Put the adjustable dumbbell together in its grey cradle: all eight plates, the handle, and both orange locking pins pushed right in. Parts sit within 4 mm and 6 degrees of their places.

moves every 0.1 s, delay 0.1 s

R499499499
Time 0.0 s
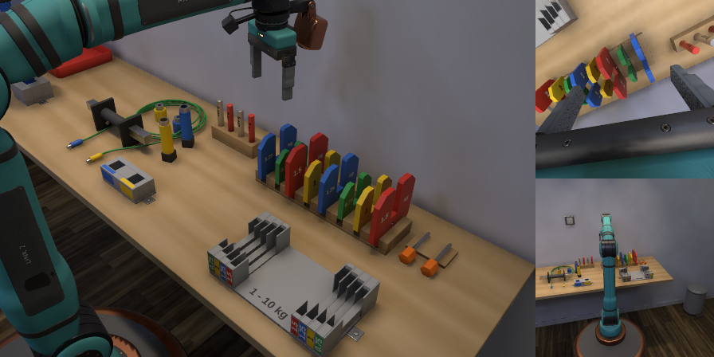C537 R502617487500600500447500585110

B499503500
B497512500
B493524500
B490536500
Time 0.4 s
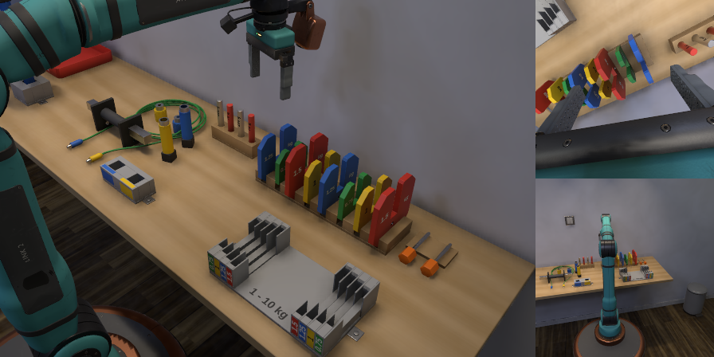C537 R500617489500600500447500585110

B487546500
B485555500
B483561500
B482564500
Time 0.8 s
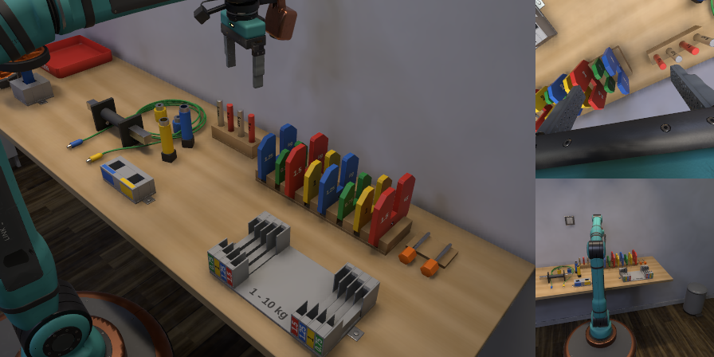C537 R484617503500600500447500585110

B481565500
B482564500
B483560501
B485554501
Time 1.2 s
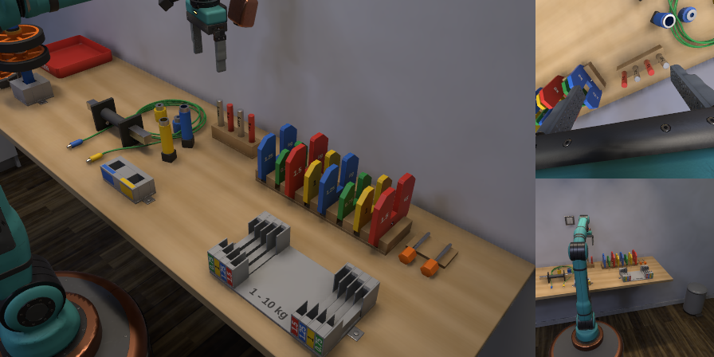C537 R463617522500600500447500585110

B487545500
B490535500
B493523500
B497511500
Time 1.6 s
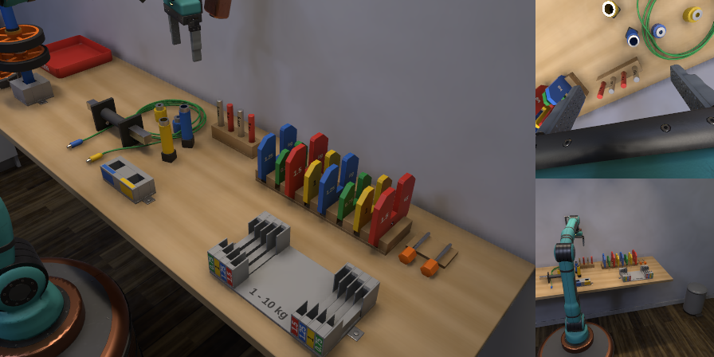C537 R450617535500600500447500585110

hold
hold
hold
hold
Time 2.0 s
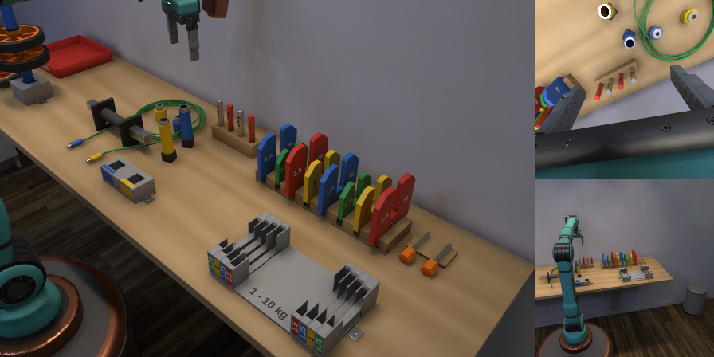C537 R449617536500600500447500585110

hold
hold
R504501495501503499500
R510503490501506498500
R520506482502512496500
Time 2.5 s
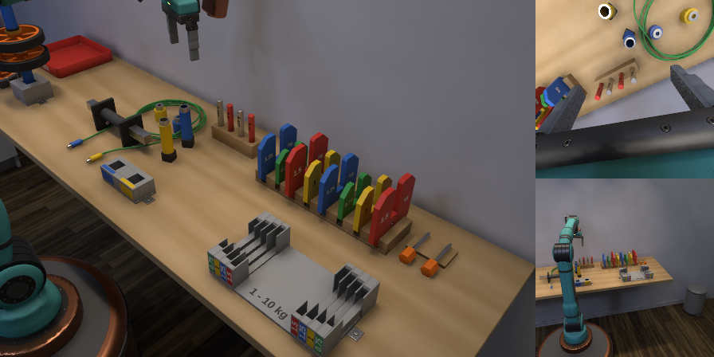C537 R450617535500600500448500586110

R529509476502516495494
R535512470503520493500
R538513467503522492496
R539513466502523492500
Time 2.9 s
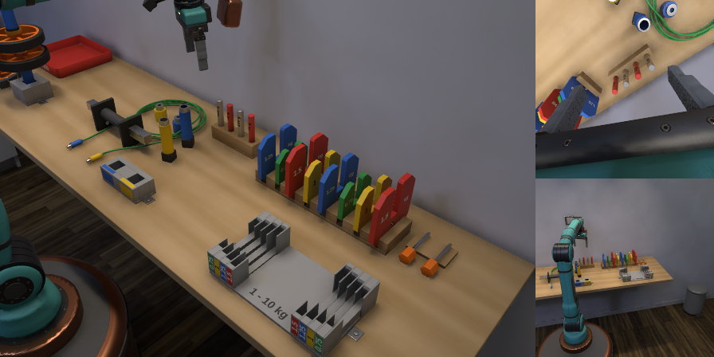C537 R459621528506600503465500594101

R540513466501523492495
R540514466501523492500
R540514465500523491496
R540513464500523491500
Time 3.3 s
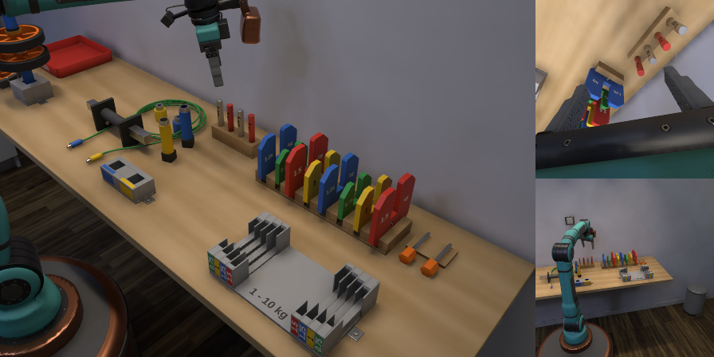C537 R472625517515599502491500600092

R540513464499523491496
R540513464499523491500
R539513464498523491496
R539513464497523491500
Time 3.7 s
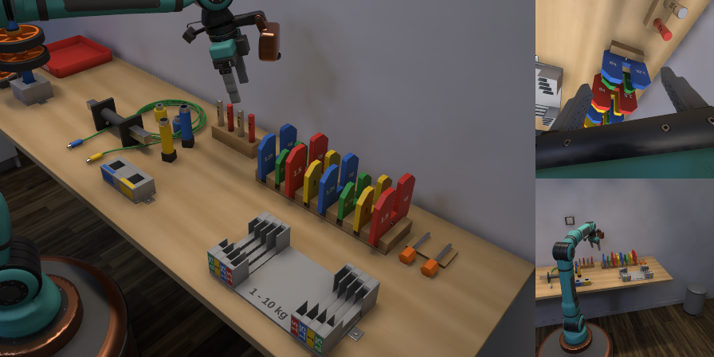C537 R486630505524597496517499599084

R539513463497523491495
R539513463496523492500
R539513463496523492496
R538513464495523493500
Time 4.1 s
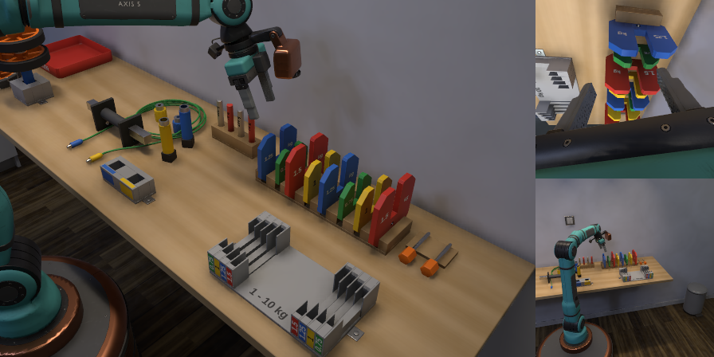C537 R501635492531594485545500589075

R537513464495522493496
R534515467495519494500
R531517470496515495500
R523518477497510496500
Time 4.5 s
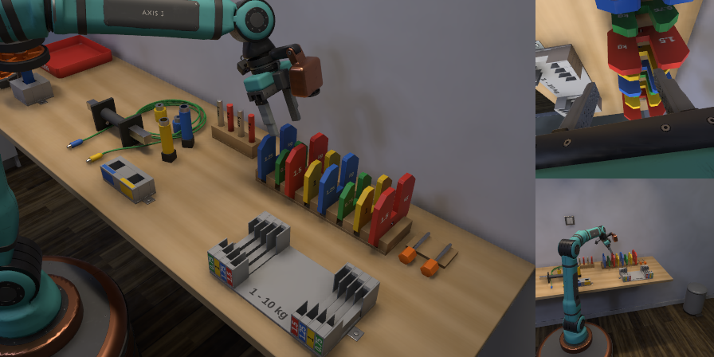C537 R511640482532591474562500578071

R516516484498506498500
R508510491
R503504497500501499497
R500500499
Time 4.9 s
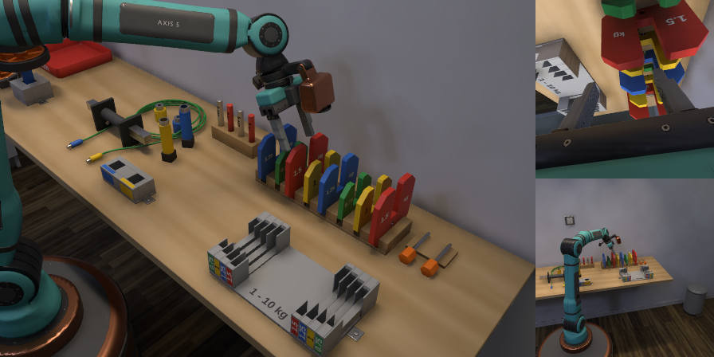C537 R517645477532590470568500573071

hold
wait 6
R498497501
hold
hold
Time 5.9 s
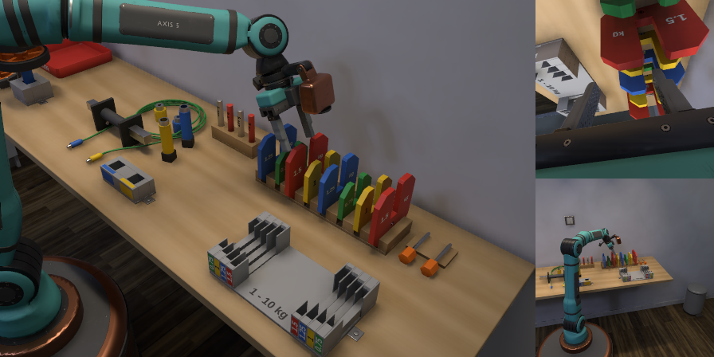C537 R517645477533590470568500573068

hold
hold
R499508500
R499519500
R500535500
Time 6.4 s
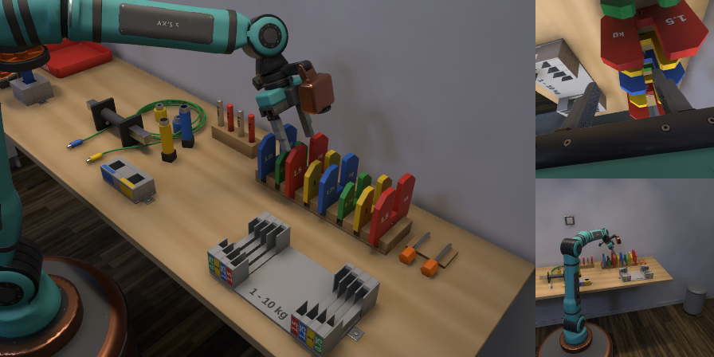C537 R517646477533590471568499573068

R500545500499500501500
R499547501
R499542501
R498530501
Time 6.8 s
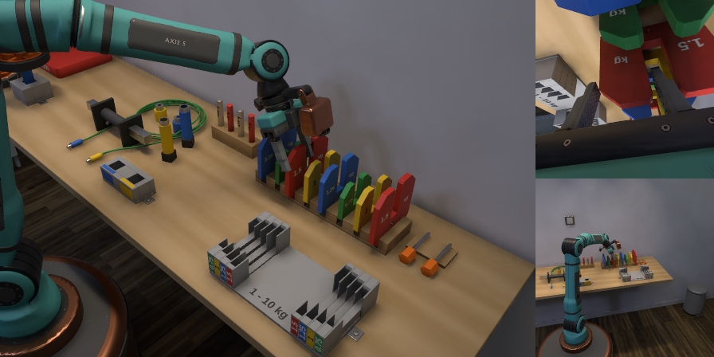C537 R517660477532590470568501573068

R498519500
R498509500
R499504500
hold
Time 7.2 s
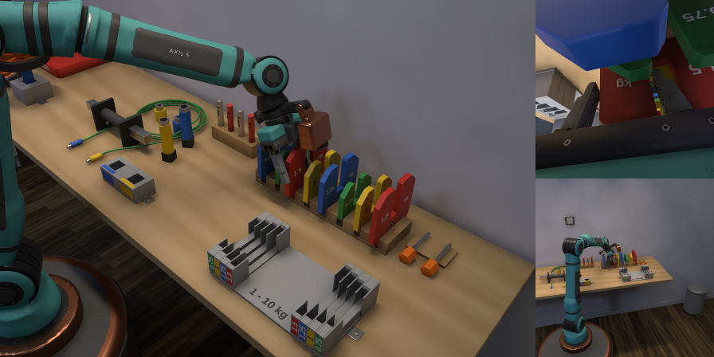C537 R517667477532590470568501573068

R499499500
R499498500500500499460
R499498500500500499460
R499498500500500500460
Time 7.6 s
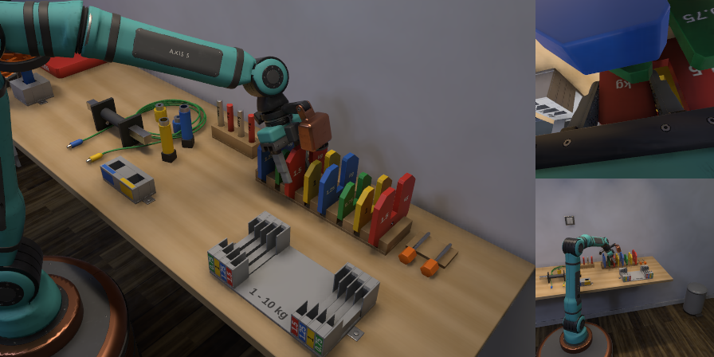C537 R517667477532590470568500573056

R499498500500500500490
R499494500500500500490
R498486500500500500490
R499471500
R499451501
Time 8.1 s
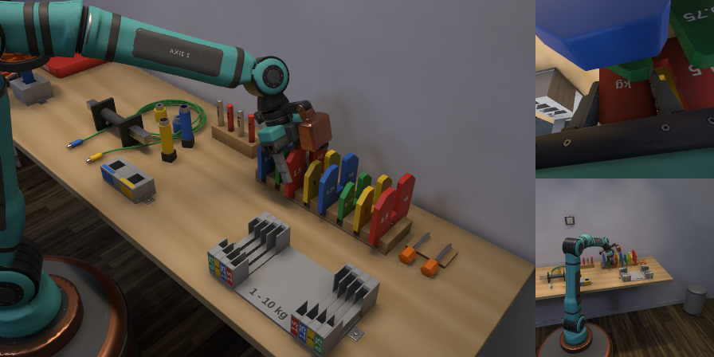C537 R517667477531590469568502573056

R499435501
R498422502
R497421499
R495422495
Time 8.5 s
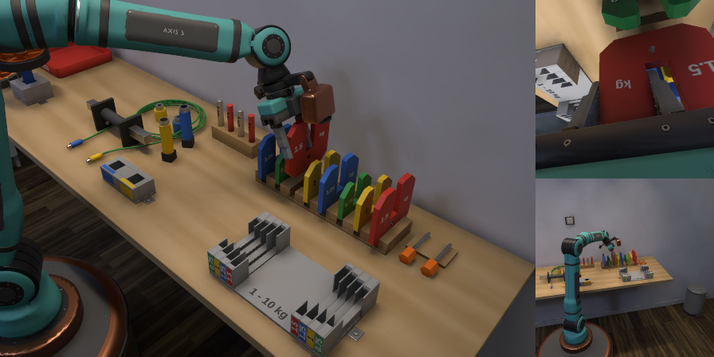C537 R517648477530590469568502574056

R489431483
R482443469
R474459455
R469475446
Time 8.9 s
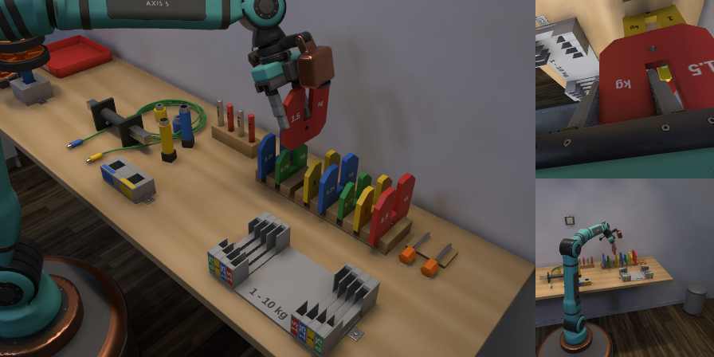C537 R514628470531590469568502574056

R466485441502500497500
R465491440
R465493440
R465493440
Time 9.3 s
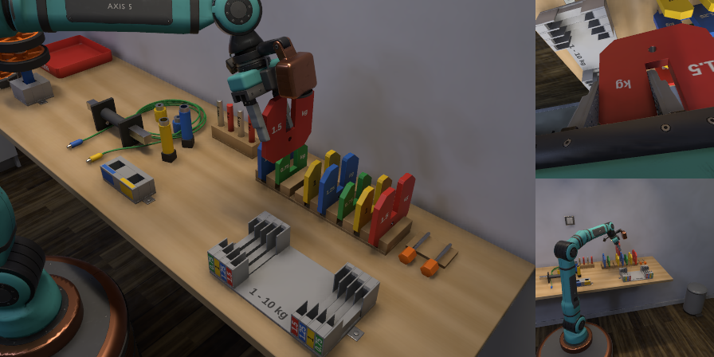C537 R503624451532590470568501574056

R466495440
R467498439
R471508443
R477523450
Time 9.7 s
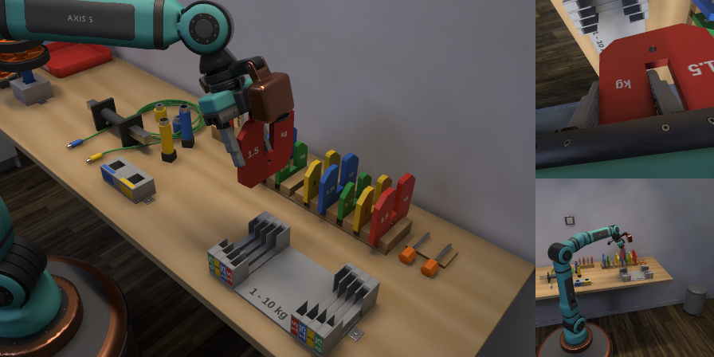C537 R493625430532590470568500574056

R486538462502500498500
R495548475
R501549486
R503543494501500498500
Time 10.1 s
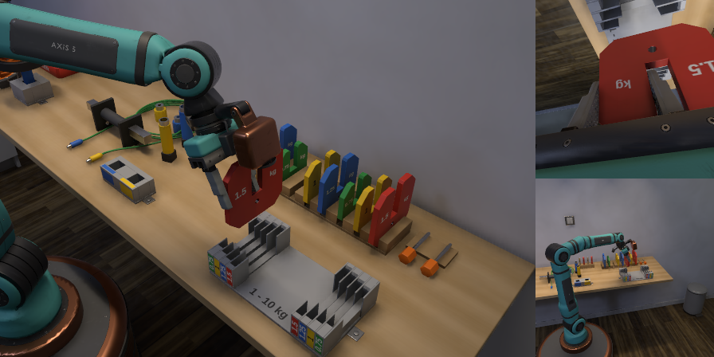C537 R489638417532590471568500573056

R503532498
R501521499
R500510500
hold
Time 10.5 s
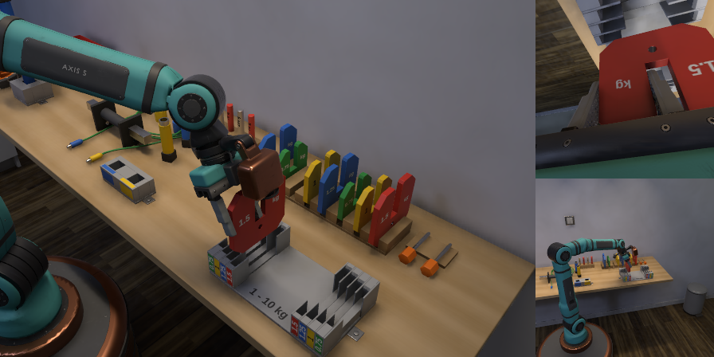C537 R490650416532590470568500573056

R499497502
R499495502
R499495502502500498500
hold
R499494501502500497500
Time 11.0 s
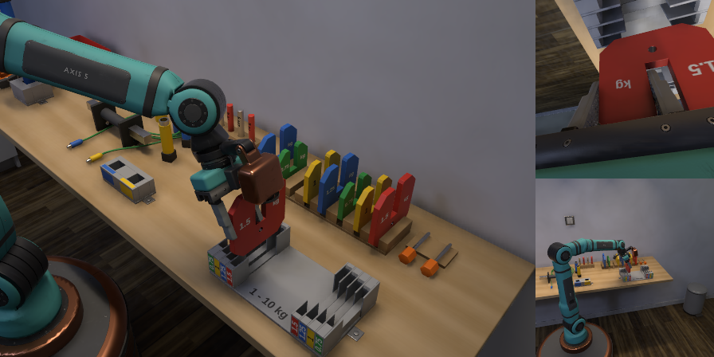C537 R490652416532590470568500574056

hold
hold
R498495501502500498500
hold
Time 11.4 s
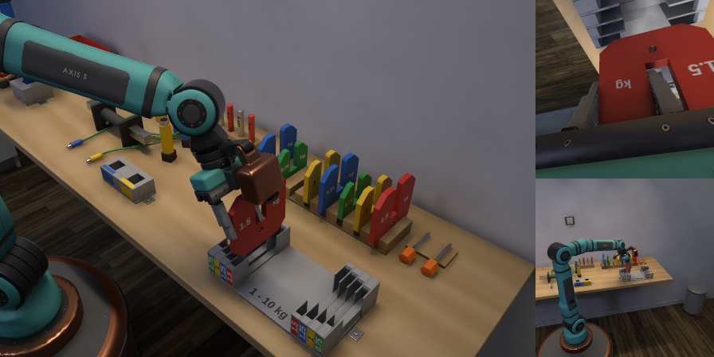C537 R491652416533590471568499573056

hold
R499498502501500498500
R499502503500500498500
R499509503
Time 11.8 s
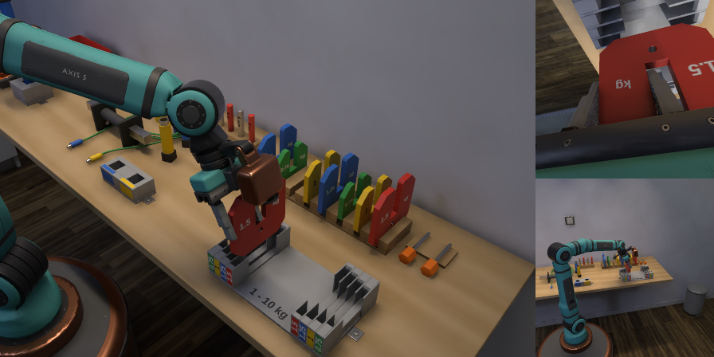C537 R490652416533590471568498573056

R499515503
R498521502501500499500
R498523502
R498521502
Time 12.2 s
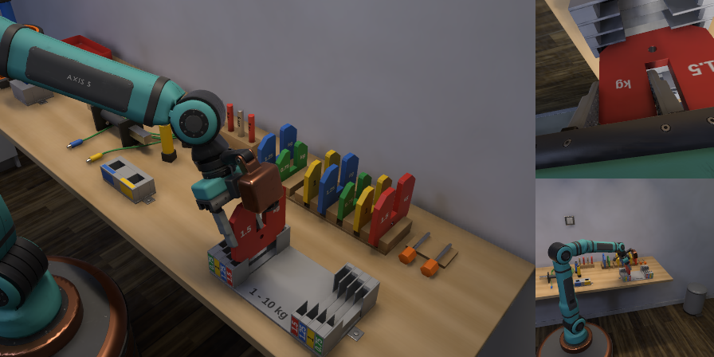C537 R491658416533589470568499573056

R498517502
R498510501501500499500
R498505501
R498500501500500499500
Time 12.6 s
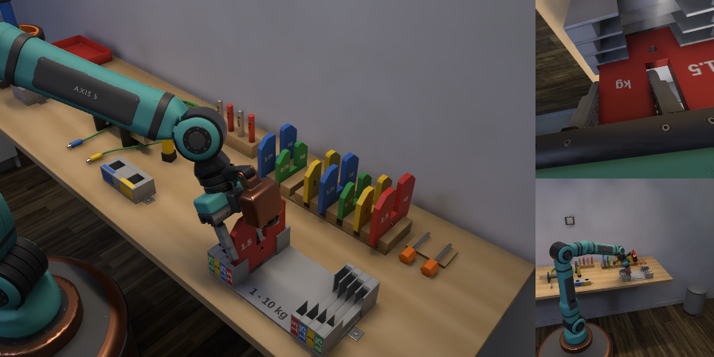C537 R491666416533590470568500573056

hold
hold
R499498501
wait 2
R498495501501500498500
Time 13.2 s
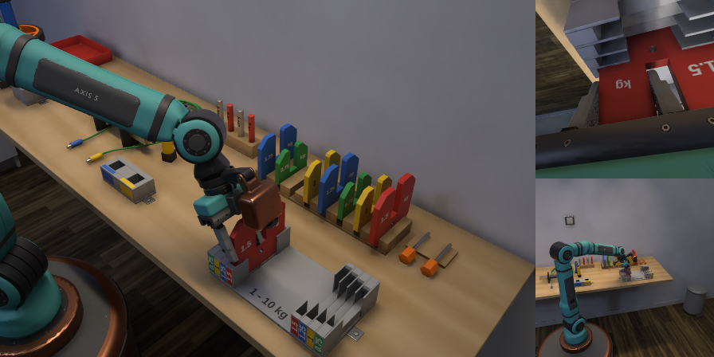C537 R490666416533589470568500573056

hold
hold
hold
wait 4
R499498500500500500512
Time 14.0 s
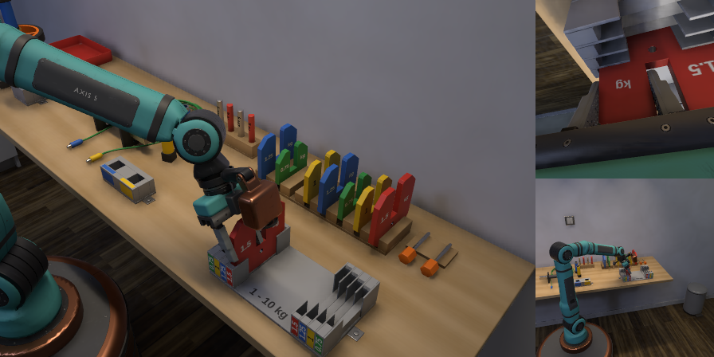C537 R490666416533589469568500573056

hold
hold
hold
R499499501
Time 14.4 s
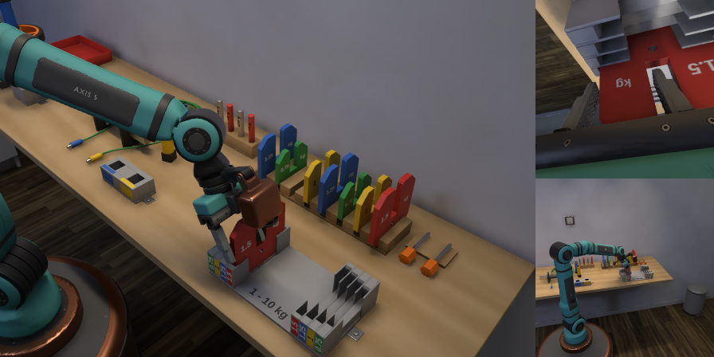C537 R490666416533589469568500573068

R499491501500500501500
R500479501
R500460500
R499445503
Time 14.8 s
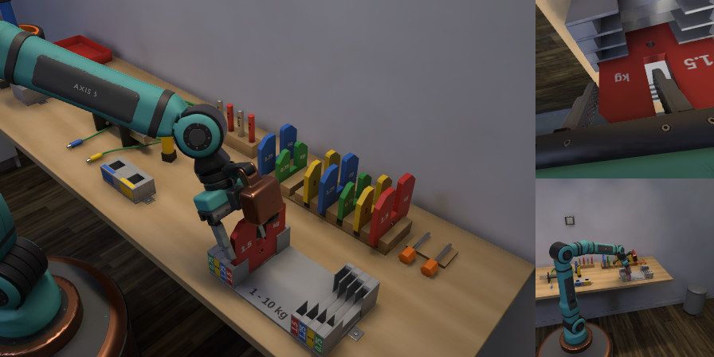C537 R491662416532590469568501573068

R500436512
R501440526
R504457545
R506476560
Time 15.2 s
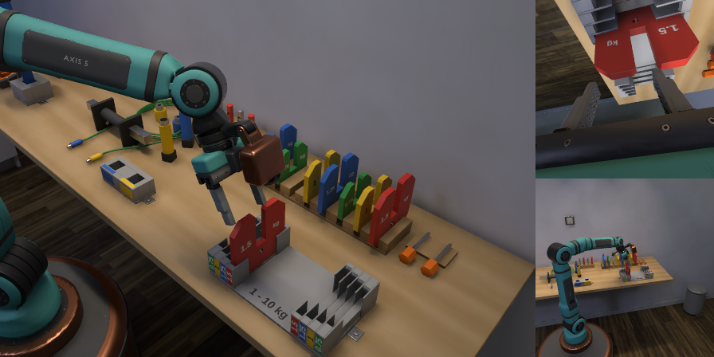C537 R491643421532590469568501573068

R507491570
R507498574501500500497
R507500575501500501497
R507501576
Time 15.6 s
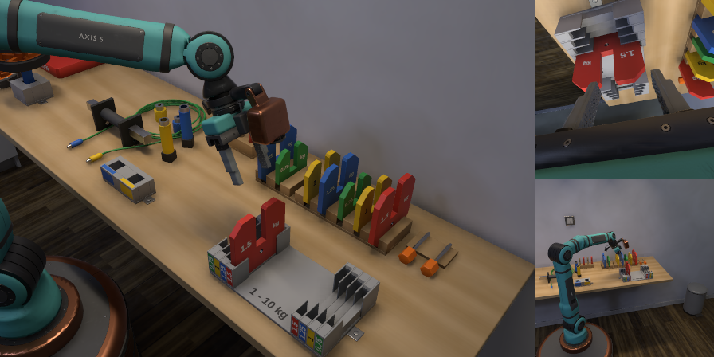C537 R494640443532590469568501573065

R507502576
R507502576
R507502575502500500500
R507503572502500500497
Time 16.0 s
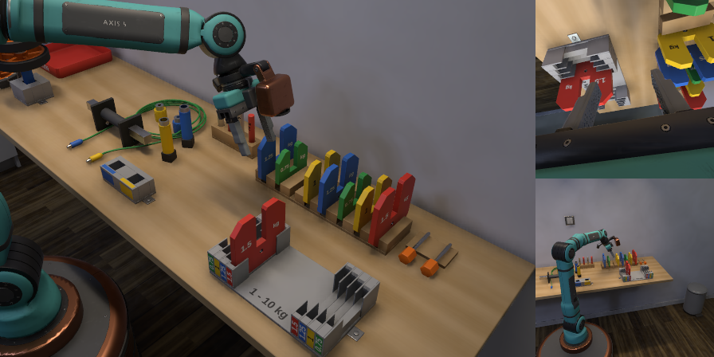C537 R496640468531590469568501573065

R506505565
R505508556
R504510542
R502510529
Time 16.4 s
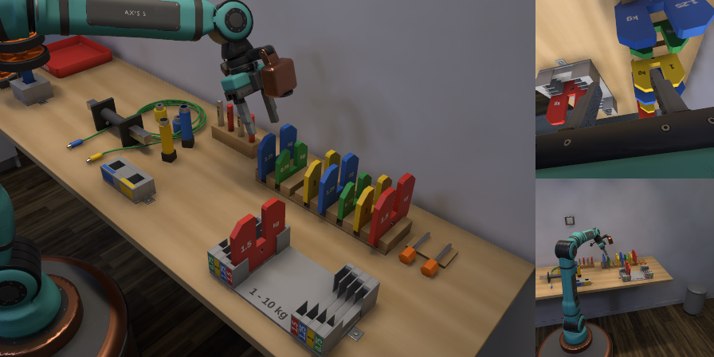C537 R498642489531590470568501573062

R501507516
hold
hold
hold
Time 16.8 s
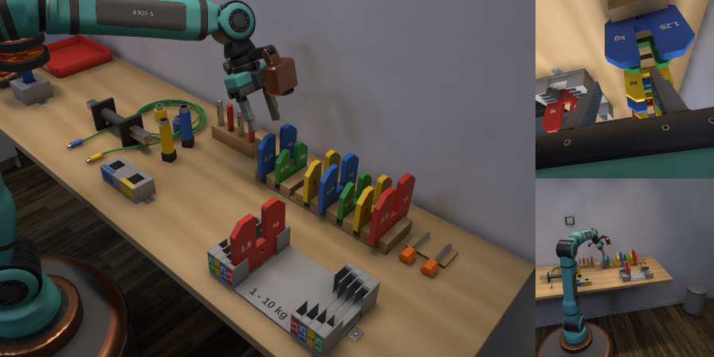C537 R499645495531590470568500573062

hold
hold
R499499499
hold
hold
R499499499
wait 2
R499509500
R499521500
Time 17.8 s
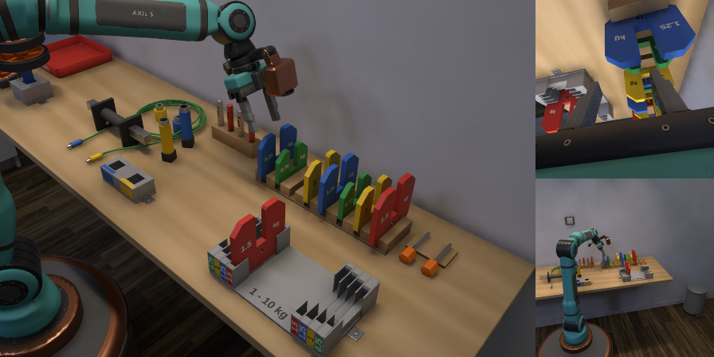C537 R499645495531590471568500573062

R500538500
R499550500
R499552499
R499546499
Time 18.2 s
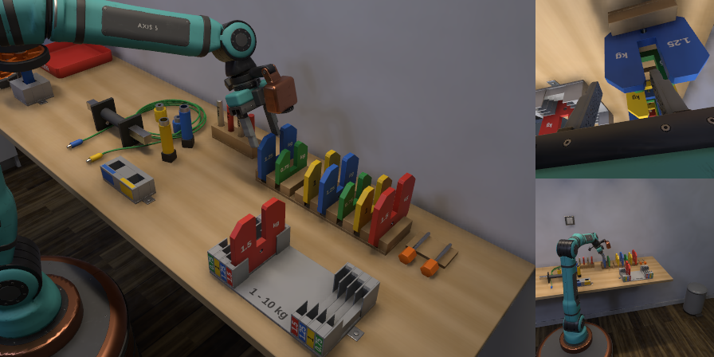C537 R499657495531590471568500573062

R499533500
R499522500
hold
R499504500
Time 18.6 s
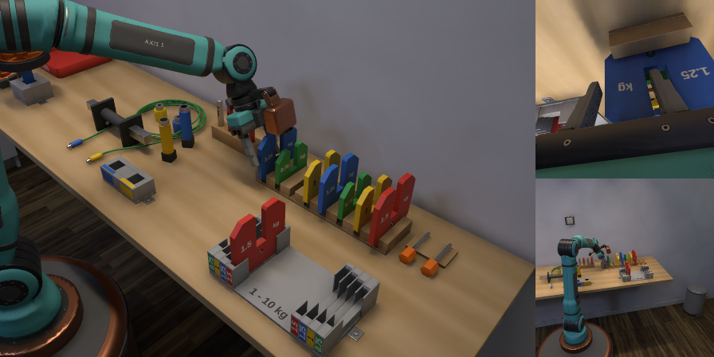C537 R499669495531590471568500573062

hold
hold
R499499500500500500460
R499499500500500500460
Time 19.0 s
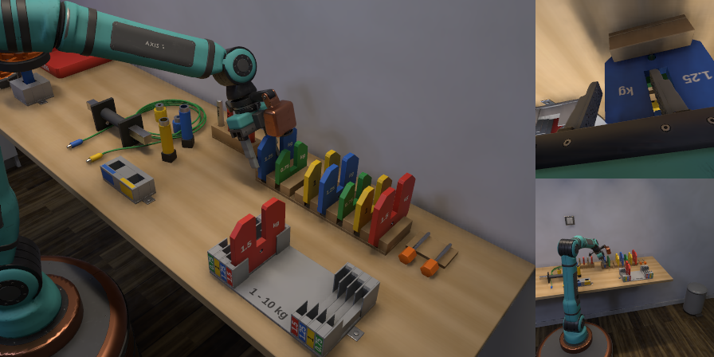C537 R499670495531590471568500573061

R499499499500500500460
R499499499500500500490
R499494499500500500490
R499485500500500500490
R499469500
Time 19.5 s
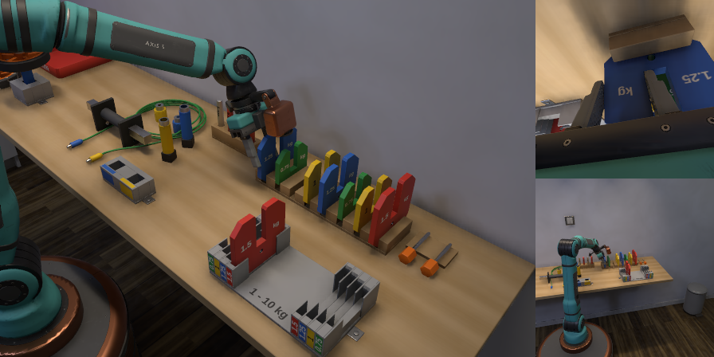C537 R499670495531590471568501573051

R499449501
R498429501
R498421501
R498420497
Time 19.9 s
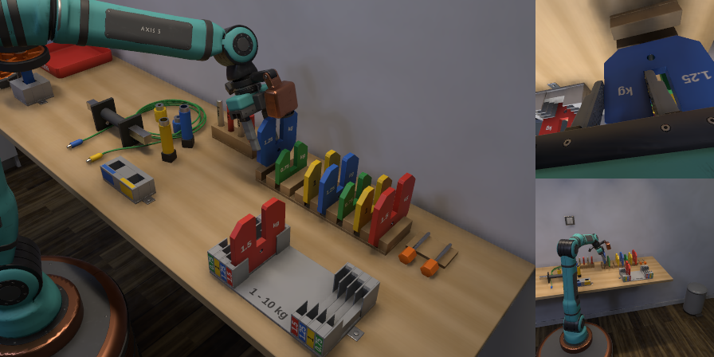C537 R499654494530591470568502573051

R497424489
R493434475
R489448457
R485466443501500498500
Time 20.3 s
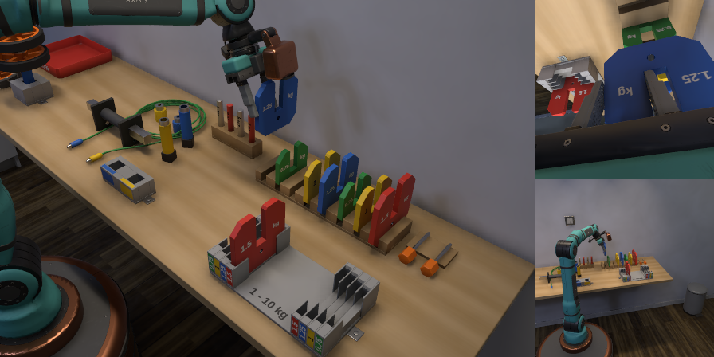C537 R498632490530591470568502573051

R483480434
R482489431501500497500
R481493429
R481494429
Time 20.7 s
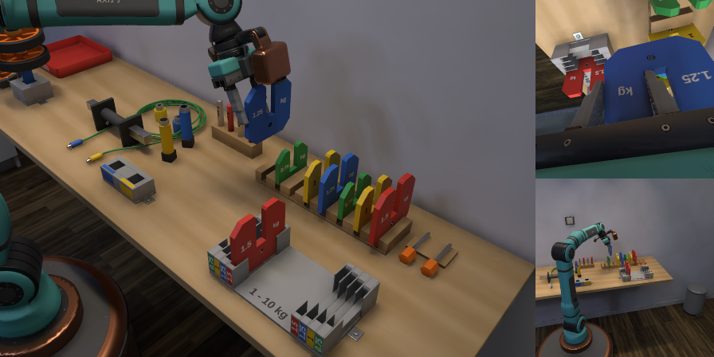C537 R493627468530591471568501573051

R481494429501500498500
R481495430
R481497429
R484506433
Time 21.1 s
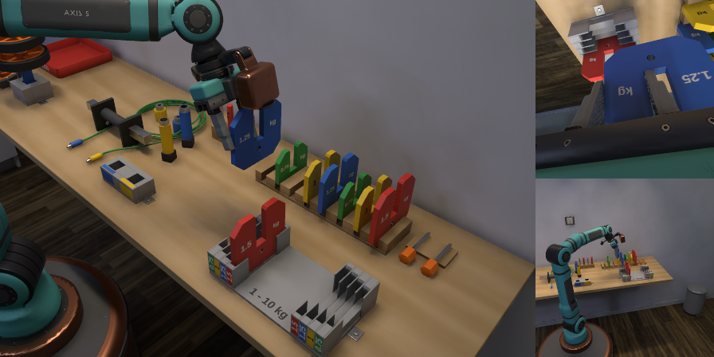C537 R487626445531591471568500573051

R488520438
R494537452501500498500
R499549467
R502551482
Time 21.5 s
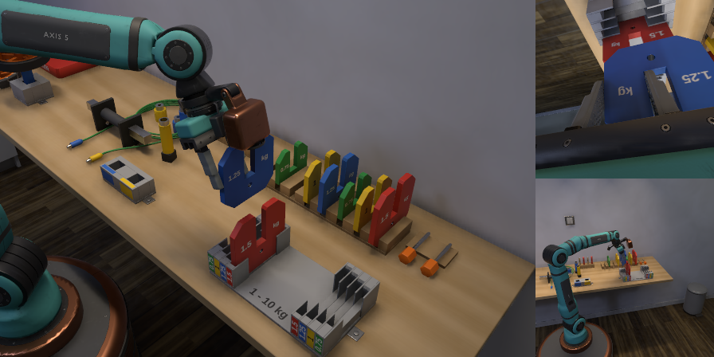C537 R484637424531591472568500573051

R504547491
R503536496
R502525498
R500513500
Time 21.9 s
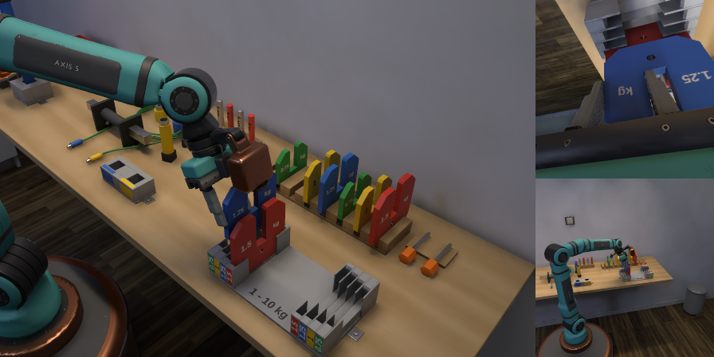C537 R486651421531591472568500573051

R499504501
hold
hold
hold
R499495501501500497500
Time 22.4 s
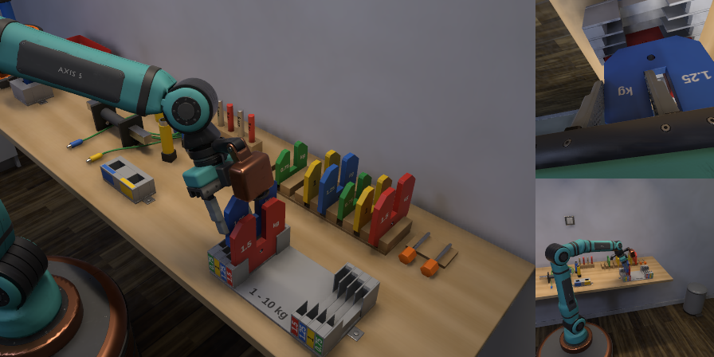C537 R486654421531591472568500573051

R499496501
R499500501
R499505502500500497500
R499514502
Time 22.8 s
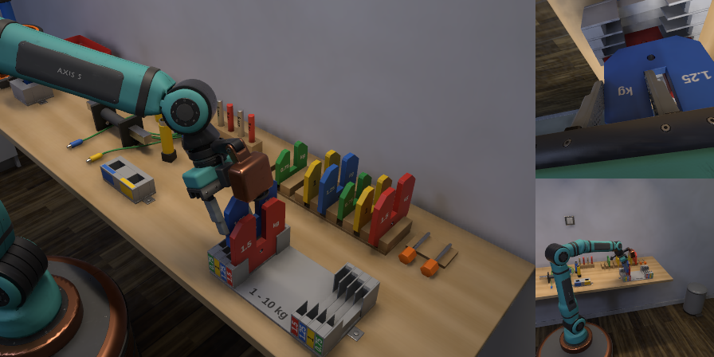C537 R486655421532590472568499573051

R499520502
R499524502
R499523501
R498518501
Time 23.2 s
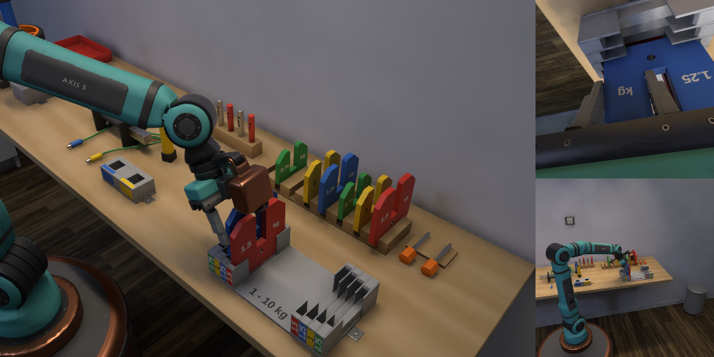C537 R486663422533590471568499573051

R498511501500500499500
R498504501
hold
R499498501
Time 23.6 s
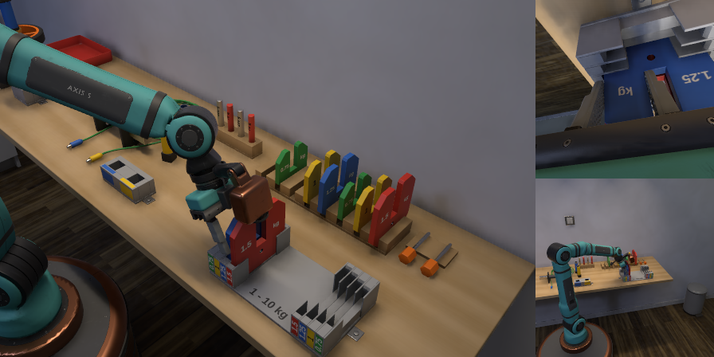C537 R486667422533590470568500573051

hold
hold
R498495501
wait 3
R499499500500500500512
hold
hold
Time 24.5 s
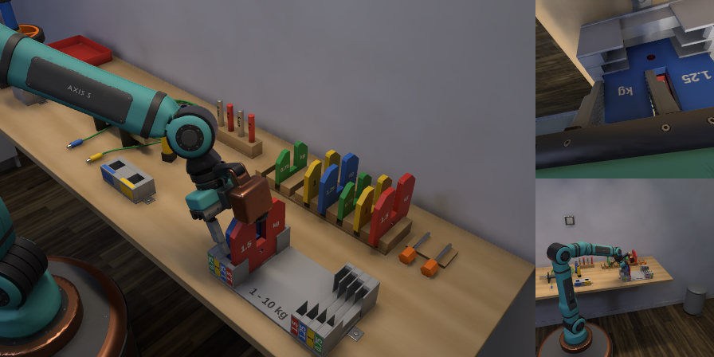C537 R486667421532590470568500573061

R500500500500500499500
R499496500
R499488501500500500500
R499476501
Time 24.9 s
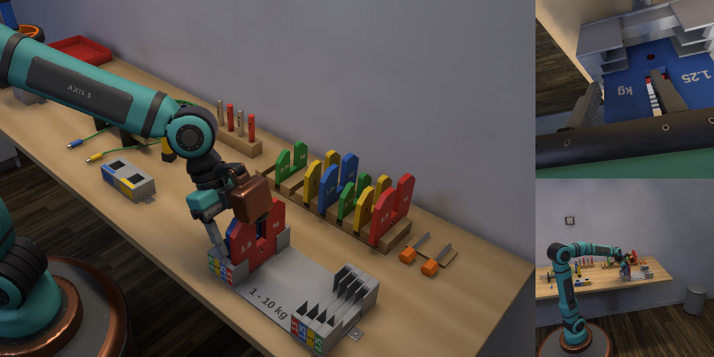C537 R486667421533590470568499573063

R499458501
R501444503
R506435509
R514441519
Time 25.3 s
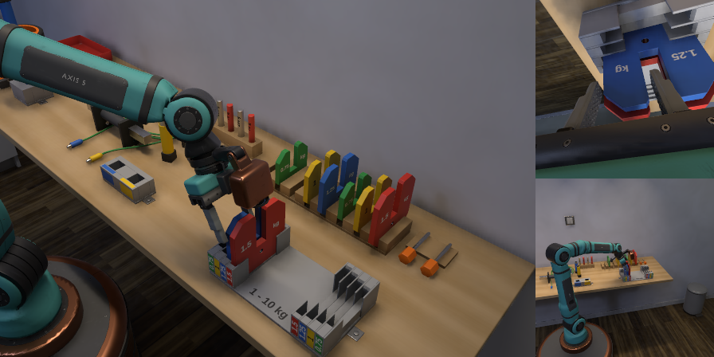C537 R486656422532590470568500573063

R526458534
R536477547
R542492555
R544498558500500499497
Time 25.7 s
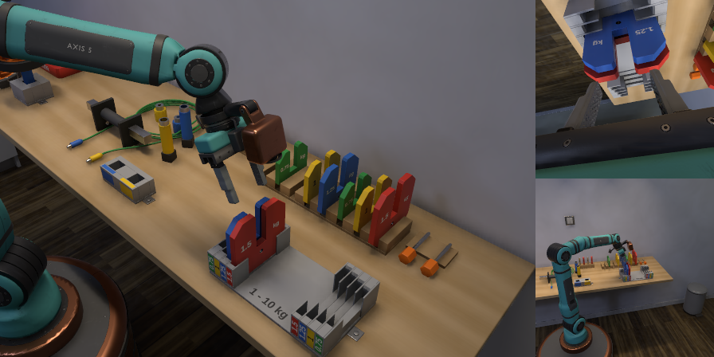C537 R493640431532590470568500573063

R544501558
R544501558500499499500
R543502558
R541503555
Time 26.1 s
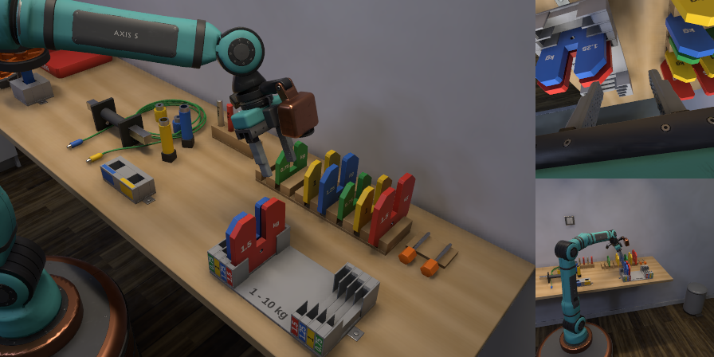C537 R508640450533590470568500573060

R536505549500500500500
R530507540500500500497
R521509530
R514508519
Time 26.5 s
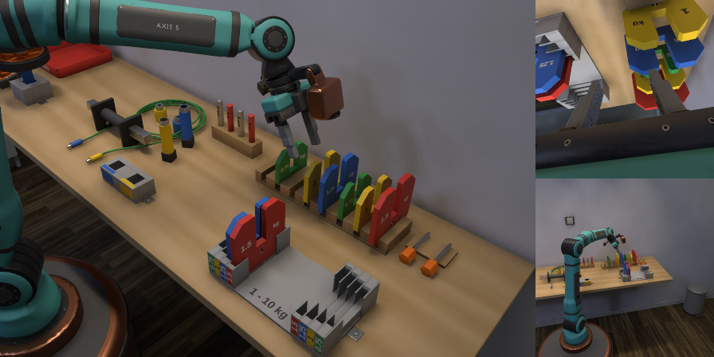C537 R521642467532590470568500574060

R506505510
R502502504
hold
hold
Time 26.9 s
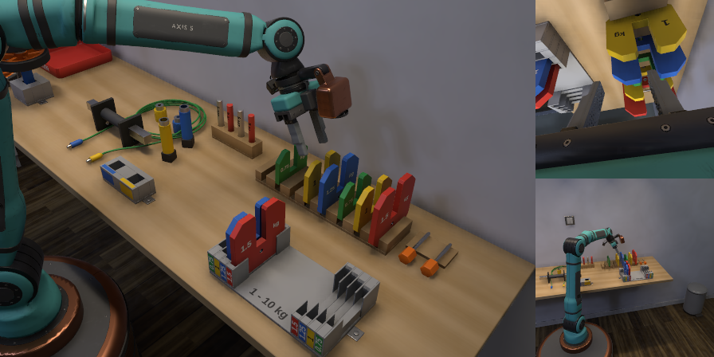C537 R525645471532590470568500574057

hold
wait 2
R499509500
R499521501
R499540501
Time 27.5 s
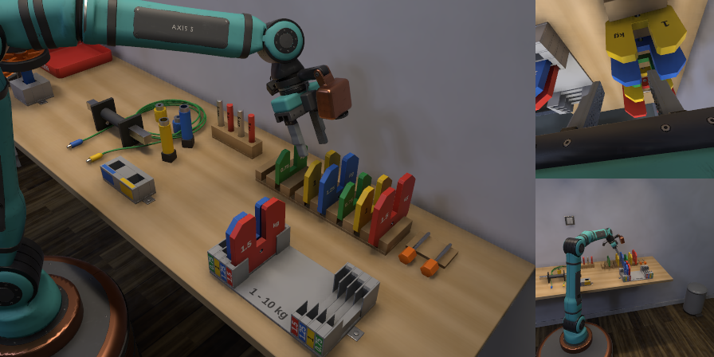C537 R525646472532590470568500574057

R499552501
R498555500500501499500
R498548500
R498535500
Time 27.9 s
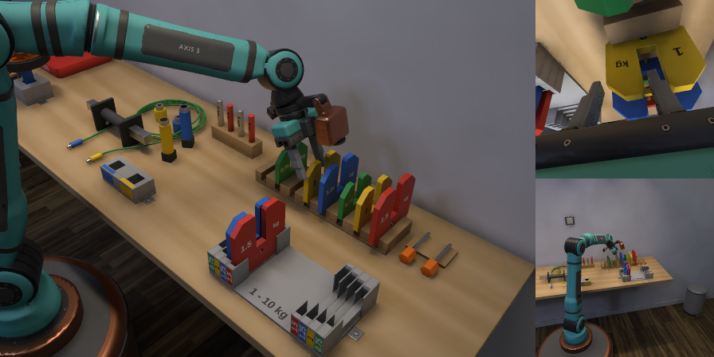C537 R525663472533590470568500573057

R498523500
hold
hold
hold
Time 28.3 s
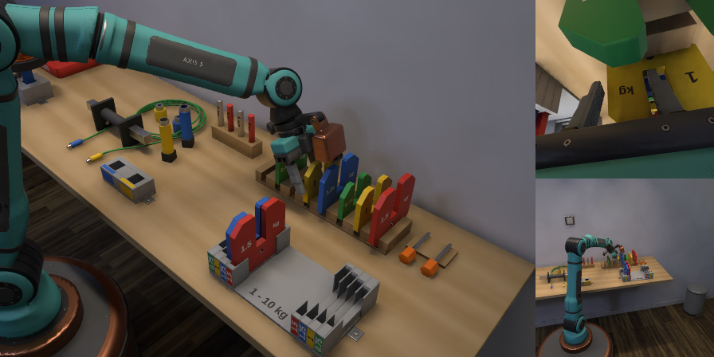C537 R525671472533589470568500573057

R499499501500500500460
R499499501500500500460
R499499501500500500460
R499499500500500500490
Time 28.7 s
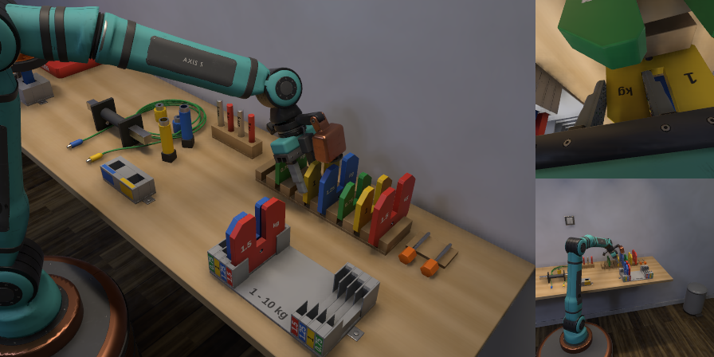C537 R525671472533589470568500573045

R499497500500500500490
R499489500500500500490
R499478500
R499458500
R499439501
R498424501
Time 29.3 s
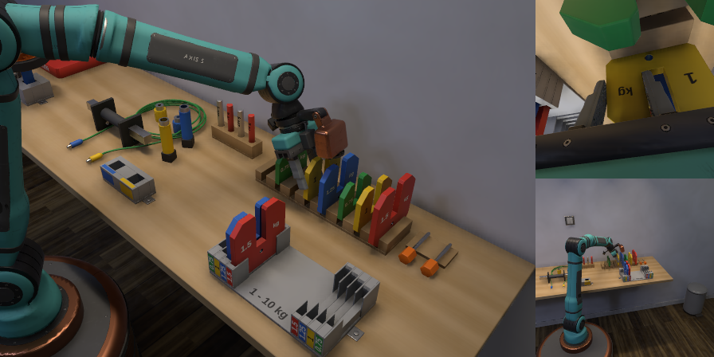C537 R525667472531590469568501573045

R497420500
R492422495
R484428487
R471443474
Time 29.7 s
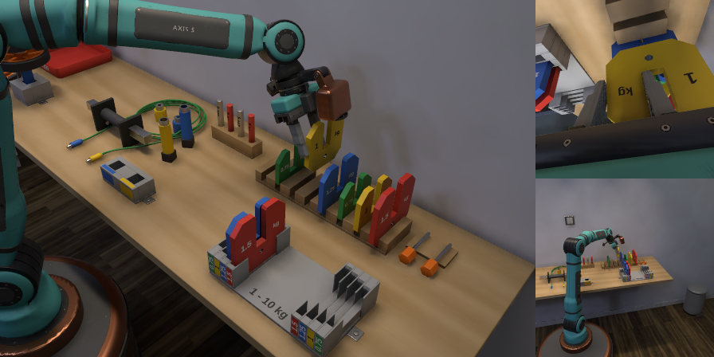C537 R524643471531590469568501573045

R459459463
R450476455
R447486451
R445493450501500498500
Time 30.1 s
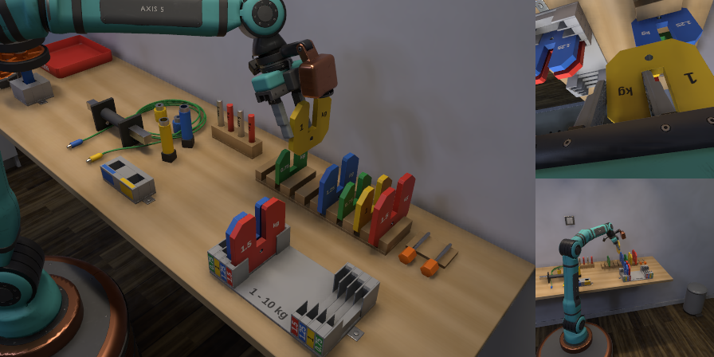C537 R513629461532590469568501573045

R445494450
R444496450
R446499450
R452512452
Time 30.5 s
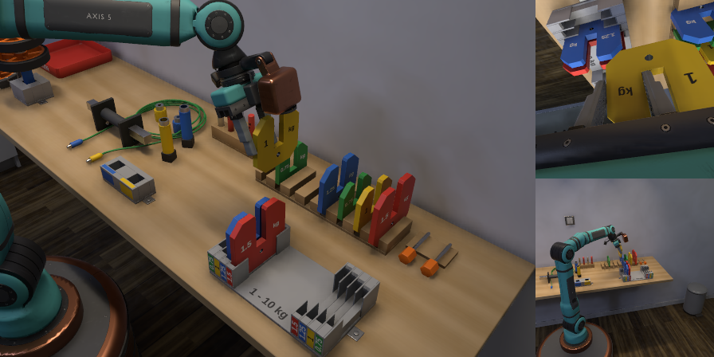C537 R496628444532590470568500573045

R460526457
R476542467
R490552478
R500552488
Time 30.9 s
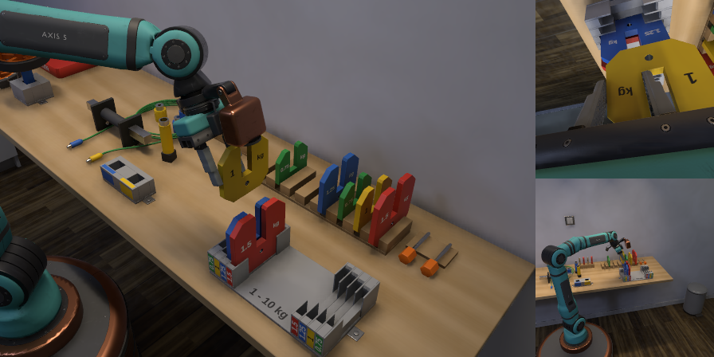C537 R482635429533590470568500573045

R503545494
R503532497
R501519499
R500509500
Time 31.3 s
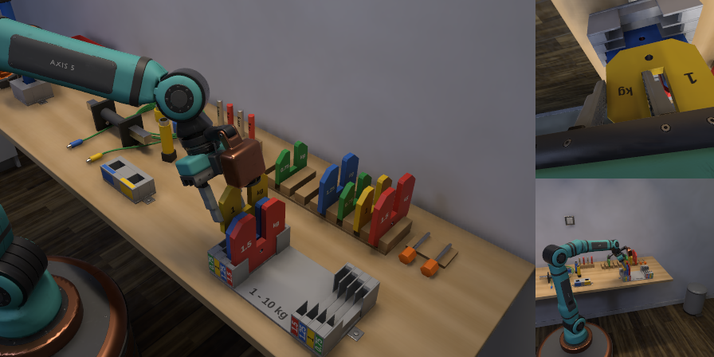C537 R483652425532590470568500573045

hold
hold
hold
R499496501501500498500
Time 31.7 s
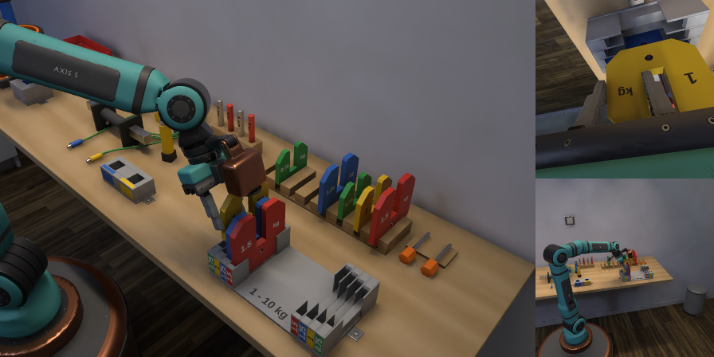C537 R483655425532590470568500573045

hold
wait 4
R498495502
hold
R498495502501500498500
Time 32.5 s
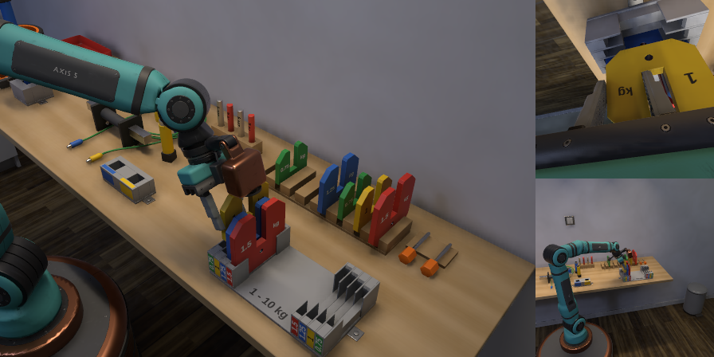C537 R483655425533590470568499573045

R499496501
hold
hold
hold
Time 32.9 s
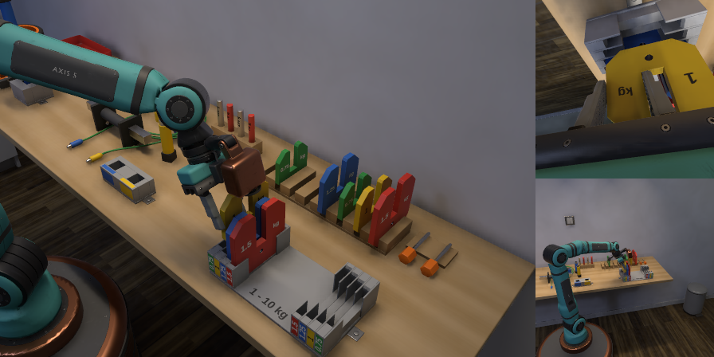C537 R483655425533590471568499573045

R499500500500499499500
R499505500499499499500
R499512500
R499518501
R499521501
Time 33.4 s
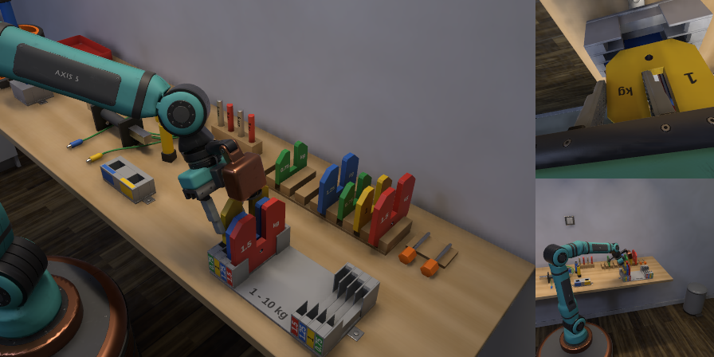C537 R483659425533589470568500574045

R499521501
R498516501500500499500
R498510501
R498504501500500499500
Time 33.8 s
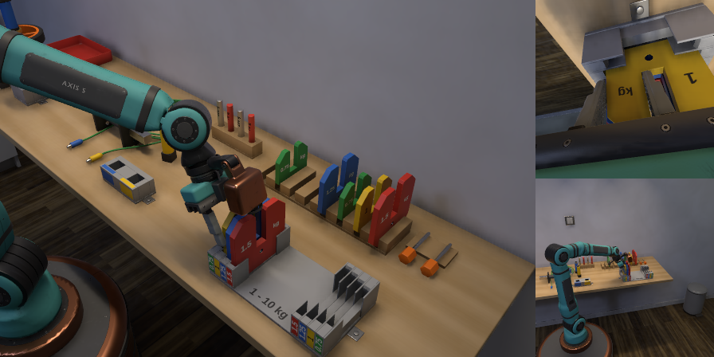C537 R484666425533589469568500574045

hold
hold
hold
R499496501500500499500
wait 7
R499499500500500500512
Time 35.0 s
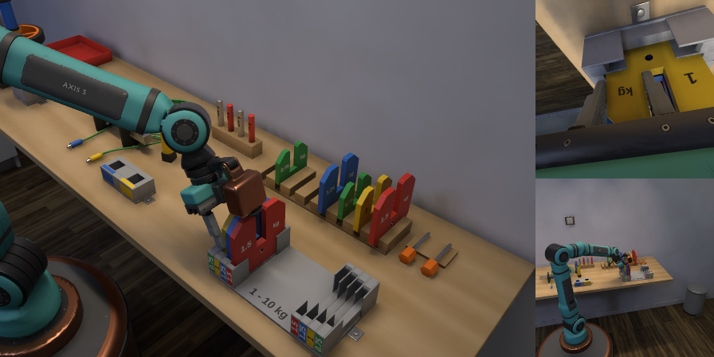C537 R483667425533589469568500573045

hold
hold
hold
R498498500
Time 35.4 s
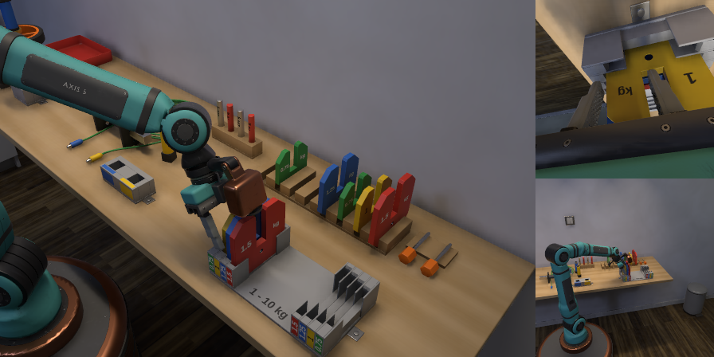C537 R484667425533589469568500573057

R499491500
R499481500
R499465500
R500451501
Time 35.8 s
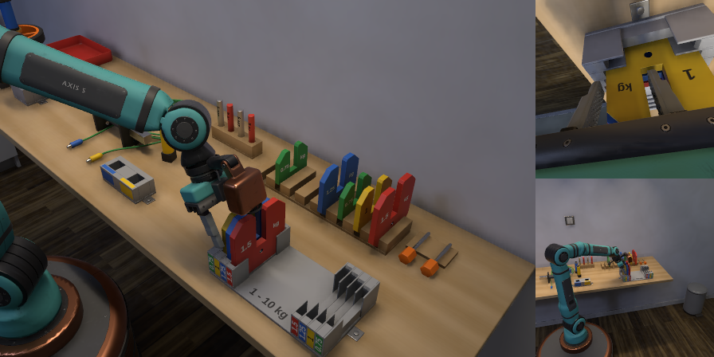C537 R484665425533589469568500574057

R504440503
R511439507
R526451514
R541467522
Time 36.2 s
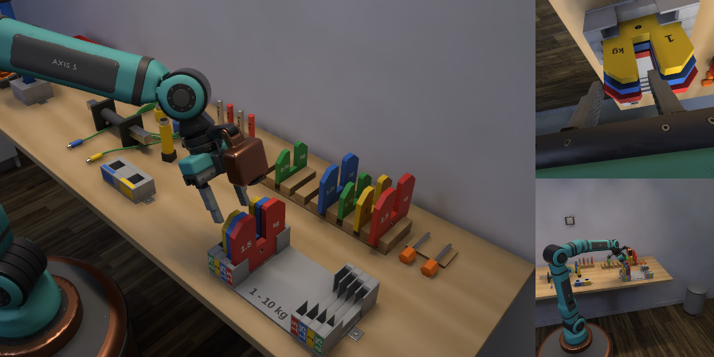C537 R485648426533589469568500573057

R553485527
R559495530500500500497
R560500531
R560501532
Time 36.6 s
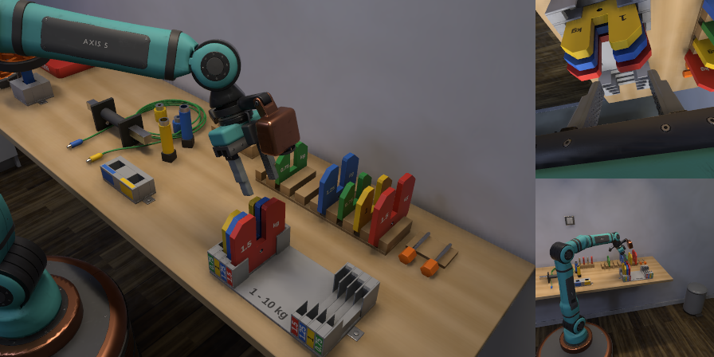C537 R500640434533589469568501573054

R560501532500500499500
R559501532
R558501532
R556502530500500499497
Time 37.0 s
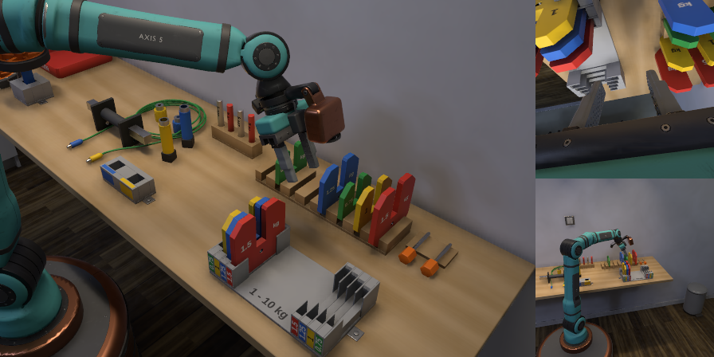C537 R520641444533589469568501573054

R549504526
R541507522
R529508516
R520508512
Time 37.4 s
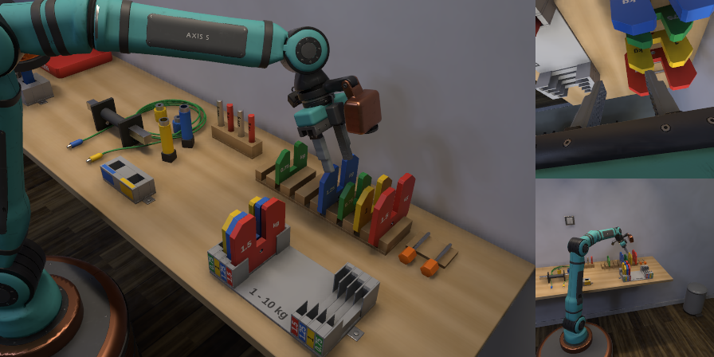C537 R537642453533589469568501573051

hold
R504502503
hold
hold
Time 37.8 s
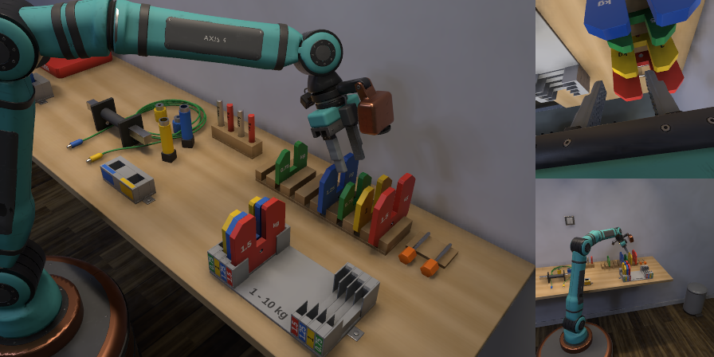C537 R543645456533589469568500573051

R499500500
R498508500
R498518500
R498534501
R499544501500499499500
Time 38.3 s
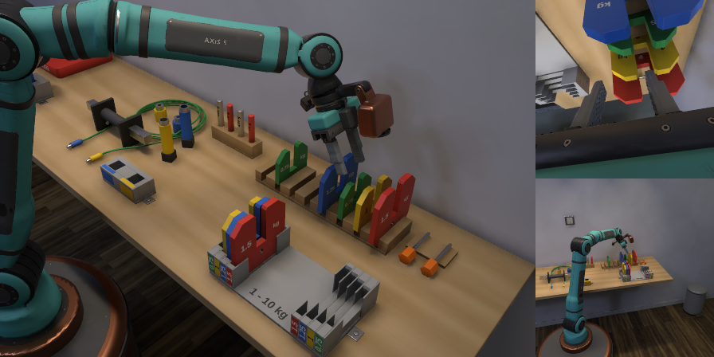C537 R543647456533589469568500573051

R499547501
R499541500
R498530500500500500500
R498519500
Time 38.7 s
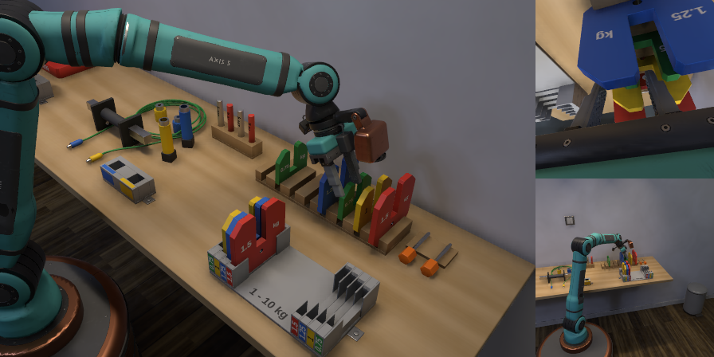C537 R543662456534589469568500574051

R499509500
hold
R499500500
R499499501500500500460
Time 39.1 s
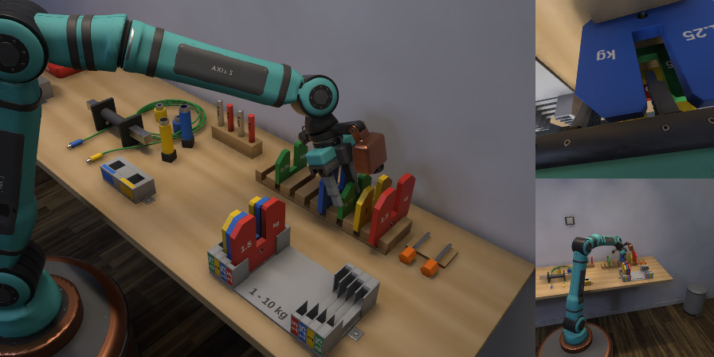C537 R543667456534589469568500574051

R498499501500500500460
R499499501500500500461
hold
R499497500
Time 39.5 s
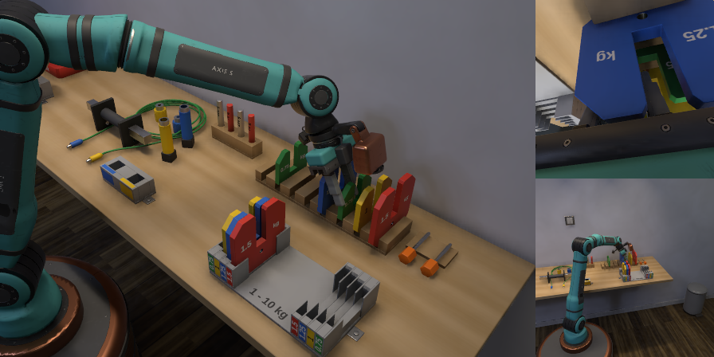C537 R543667456534589469568500574039

R499489500
R499478500
R499458501
R498441501
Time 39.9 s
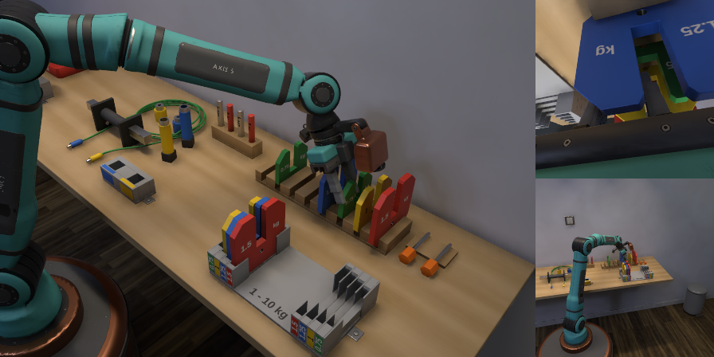C537 R543665456533589469568501574039

R498427501
R498423499
R497423493
R494429483
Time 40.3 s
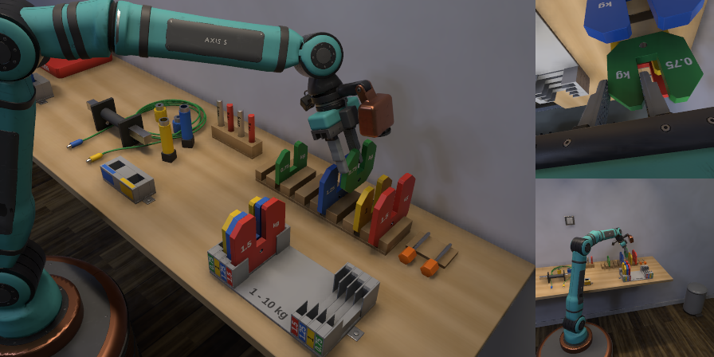C537 R543643456533589469568501574039

R490443465
R487459449
R484476437
R483487432
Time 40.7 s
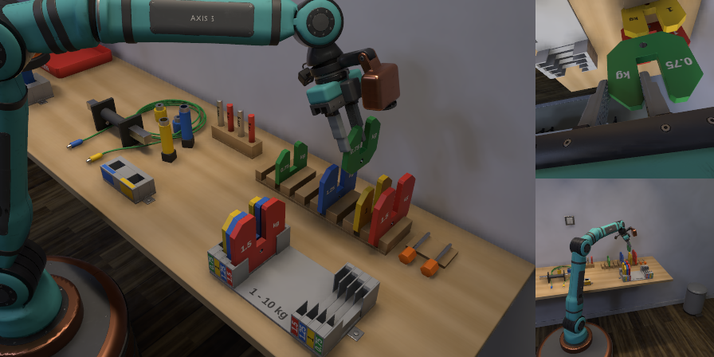C537 R540626444533589469568501574039

R482493430
R481495429
R481495429500500498500
R481495429
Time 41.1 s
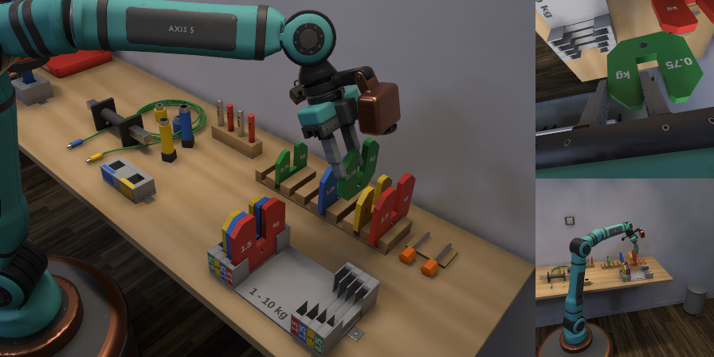C537 R535624421533589469568500574039

R481497429
R483501430
R486514436
R491528444
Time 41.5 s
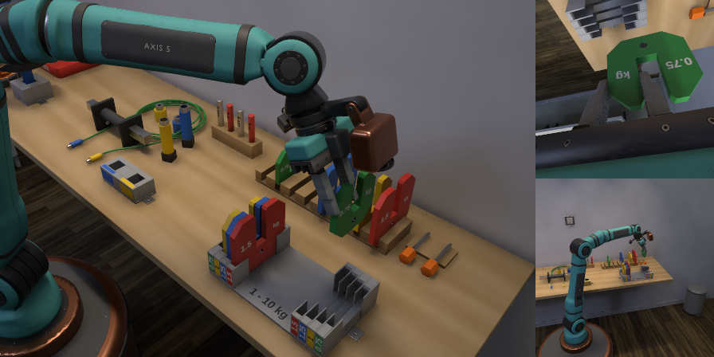C537 R530625397534589469568500574039

R496544460
R501552475
R504551487
R504544494
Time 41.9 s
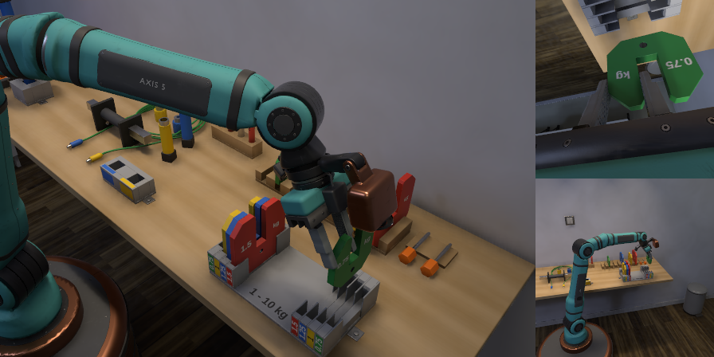C537 R529640384534589469568500574039

R502531498
R501519499
R500508500501500499500
hold
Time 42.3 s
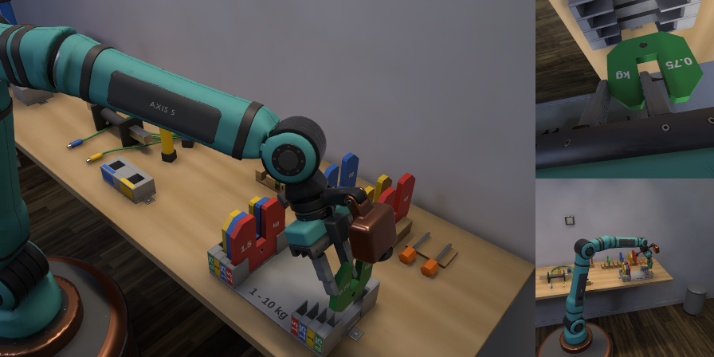C537 R530651382534589469568500574039

hold
hold
R499500501
R499504501
R499511501
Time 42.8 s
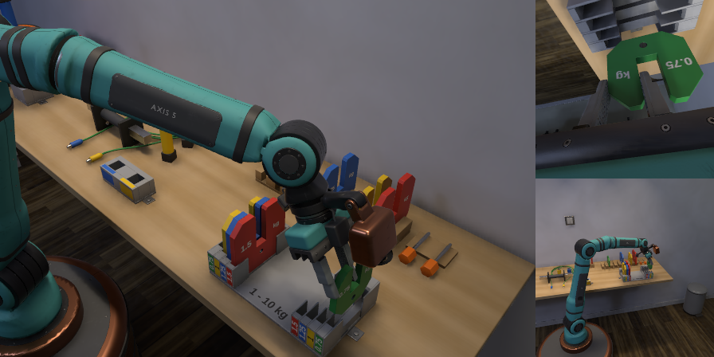C537 R531652382534589469568500574039

R499515501
R499517501
R499517501
R498514501
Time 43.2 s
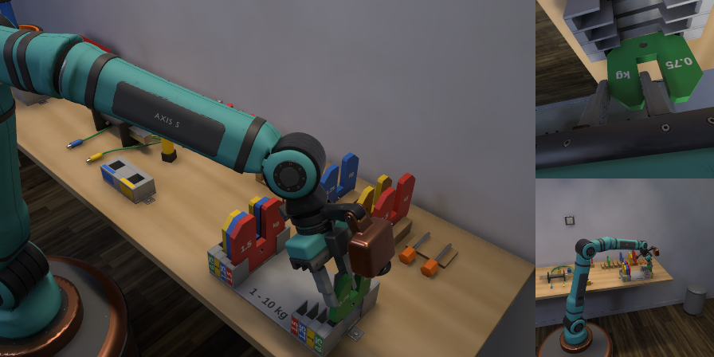C537 R531658382534589469568500574039

R498509501
R498503501
hold
hold
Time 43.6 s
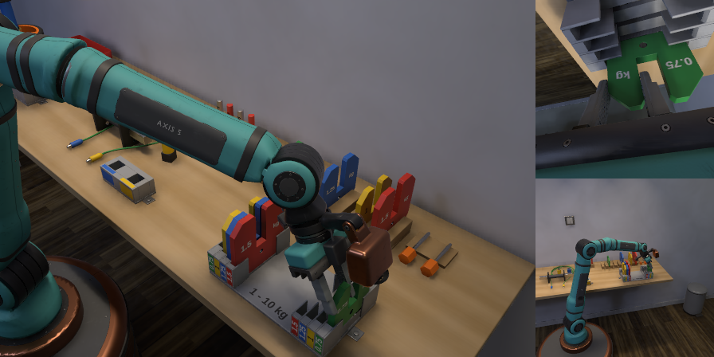C537 R531662383534589469568500574039

hold
R499497501
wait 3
R499498500500500499512
hold
hold
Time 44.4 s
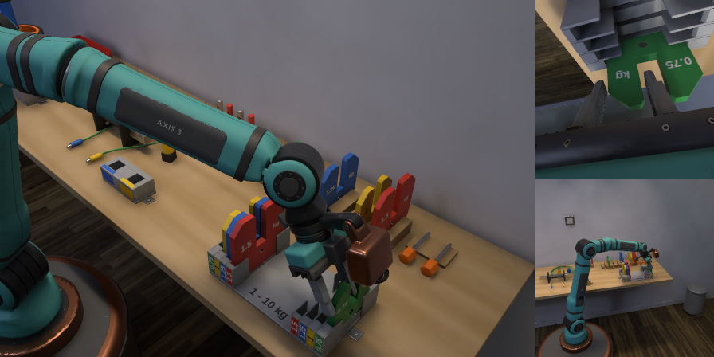C537 R531662383534589469568500574051

hold
R499496500
R498488500500501501500
R498475501
R499457502
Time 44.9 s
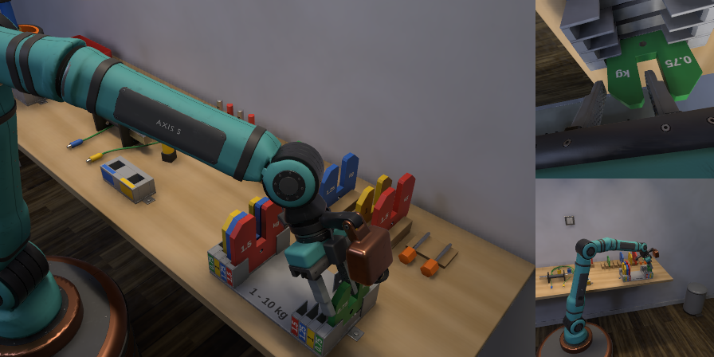C537 R531661382534589469568500573051

R501445509
R506445524
R511456541
R516474556
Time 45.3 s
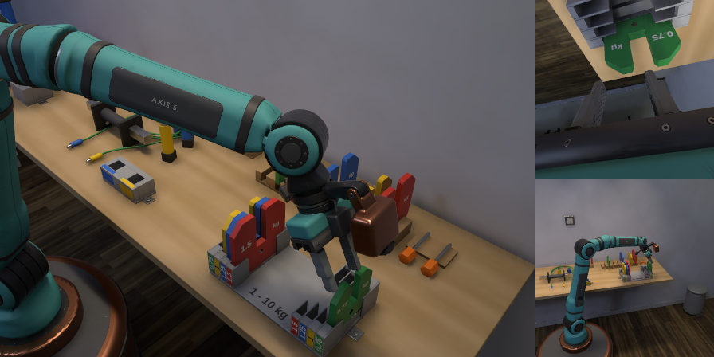C537 R531646385534589468568500573051

R519489565500499499503
R520498569
R520500571
R520500571
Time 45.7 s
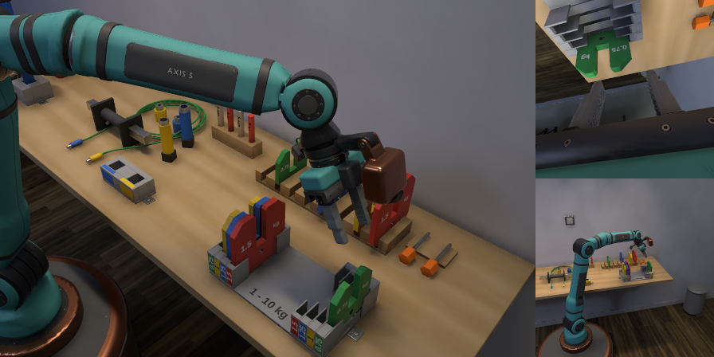C537 R537640405534589468568500573054

R520501571500500500500
R519501570
R519502567500500500503
R516504560
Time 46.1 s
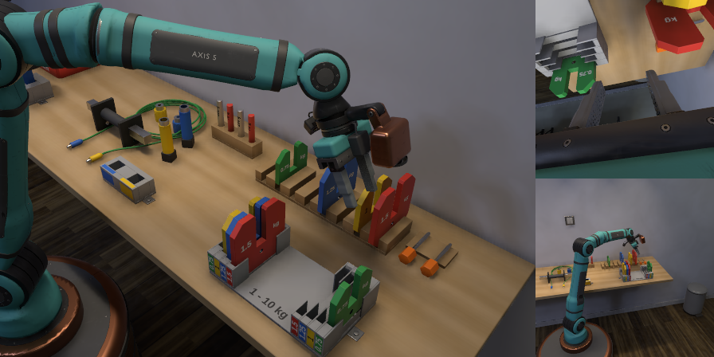C537 R544641428534588468568500573054

R513507549
R509508536
R506509524
hold
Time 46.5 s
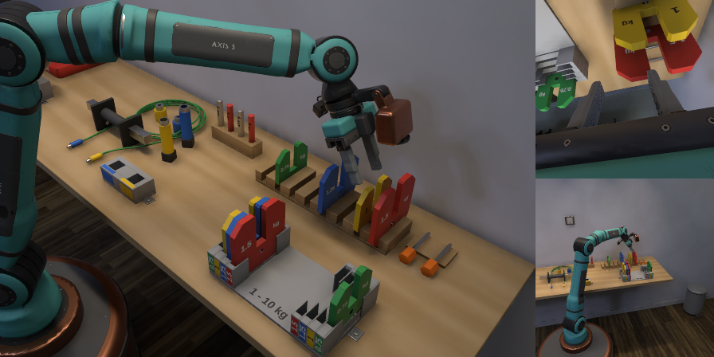C537 R549643445534588468568501573057

hold
hold
hold
R499509501500500499500
R499521501
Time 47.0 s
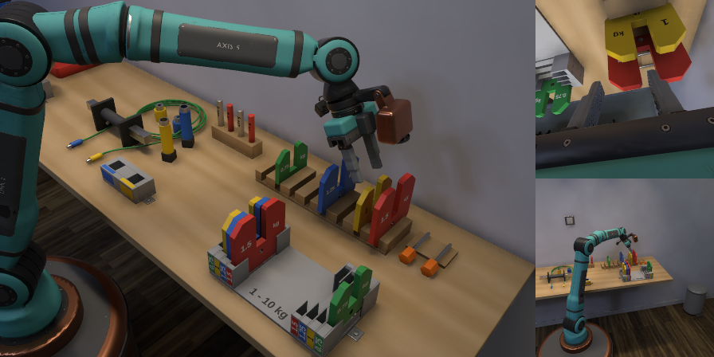C537 R550645448534588468568500573057

R499540501
R499552501
R498555500
R498549500
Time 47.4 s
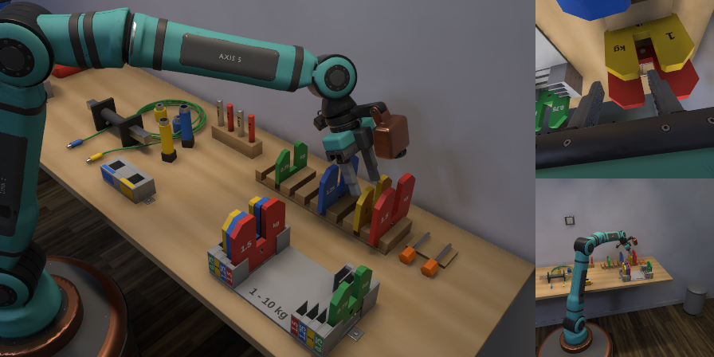C537 R550656449535588468568500573057

R498535500
R498523501
R499511501
hold
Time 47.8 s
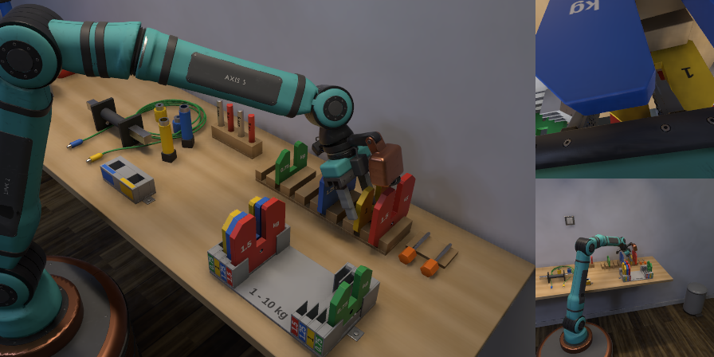C537 R550670448535588468568500573057

hold
hold
R498498500500500500460
R498498500500500500460
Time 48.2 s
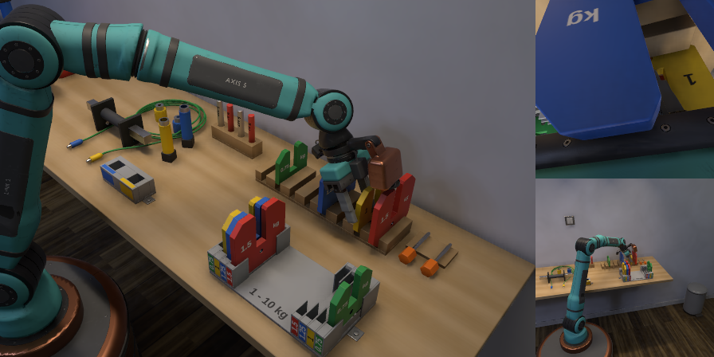C537 R550671449535588468568500573056

R499498500500500500460
R499498500500500500490
R499494500500500500490
R499485500500500500490
R499470500
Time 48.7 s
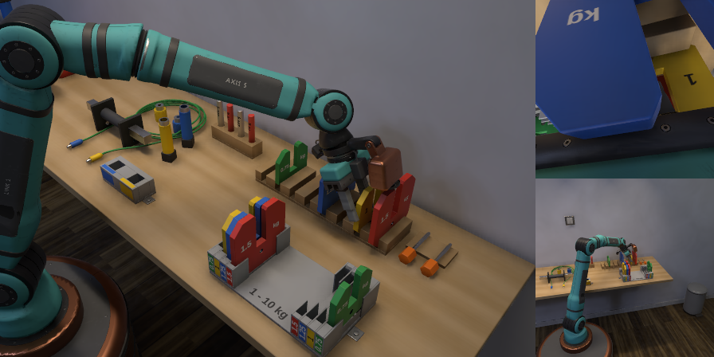C537 R550671449534588468568500573045

R499451501
R498436501
R497426501
R497424498
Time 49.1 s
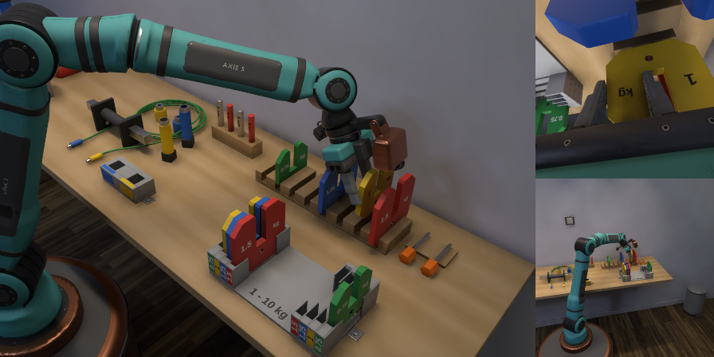C537 R550657448533589468568501573045

R495425494
R490434482
R483446467
R476462452
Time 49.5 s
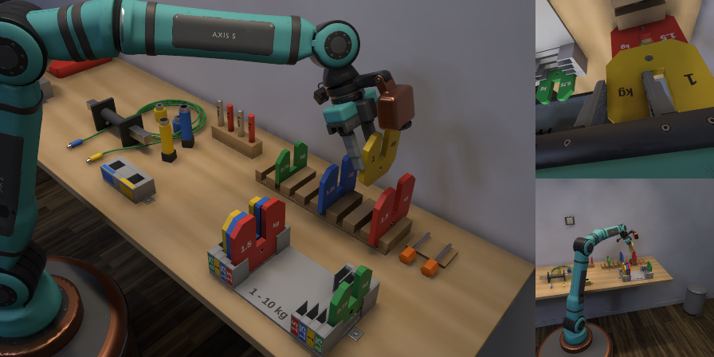C537 R548635445533589468568501574045

R472477443501500498500
R470487439
R469493438
R468494438
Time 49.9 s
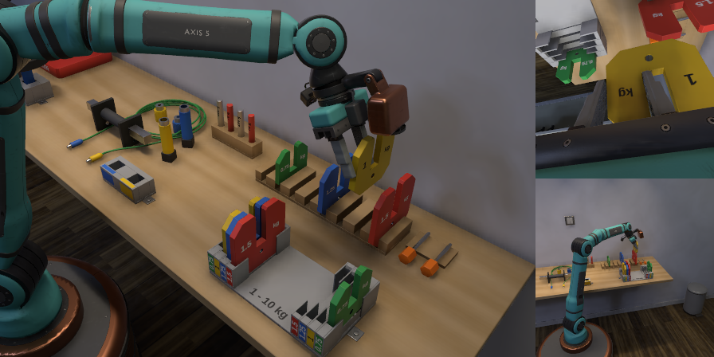C537 R540628427534589469568500574045

R468494437
R468495437
R469498437
R473509441
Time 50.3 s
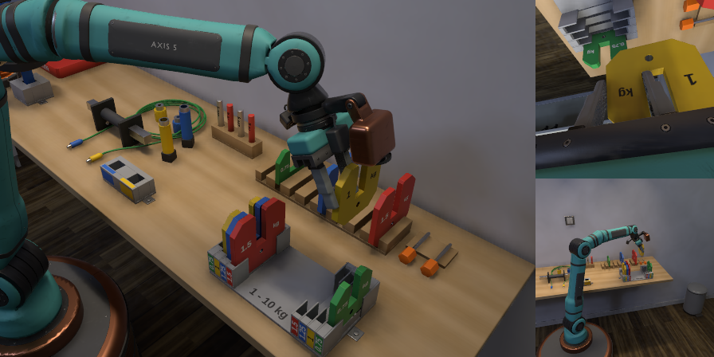C537 R530628406534589469568500574045

R479524448
R488540461
R497550475
R502550487501500498500
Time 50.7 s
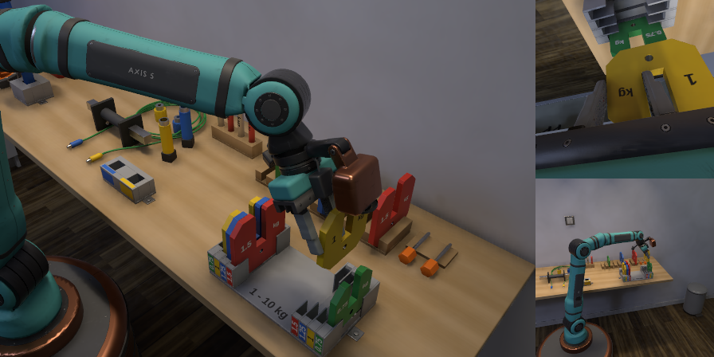C537 R524637389534589469568500574045

R504544493
R502533497
R501522499
R500512500
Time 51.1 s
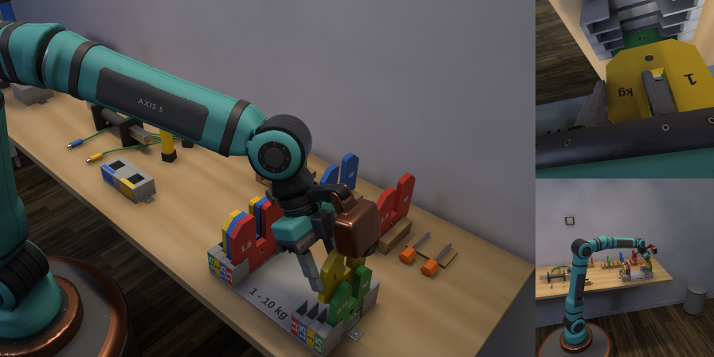C537 R526652386535589469568499573045

hold
hold
hold
hold
R500500501500500498500
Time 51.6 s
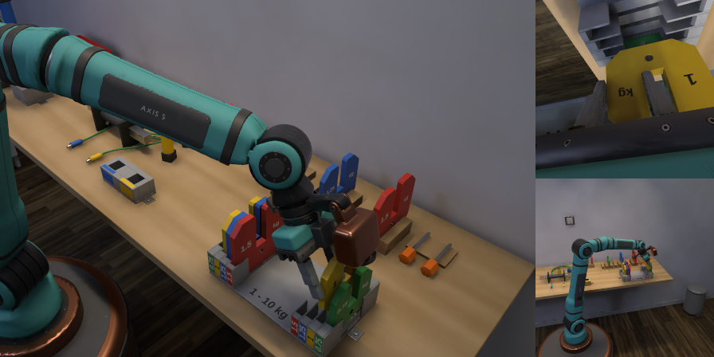C537 R526655385535589469568499573045

R500504502
R500512502
R499517501500500498500
R498521501
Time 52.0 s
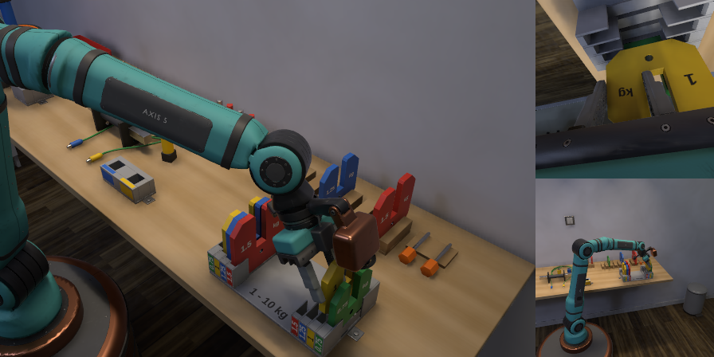C537 R526659386535588468568499573045

R498521501
R498516501500500499500
R498510501
hold
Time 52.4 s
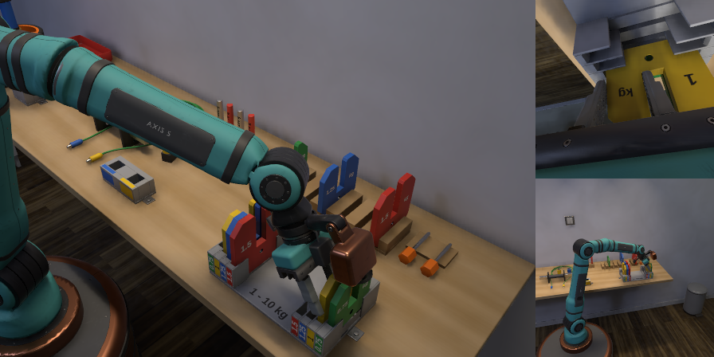C537 R526666386535588468568499573045

hold
R499498501
hold
hold
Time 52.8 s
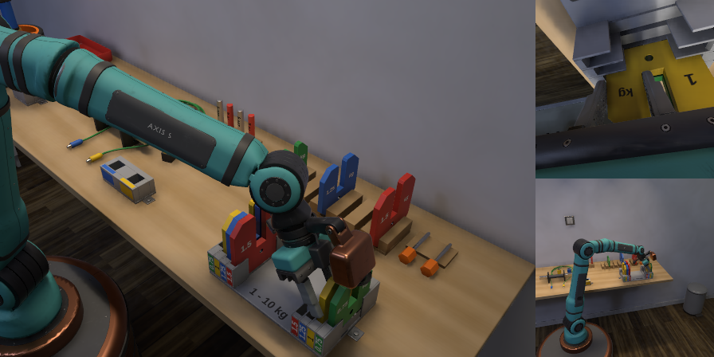C537 R526667386536588468568500573045

R498496501
hold
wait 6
R499498500500500500512
hold
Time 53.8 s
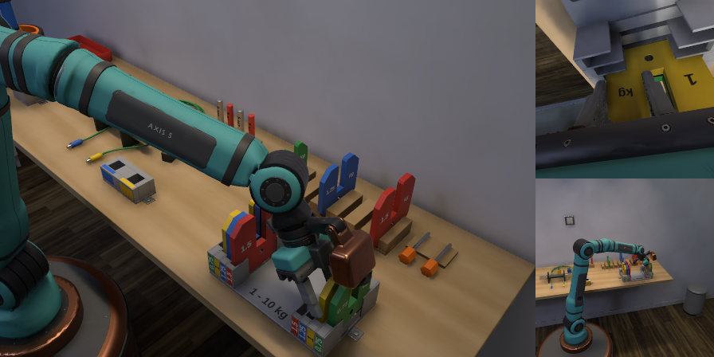C537 R526667386535588468568500573055

hold
hold
R499498501
R499491501
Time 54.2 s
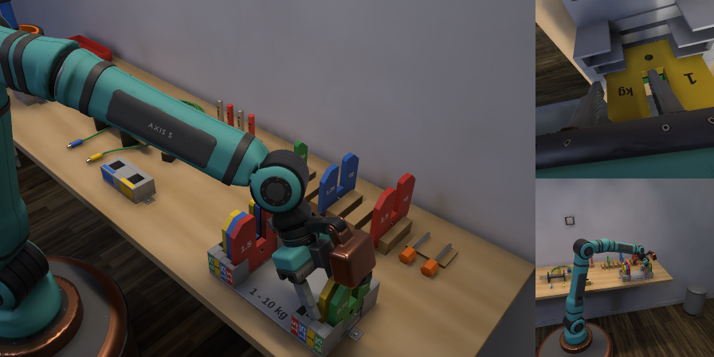C537 R526667386535588468568500573057

R499481500
R499465500
R499451501
R500440506
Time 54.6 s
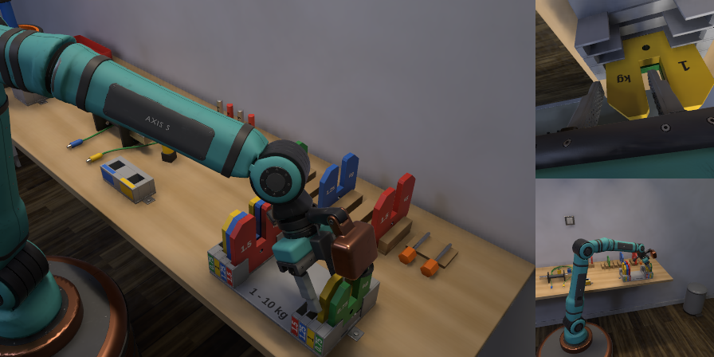C537 R526661386535588468568500573057

R500439514
R502450530
R503466547
R504482560
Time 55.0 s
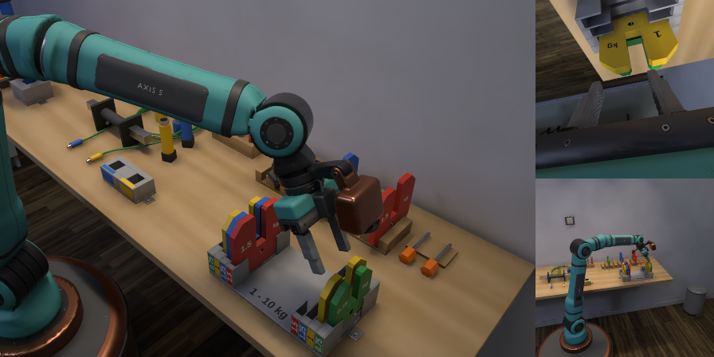C537 R527642391535588468568500573057

R504493566501500501500
R505498568
R505500568501500501503
R505501569
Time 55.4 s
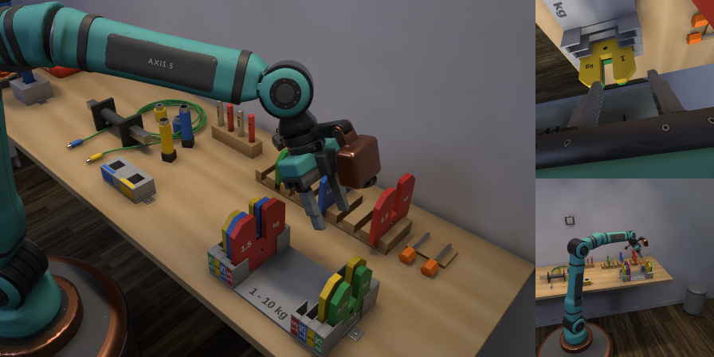C537 R529640413534588468568500573058

R504501569
R505501569501499500500
R505501568
R505501567
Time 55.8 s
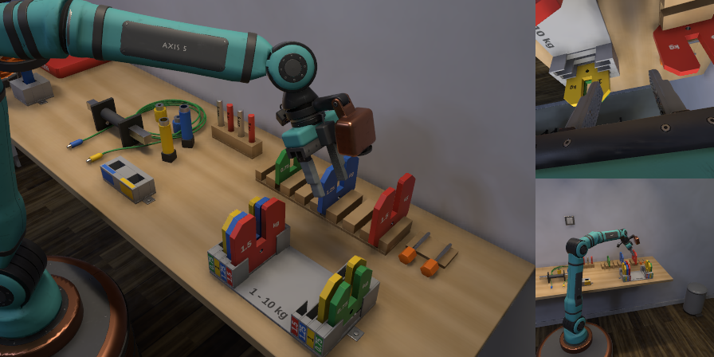C537 R530641435534588468568500573060

R504502564501500500503
R503504557
R503506548
R502508535
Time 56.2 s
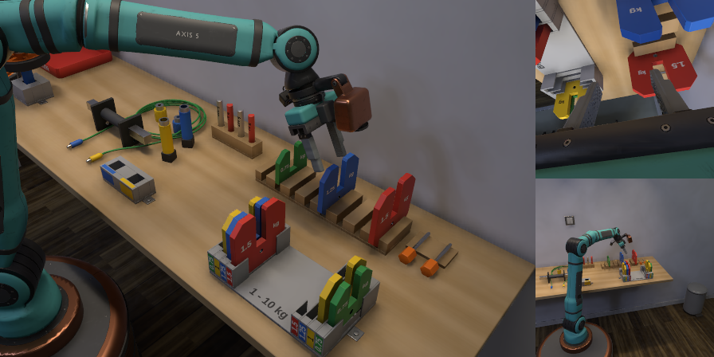C537 R532642456534589469568500573063

R501508524
R500505513
R499502506
hold
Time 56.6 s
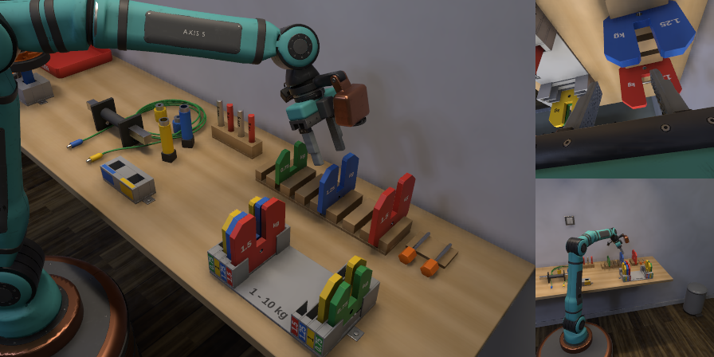C537 R533645463534589469568500574063

hold
hold
R499508500500500501500
R499520500
R499538500
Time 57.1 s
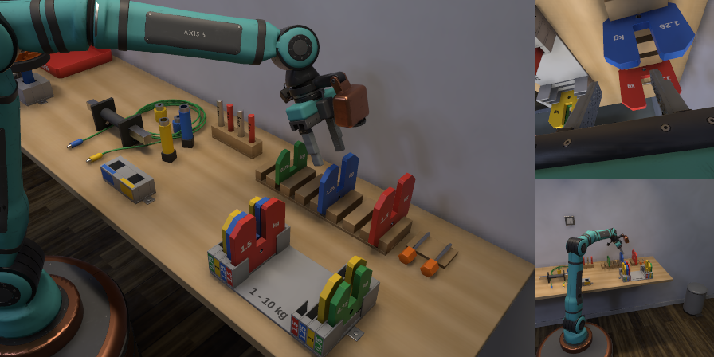C537 R533646464534589469568500574063

R499550500
R498551500
R498546501
R498533501
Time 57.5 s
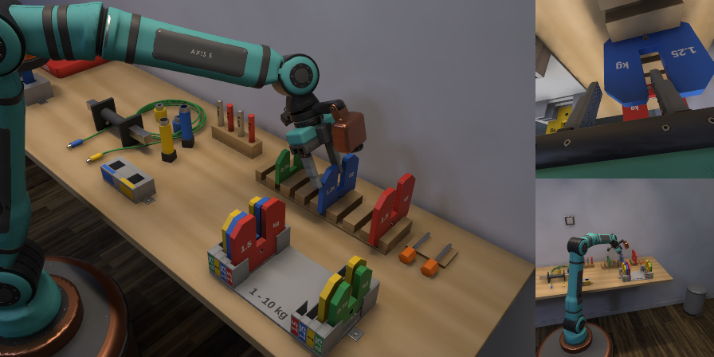C537 R533662464533589469568500573063

R499522501
R499511500
hold
hold
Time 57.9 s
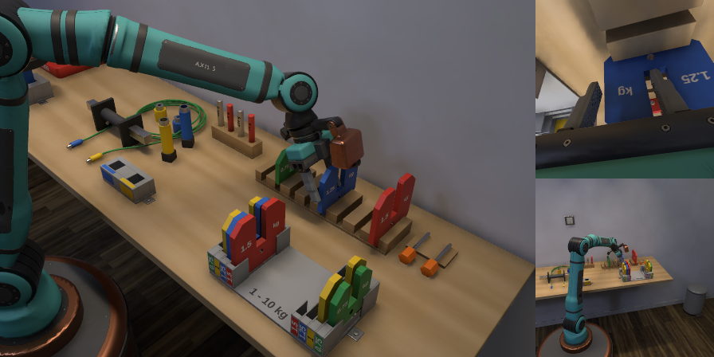C537 R533670464533589469568500574063

hold
R499498500501500500460
R499498500500500500460
R499498500500500500460
R498498500500500500490
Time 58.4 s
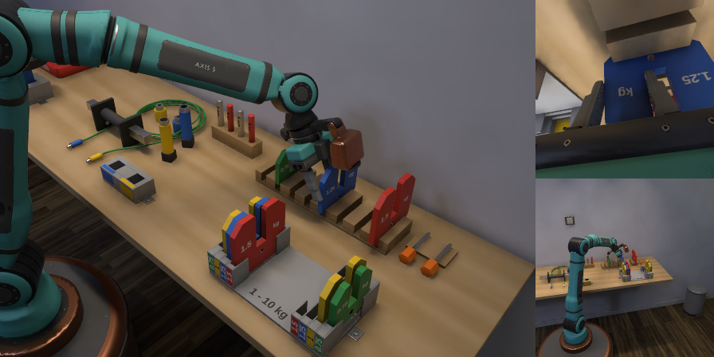C537 R533670464533589469568500574050

R499493500500500500490
R499484500500500500490
R499468501
R499447501
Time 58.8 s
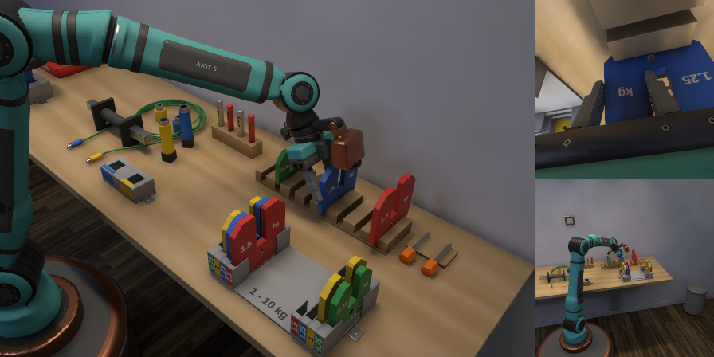C537 R533669463532590469568502574051

R497428502
R497420501
R497420497
R497423488
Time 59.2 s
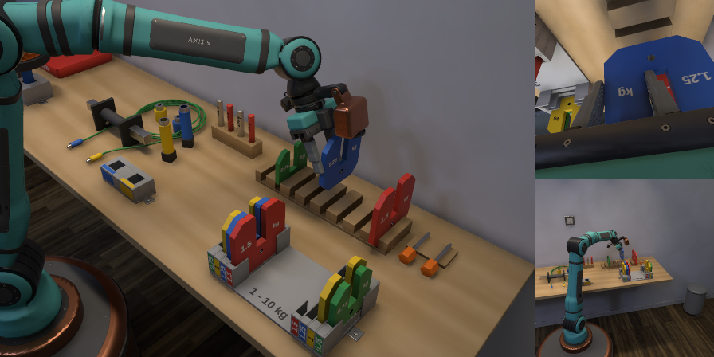C537 R532648464532590469568502574051

R494434473
R490450455
R487467441
R485481433
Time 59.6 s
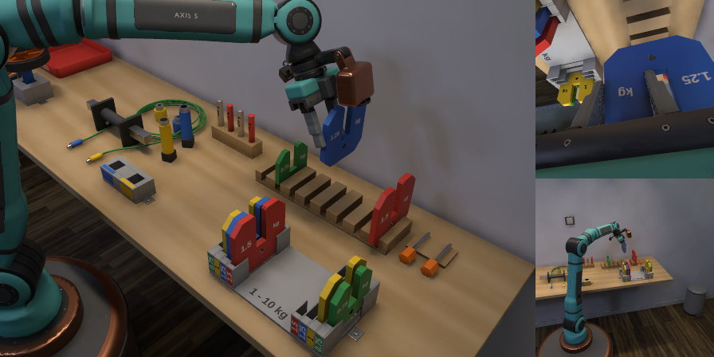C537 R531629454532590469568501574051

R484488430501500497500
R484493428
R484494428
R484494428
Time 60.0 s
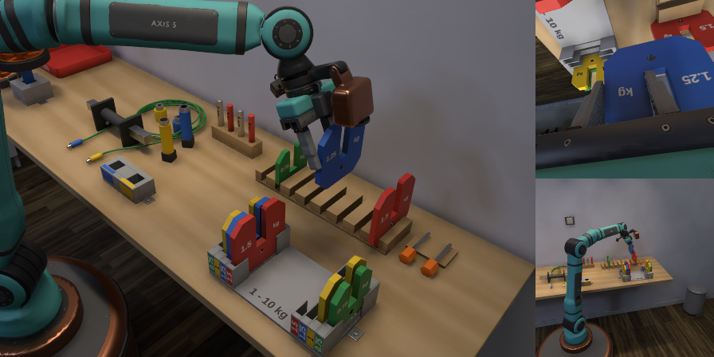C537 R526627430533590470568500574051

R484495428
R484496428
R486505431501501498500
R489519437
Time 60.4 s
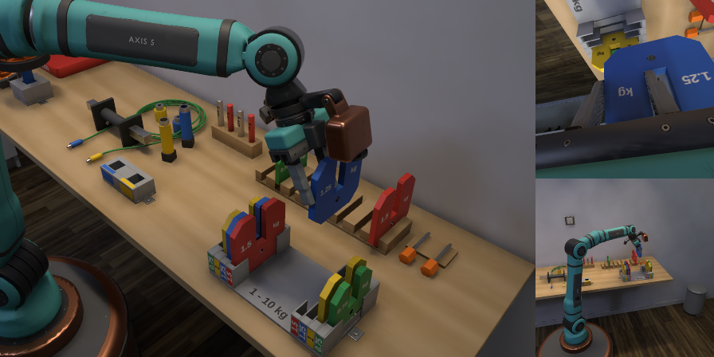C537 R522626406533590470568500574051

R494535450
R500548466
R504552481
R505548491
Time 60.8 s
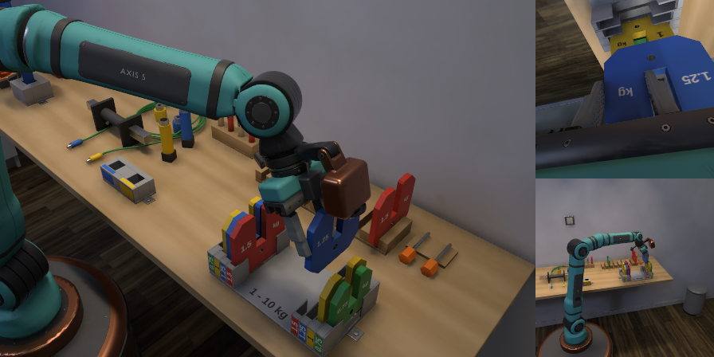C537 R521639390533590470568500573051

R503537496
R501525499
R500513500
hold
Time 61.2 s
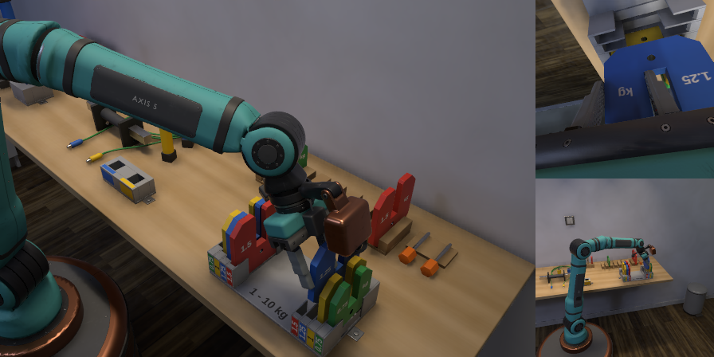C537 R522653388533590470568500573051

R499498501
hold
hold
R499500502501499497500
R500505502501499496500
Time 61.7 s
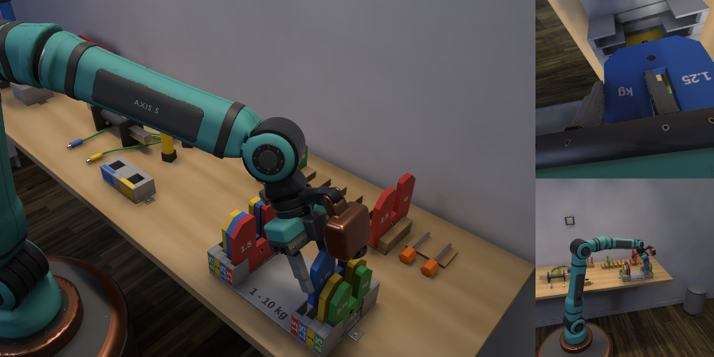C537 R522654388533590470568500573051

R500514501
R499520501
R499524501
R498523501
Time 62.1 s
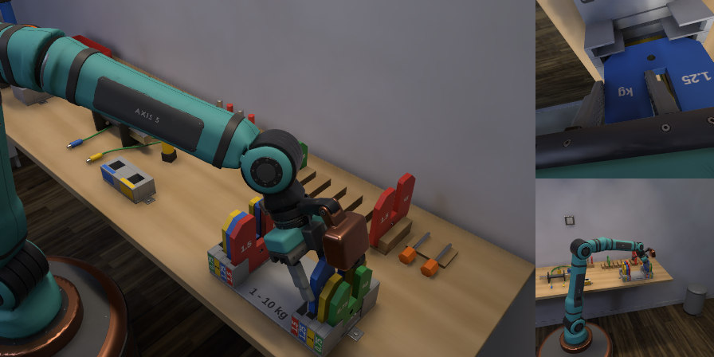C537 R523660388535589470568498574051

R498517501500500499500
R498512502
hold
R498499501500500499500
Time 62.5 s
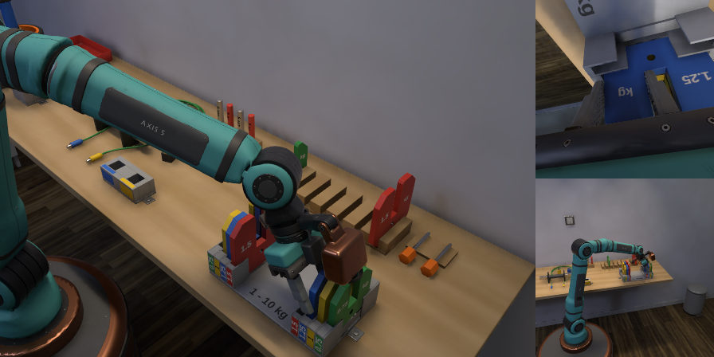C537 R523667388534589469568499574051

hold
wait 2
R498495501
hold
hold
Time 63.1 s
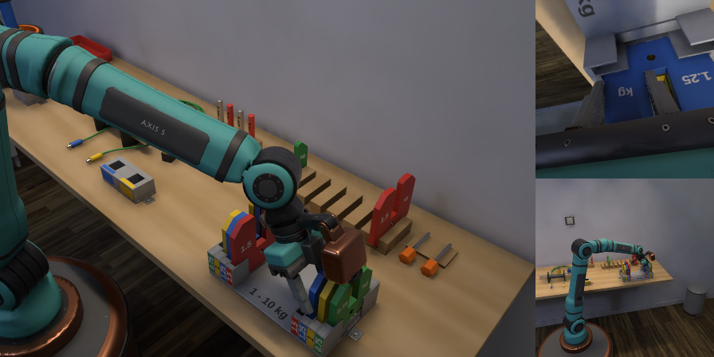C537 R523667388534589469568500573051

R499495501500500498500
R498495501500500499500
hold
R498495501501500499500
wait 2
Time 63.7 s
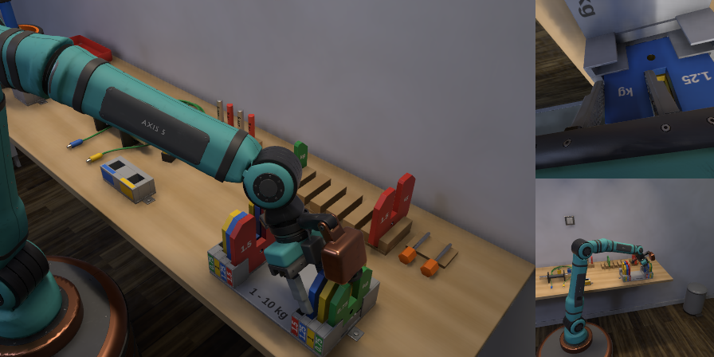C537 R522667388534589469568500573051

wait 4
R499498501500500500512
hold
hold
hold
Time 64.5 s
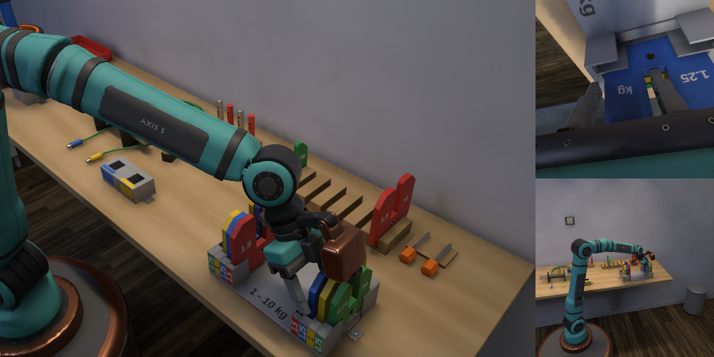C537 R522666388534589469568500573063

R499496500
R499488500500499499500
R499475500
R499457500
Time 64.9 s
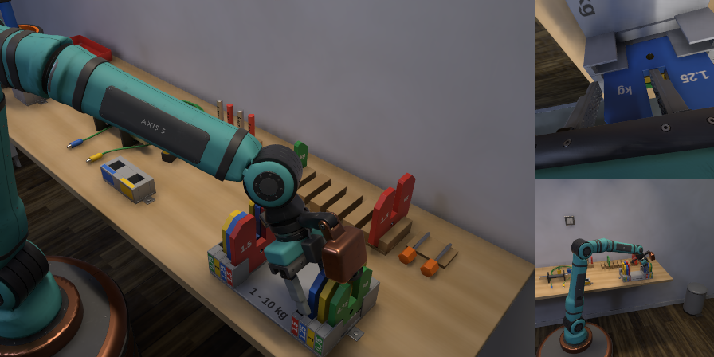C537 R523666388534589469568500573063

R501442503
R505434510
R513441521
R524459536
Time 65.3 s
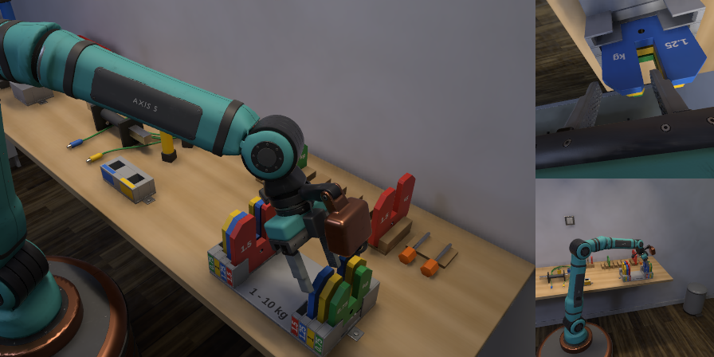C537 R523650389534589469567500574063

R533478549
R539491557
R540497560499500499503
R540500561
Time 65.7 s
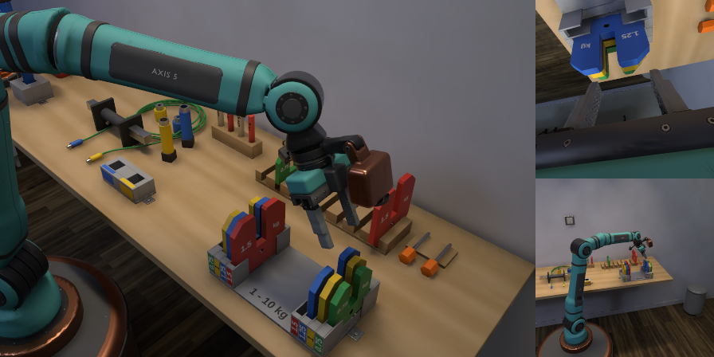C537 R533640403534589469567500574063

R540501561
R540502560
R537503556
R533505550500500499500
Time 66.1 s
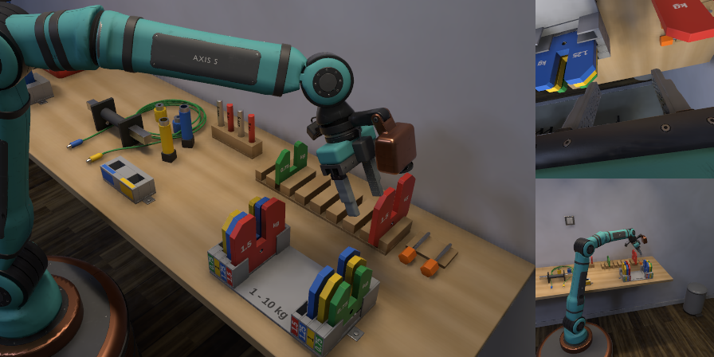C537 R546641422535588468568500574066

R526507541500500499503
R519508530
R511508519
R505504510
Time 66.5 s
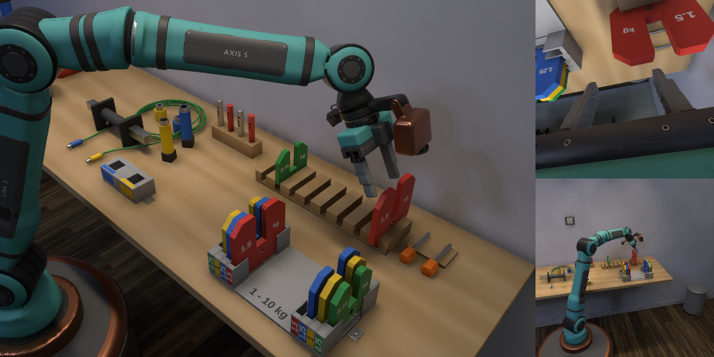C537 R556643437535588468568500574069

hold
hold
hold
hold
hold
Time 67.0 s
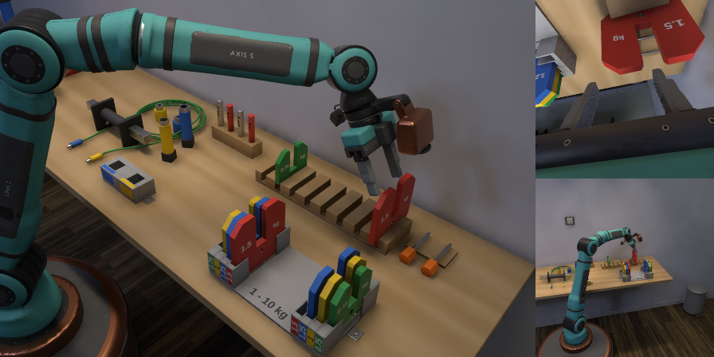C537 R558645440535588468568500574069

R499508500
R499518500500501500500
R499534500
R498544500
R498546501
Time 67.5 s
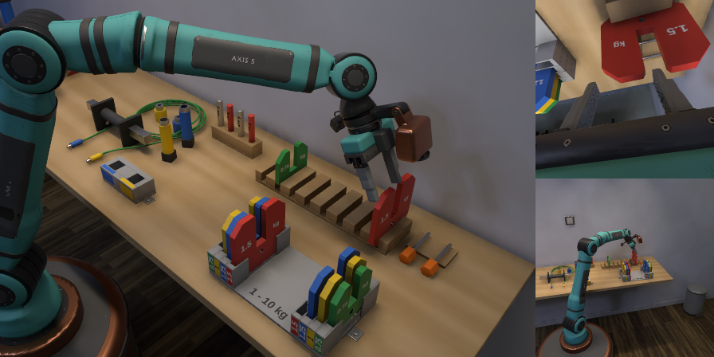C537 R558650440535588468568500573069

R498540501
R498528501
R498518500
R499509500
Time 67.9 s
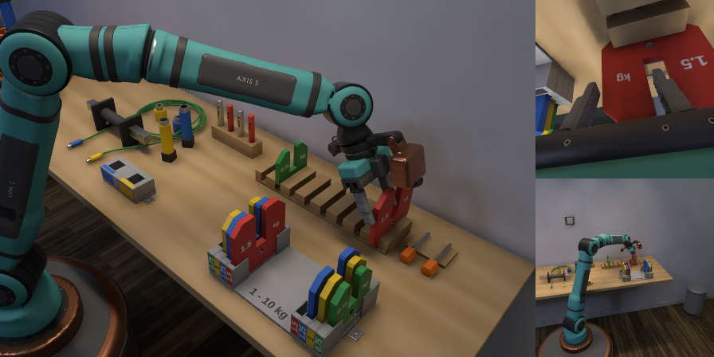C537 R558664440535588468568500573069

R499503500
hold
R499498500500500500460
R499498500500500500460
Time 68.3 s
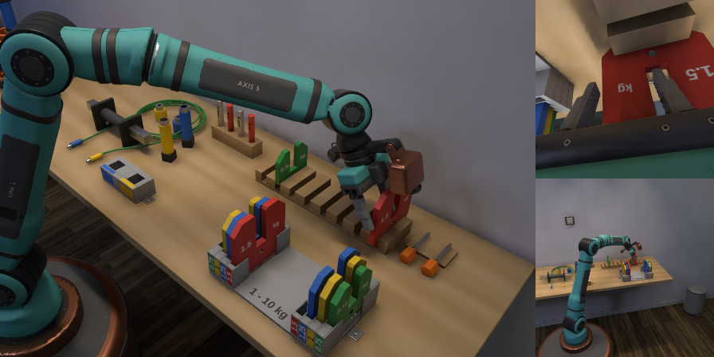C537 R558667440535588468568500573069

R499498500500500500460
R499498500500500500490
R499497500500500500490
R499489500500500500490
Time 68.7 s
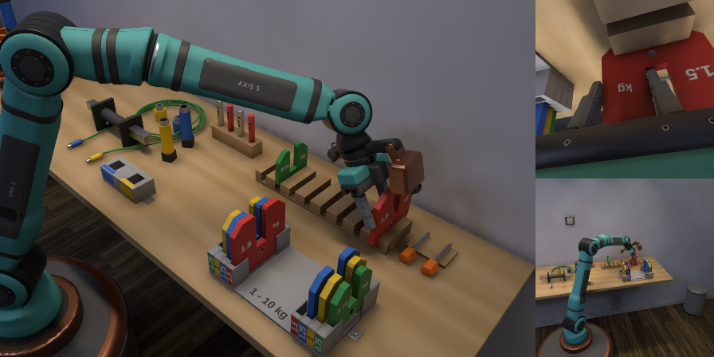C537 R558667440535588468568500573056

R498477500
R498457500
R498437502
R498420502
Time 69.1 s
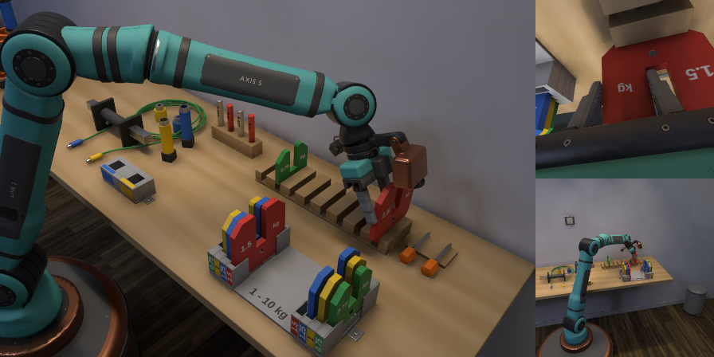C537 R558661439532589467568502573056

R497416501
R493418495
R485425487
R473441473
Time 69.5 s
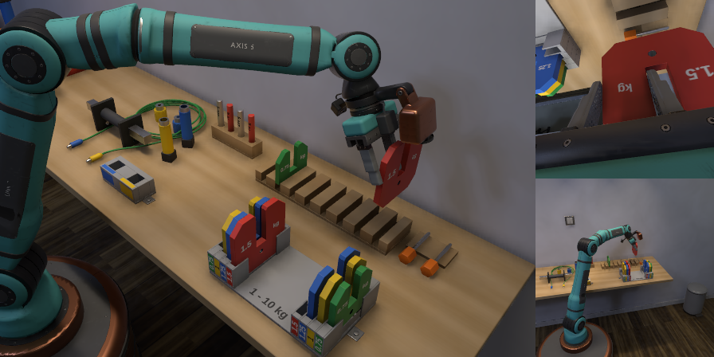C537 R556636439533589467568502573056

R461457461501500497500
R453474452
R449485448501500497500
R448491448
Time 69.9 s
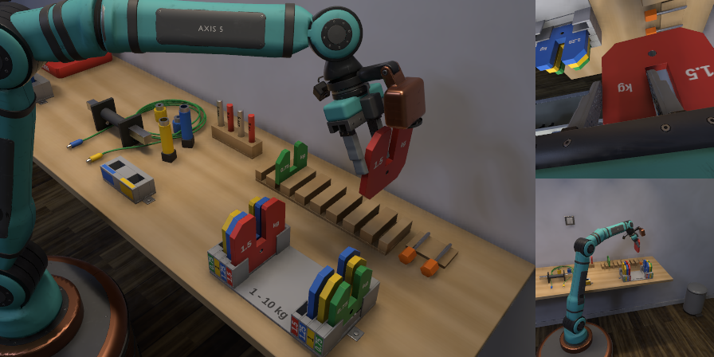C537 R545624426534588467568501573056

R448493448
R448493447
R449497448502500497500
R454509450
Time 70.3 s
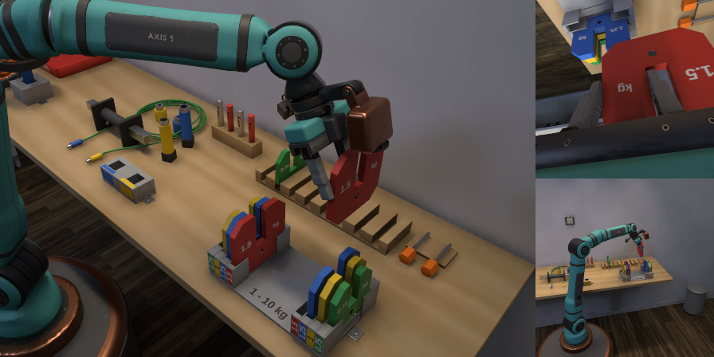C537 R528624408534588468568501573056

R463525455
R478541466
R491551478
R500550489
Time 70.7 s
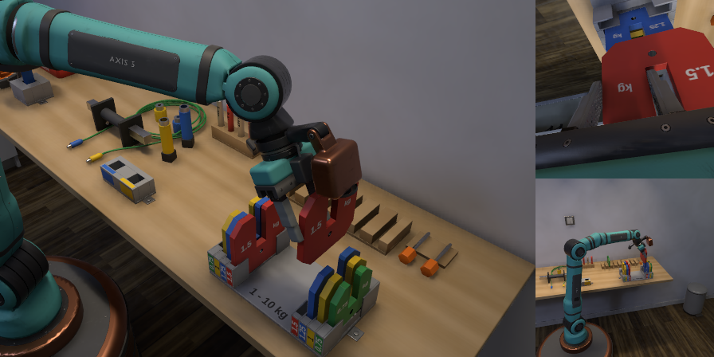C537 R517636392535588468568500573056

R503543495
R502529498
R501517500
R500507501
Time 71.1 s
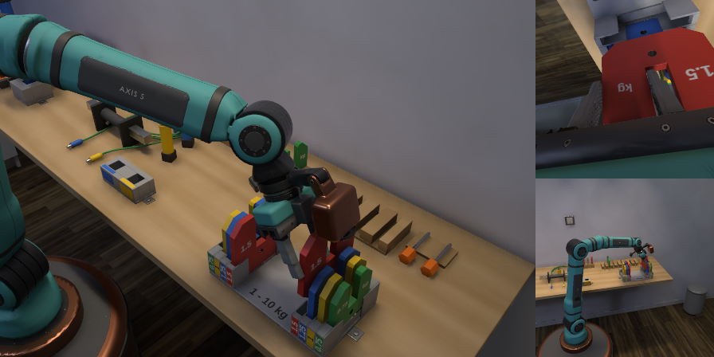C537 R518649390534588468568500573056

hold
hold
hold
R498494501501500497500
hold
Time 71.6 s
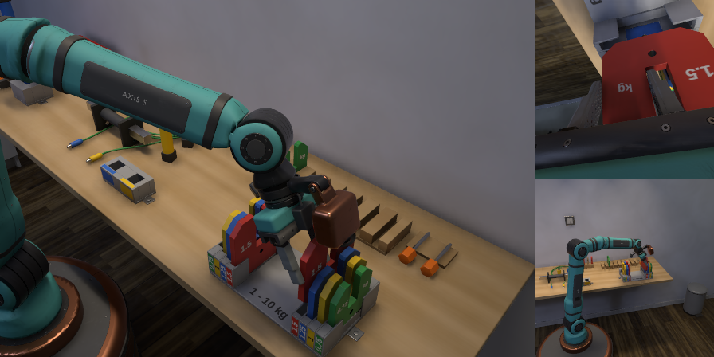C537 R519651390534588468568500573056

hold
R499494501502500497500
hold
hold
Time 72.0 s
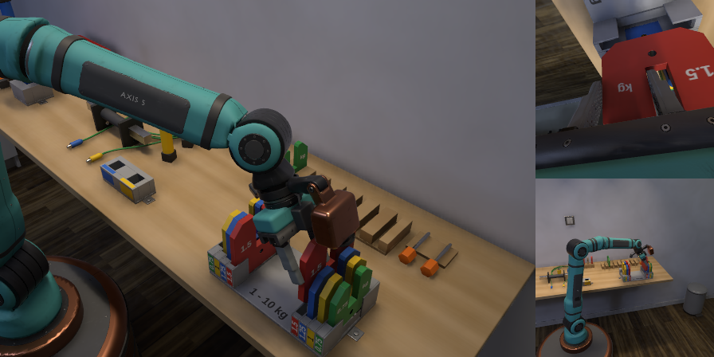C537 R519651390535588469568499573056

R498494501
R498496501
R499499501500501498500
R499505501499501498500
R499512501
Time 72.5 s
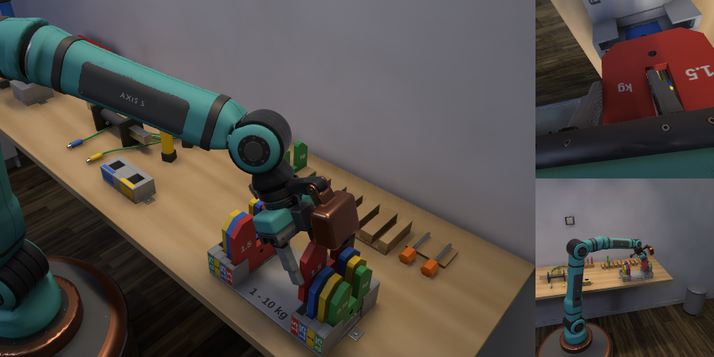C537 R519652390536588469568498573056

R498519502
R498523502
R498523501
R498519502
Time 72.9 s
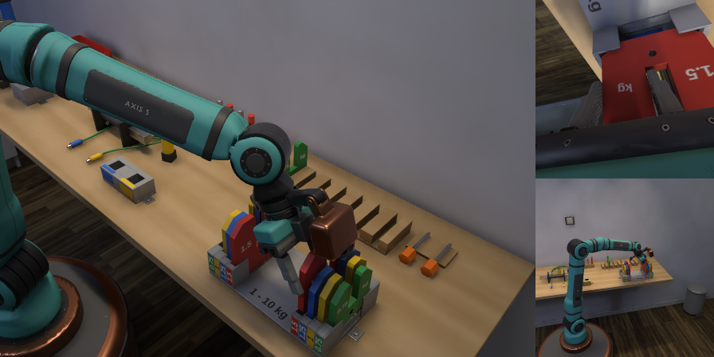C537 R519659390535588467569499573056

R498512501
R498506501500500499500
R498502501
hold
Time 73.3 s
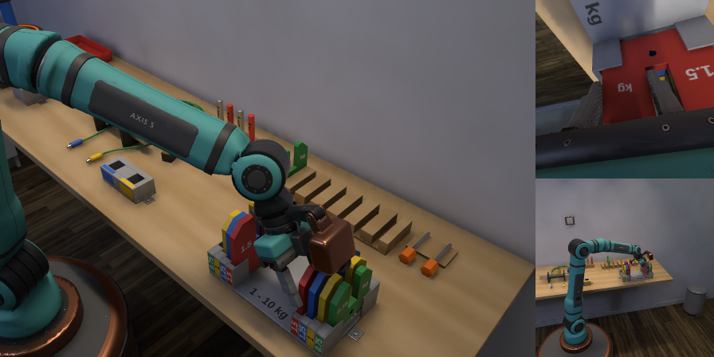C537 R519666390535588467569500573056

hold
hold
R498495501501500498500
hold
hold
hold
R498494501501500498500
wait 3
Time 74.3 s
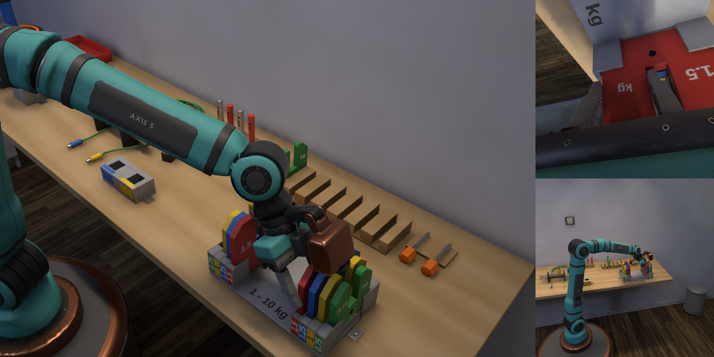C537 R519666390536587467568500573056

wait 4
R499498500500500500512
hold
hold
hold
R499500501
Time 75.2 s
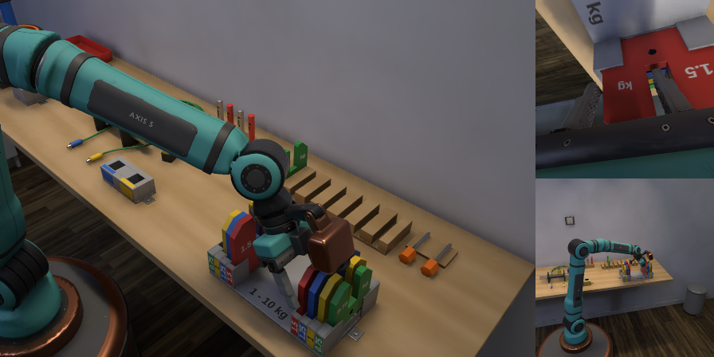C537 R519665390535587467568500573068

R499493501500500501500
R500484501
R500466500
R499450501
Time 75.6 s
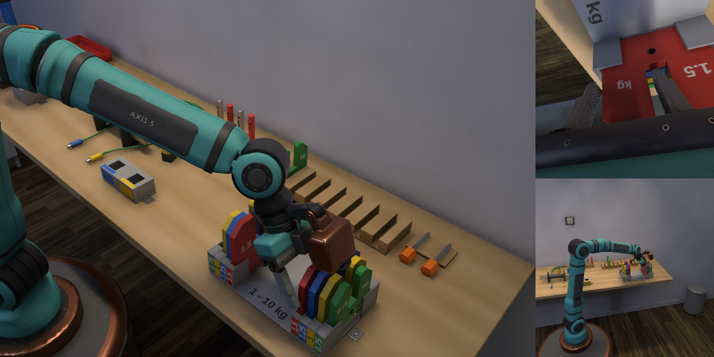C537 R519664390535588467568500573068

R498439509
R496438520
R495453538
R494470554500500501497
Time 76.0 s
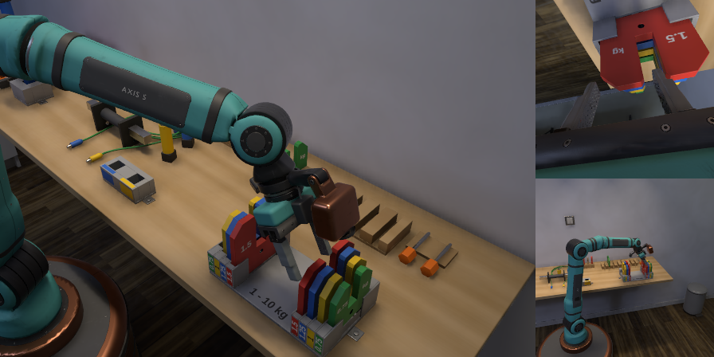C537 R519647393535588467568501573068

R492486565501500501500
R492495571
R491499572
R491500572501500501496
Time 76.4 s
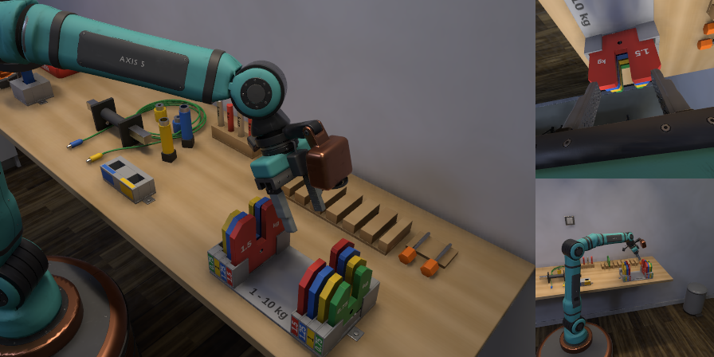C537 R517640412534588467568501573065

R491501572
R492501572502499501497
R492501573
R491501573
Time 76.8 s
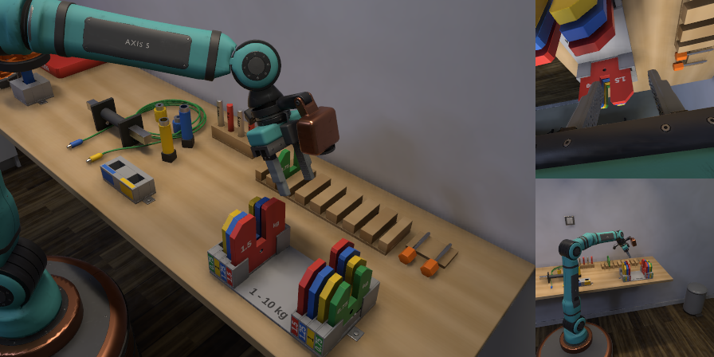C537 R514640435533589468568501573058

R491501573502500501500
R491501573502500501496
R492501572
R492501570
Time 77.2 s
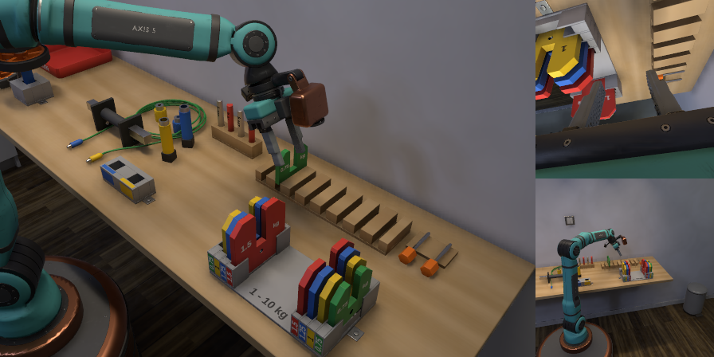C537 R511641459533589469568501573054

R493503563
R493506554501500501497
R495509541
R496510529
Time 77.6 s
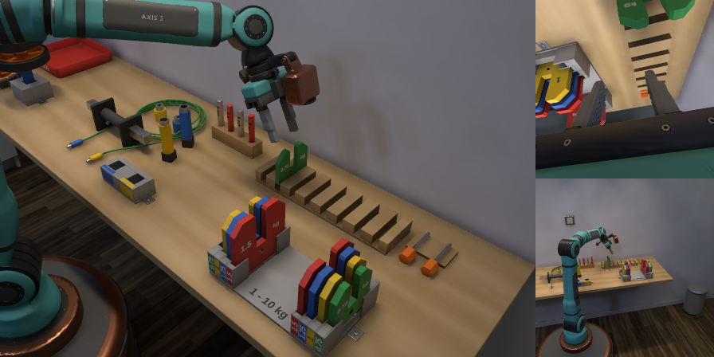C537 R509642480532590469568501573051

R497507517
R498503508501500500500
hold
hold
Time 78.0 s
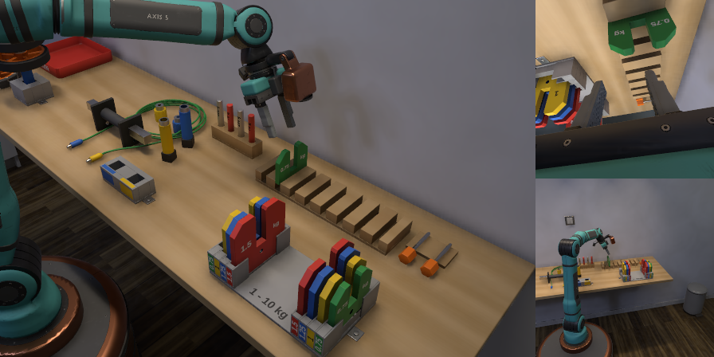C537 R508645488531590470568501573051

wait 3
R499499499
hold
hold
R499506500
R499516500
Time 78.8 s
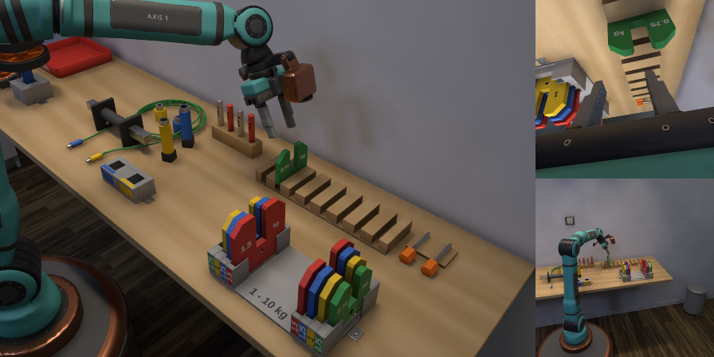C537 R508645488531590470568500573051

R499531500
R499543500
R499550500
R499549500
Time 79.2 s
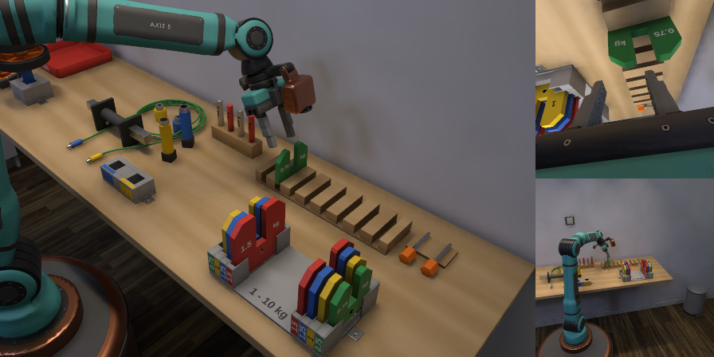C537 R508653488531590470568500573051

R499542500
R498534499
R498524500
R499516500
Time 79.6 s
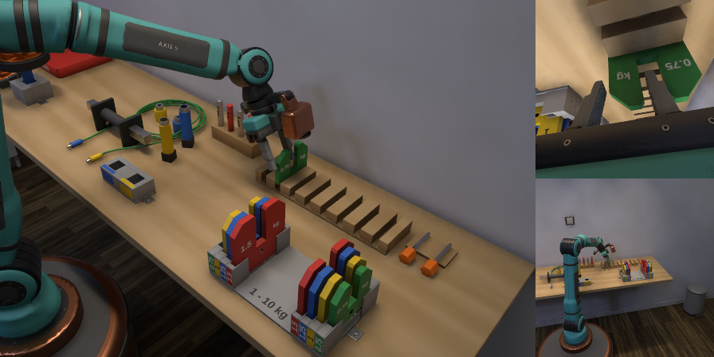C537 R508668488531590470568500573051

hold
hold
hold
R499499500500500499460
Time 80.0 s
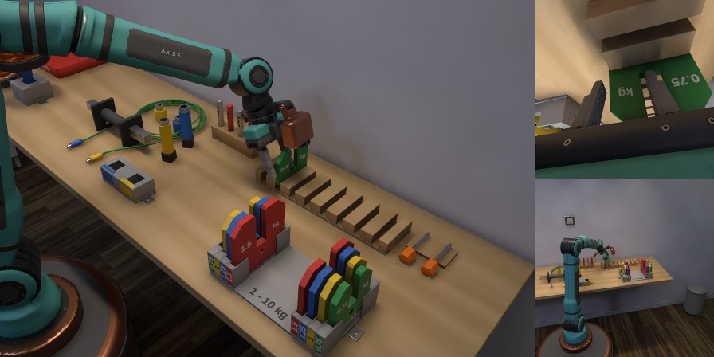C537 R508673488531590470568500573051

R499499500500500499460
R499499500500500500460
R499498500500500500490
R499497500500500500490
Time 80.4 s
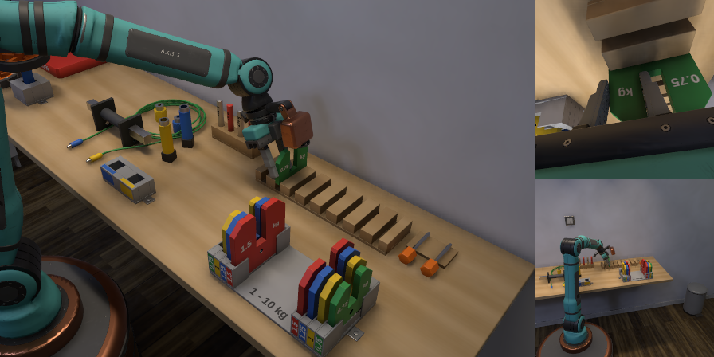C537 R508673488532590470568500573038

R499490500500500500490
R499480500
R499461500
R499446500
R498432500
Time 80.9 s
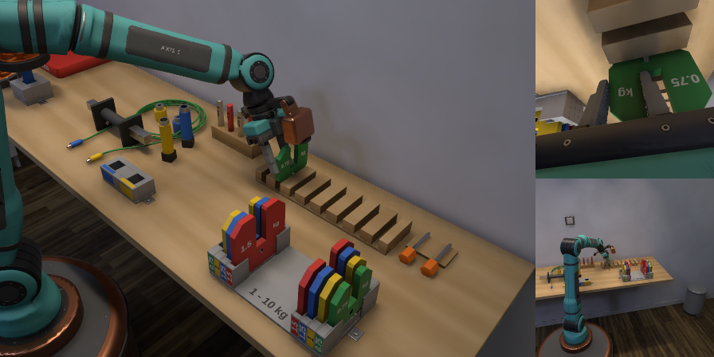C537 R508669488531590470568501573039

R498428500
R496426496
R493430490
R486440476
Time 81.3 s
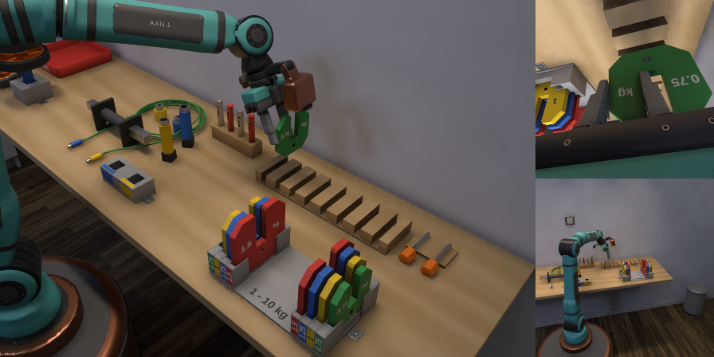C537 R508647488531590470568501573039

R478453463
R470469451
R467483444
R465491441
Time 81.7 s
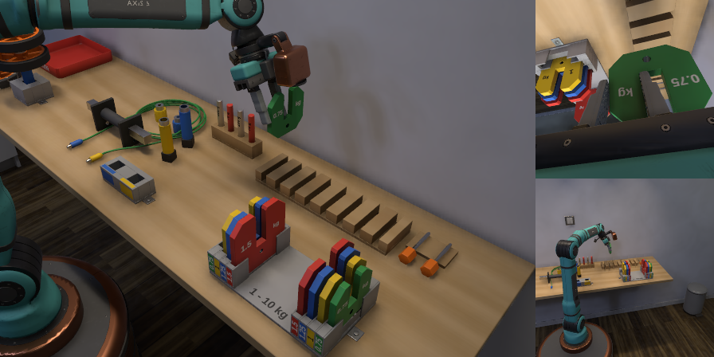C537 R503631477531590470568501573039

R465495440
R464495440501500498500
R464496440
R464499440
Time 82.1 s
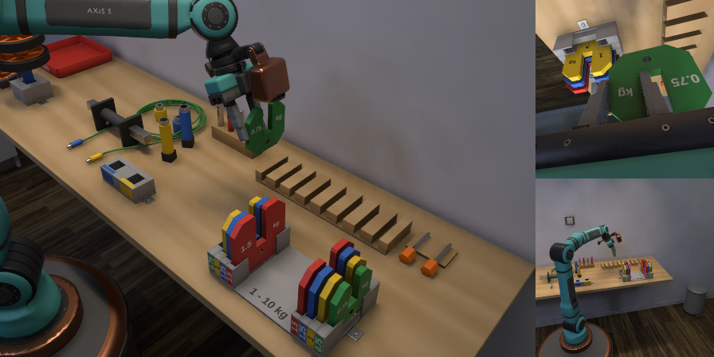C537 R492629458531590471568500573039

R466504442
R473518447
R481533456
R491547469
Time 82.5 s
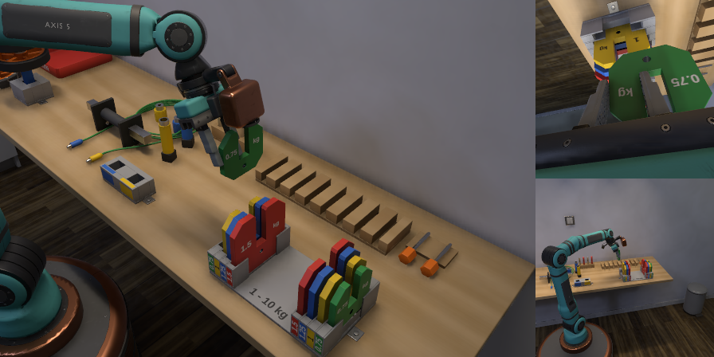C537 R481631438532590472568499573039

R499552481
R503548490
R504540495
R502528497
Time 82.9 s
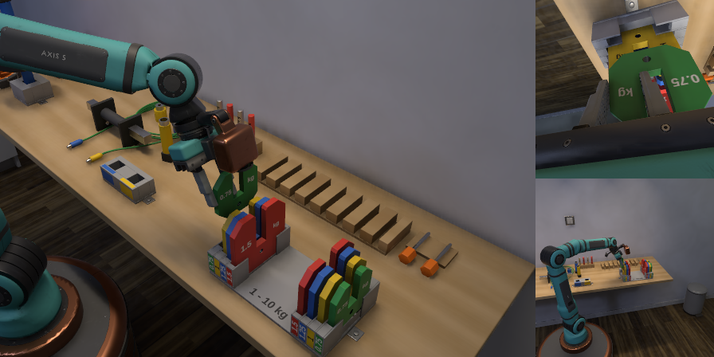C537 R480648429532590471568500573039

R501517499
R499508500
hold
hold
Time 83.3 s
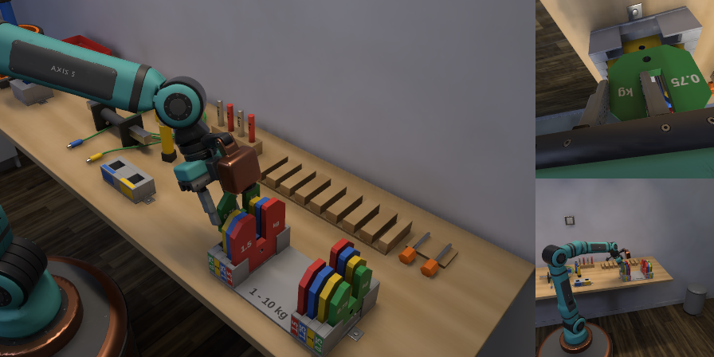C537 R481657429532590471568500573039

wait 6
R499500501500500498500
R500504501
R499511501
R499516501
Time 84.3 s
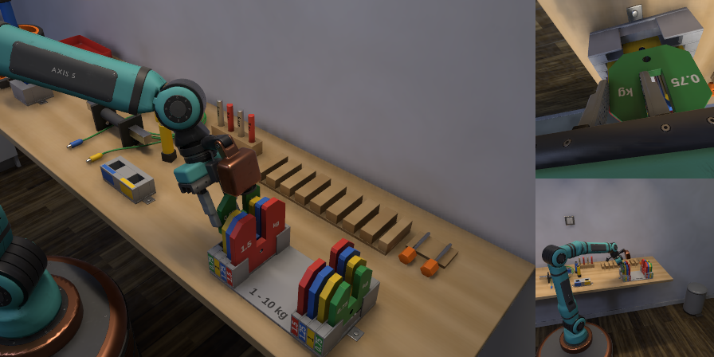C537 R481658429532590471568499573039

R499519501
R499518500
R499514500
R498510500
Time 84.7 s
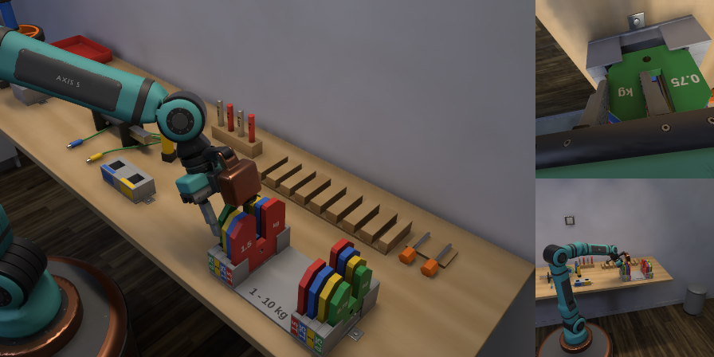C537 R481664429533590471568499573039

R498504501499500499500
hold
hold
hold
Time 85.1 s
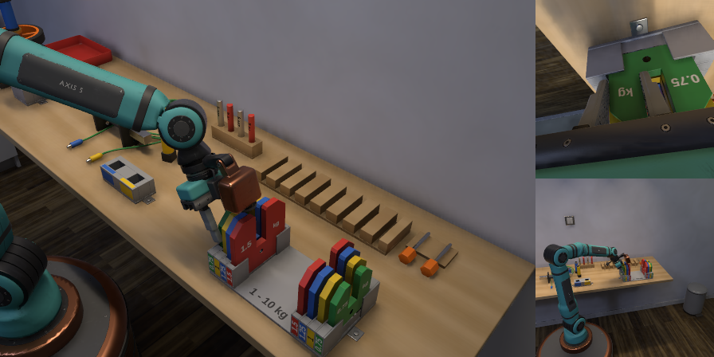C537 R481667429533590470568500573039

hold
R499500500501500500512
hold
hold
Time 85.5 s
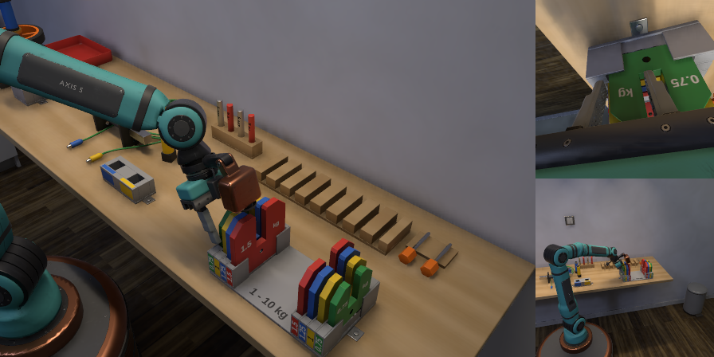C537 R481667429533590470568500573051

hold
R499495500
R499486500
R499470500
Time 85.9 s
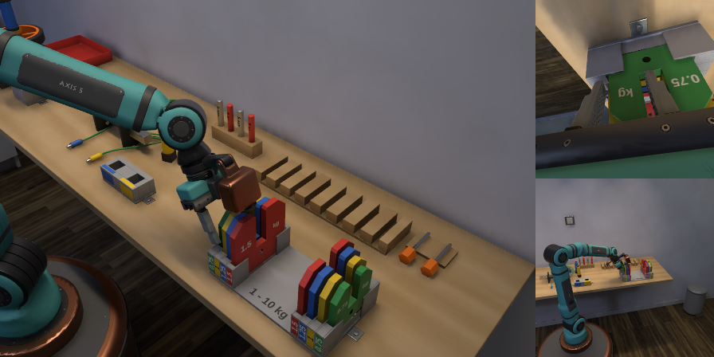C537 R481667429533590470568500573051

R499452500
R497439503
R494432508
R485439520501499500500
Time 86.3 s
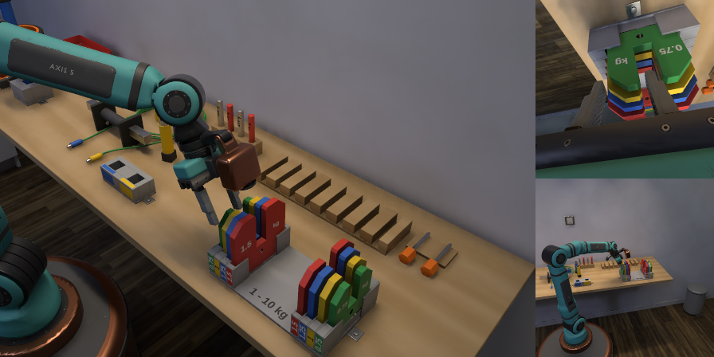C537 R481652429533590470568499573051

R475454535502499499500
R465472548503499499506
R460486556503500498500
R458495559503500499510
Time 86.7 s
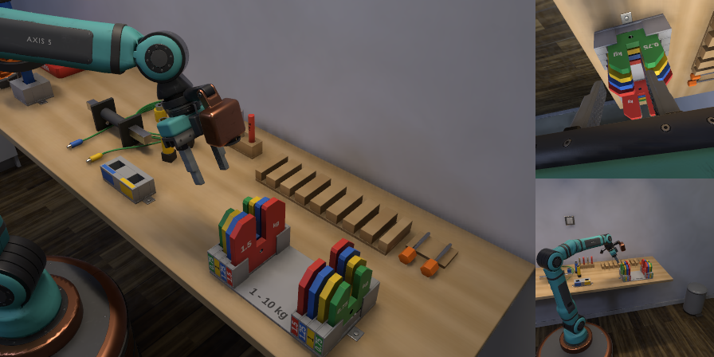C537 R473638440534590472568497574057

R457499561504500499500
R457500561504500499505
R457500561504500498500
R457500561504499498505
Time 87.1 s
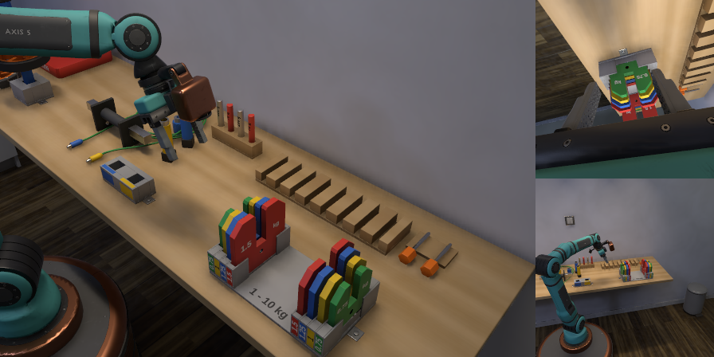C537 R457637463536590475568493573067

R457500561505499498500
R456500561505499499504
R457501561505500499500
R457501561504500499505
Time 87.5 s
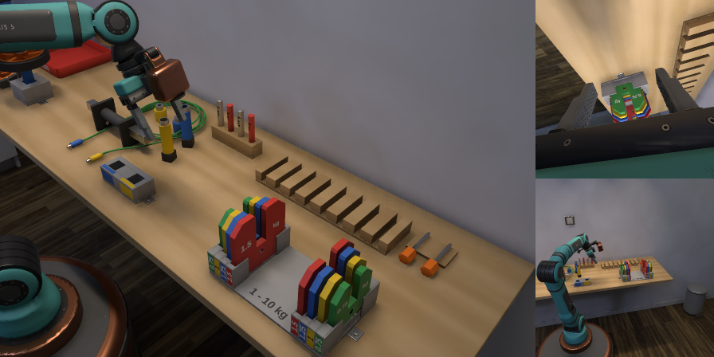C537 R445637480538590479567489573076

R457500561504500499500
R457500562504499499505
R457500562505499499500
R457501562505499499505
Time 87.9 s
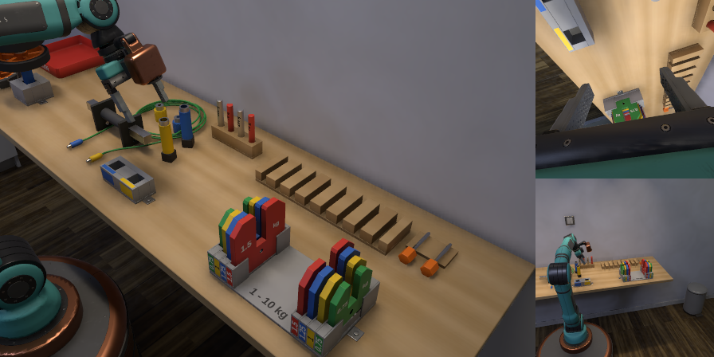C537 R431637500539590482567485573086

R457501561505500499500
R457501562504500499505
R457500562504500499500
R456501562504500499505
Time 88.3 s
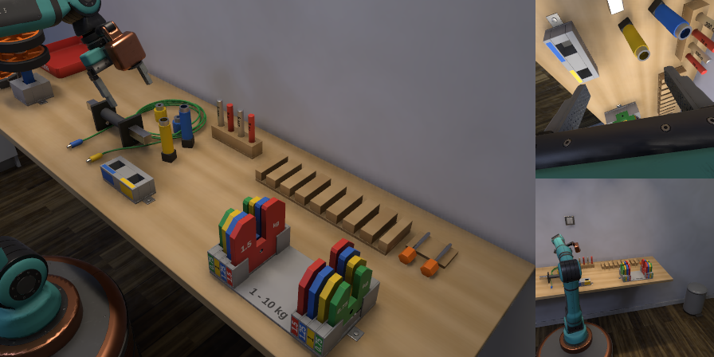C537 R417637520541590486566480572096

R456502562504500499500
R458510559504499499505
R461522555504499499500
R468537545503499499504
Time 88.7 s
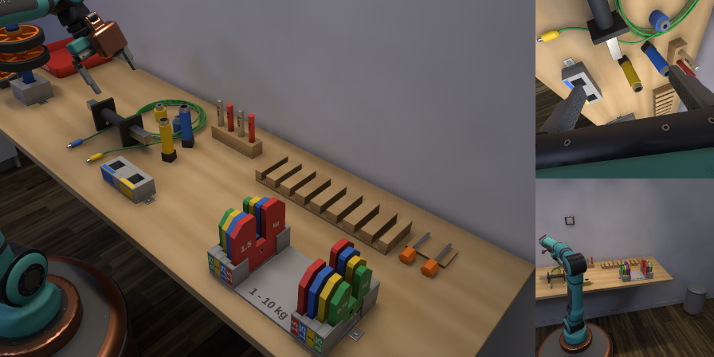C537 R403639539543590490566476572106

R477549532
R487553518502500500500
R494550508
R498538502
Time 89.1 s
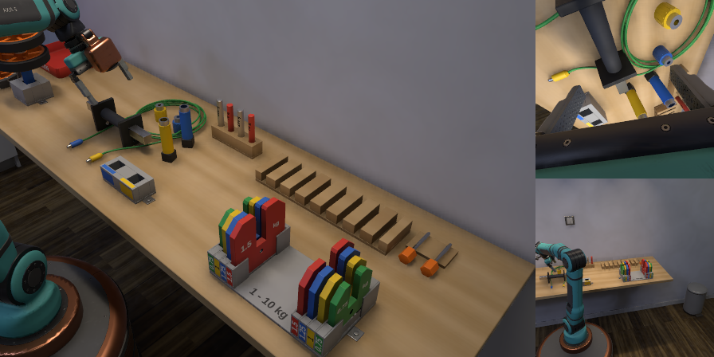C537 R396654550544589492565474571110

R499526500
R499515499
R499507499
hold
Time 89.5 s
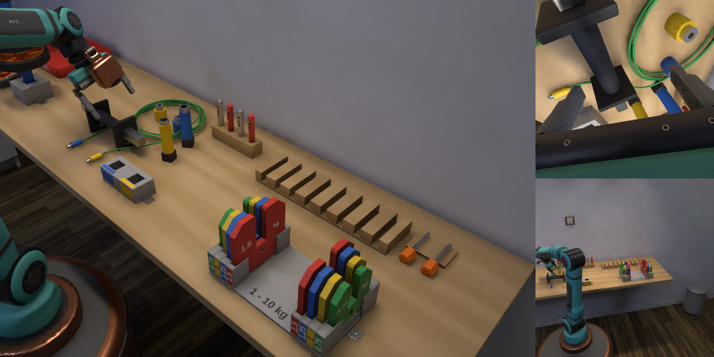C537 R396663550544589493565474571110

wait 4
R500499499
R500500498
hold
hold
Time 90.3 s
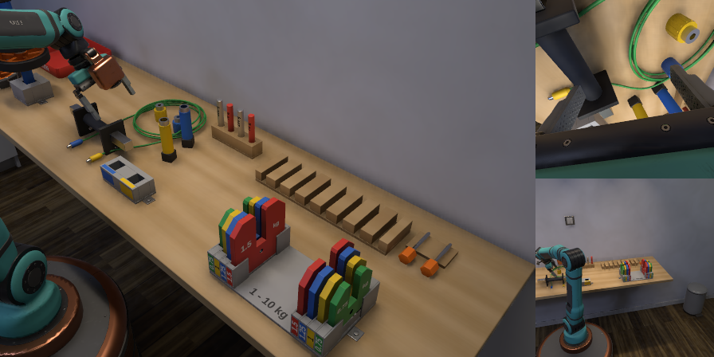C537 R396663550544590493565474571110

hold
R493502495
R485507490500501500500
R475514482
R469521478500501500500
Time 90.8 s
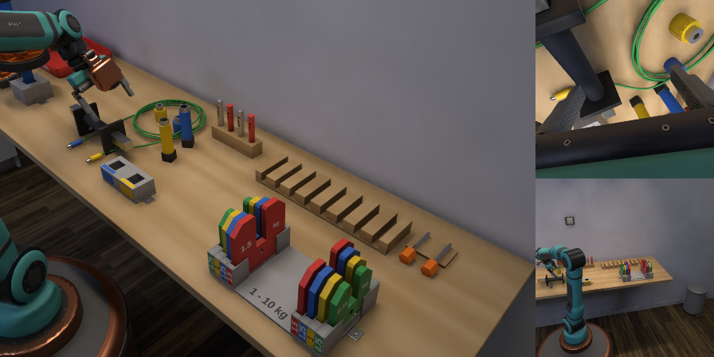C537 R394664549544590492565474571110

R474528481500501500500
R483530489
R493526496
R497518498
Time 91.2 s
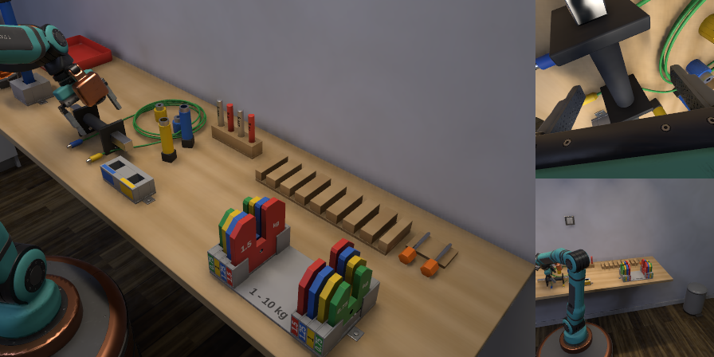C537 R386672543544589492566473570110

R499510499
hold
hold
hold
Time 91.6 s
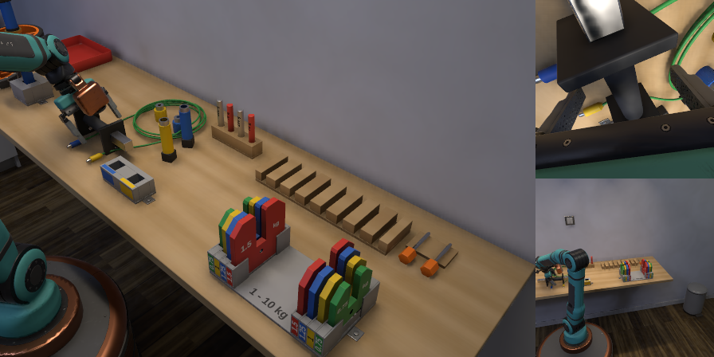C537 R386677543544589492566474570110

R499499499500500500460
R499499499500500500460
R499499499500500500460
R500499499500500500460
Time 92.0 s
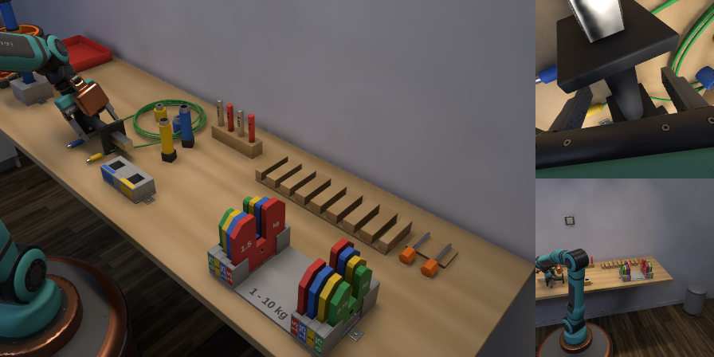C537 R385678543544589492566474570078

R500499499500500500460
R500499499500500500460
R499499499500500500460
R499499499500500500468
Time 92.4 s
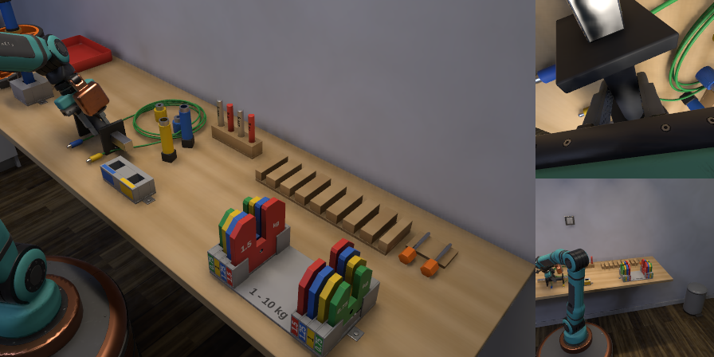C537 R386678542544590492566474570032

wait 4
R499490500
R499479500
R500460500
R500444499
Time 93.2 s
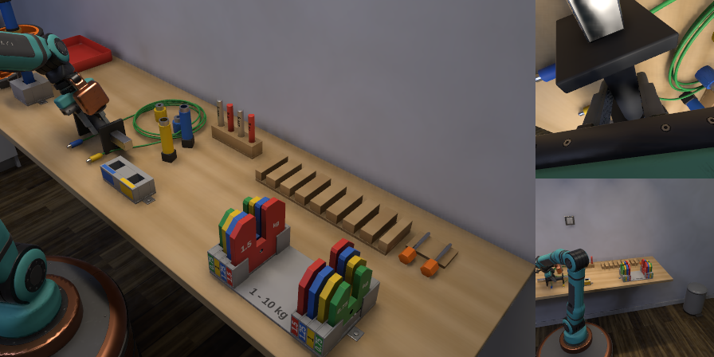C537 R386676543544590491566474570032

R499430499
R499424499
R501423497
R505426493
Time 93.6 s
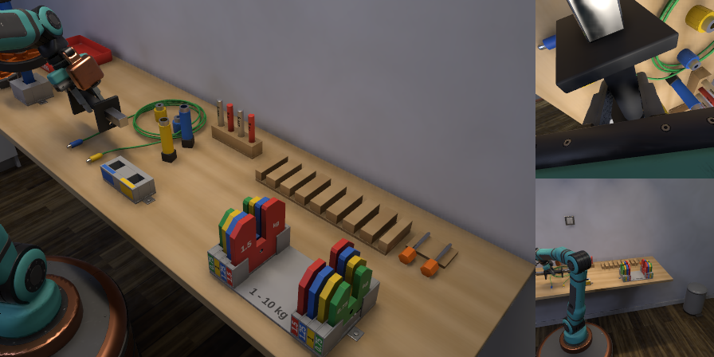C537 R386657542543590492566474570032

R514432483
R524441473
R535457462
R542471454
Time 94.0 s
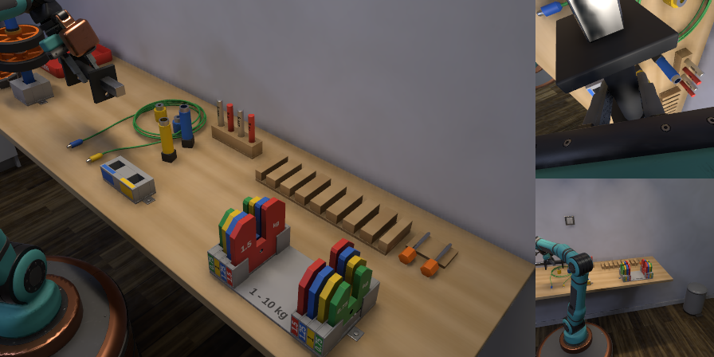C537 R389635538543590492566475570032

R547485450
R548492447
R548496448
R547497448
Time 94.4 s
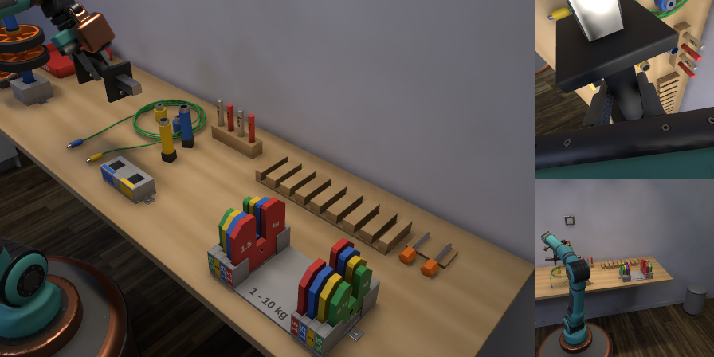C537 R404628523543590492566475570032

R546497450
R545496450
R545497451
R545497451
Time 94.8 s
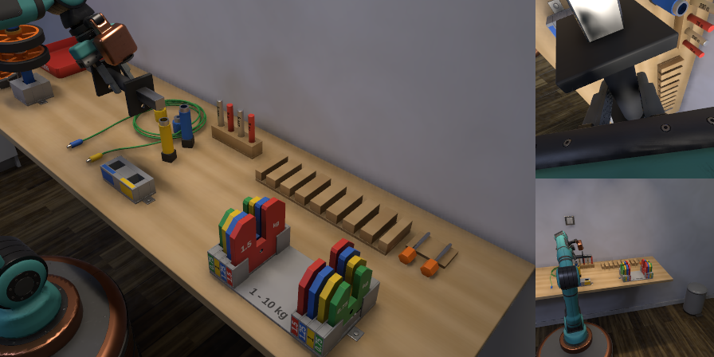C537 R420628507543590493566474570032

R545497451
R545497450
R546497449
R548498448
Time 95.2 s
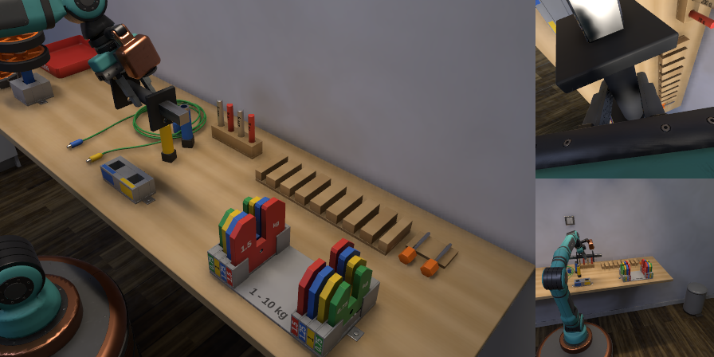C537 R435628491543590493566474570032

R549497447
R550497447499500499500
R550497447
R550498446
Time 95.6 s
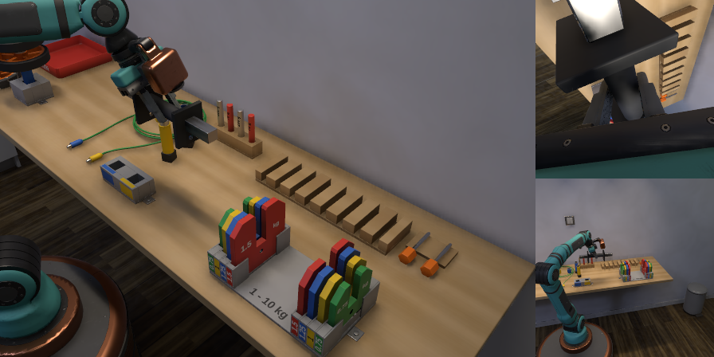C537 R451628475543590493566474570032

R549498446
R549498446
R549497446
R550497446
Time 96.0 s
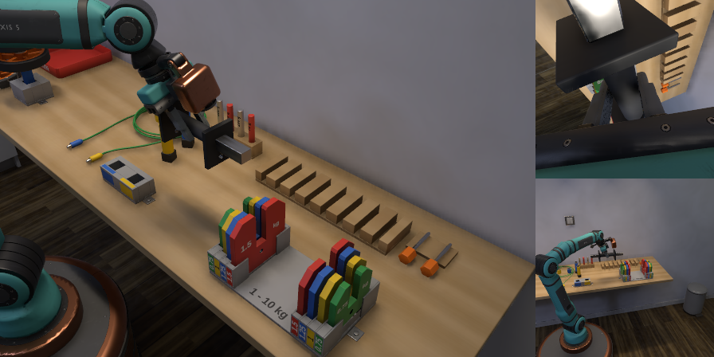C537 R468628458543590493566474571032

R550497446
R550498447
R549498447
R549498447
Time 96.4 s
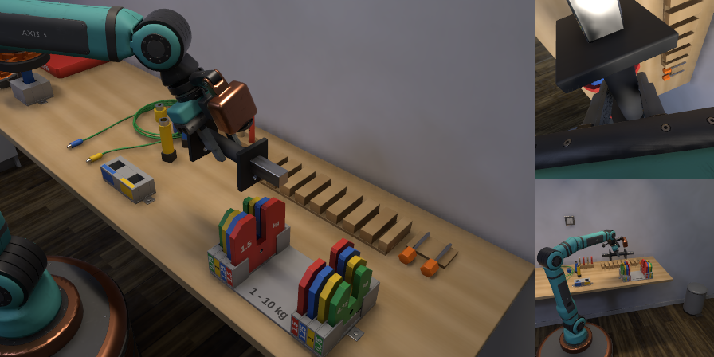C537 R485628440543590492566474571032

R549498447
R549499448
R545503452
R538511460
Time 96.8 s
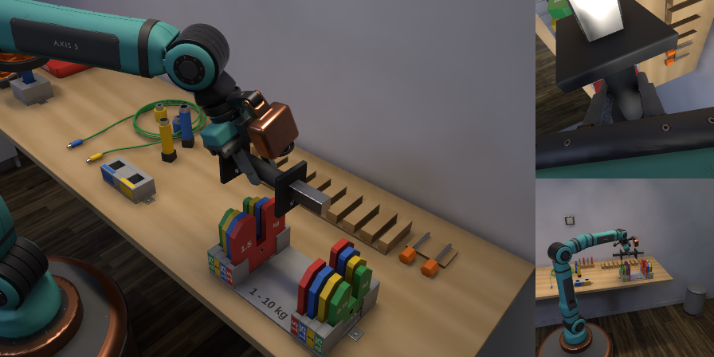C537 R501628423543590492566474571032

R527518470
R516520482
R507517491
R502510497
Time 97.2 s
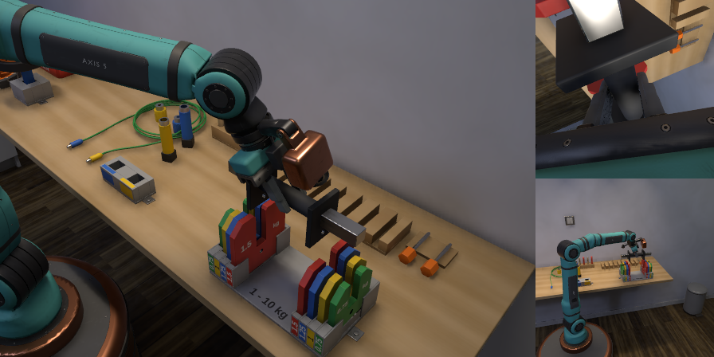C537 R512634412543590492566474571032

hold
hold
hold
R498496501
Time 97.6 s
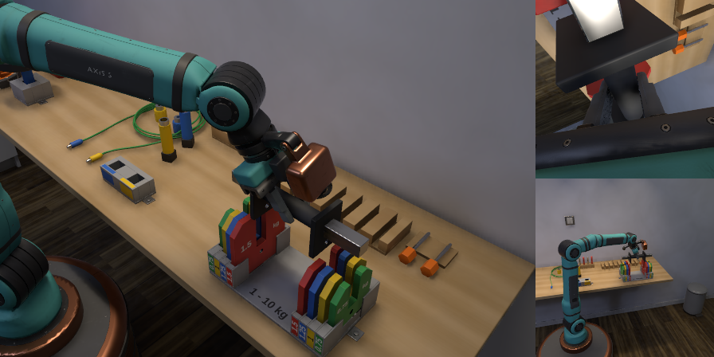C537 R513637411544590492566474571032

hold
hold
hold
R497495502
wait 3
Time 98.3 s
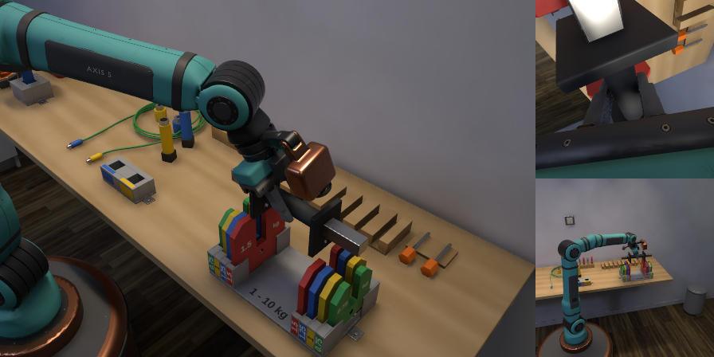C537 R513637411544590492566474571032

hold
R498504500500499499500
R498513500
R498524500501499500500
R498531500
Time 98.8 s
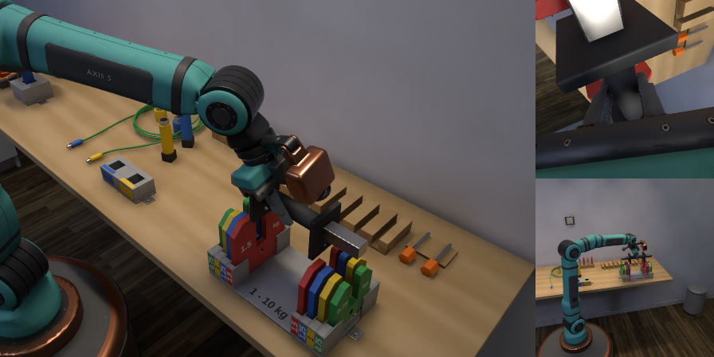C537 R513640411544589492565474571032

R498535500
R498538500
R498539501
R498541501
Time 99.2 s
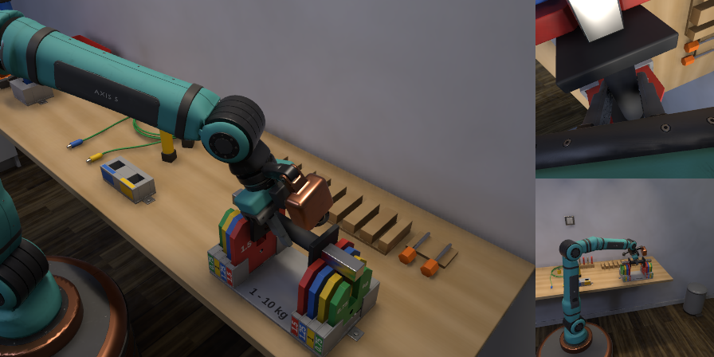C537 R513653411544590493565474571032

R498537501
R498531500
R498521500
R498513500
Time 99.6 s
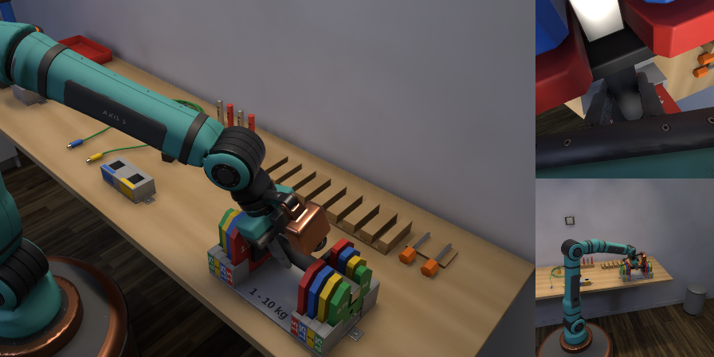C537 R513666411544590493565474571032

R498505501
hold
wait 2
R499496500
hold
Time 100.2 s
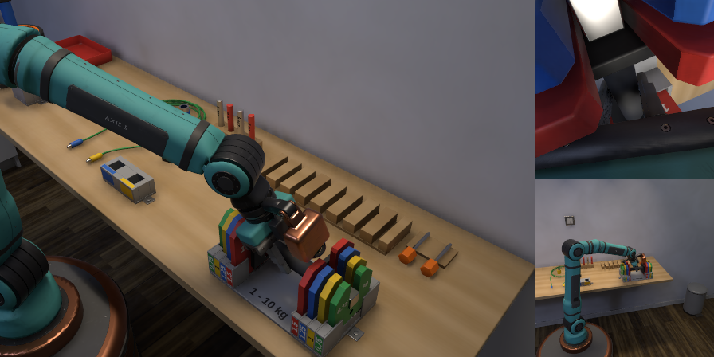C537 R513669411544590493565474571032

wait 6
R498498501500500500525
hold
hold
R499500500
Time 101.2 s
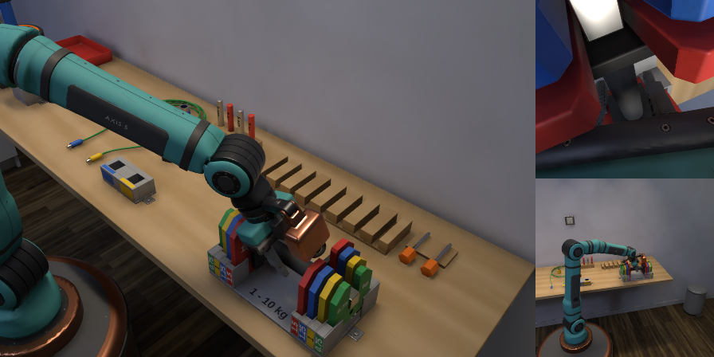C537 R513668411544590493565474571057

R499498500
R499492500
R499481500
R502465501500502500500
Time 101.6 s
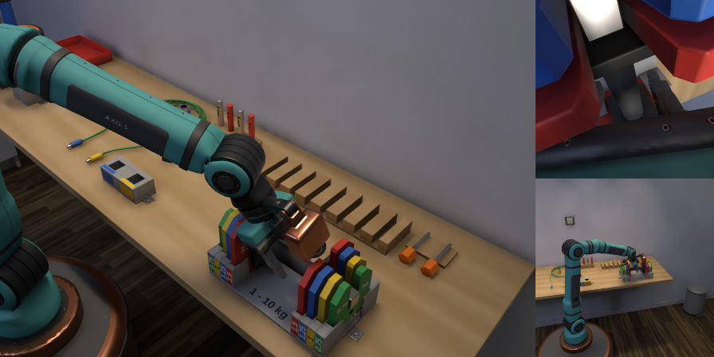C537 R513668411543590493565474571057

R505454502501505501500
R513454504502511504500
R520463505504517506497
R526478507505521508500
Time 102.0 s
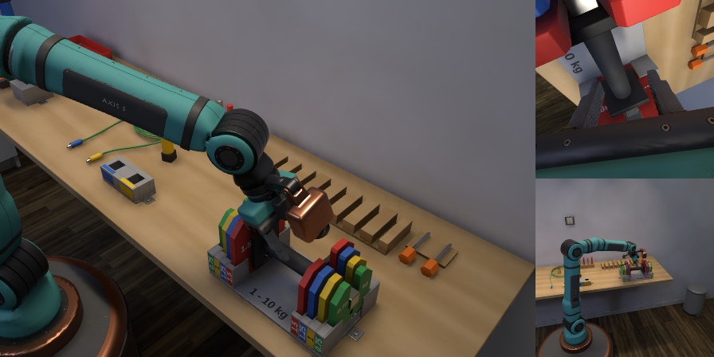C537 R514656412542590492569474568057

R527490508505522508500
R527497509506522507500
R527499509506522507500
R527499509507522507500
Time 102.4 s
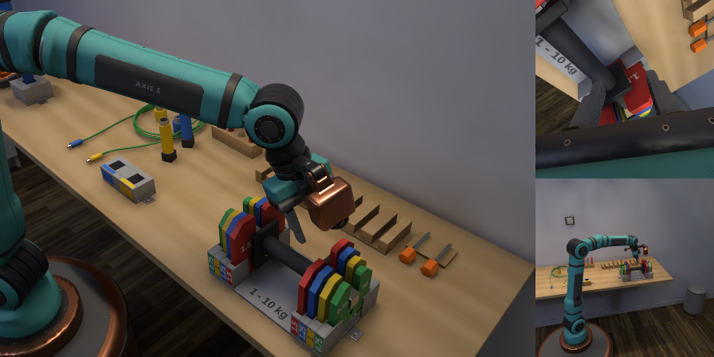C537 R523651414531594488585478547054

R528499509507522507497
R528499509507522506500
R528499510508522505500
R528499510508522505500
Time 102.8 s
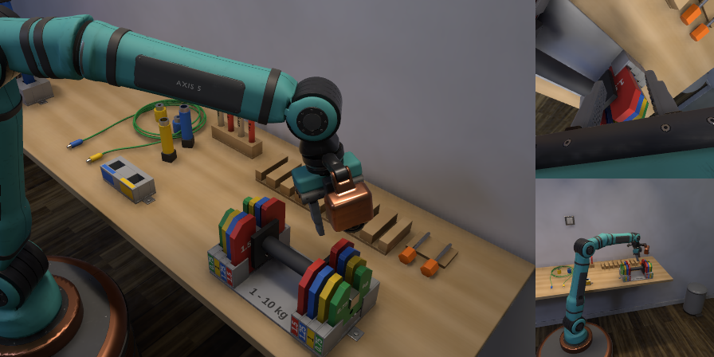C537 R533651417521597489596482522051

R528499510509522504496
R529499510509522504500
R529499510509521503500
R529499511509521503500
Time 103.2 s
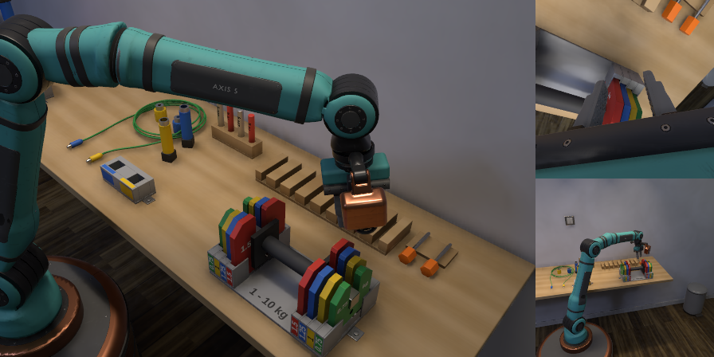C537 R543651420513599495599486496047

R529499511510521502500
R529499511510521501500
R530498511510521500496
R530498511510521500500
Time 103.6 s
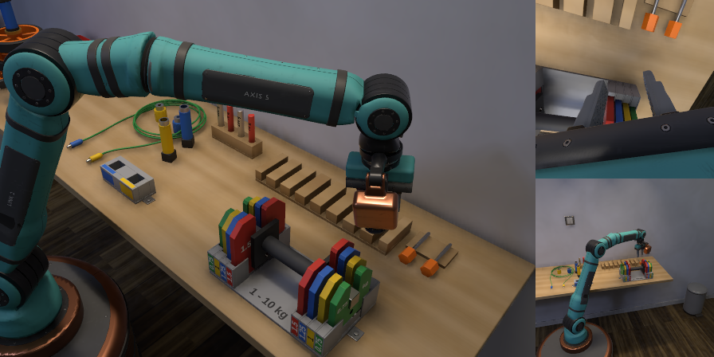C537 R553651424510599502595491471047

R531499511510521500500
R531500510510521499500
R530506510510520498500
R527521509509518498500
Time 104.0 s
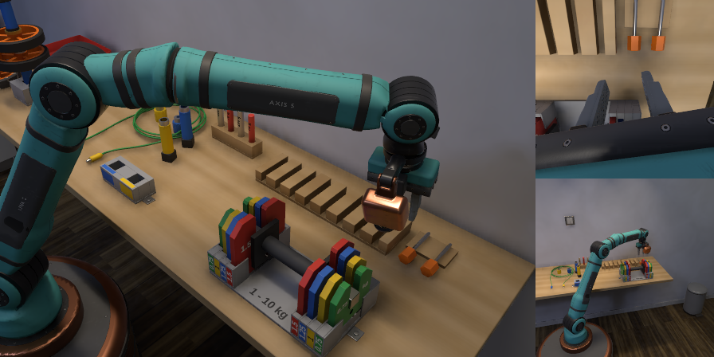C537 R563651427511599511585496448043

R523538508507515498497
R515549505505510499500
R507552503
R501544501501502499500
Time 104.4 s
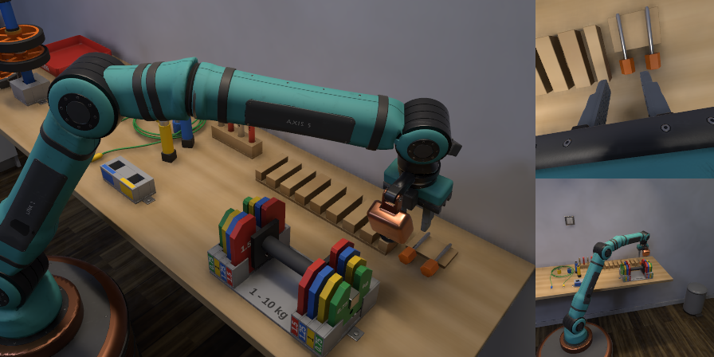C537 R572662430515597517574500433040

R499536501
R499525501
R499516500
hold
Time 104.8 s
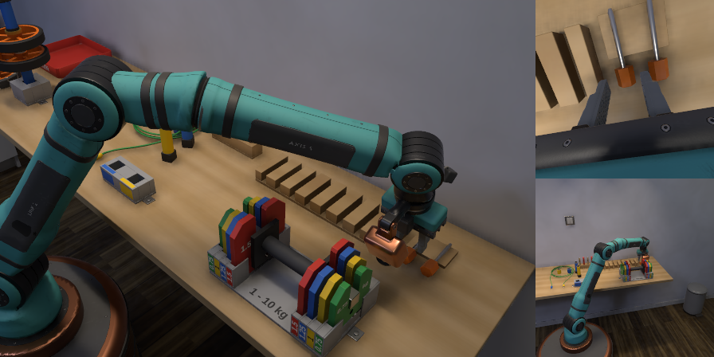C537 R572675430516597518573500432040

hold
hold
R498500501
R498508502
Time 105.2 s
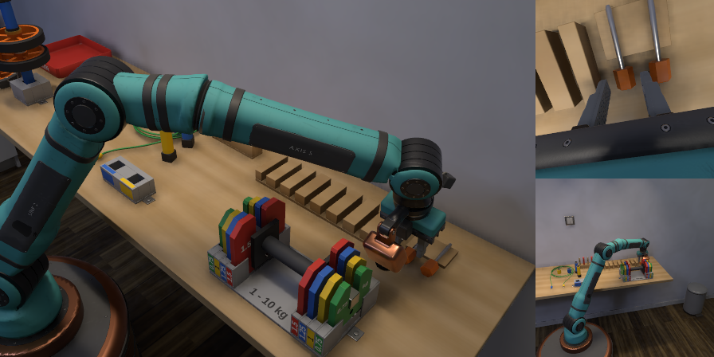C537 R572677430516597518573500432040

R498516502
R499519502
R499516501
R499509501
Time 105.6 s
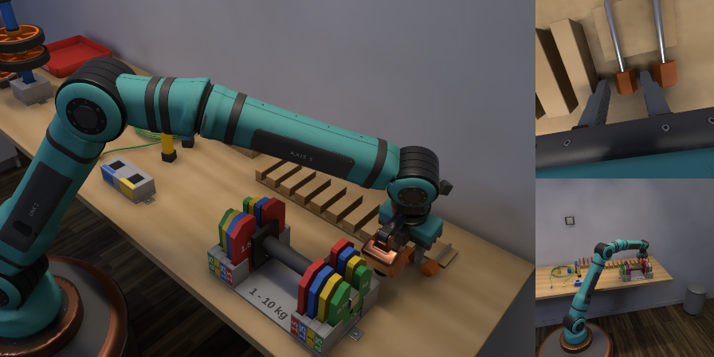C537 R572683431516597518573500432040

hold
hold
hold
R499498500500500500460
hold
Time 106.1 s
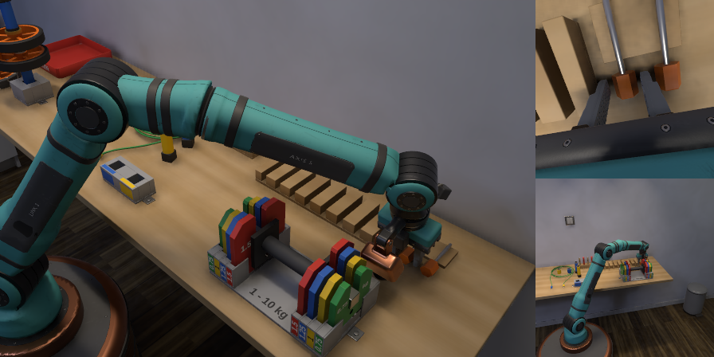C537 R572685431516597518573500432040

hold
hold
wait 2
R499489500
R499478500
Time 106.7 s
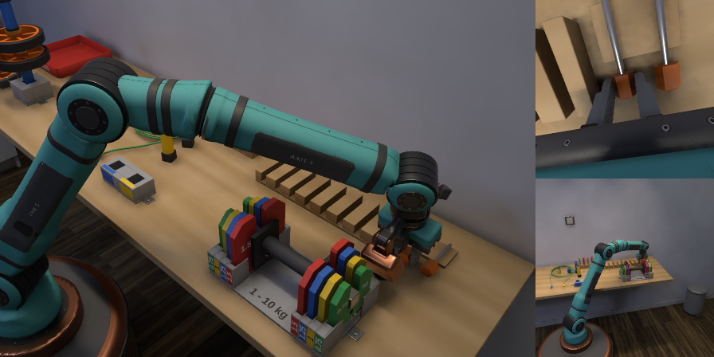C537 R572685431516597518573500432026

R499459500
R499444501
R499433501
R498429500
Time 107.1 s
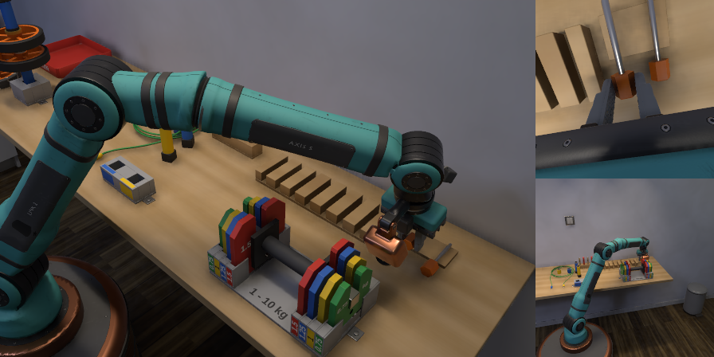C537 R572672431516597518573500432026

R497428495500496500500
R495431489500491500500
R493447480500485500500
R491467474500480500500
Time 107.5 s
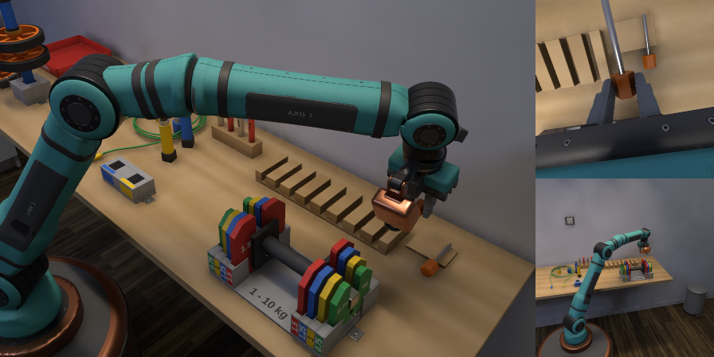C537 R571649429515597518577500436026

R490484469500477500500
R490494469500475500500
R489497468500475500500
R489498468500475500500
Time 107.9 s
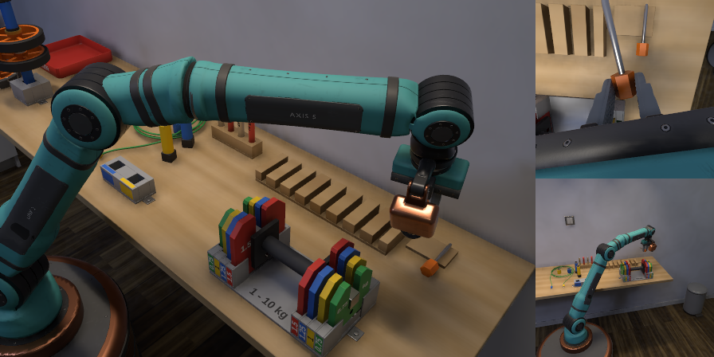C537 R569644419510597522591500458026

R489498467500475500500
R489498467500475500500
R489499468500475500500
R489499467500475500500
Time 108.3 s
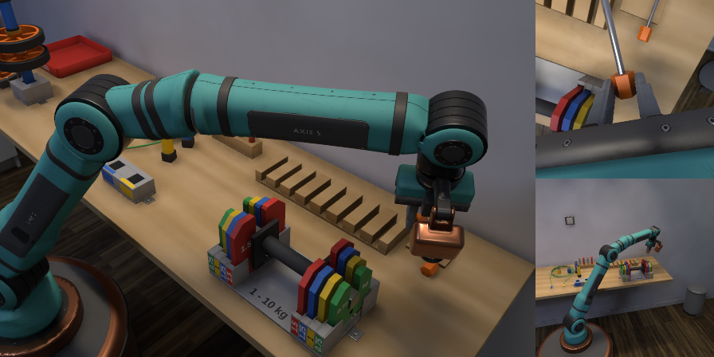C537 R566644408503597524599500486026

R489498468500475500500
R489498467500475500500
R489498467500475500500
R489498467500475500500
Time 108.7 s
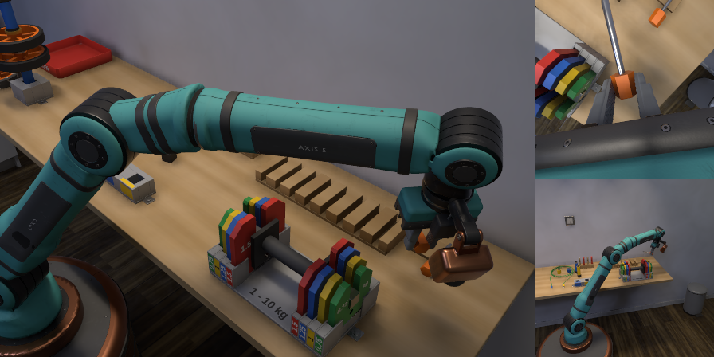C537 R563644397497597524599500514026

R489498467500475500500
R489499466500475500500
R489498467500475500500
R488499467500475500500
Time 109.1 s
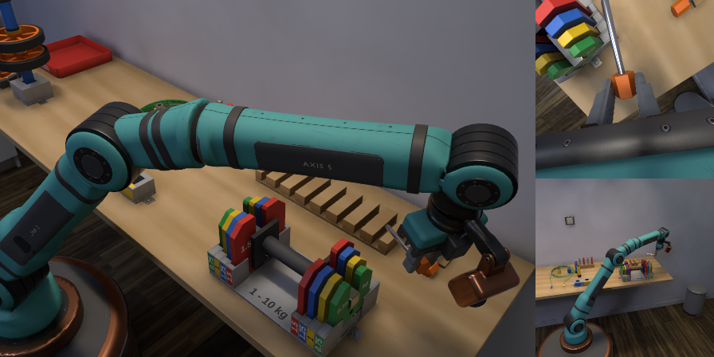C537 R560644386490597522591500542026

R489503466500475500500
R489511468500476500500
R491528472500480500500
R492547479500485500500
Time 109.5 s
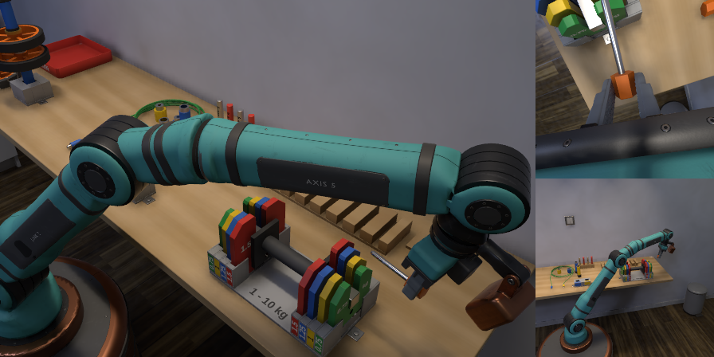C537 R557646375485597518575500566026

R495559487500491500500
R497560494
R498552499
R498542500
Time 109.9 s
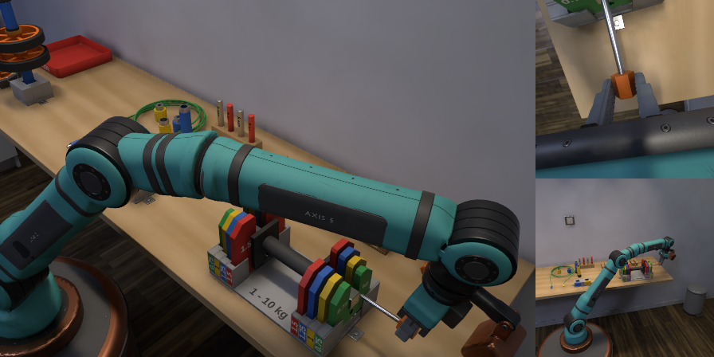C537 R555664371482597517568500573026

R499529501
R499519500
hold
R499503500
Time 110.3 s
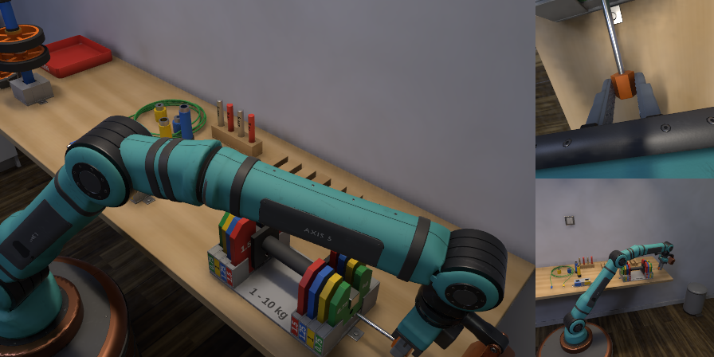C537 R555675371482597517568500573026

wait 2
R498498501
R497498502499499500500
R496498504
R495498505
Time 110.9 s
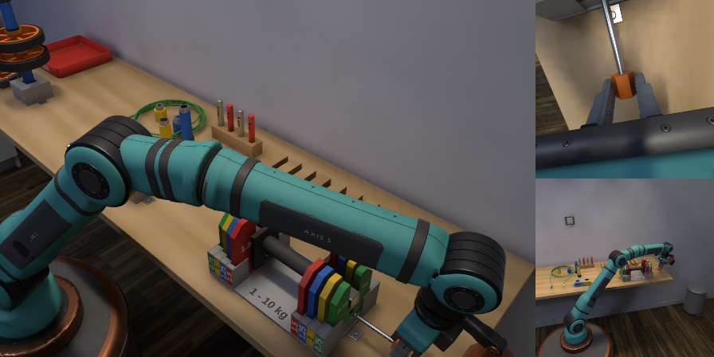C537 R555676371482597517568500573026

R494498505
R494498505500500499500
R493498505
R495498505
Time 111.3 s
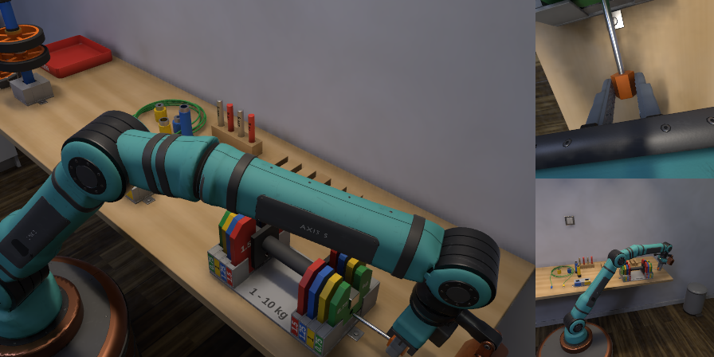C537 R554676372482597516568500574026

hold
hold
R498498500
hold
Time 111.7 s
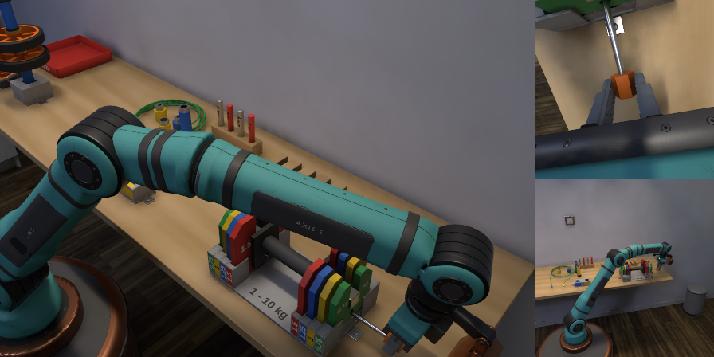C537 R553676373483597516568500574026

hold
hold
R494498505
R489498511
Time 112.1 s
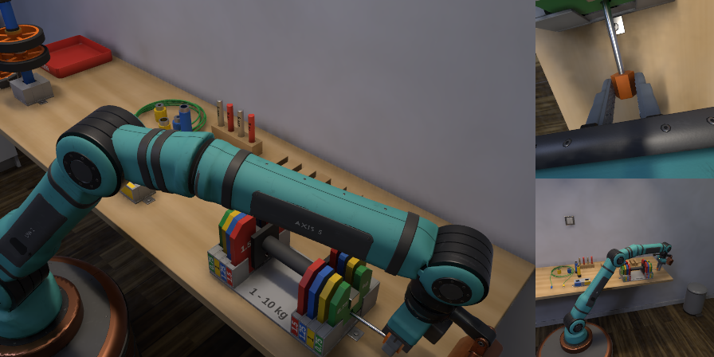C537 R553676373483597516568500574026

R482498516
R479498519
R477498520
R477498520
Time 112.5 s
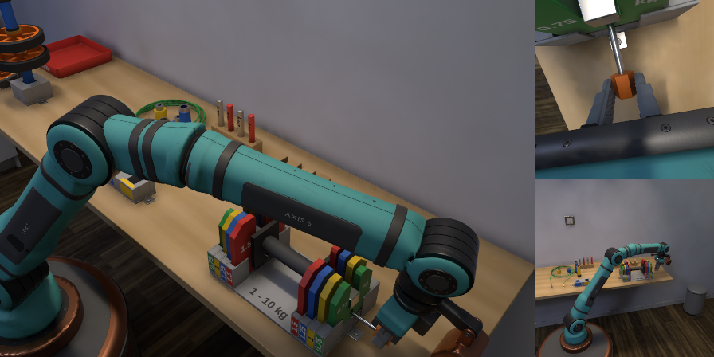C537 R548676378483597516568500574026

R479498519
R482499516
R486499513
R490500509
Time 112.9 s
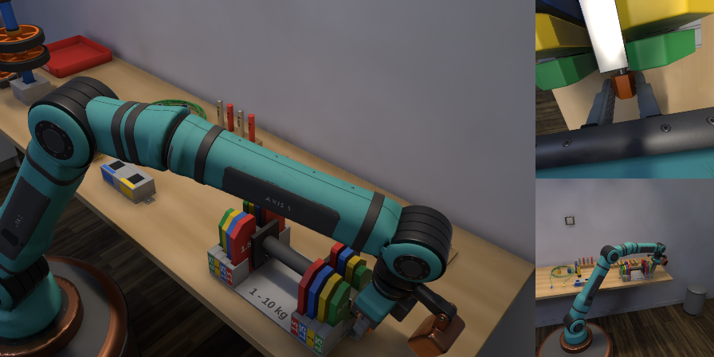C537 R542676384483597516568500574026

R494500506
hold
hold
hold
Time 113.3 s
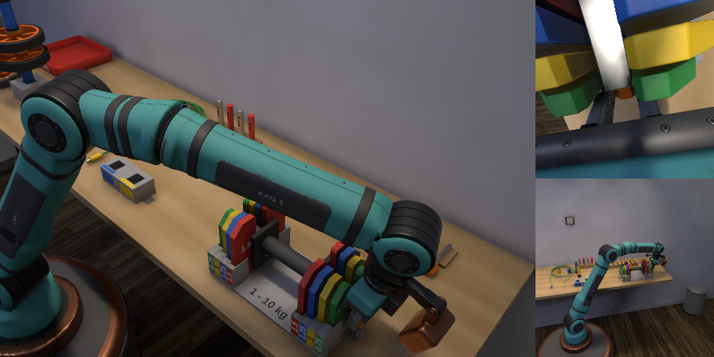C537 R539676386483597516568500574026

R499498500
hold
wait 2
R499498501500500500510
R499498501500500500508
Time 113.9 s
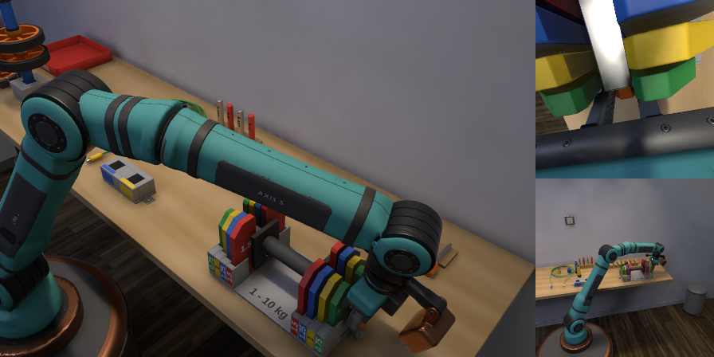C537 R539676386483597516568500574026

hold
hold
R501498498
R506496493
R512488488
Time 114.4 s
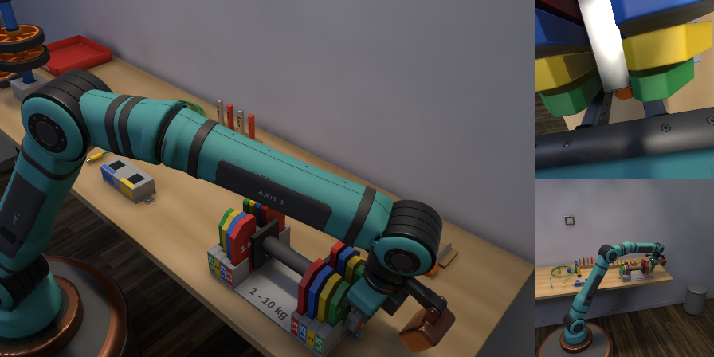C537 R539676386483597516568500574034

R516473484
R516455486499499500500
R513441492498496498500
R510439501497492497500
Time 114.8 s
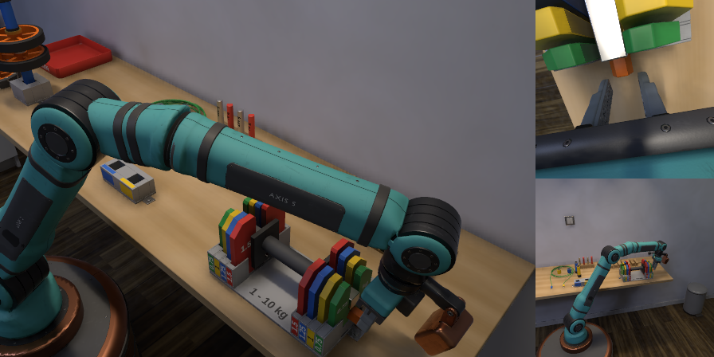C537 R544669381483597516567500574034

R511452509496487494500
R513469515495482493500
R516485518494479491500
R516493518494478491500
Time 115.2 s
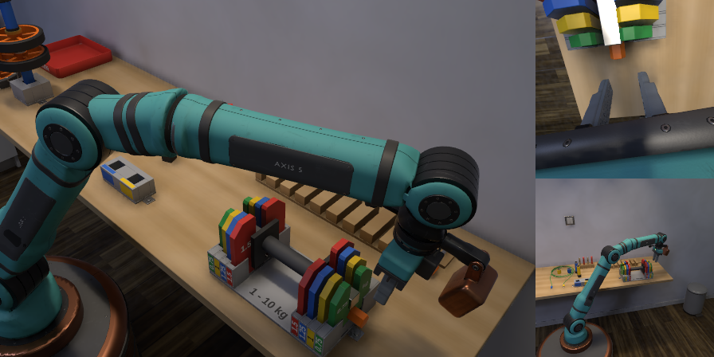C537 R549652383487599510558500582034

R517497518495478490500
R517498519496478489500
R517498519496478489500
R517498520497478488503
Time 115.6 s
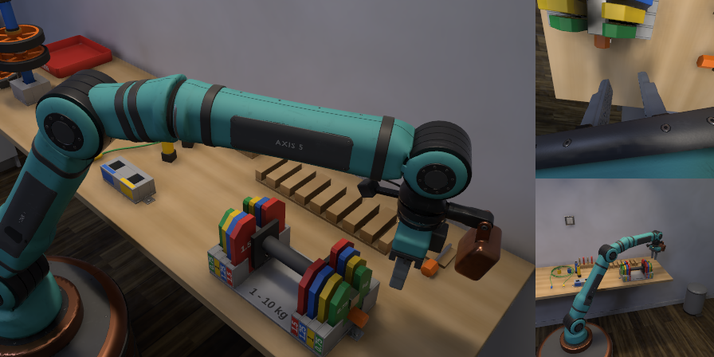C537 R554651389496600502535500593034

R517498520497478488500
R517498519498478488500
R518497520499478488500
R518498521500478489500
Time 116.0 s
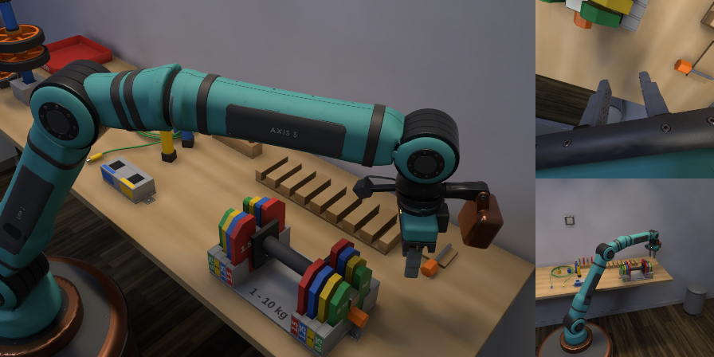C537 R560651395509600499511500599037

R518498521501478489500
R517497522501478488500
R517497522502478488500
R516497522503478488500
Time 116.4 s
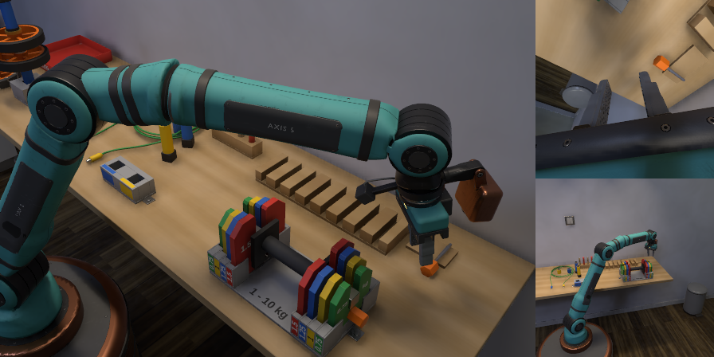C537 R567651402521598503485500599037

R517497522504478489500
R516498522504478489500
R516497523505478490500
R516497523505478490500
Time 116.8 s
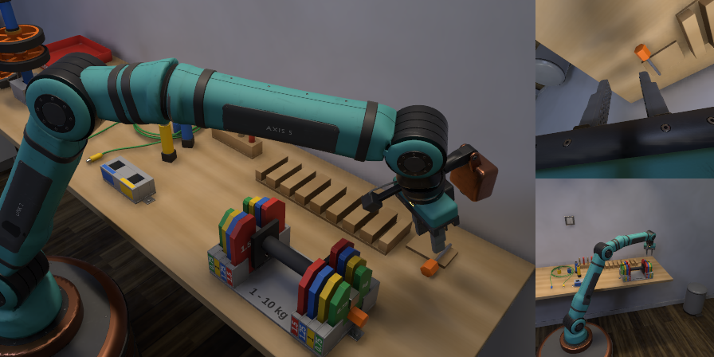C537 R573651409531594513461500592037

R516498524506478490500
R515505523507478490500
R513519522507479491500
R511535518507483493500
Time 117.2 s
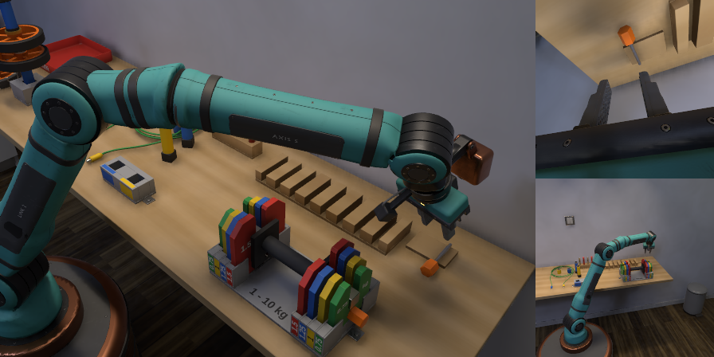C537 R578651417536589527439501579037

R507549513505489496500
R503552507503494498500
R500548503
R499538501
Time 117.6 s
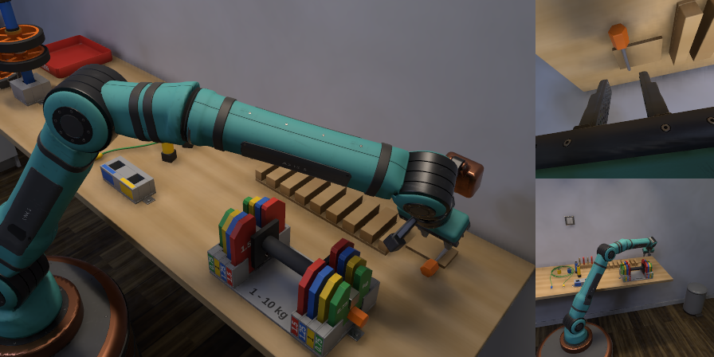C537 R581665422536585538427500569037

R498526500
R498515500
hold
hold
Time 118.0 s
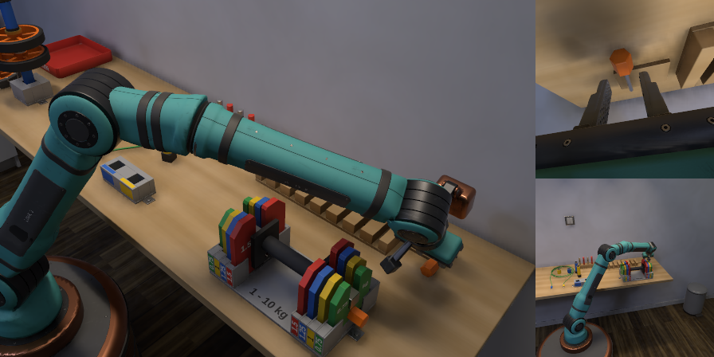C537 R581676422536585539427500568037

R499499500
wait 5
R499498500
hold
hold
R499504500
R499511501
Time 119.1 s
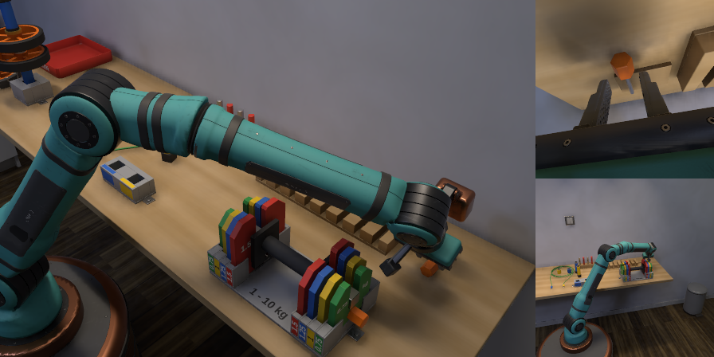C537 R581677422536585539427500568037

R499516501
R499515501
R499511501
R499508500
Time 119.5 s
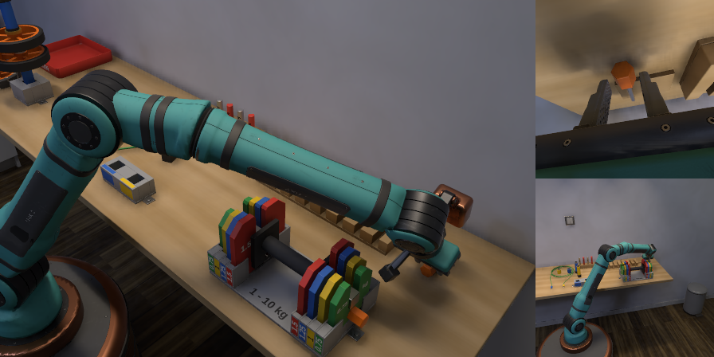C537 R581681422536585539427500568037

hold
hold
hold
R499498501500500500463
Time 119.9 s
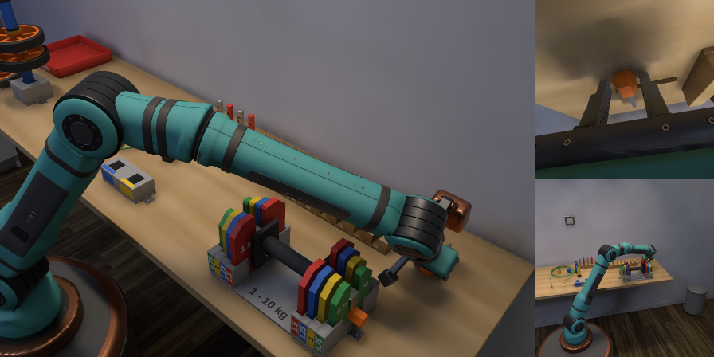C537 R582684422536585539427500568037

hold
hold
hold
hold
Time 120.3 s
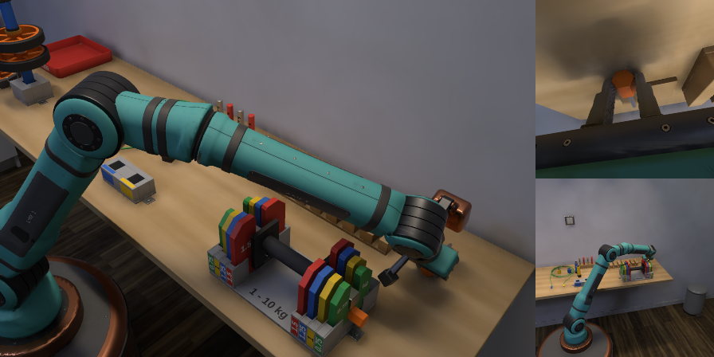C537 R582684422536585539427500568026

hold
R499489500
R499478500
R499460500
R498445500
R498433500
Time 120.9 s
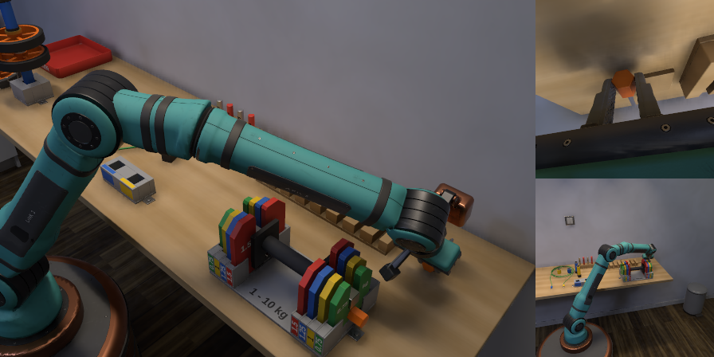C537 R582678422536585539427500568026

R498427500500501499500
R496426501
R492428503500503499500
R478437507500509500500
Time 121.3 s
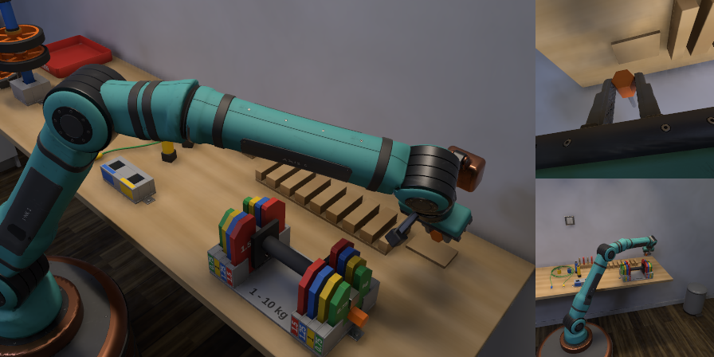C537 R581656422537585539427500569026

R463448511500515500500
R449465515500520500500
R441481517499523499500
R438493517499524500500
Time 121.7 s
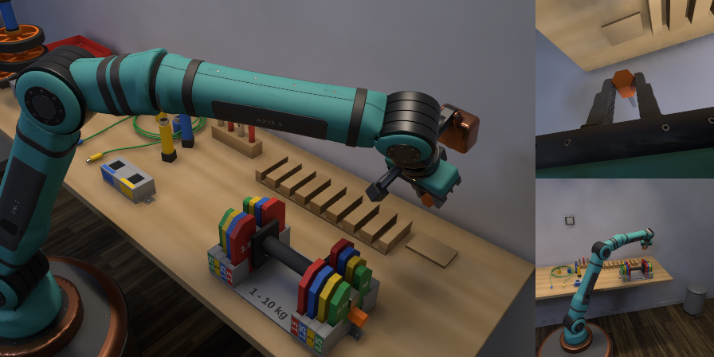C537 R572639425541585533437500578026

R437498517499525500500
R436499517500525500500
R436499518500525500500
R436498517500525500500
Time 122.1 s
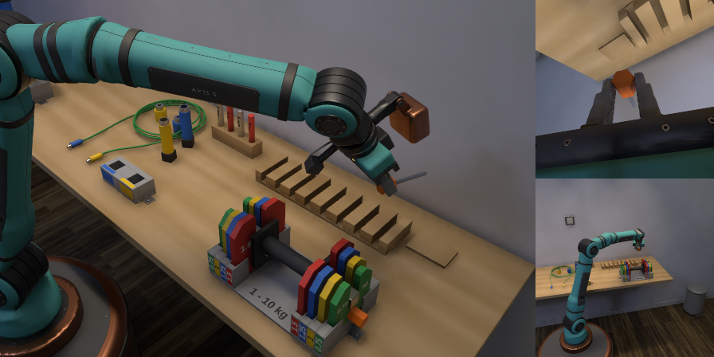C537 R552637430549585520462500592026

R435498517500525500500
R435498517500524500500
R435498517500524500500
R435498518500525500500
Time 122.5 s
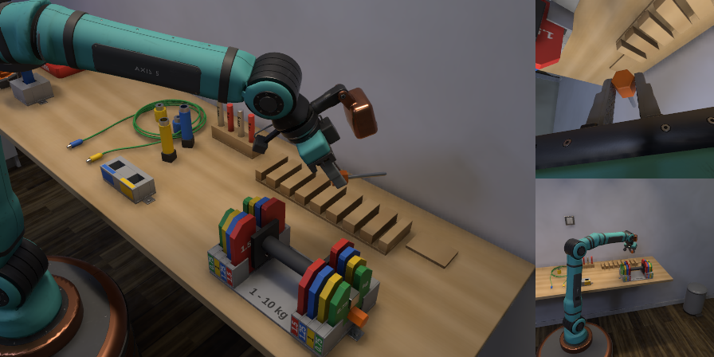C537 R531638436553584506489500599026

R435498517500525501500
R435498517500525501500
R435498517500525501500
R434498518500525500500
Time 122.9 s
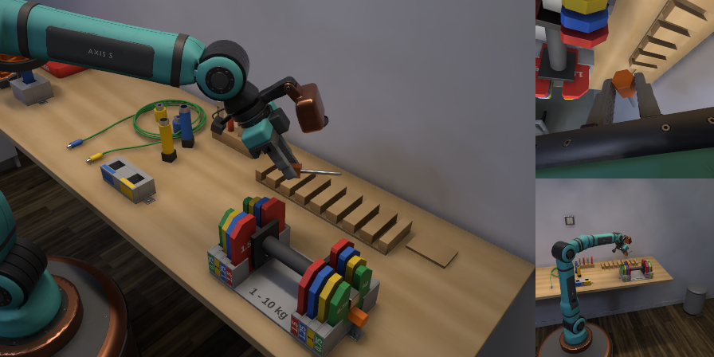C537 R510637441552585491517500598026

R434499518500525500500
R434499517500525500500
R434502517500525500500
R438513516500524500500
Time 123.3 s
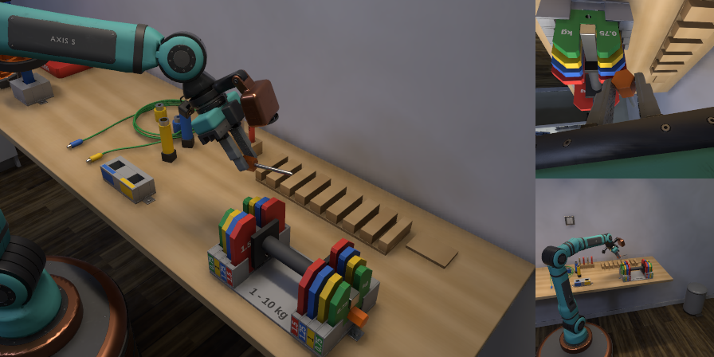C537 R488637447548585476544500590026

R444528515500522501500
R459546511500516501500
R475559506
R488565503500504501500
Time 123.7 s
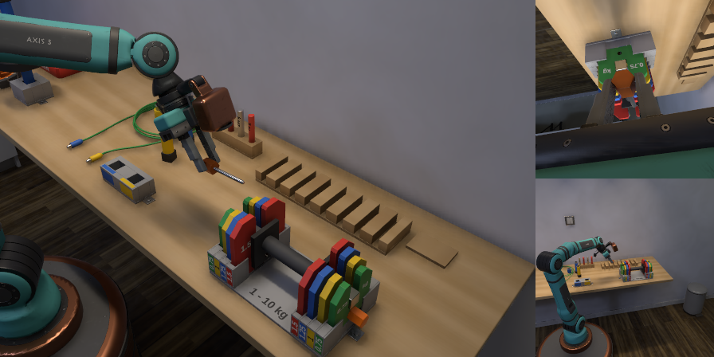C537 R470645452541584465565500576026

R495563501
R498554500
R499543500
R499530500
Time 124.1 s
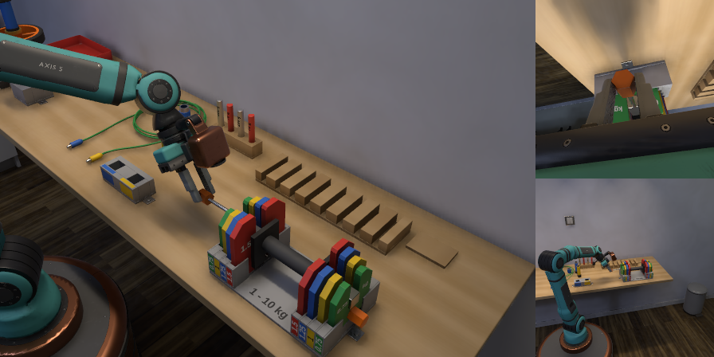C537 R467666452539585463568501573026

R499519500
R499510500
hold
hold
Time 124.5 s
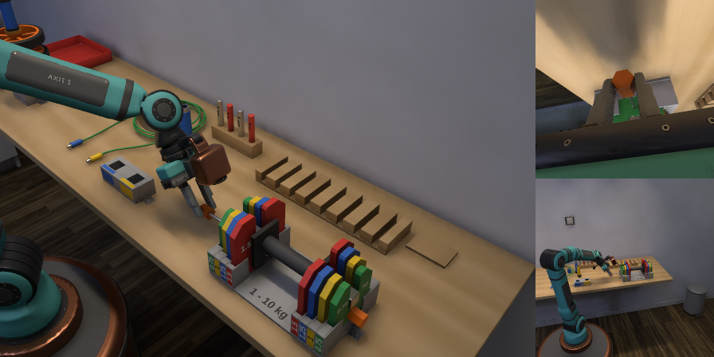C537 R467674452539585463568501573026

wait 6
R502500497
R505500494501500500500
R509500490
R513499487
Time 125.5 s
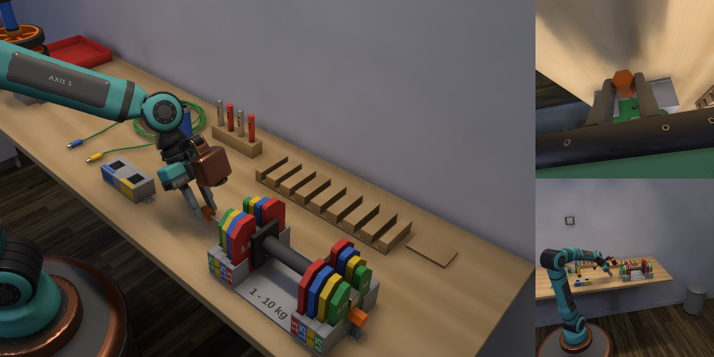C537 R468675452539585464568501574026

R517499483
R520499480
R522499478
R523498477
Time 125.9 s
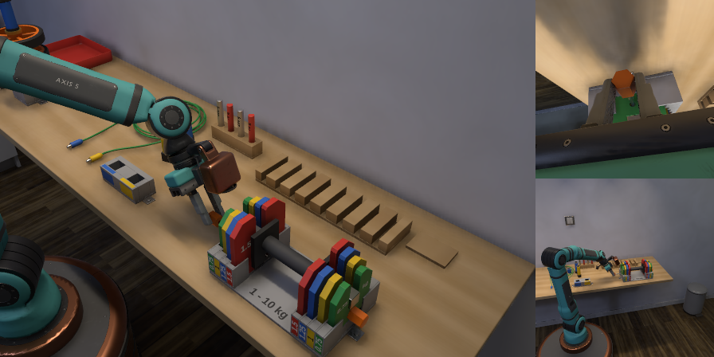C537 R473675447538585464568500574026

R521499479
R519500481
R514499486
R510500490
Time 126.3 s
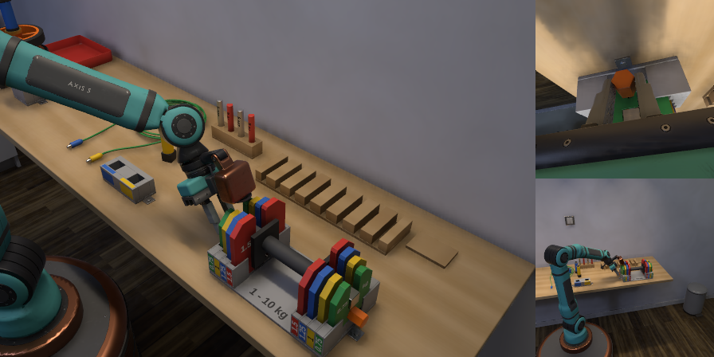C537 R481675440538585464568500573026

R505500494
hold
hold
R499499500
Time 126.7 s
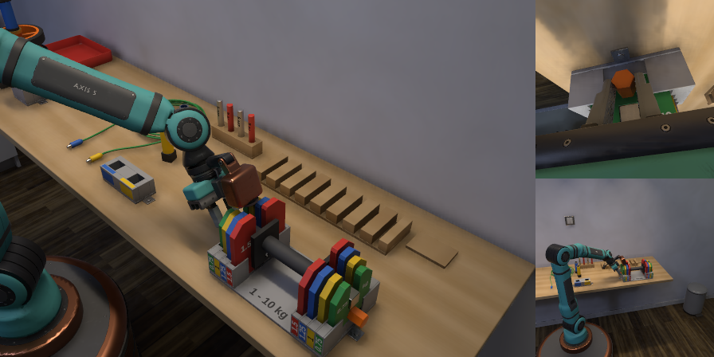C537 R483675438538585464568500573026

hold
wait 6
R499499500500500500510
R499499500500500500509
hold
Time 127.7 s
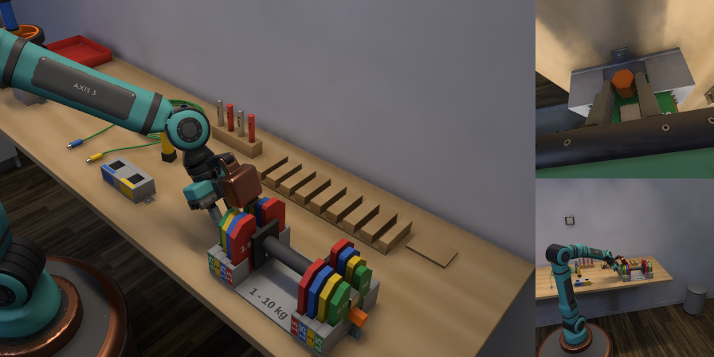C537 R483675438539585464568500574036

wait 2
R495496504
R489493509
R481480517
R475464522
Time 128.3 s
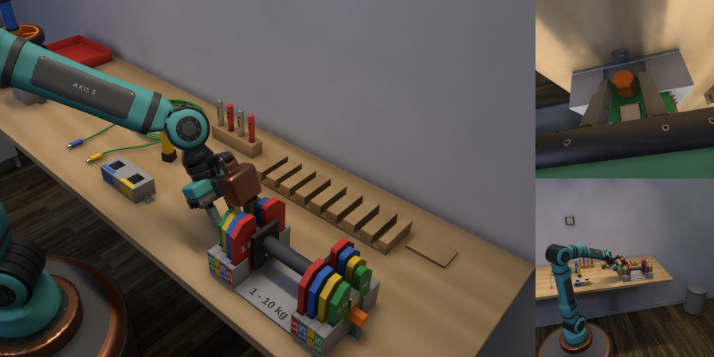C537 R482674439539585464568500574035

R476448522
R480437518500501500509
R487438511
R493445506500500501535
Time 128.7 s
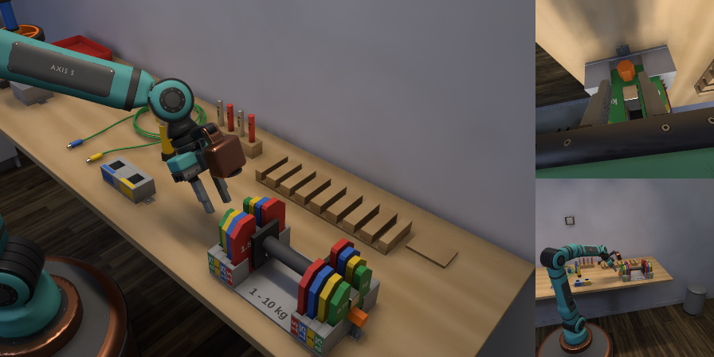C537 R475660445539585464568500573035

R497458502
R499470500500500500500
R499482500
hold
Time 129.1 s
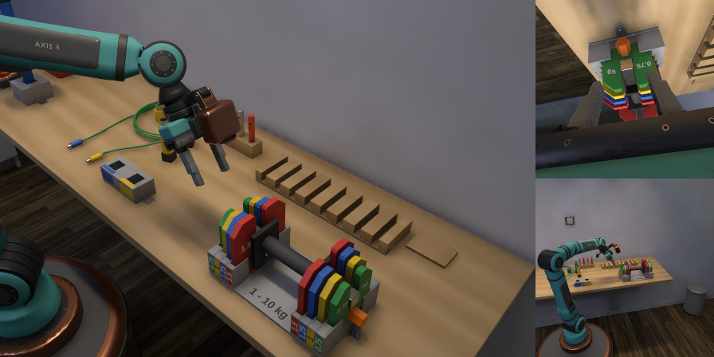C537 R473645447538585464568501573067

hold
hold
hold
hold
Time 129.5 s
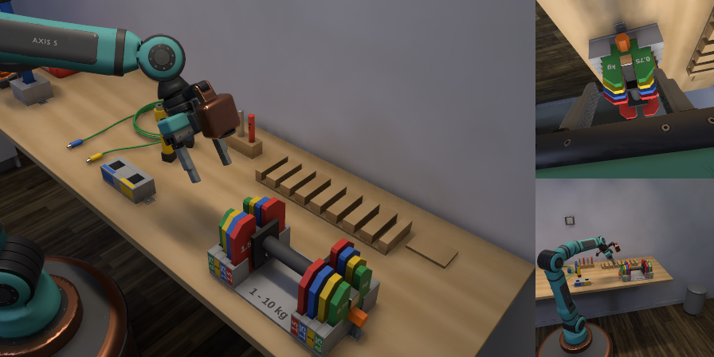C537 R473643447538585464568500573070

hold
hold
hold
hold
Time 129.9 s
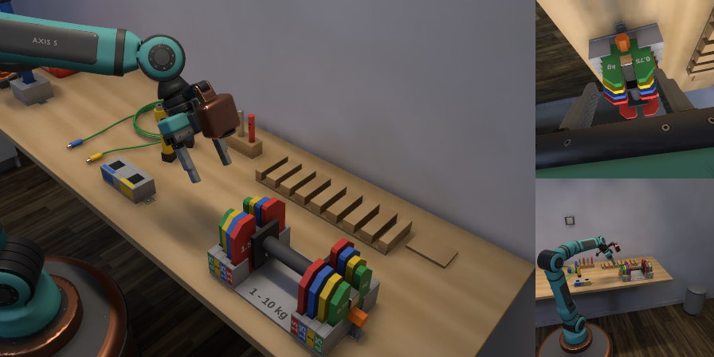C537 R473643447538585464568500573070

hold
hold
hold
hold
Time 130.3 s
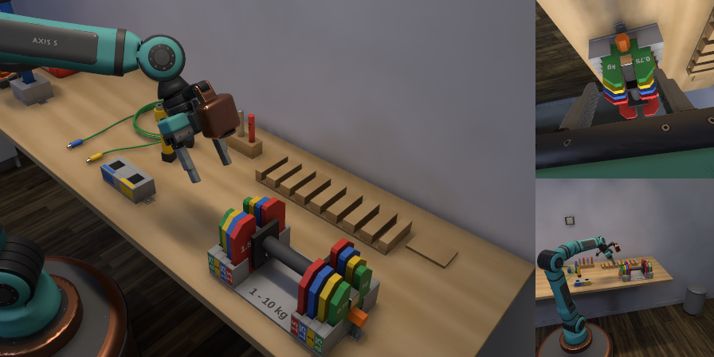C537 R473643447538585464568500573070

done
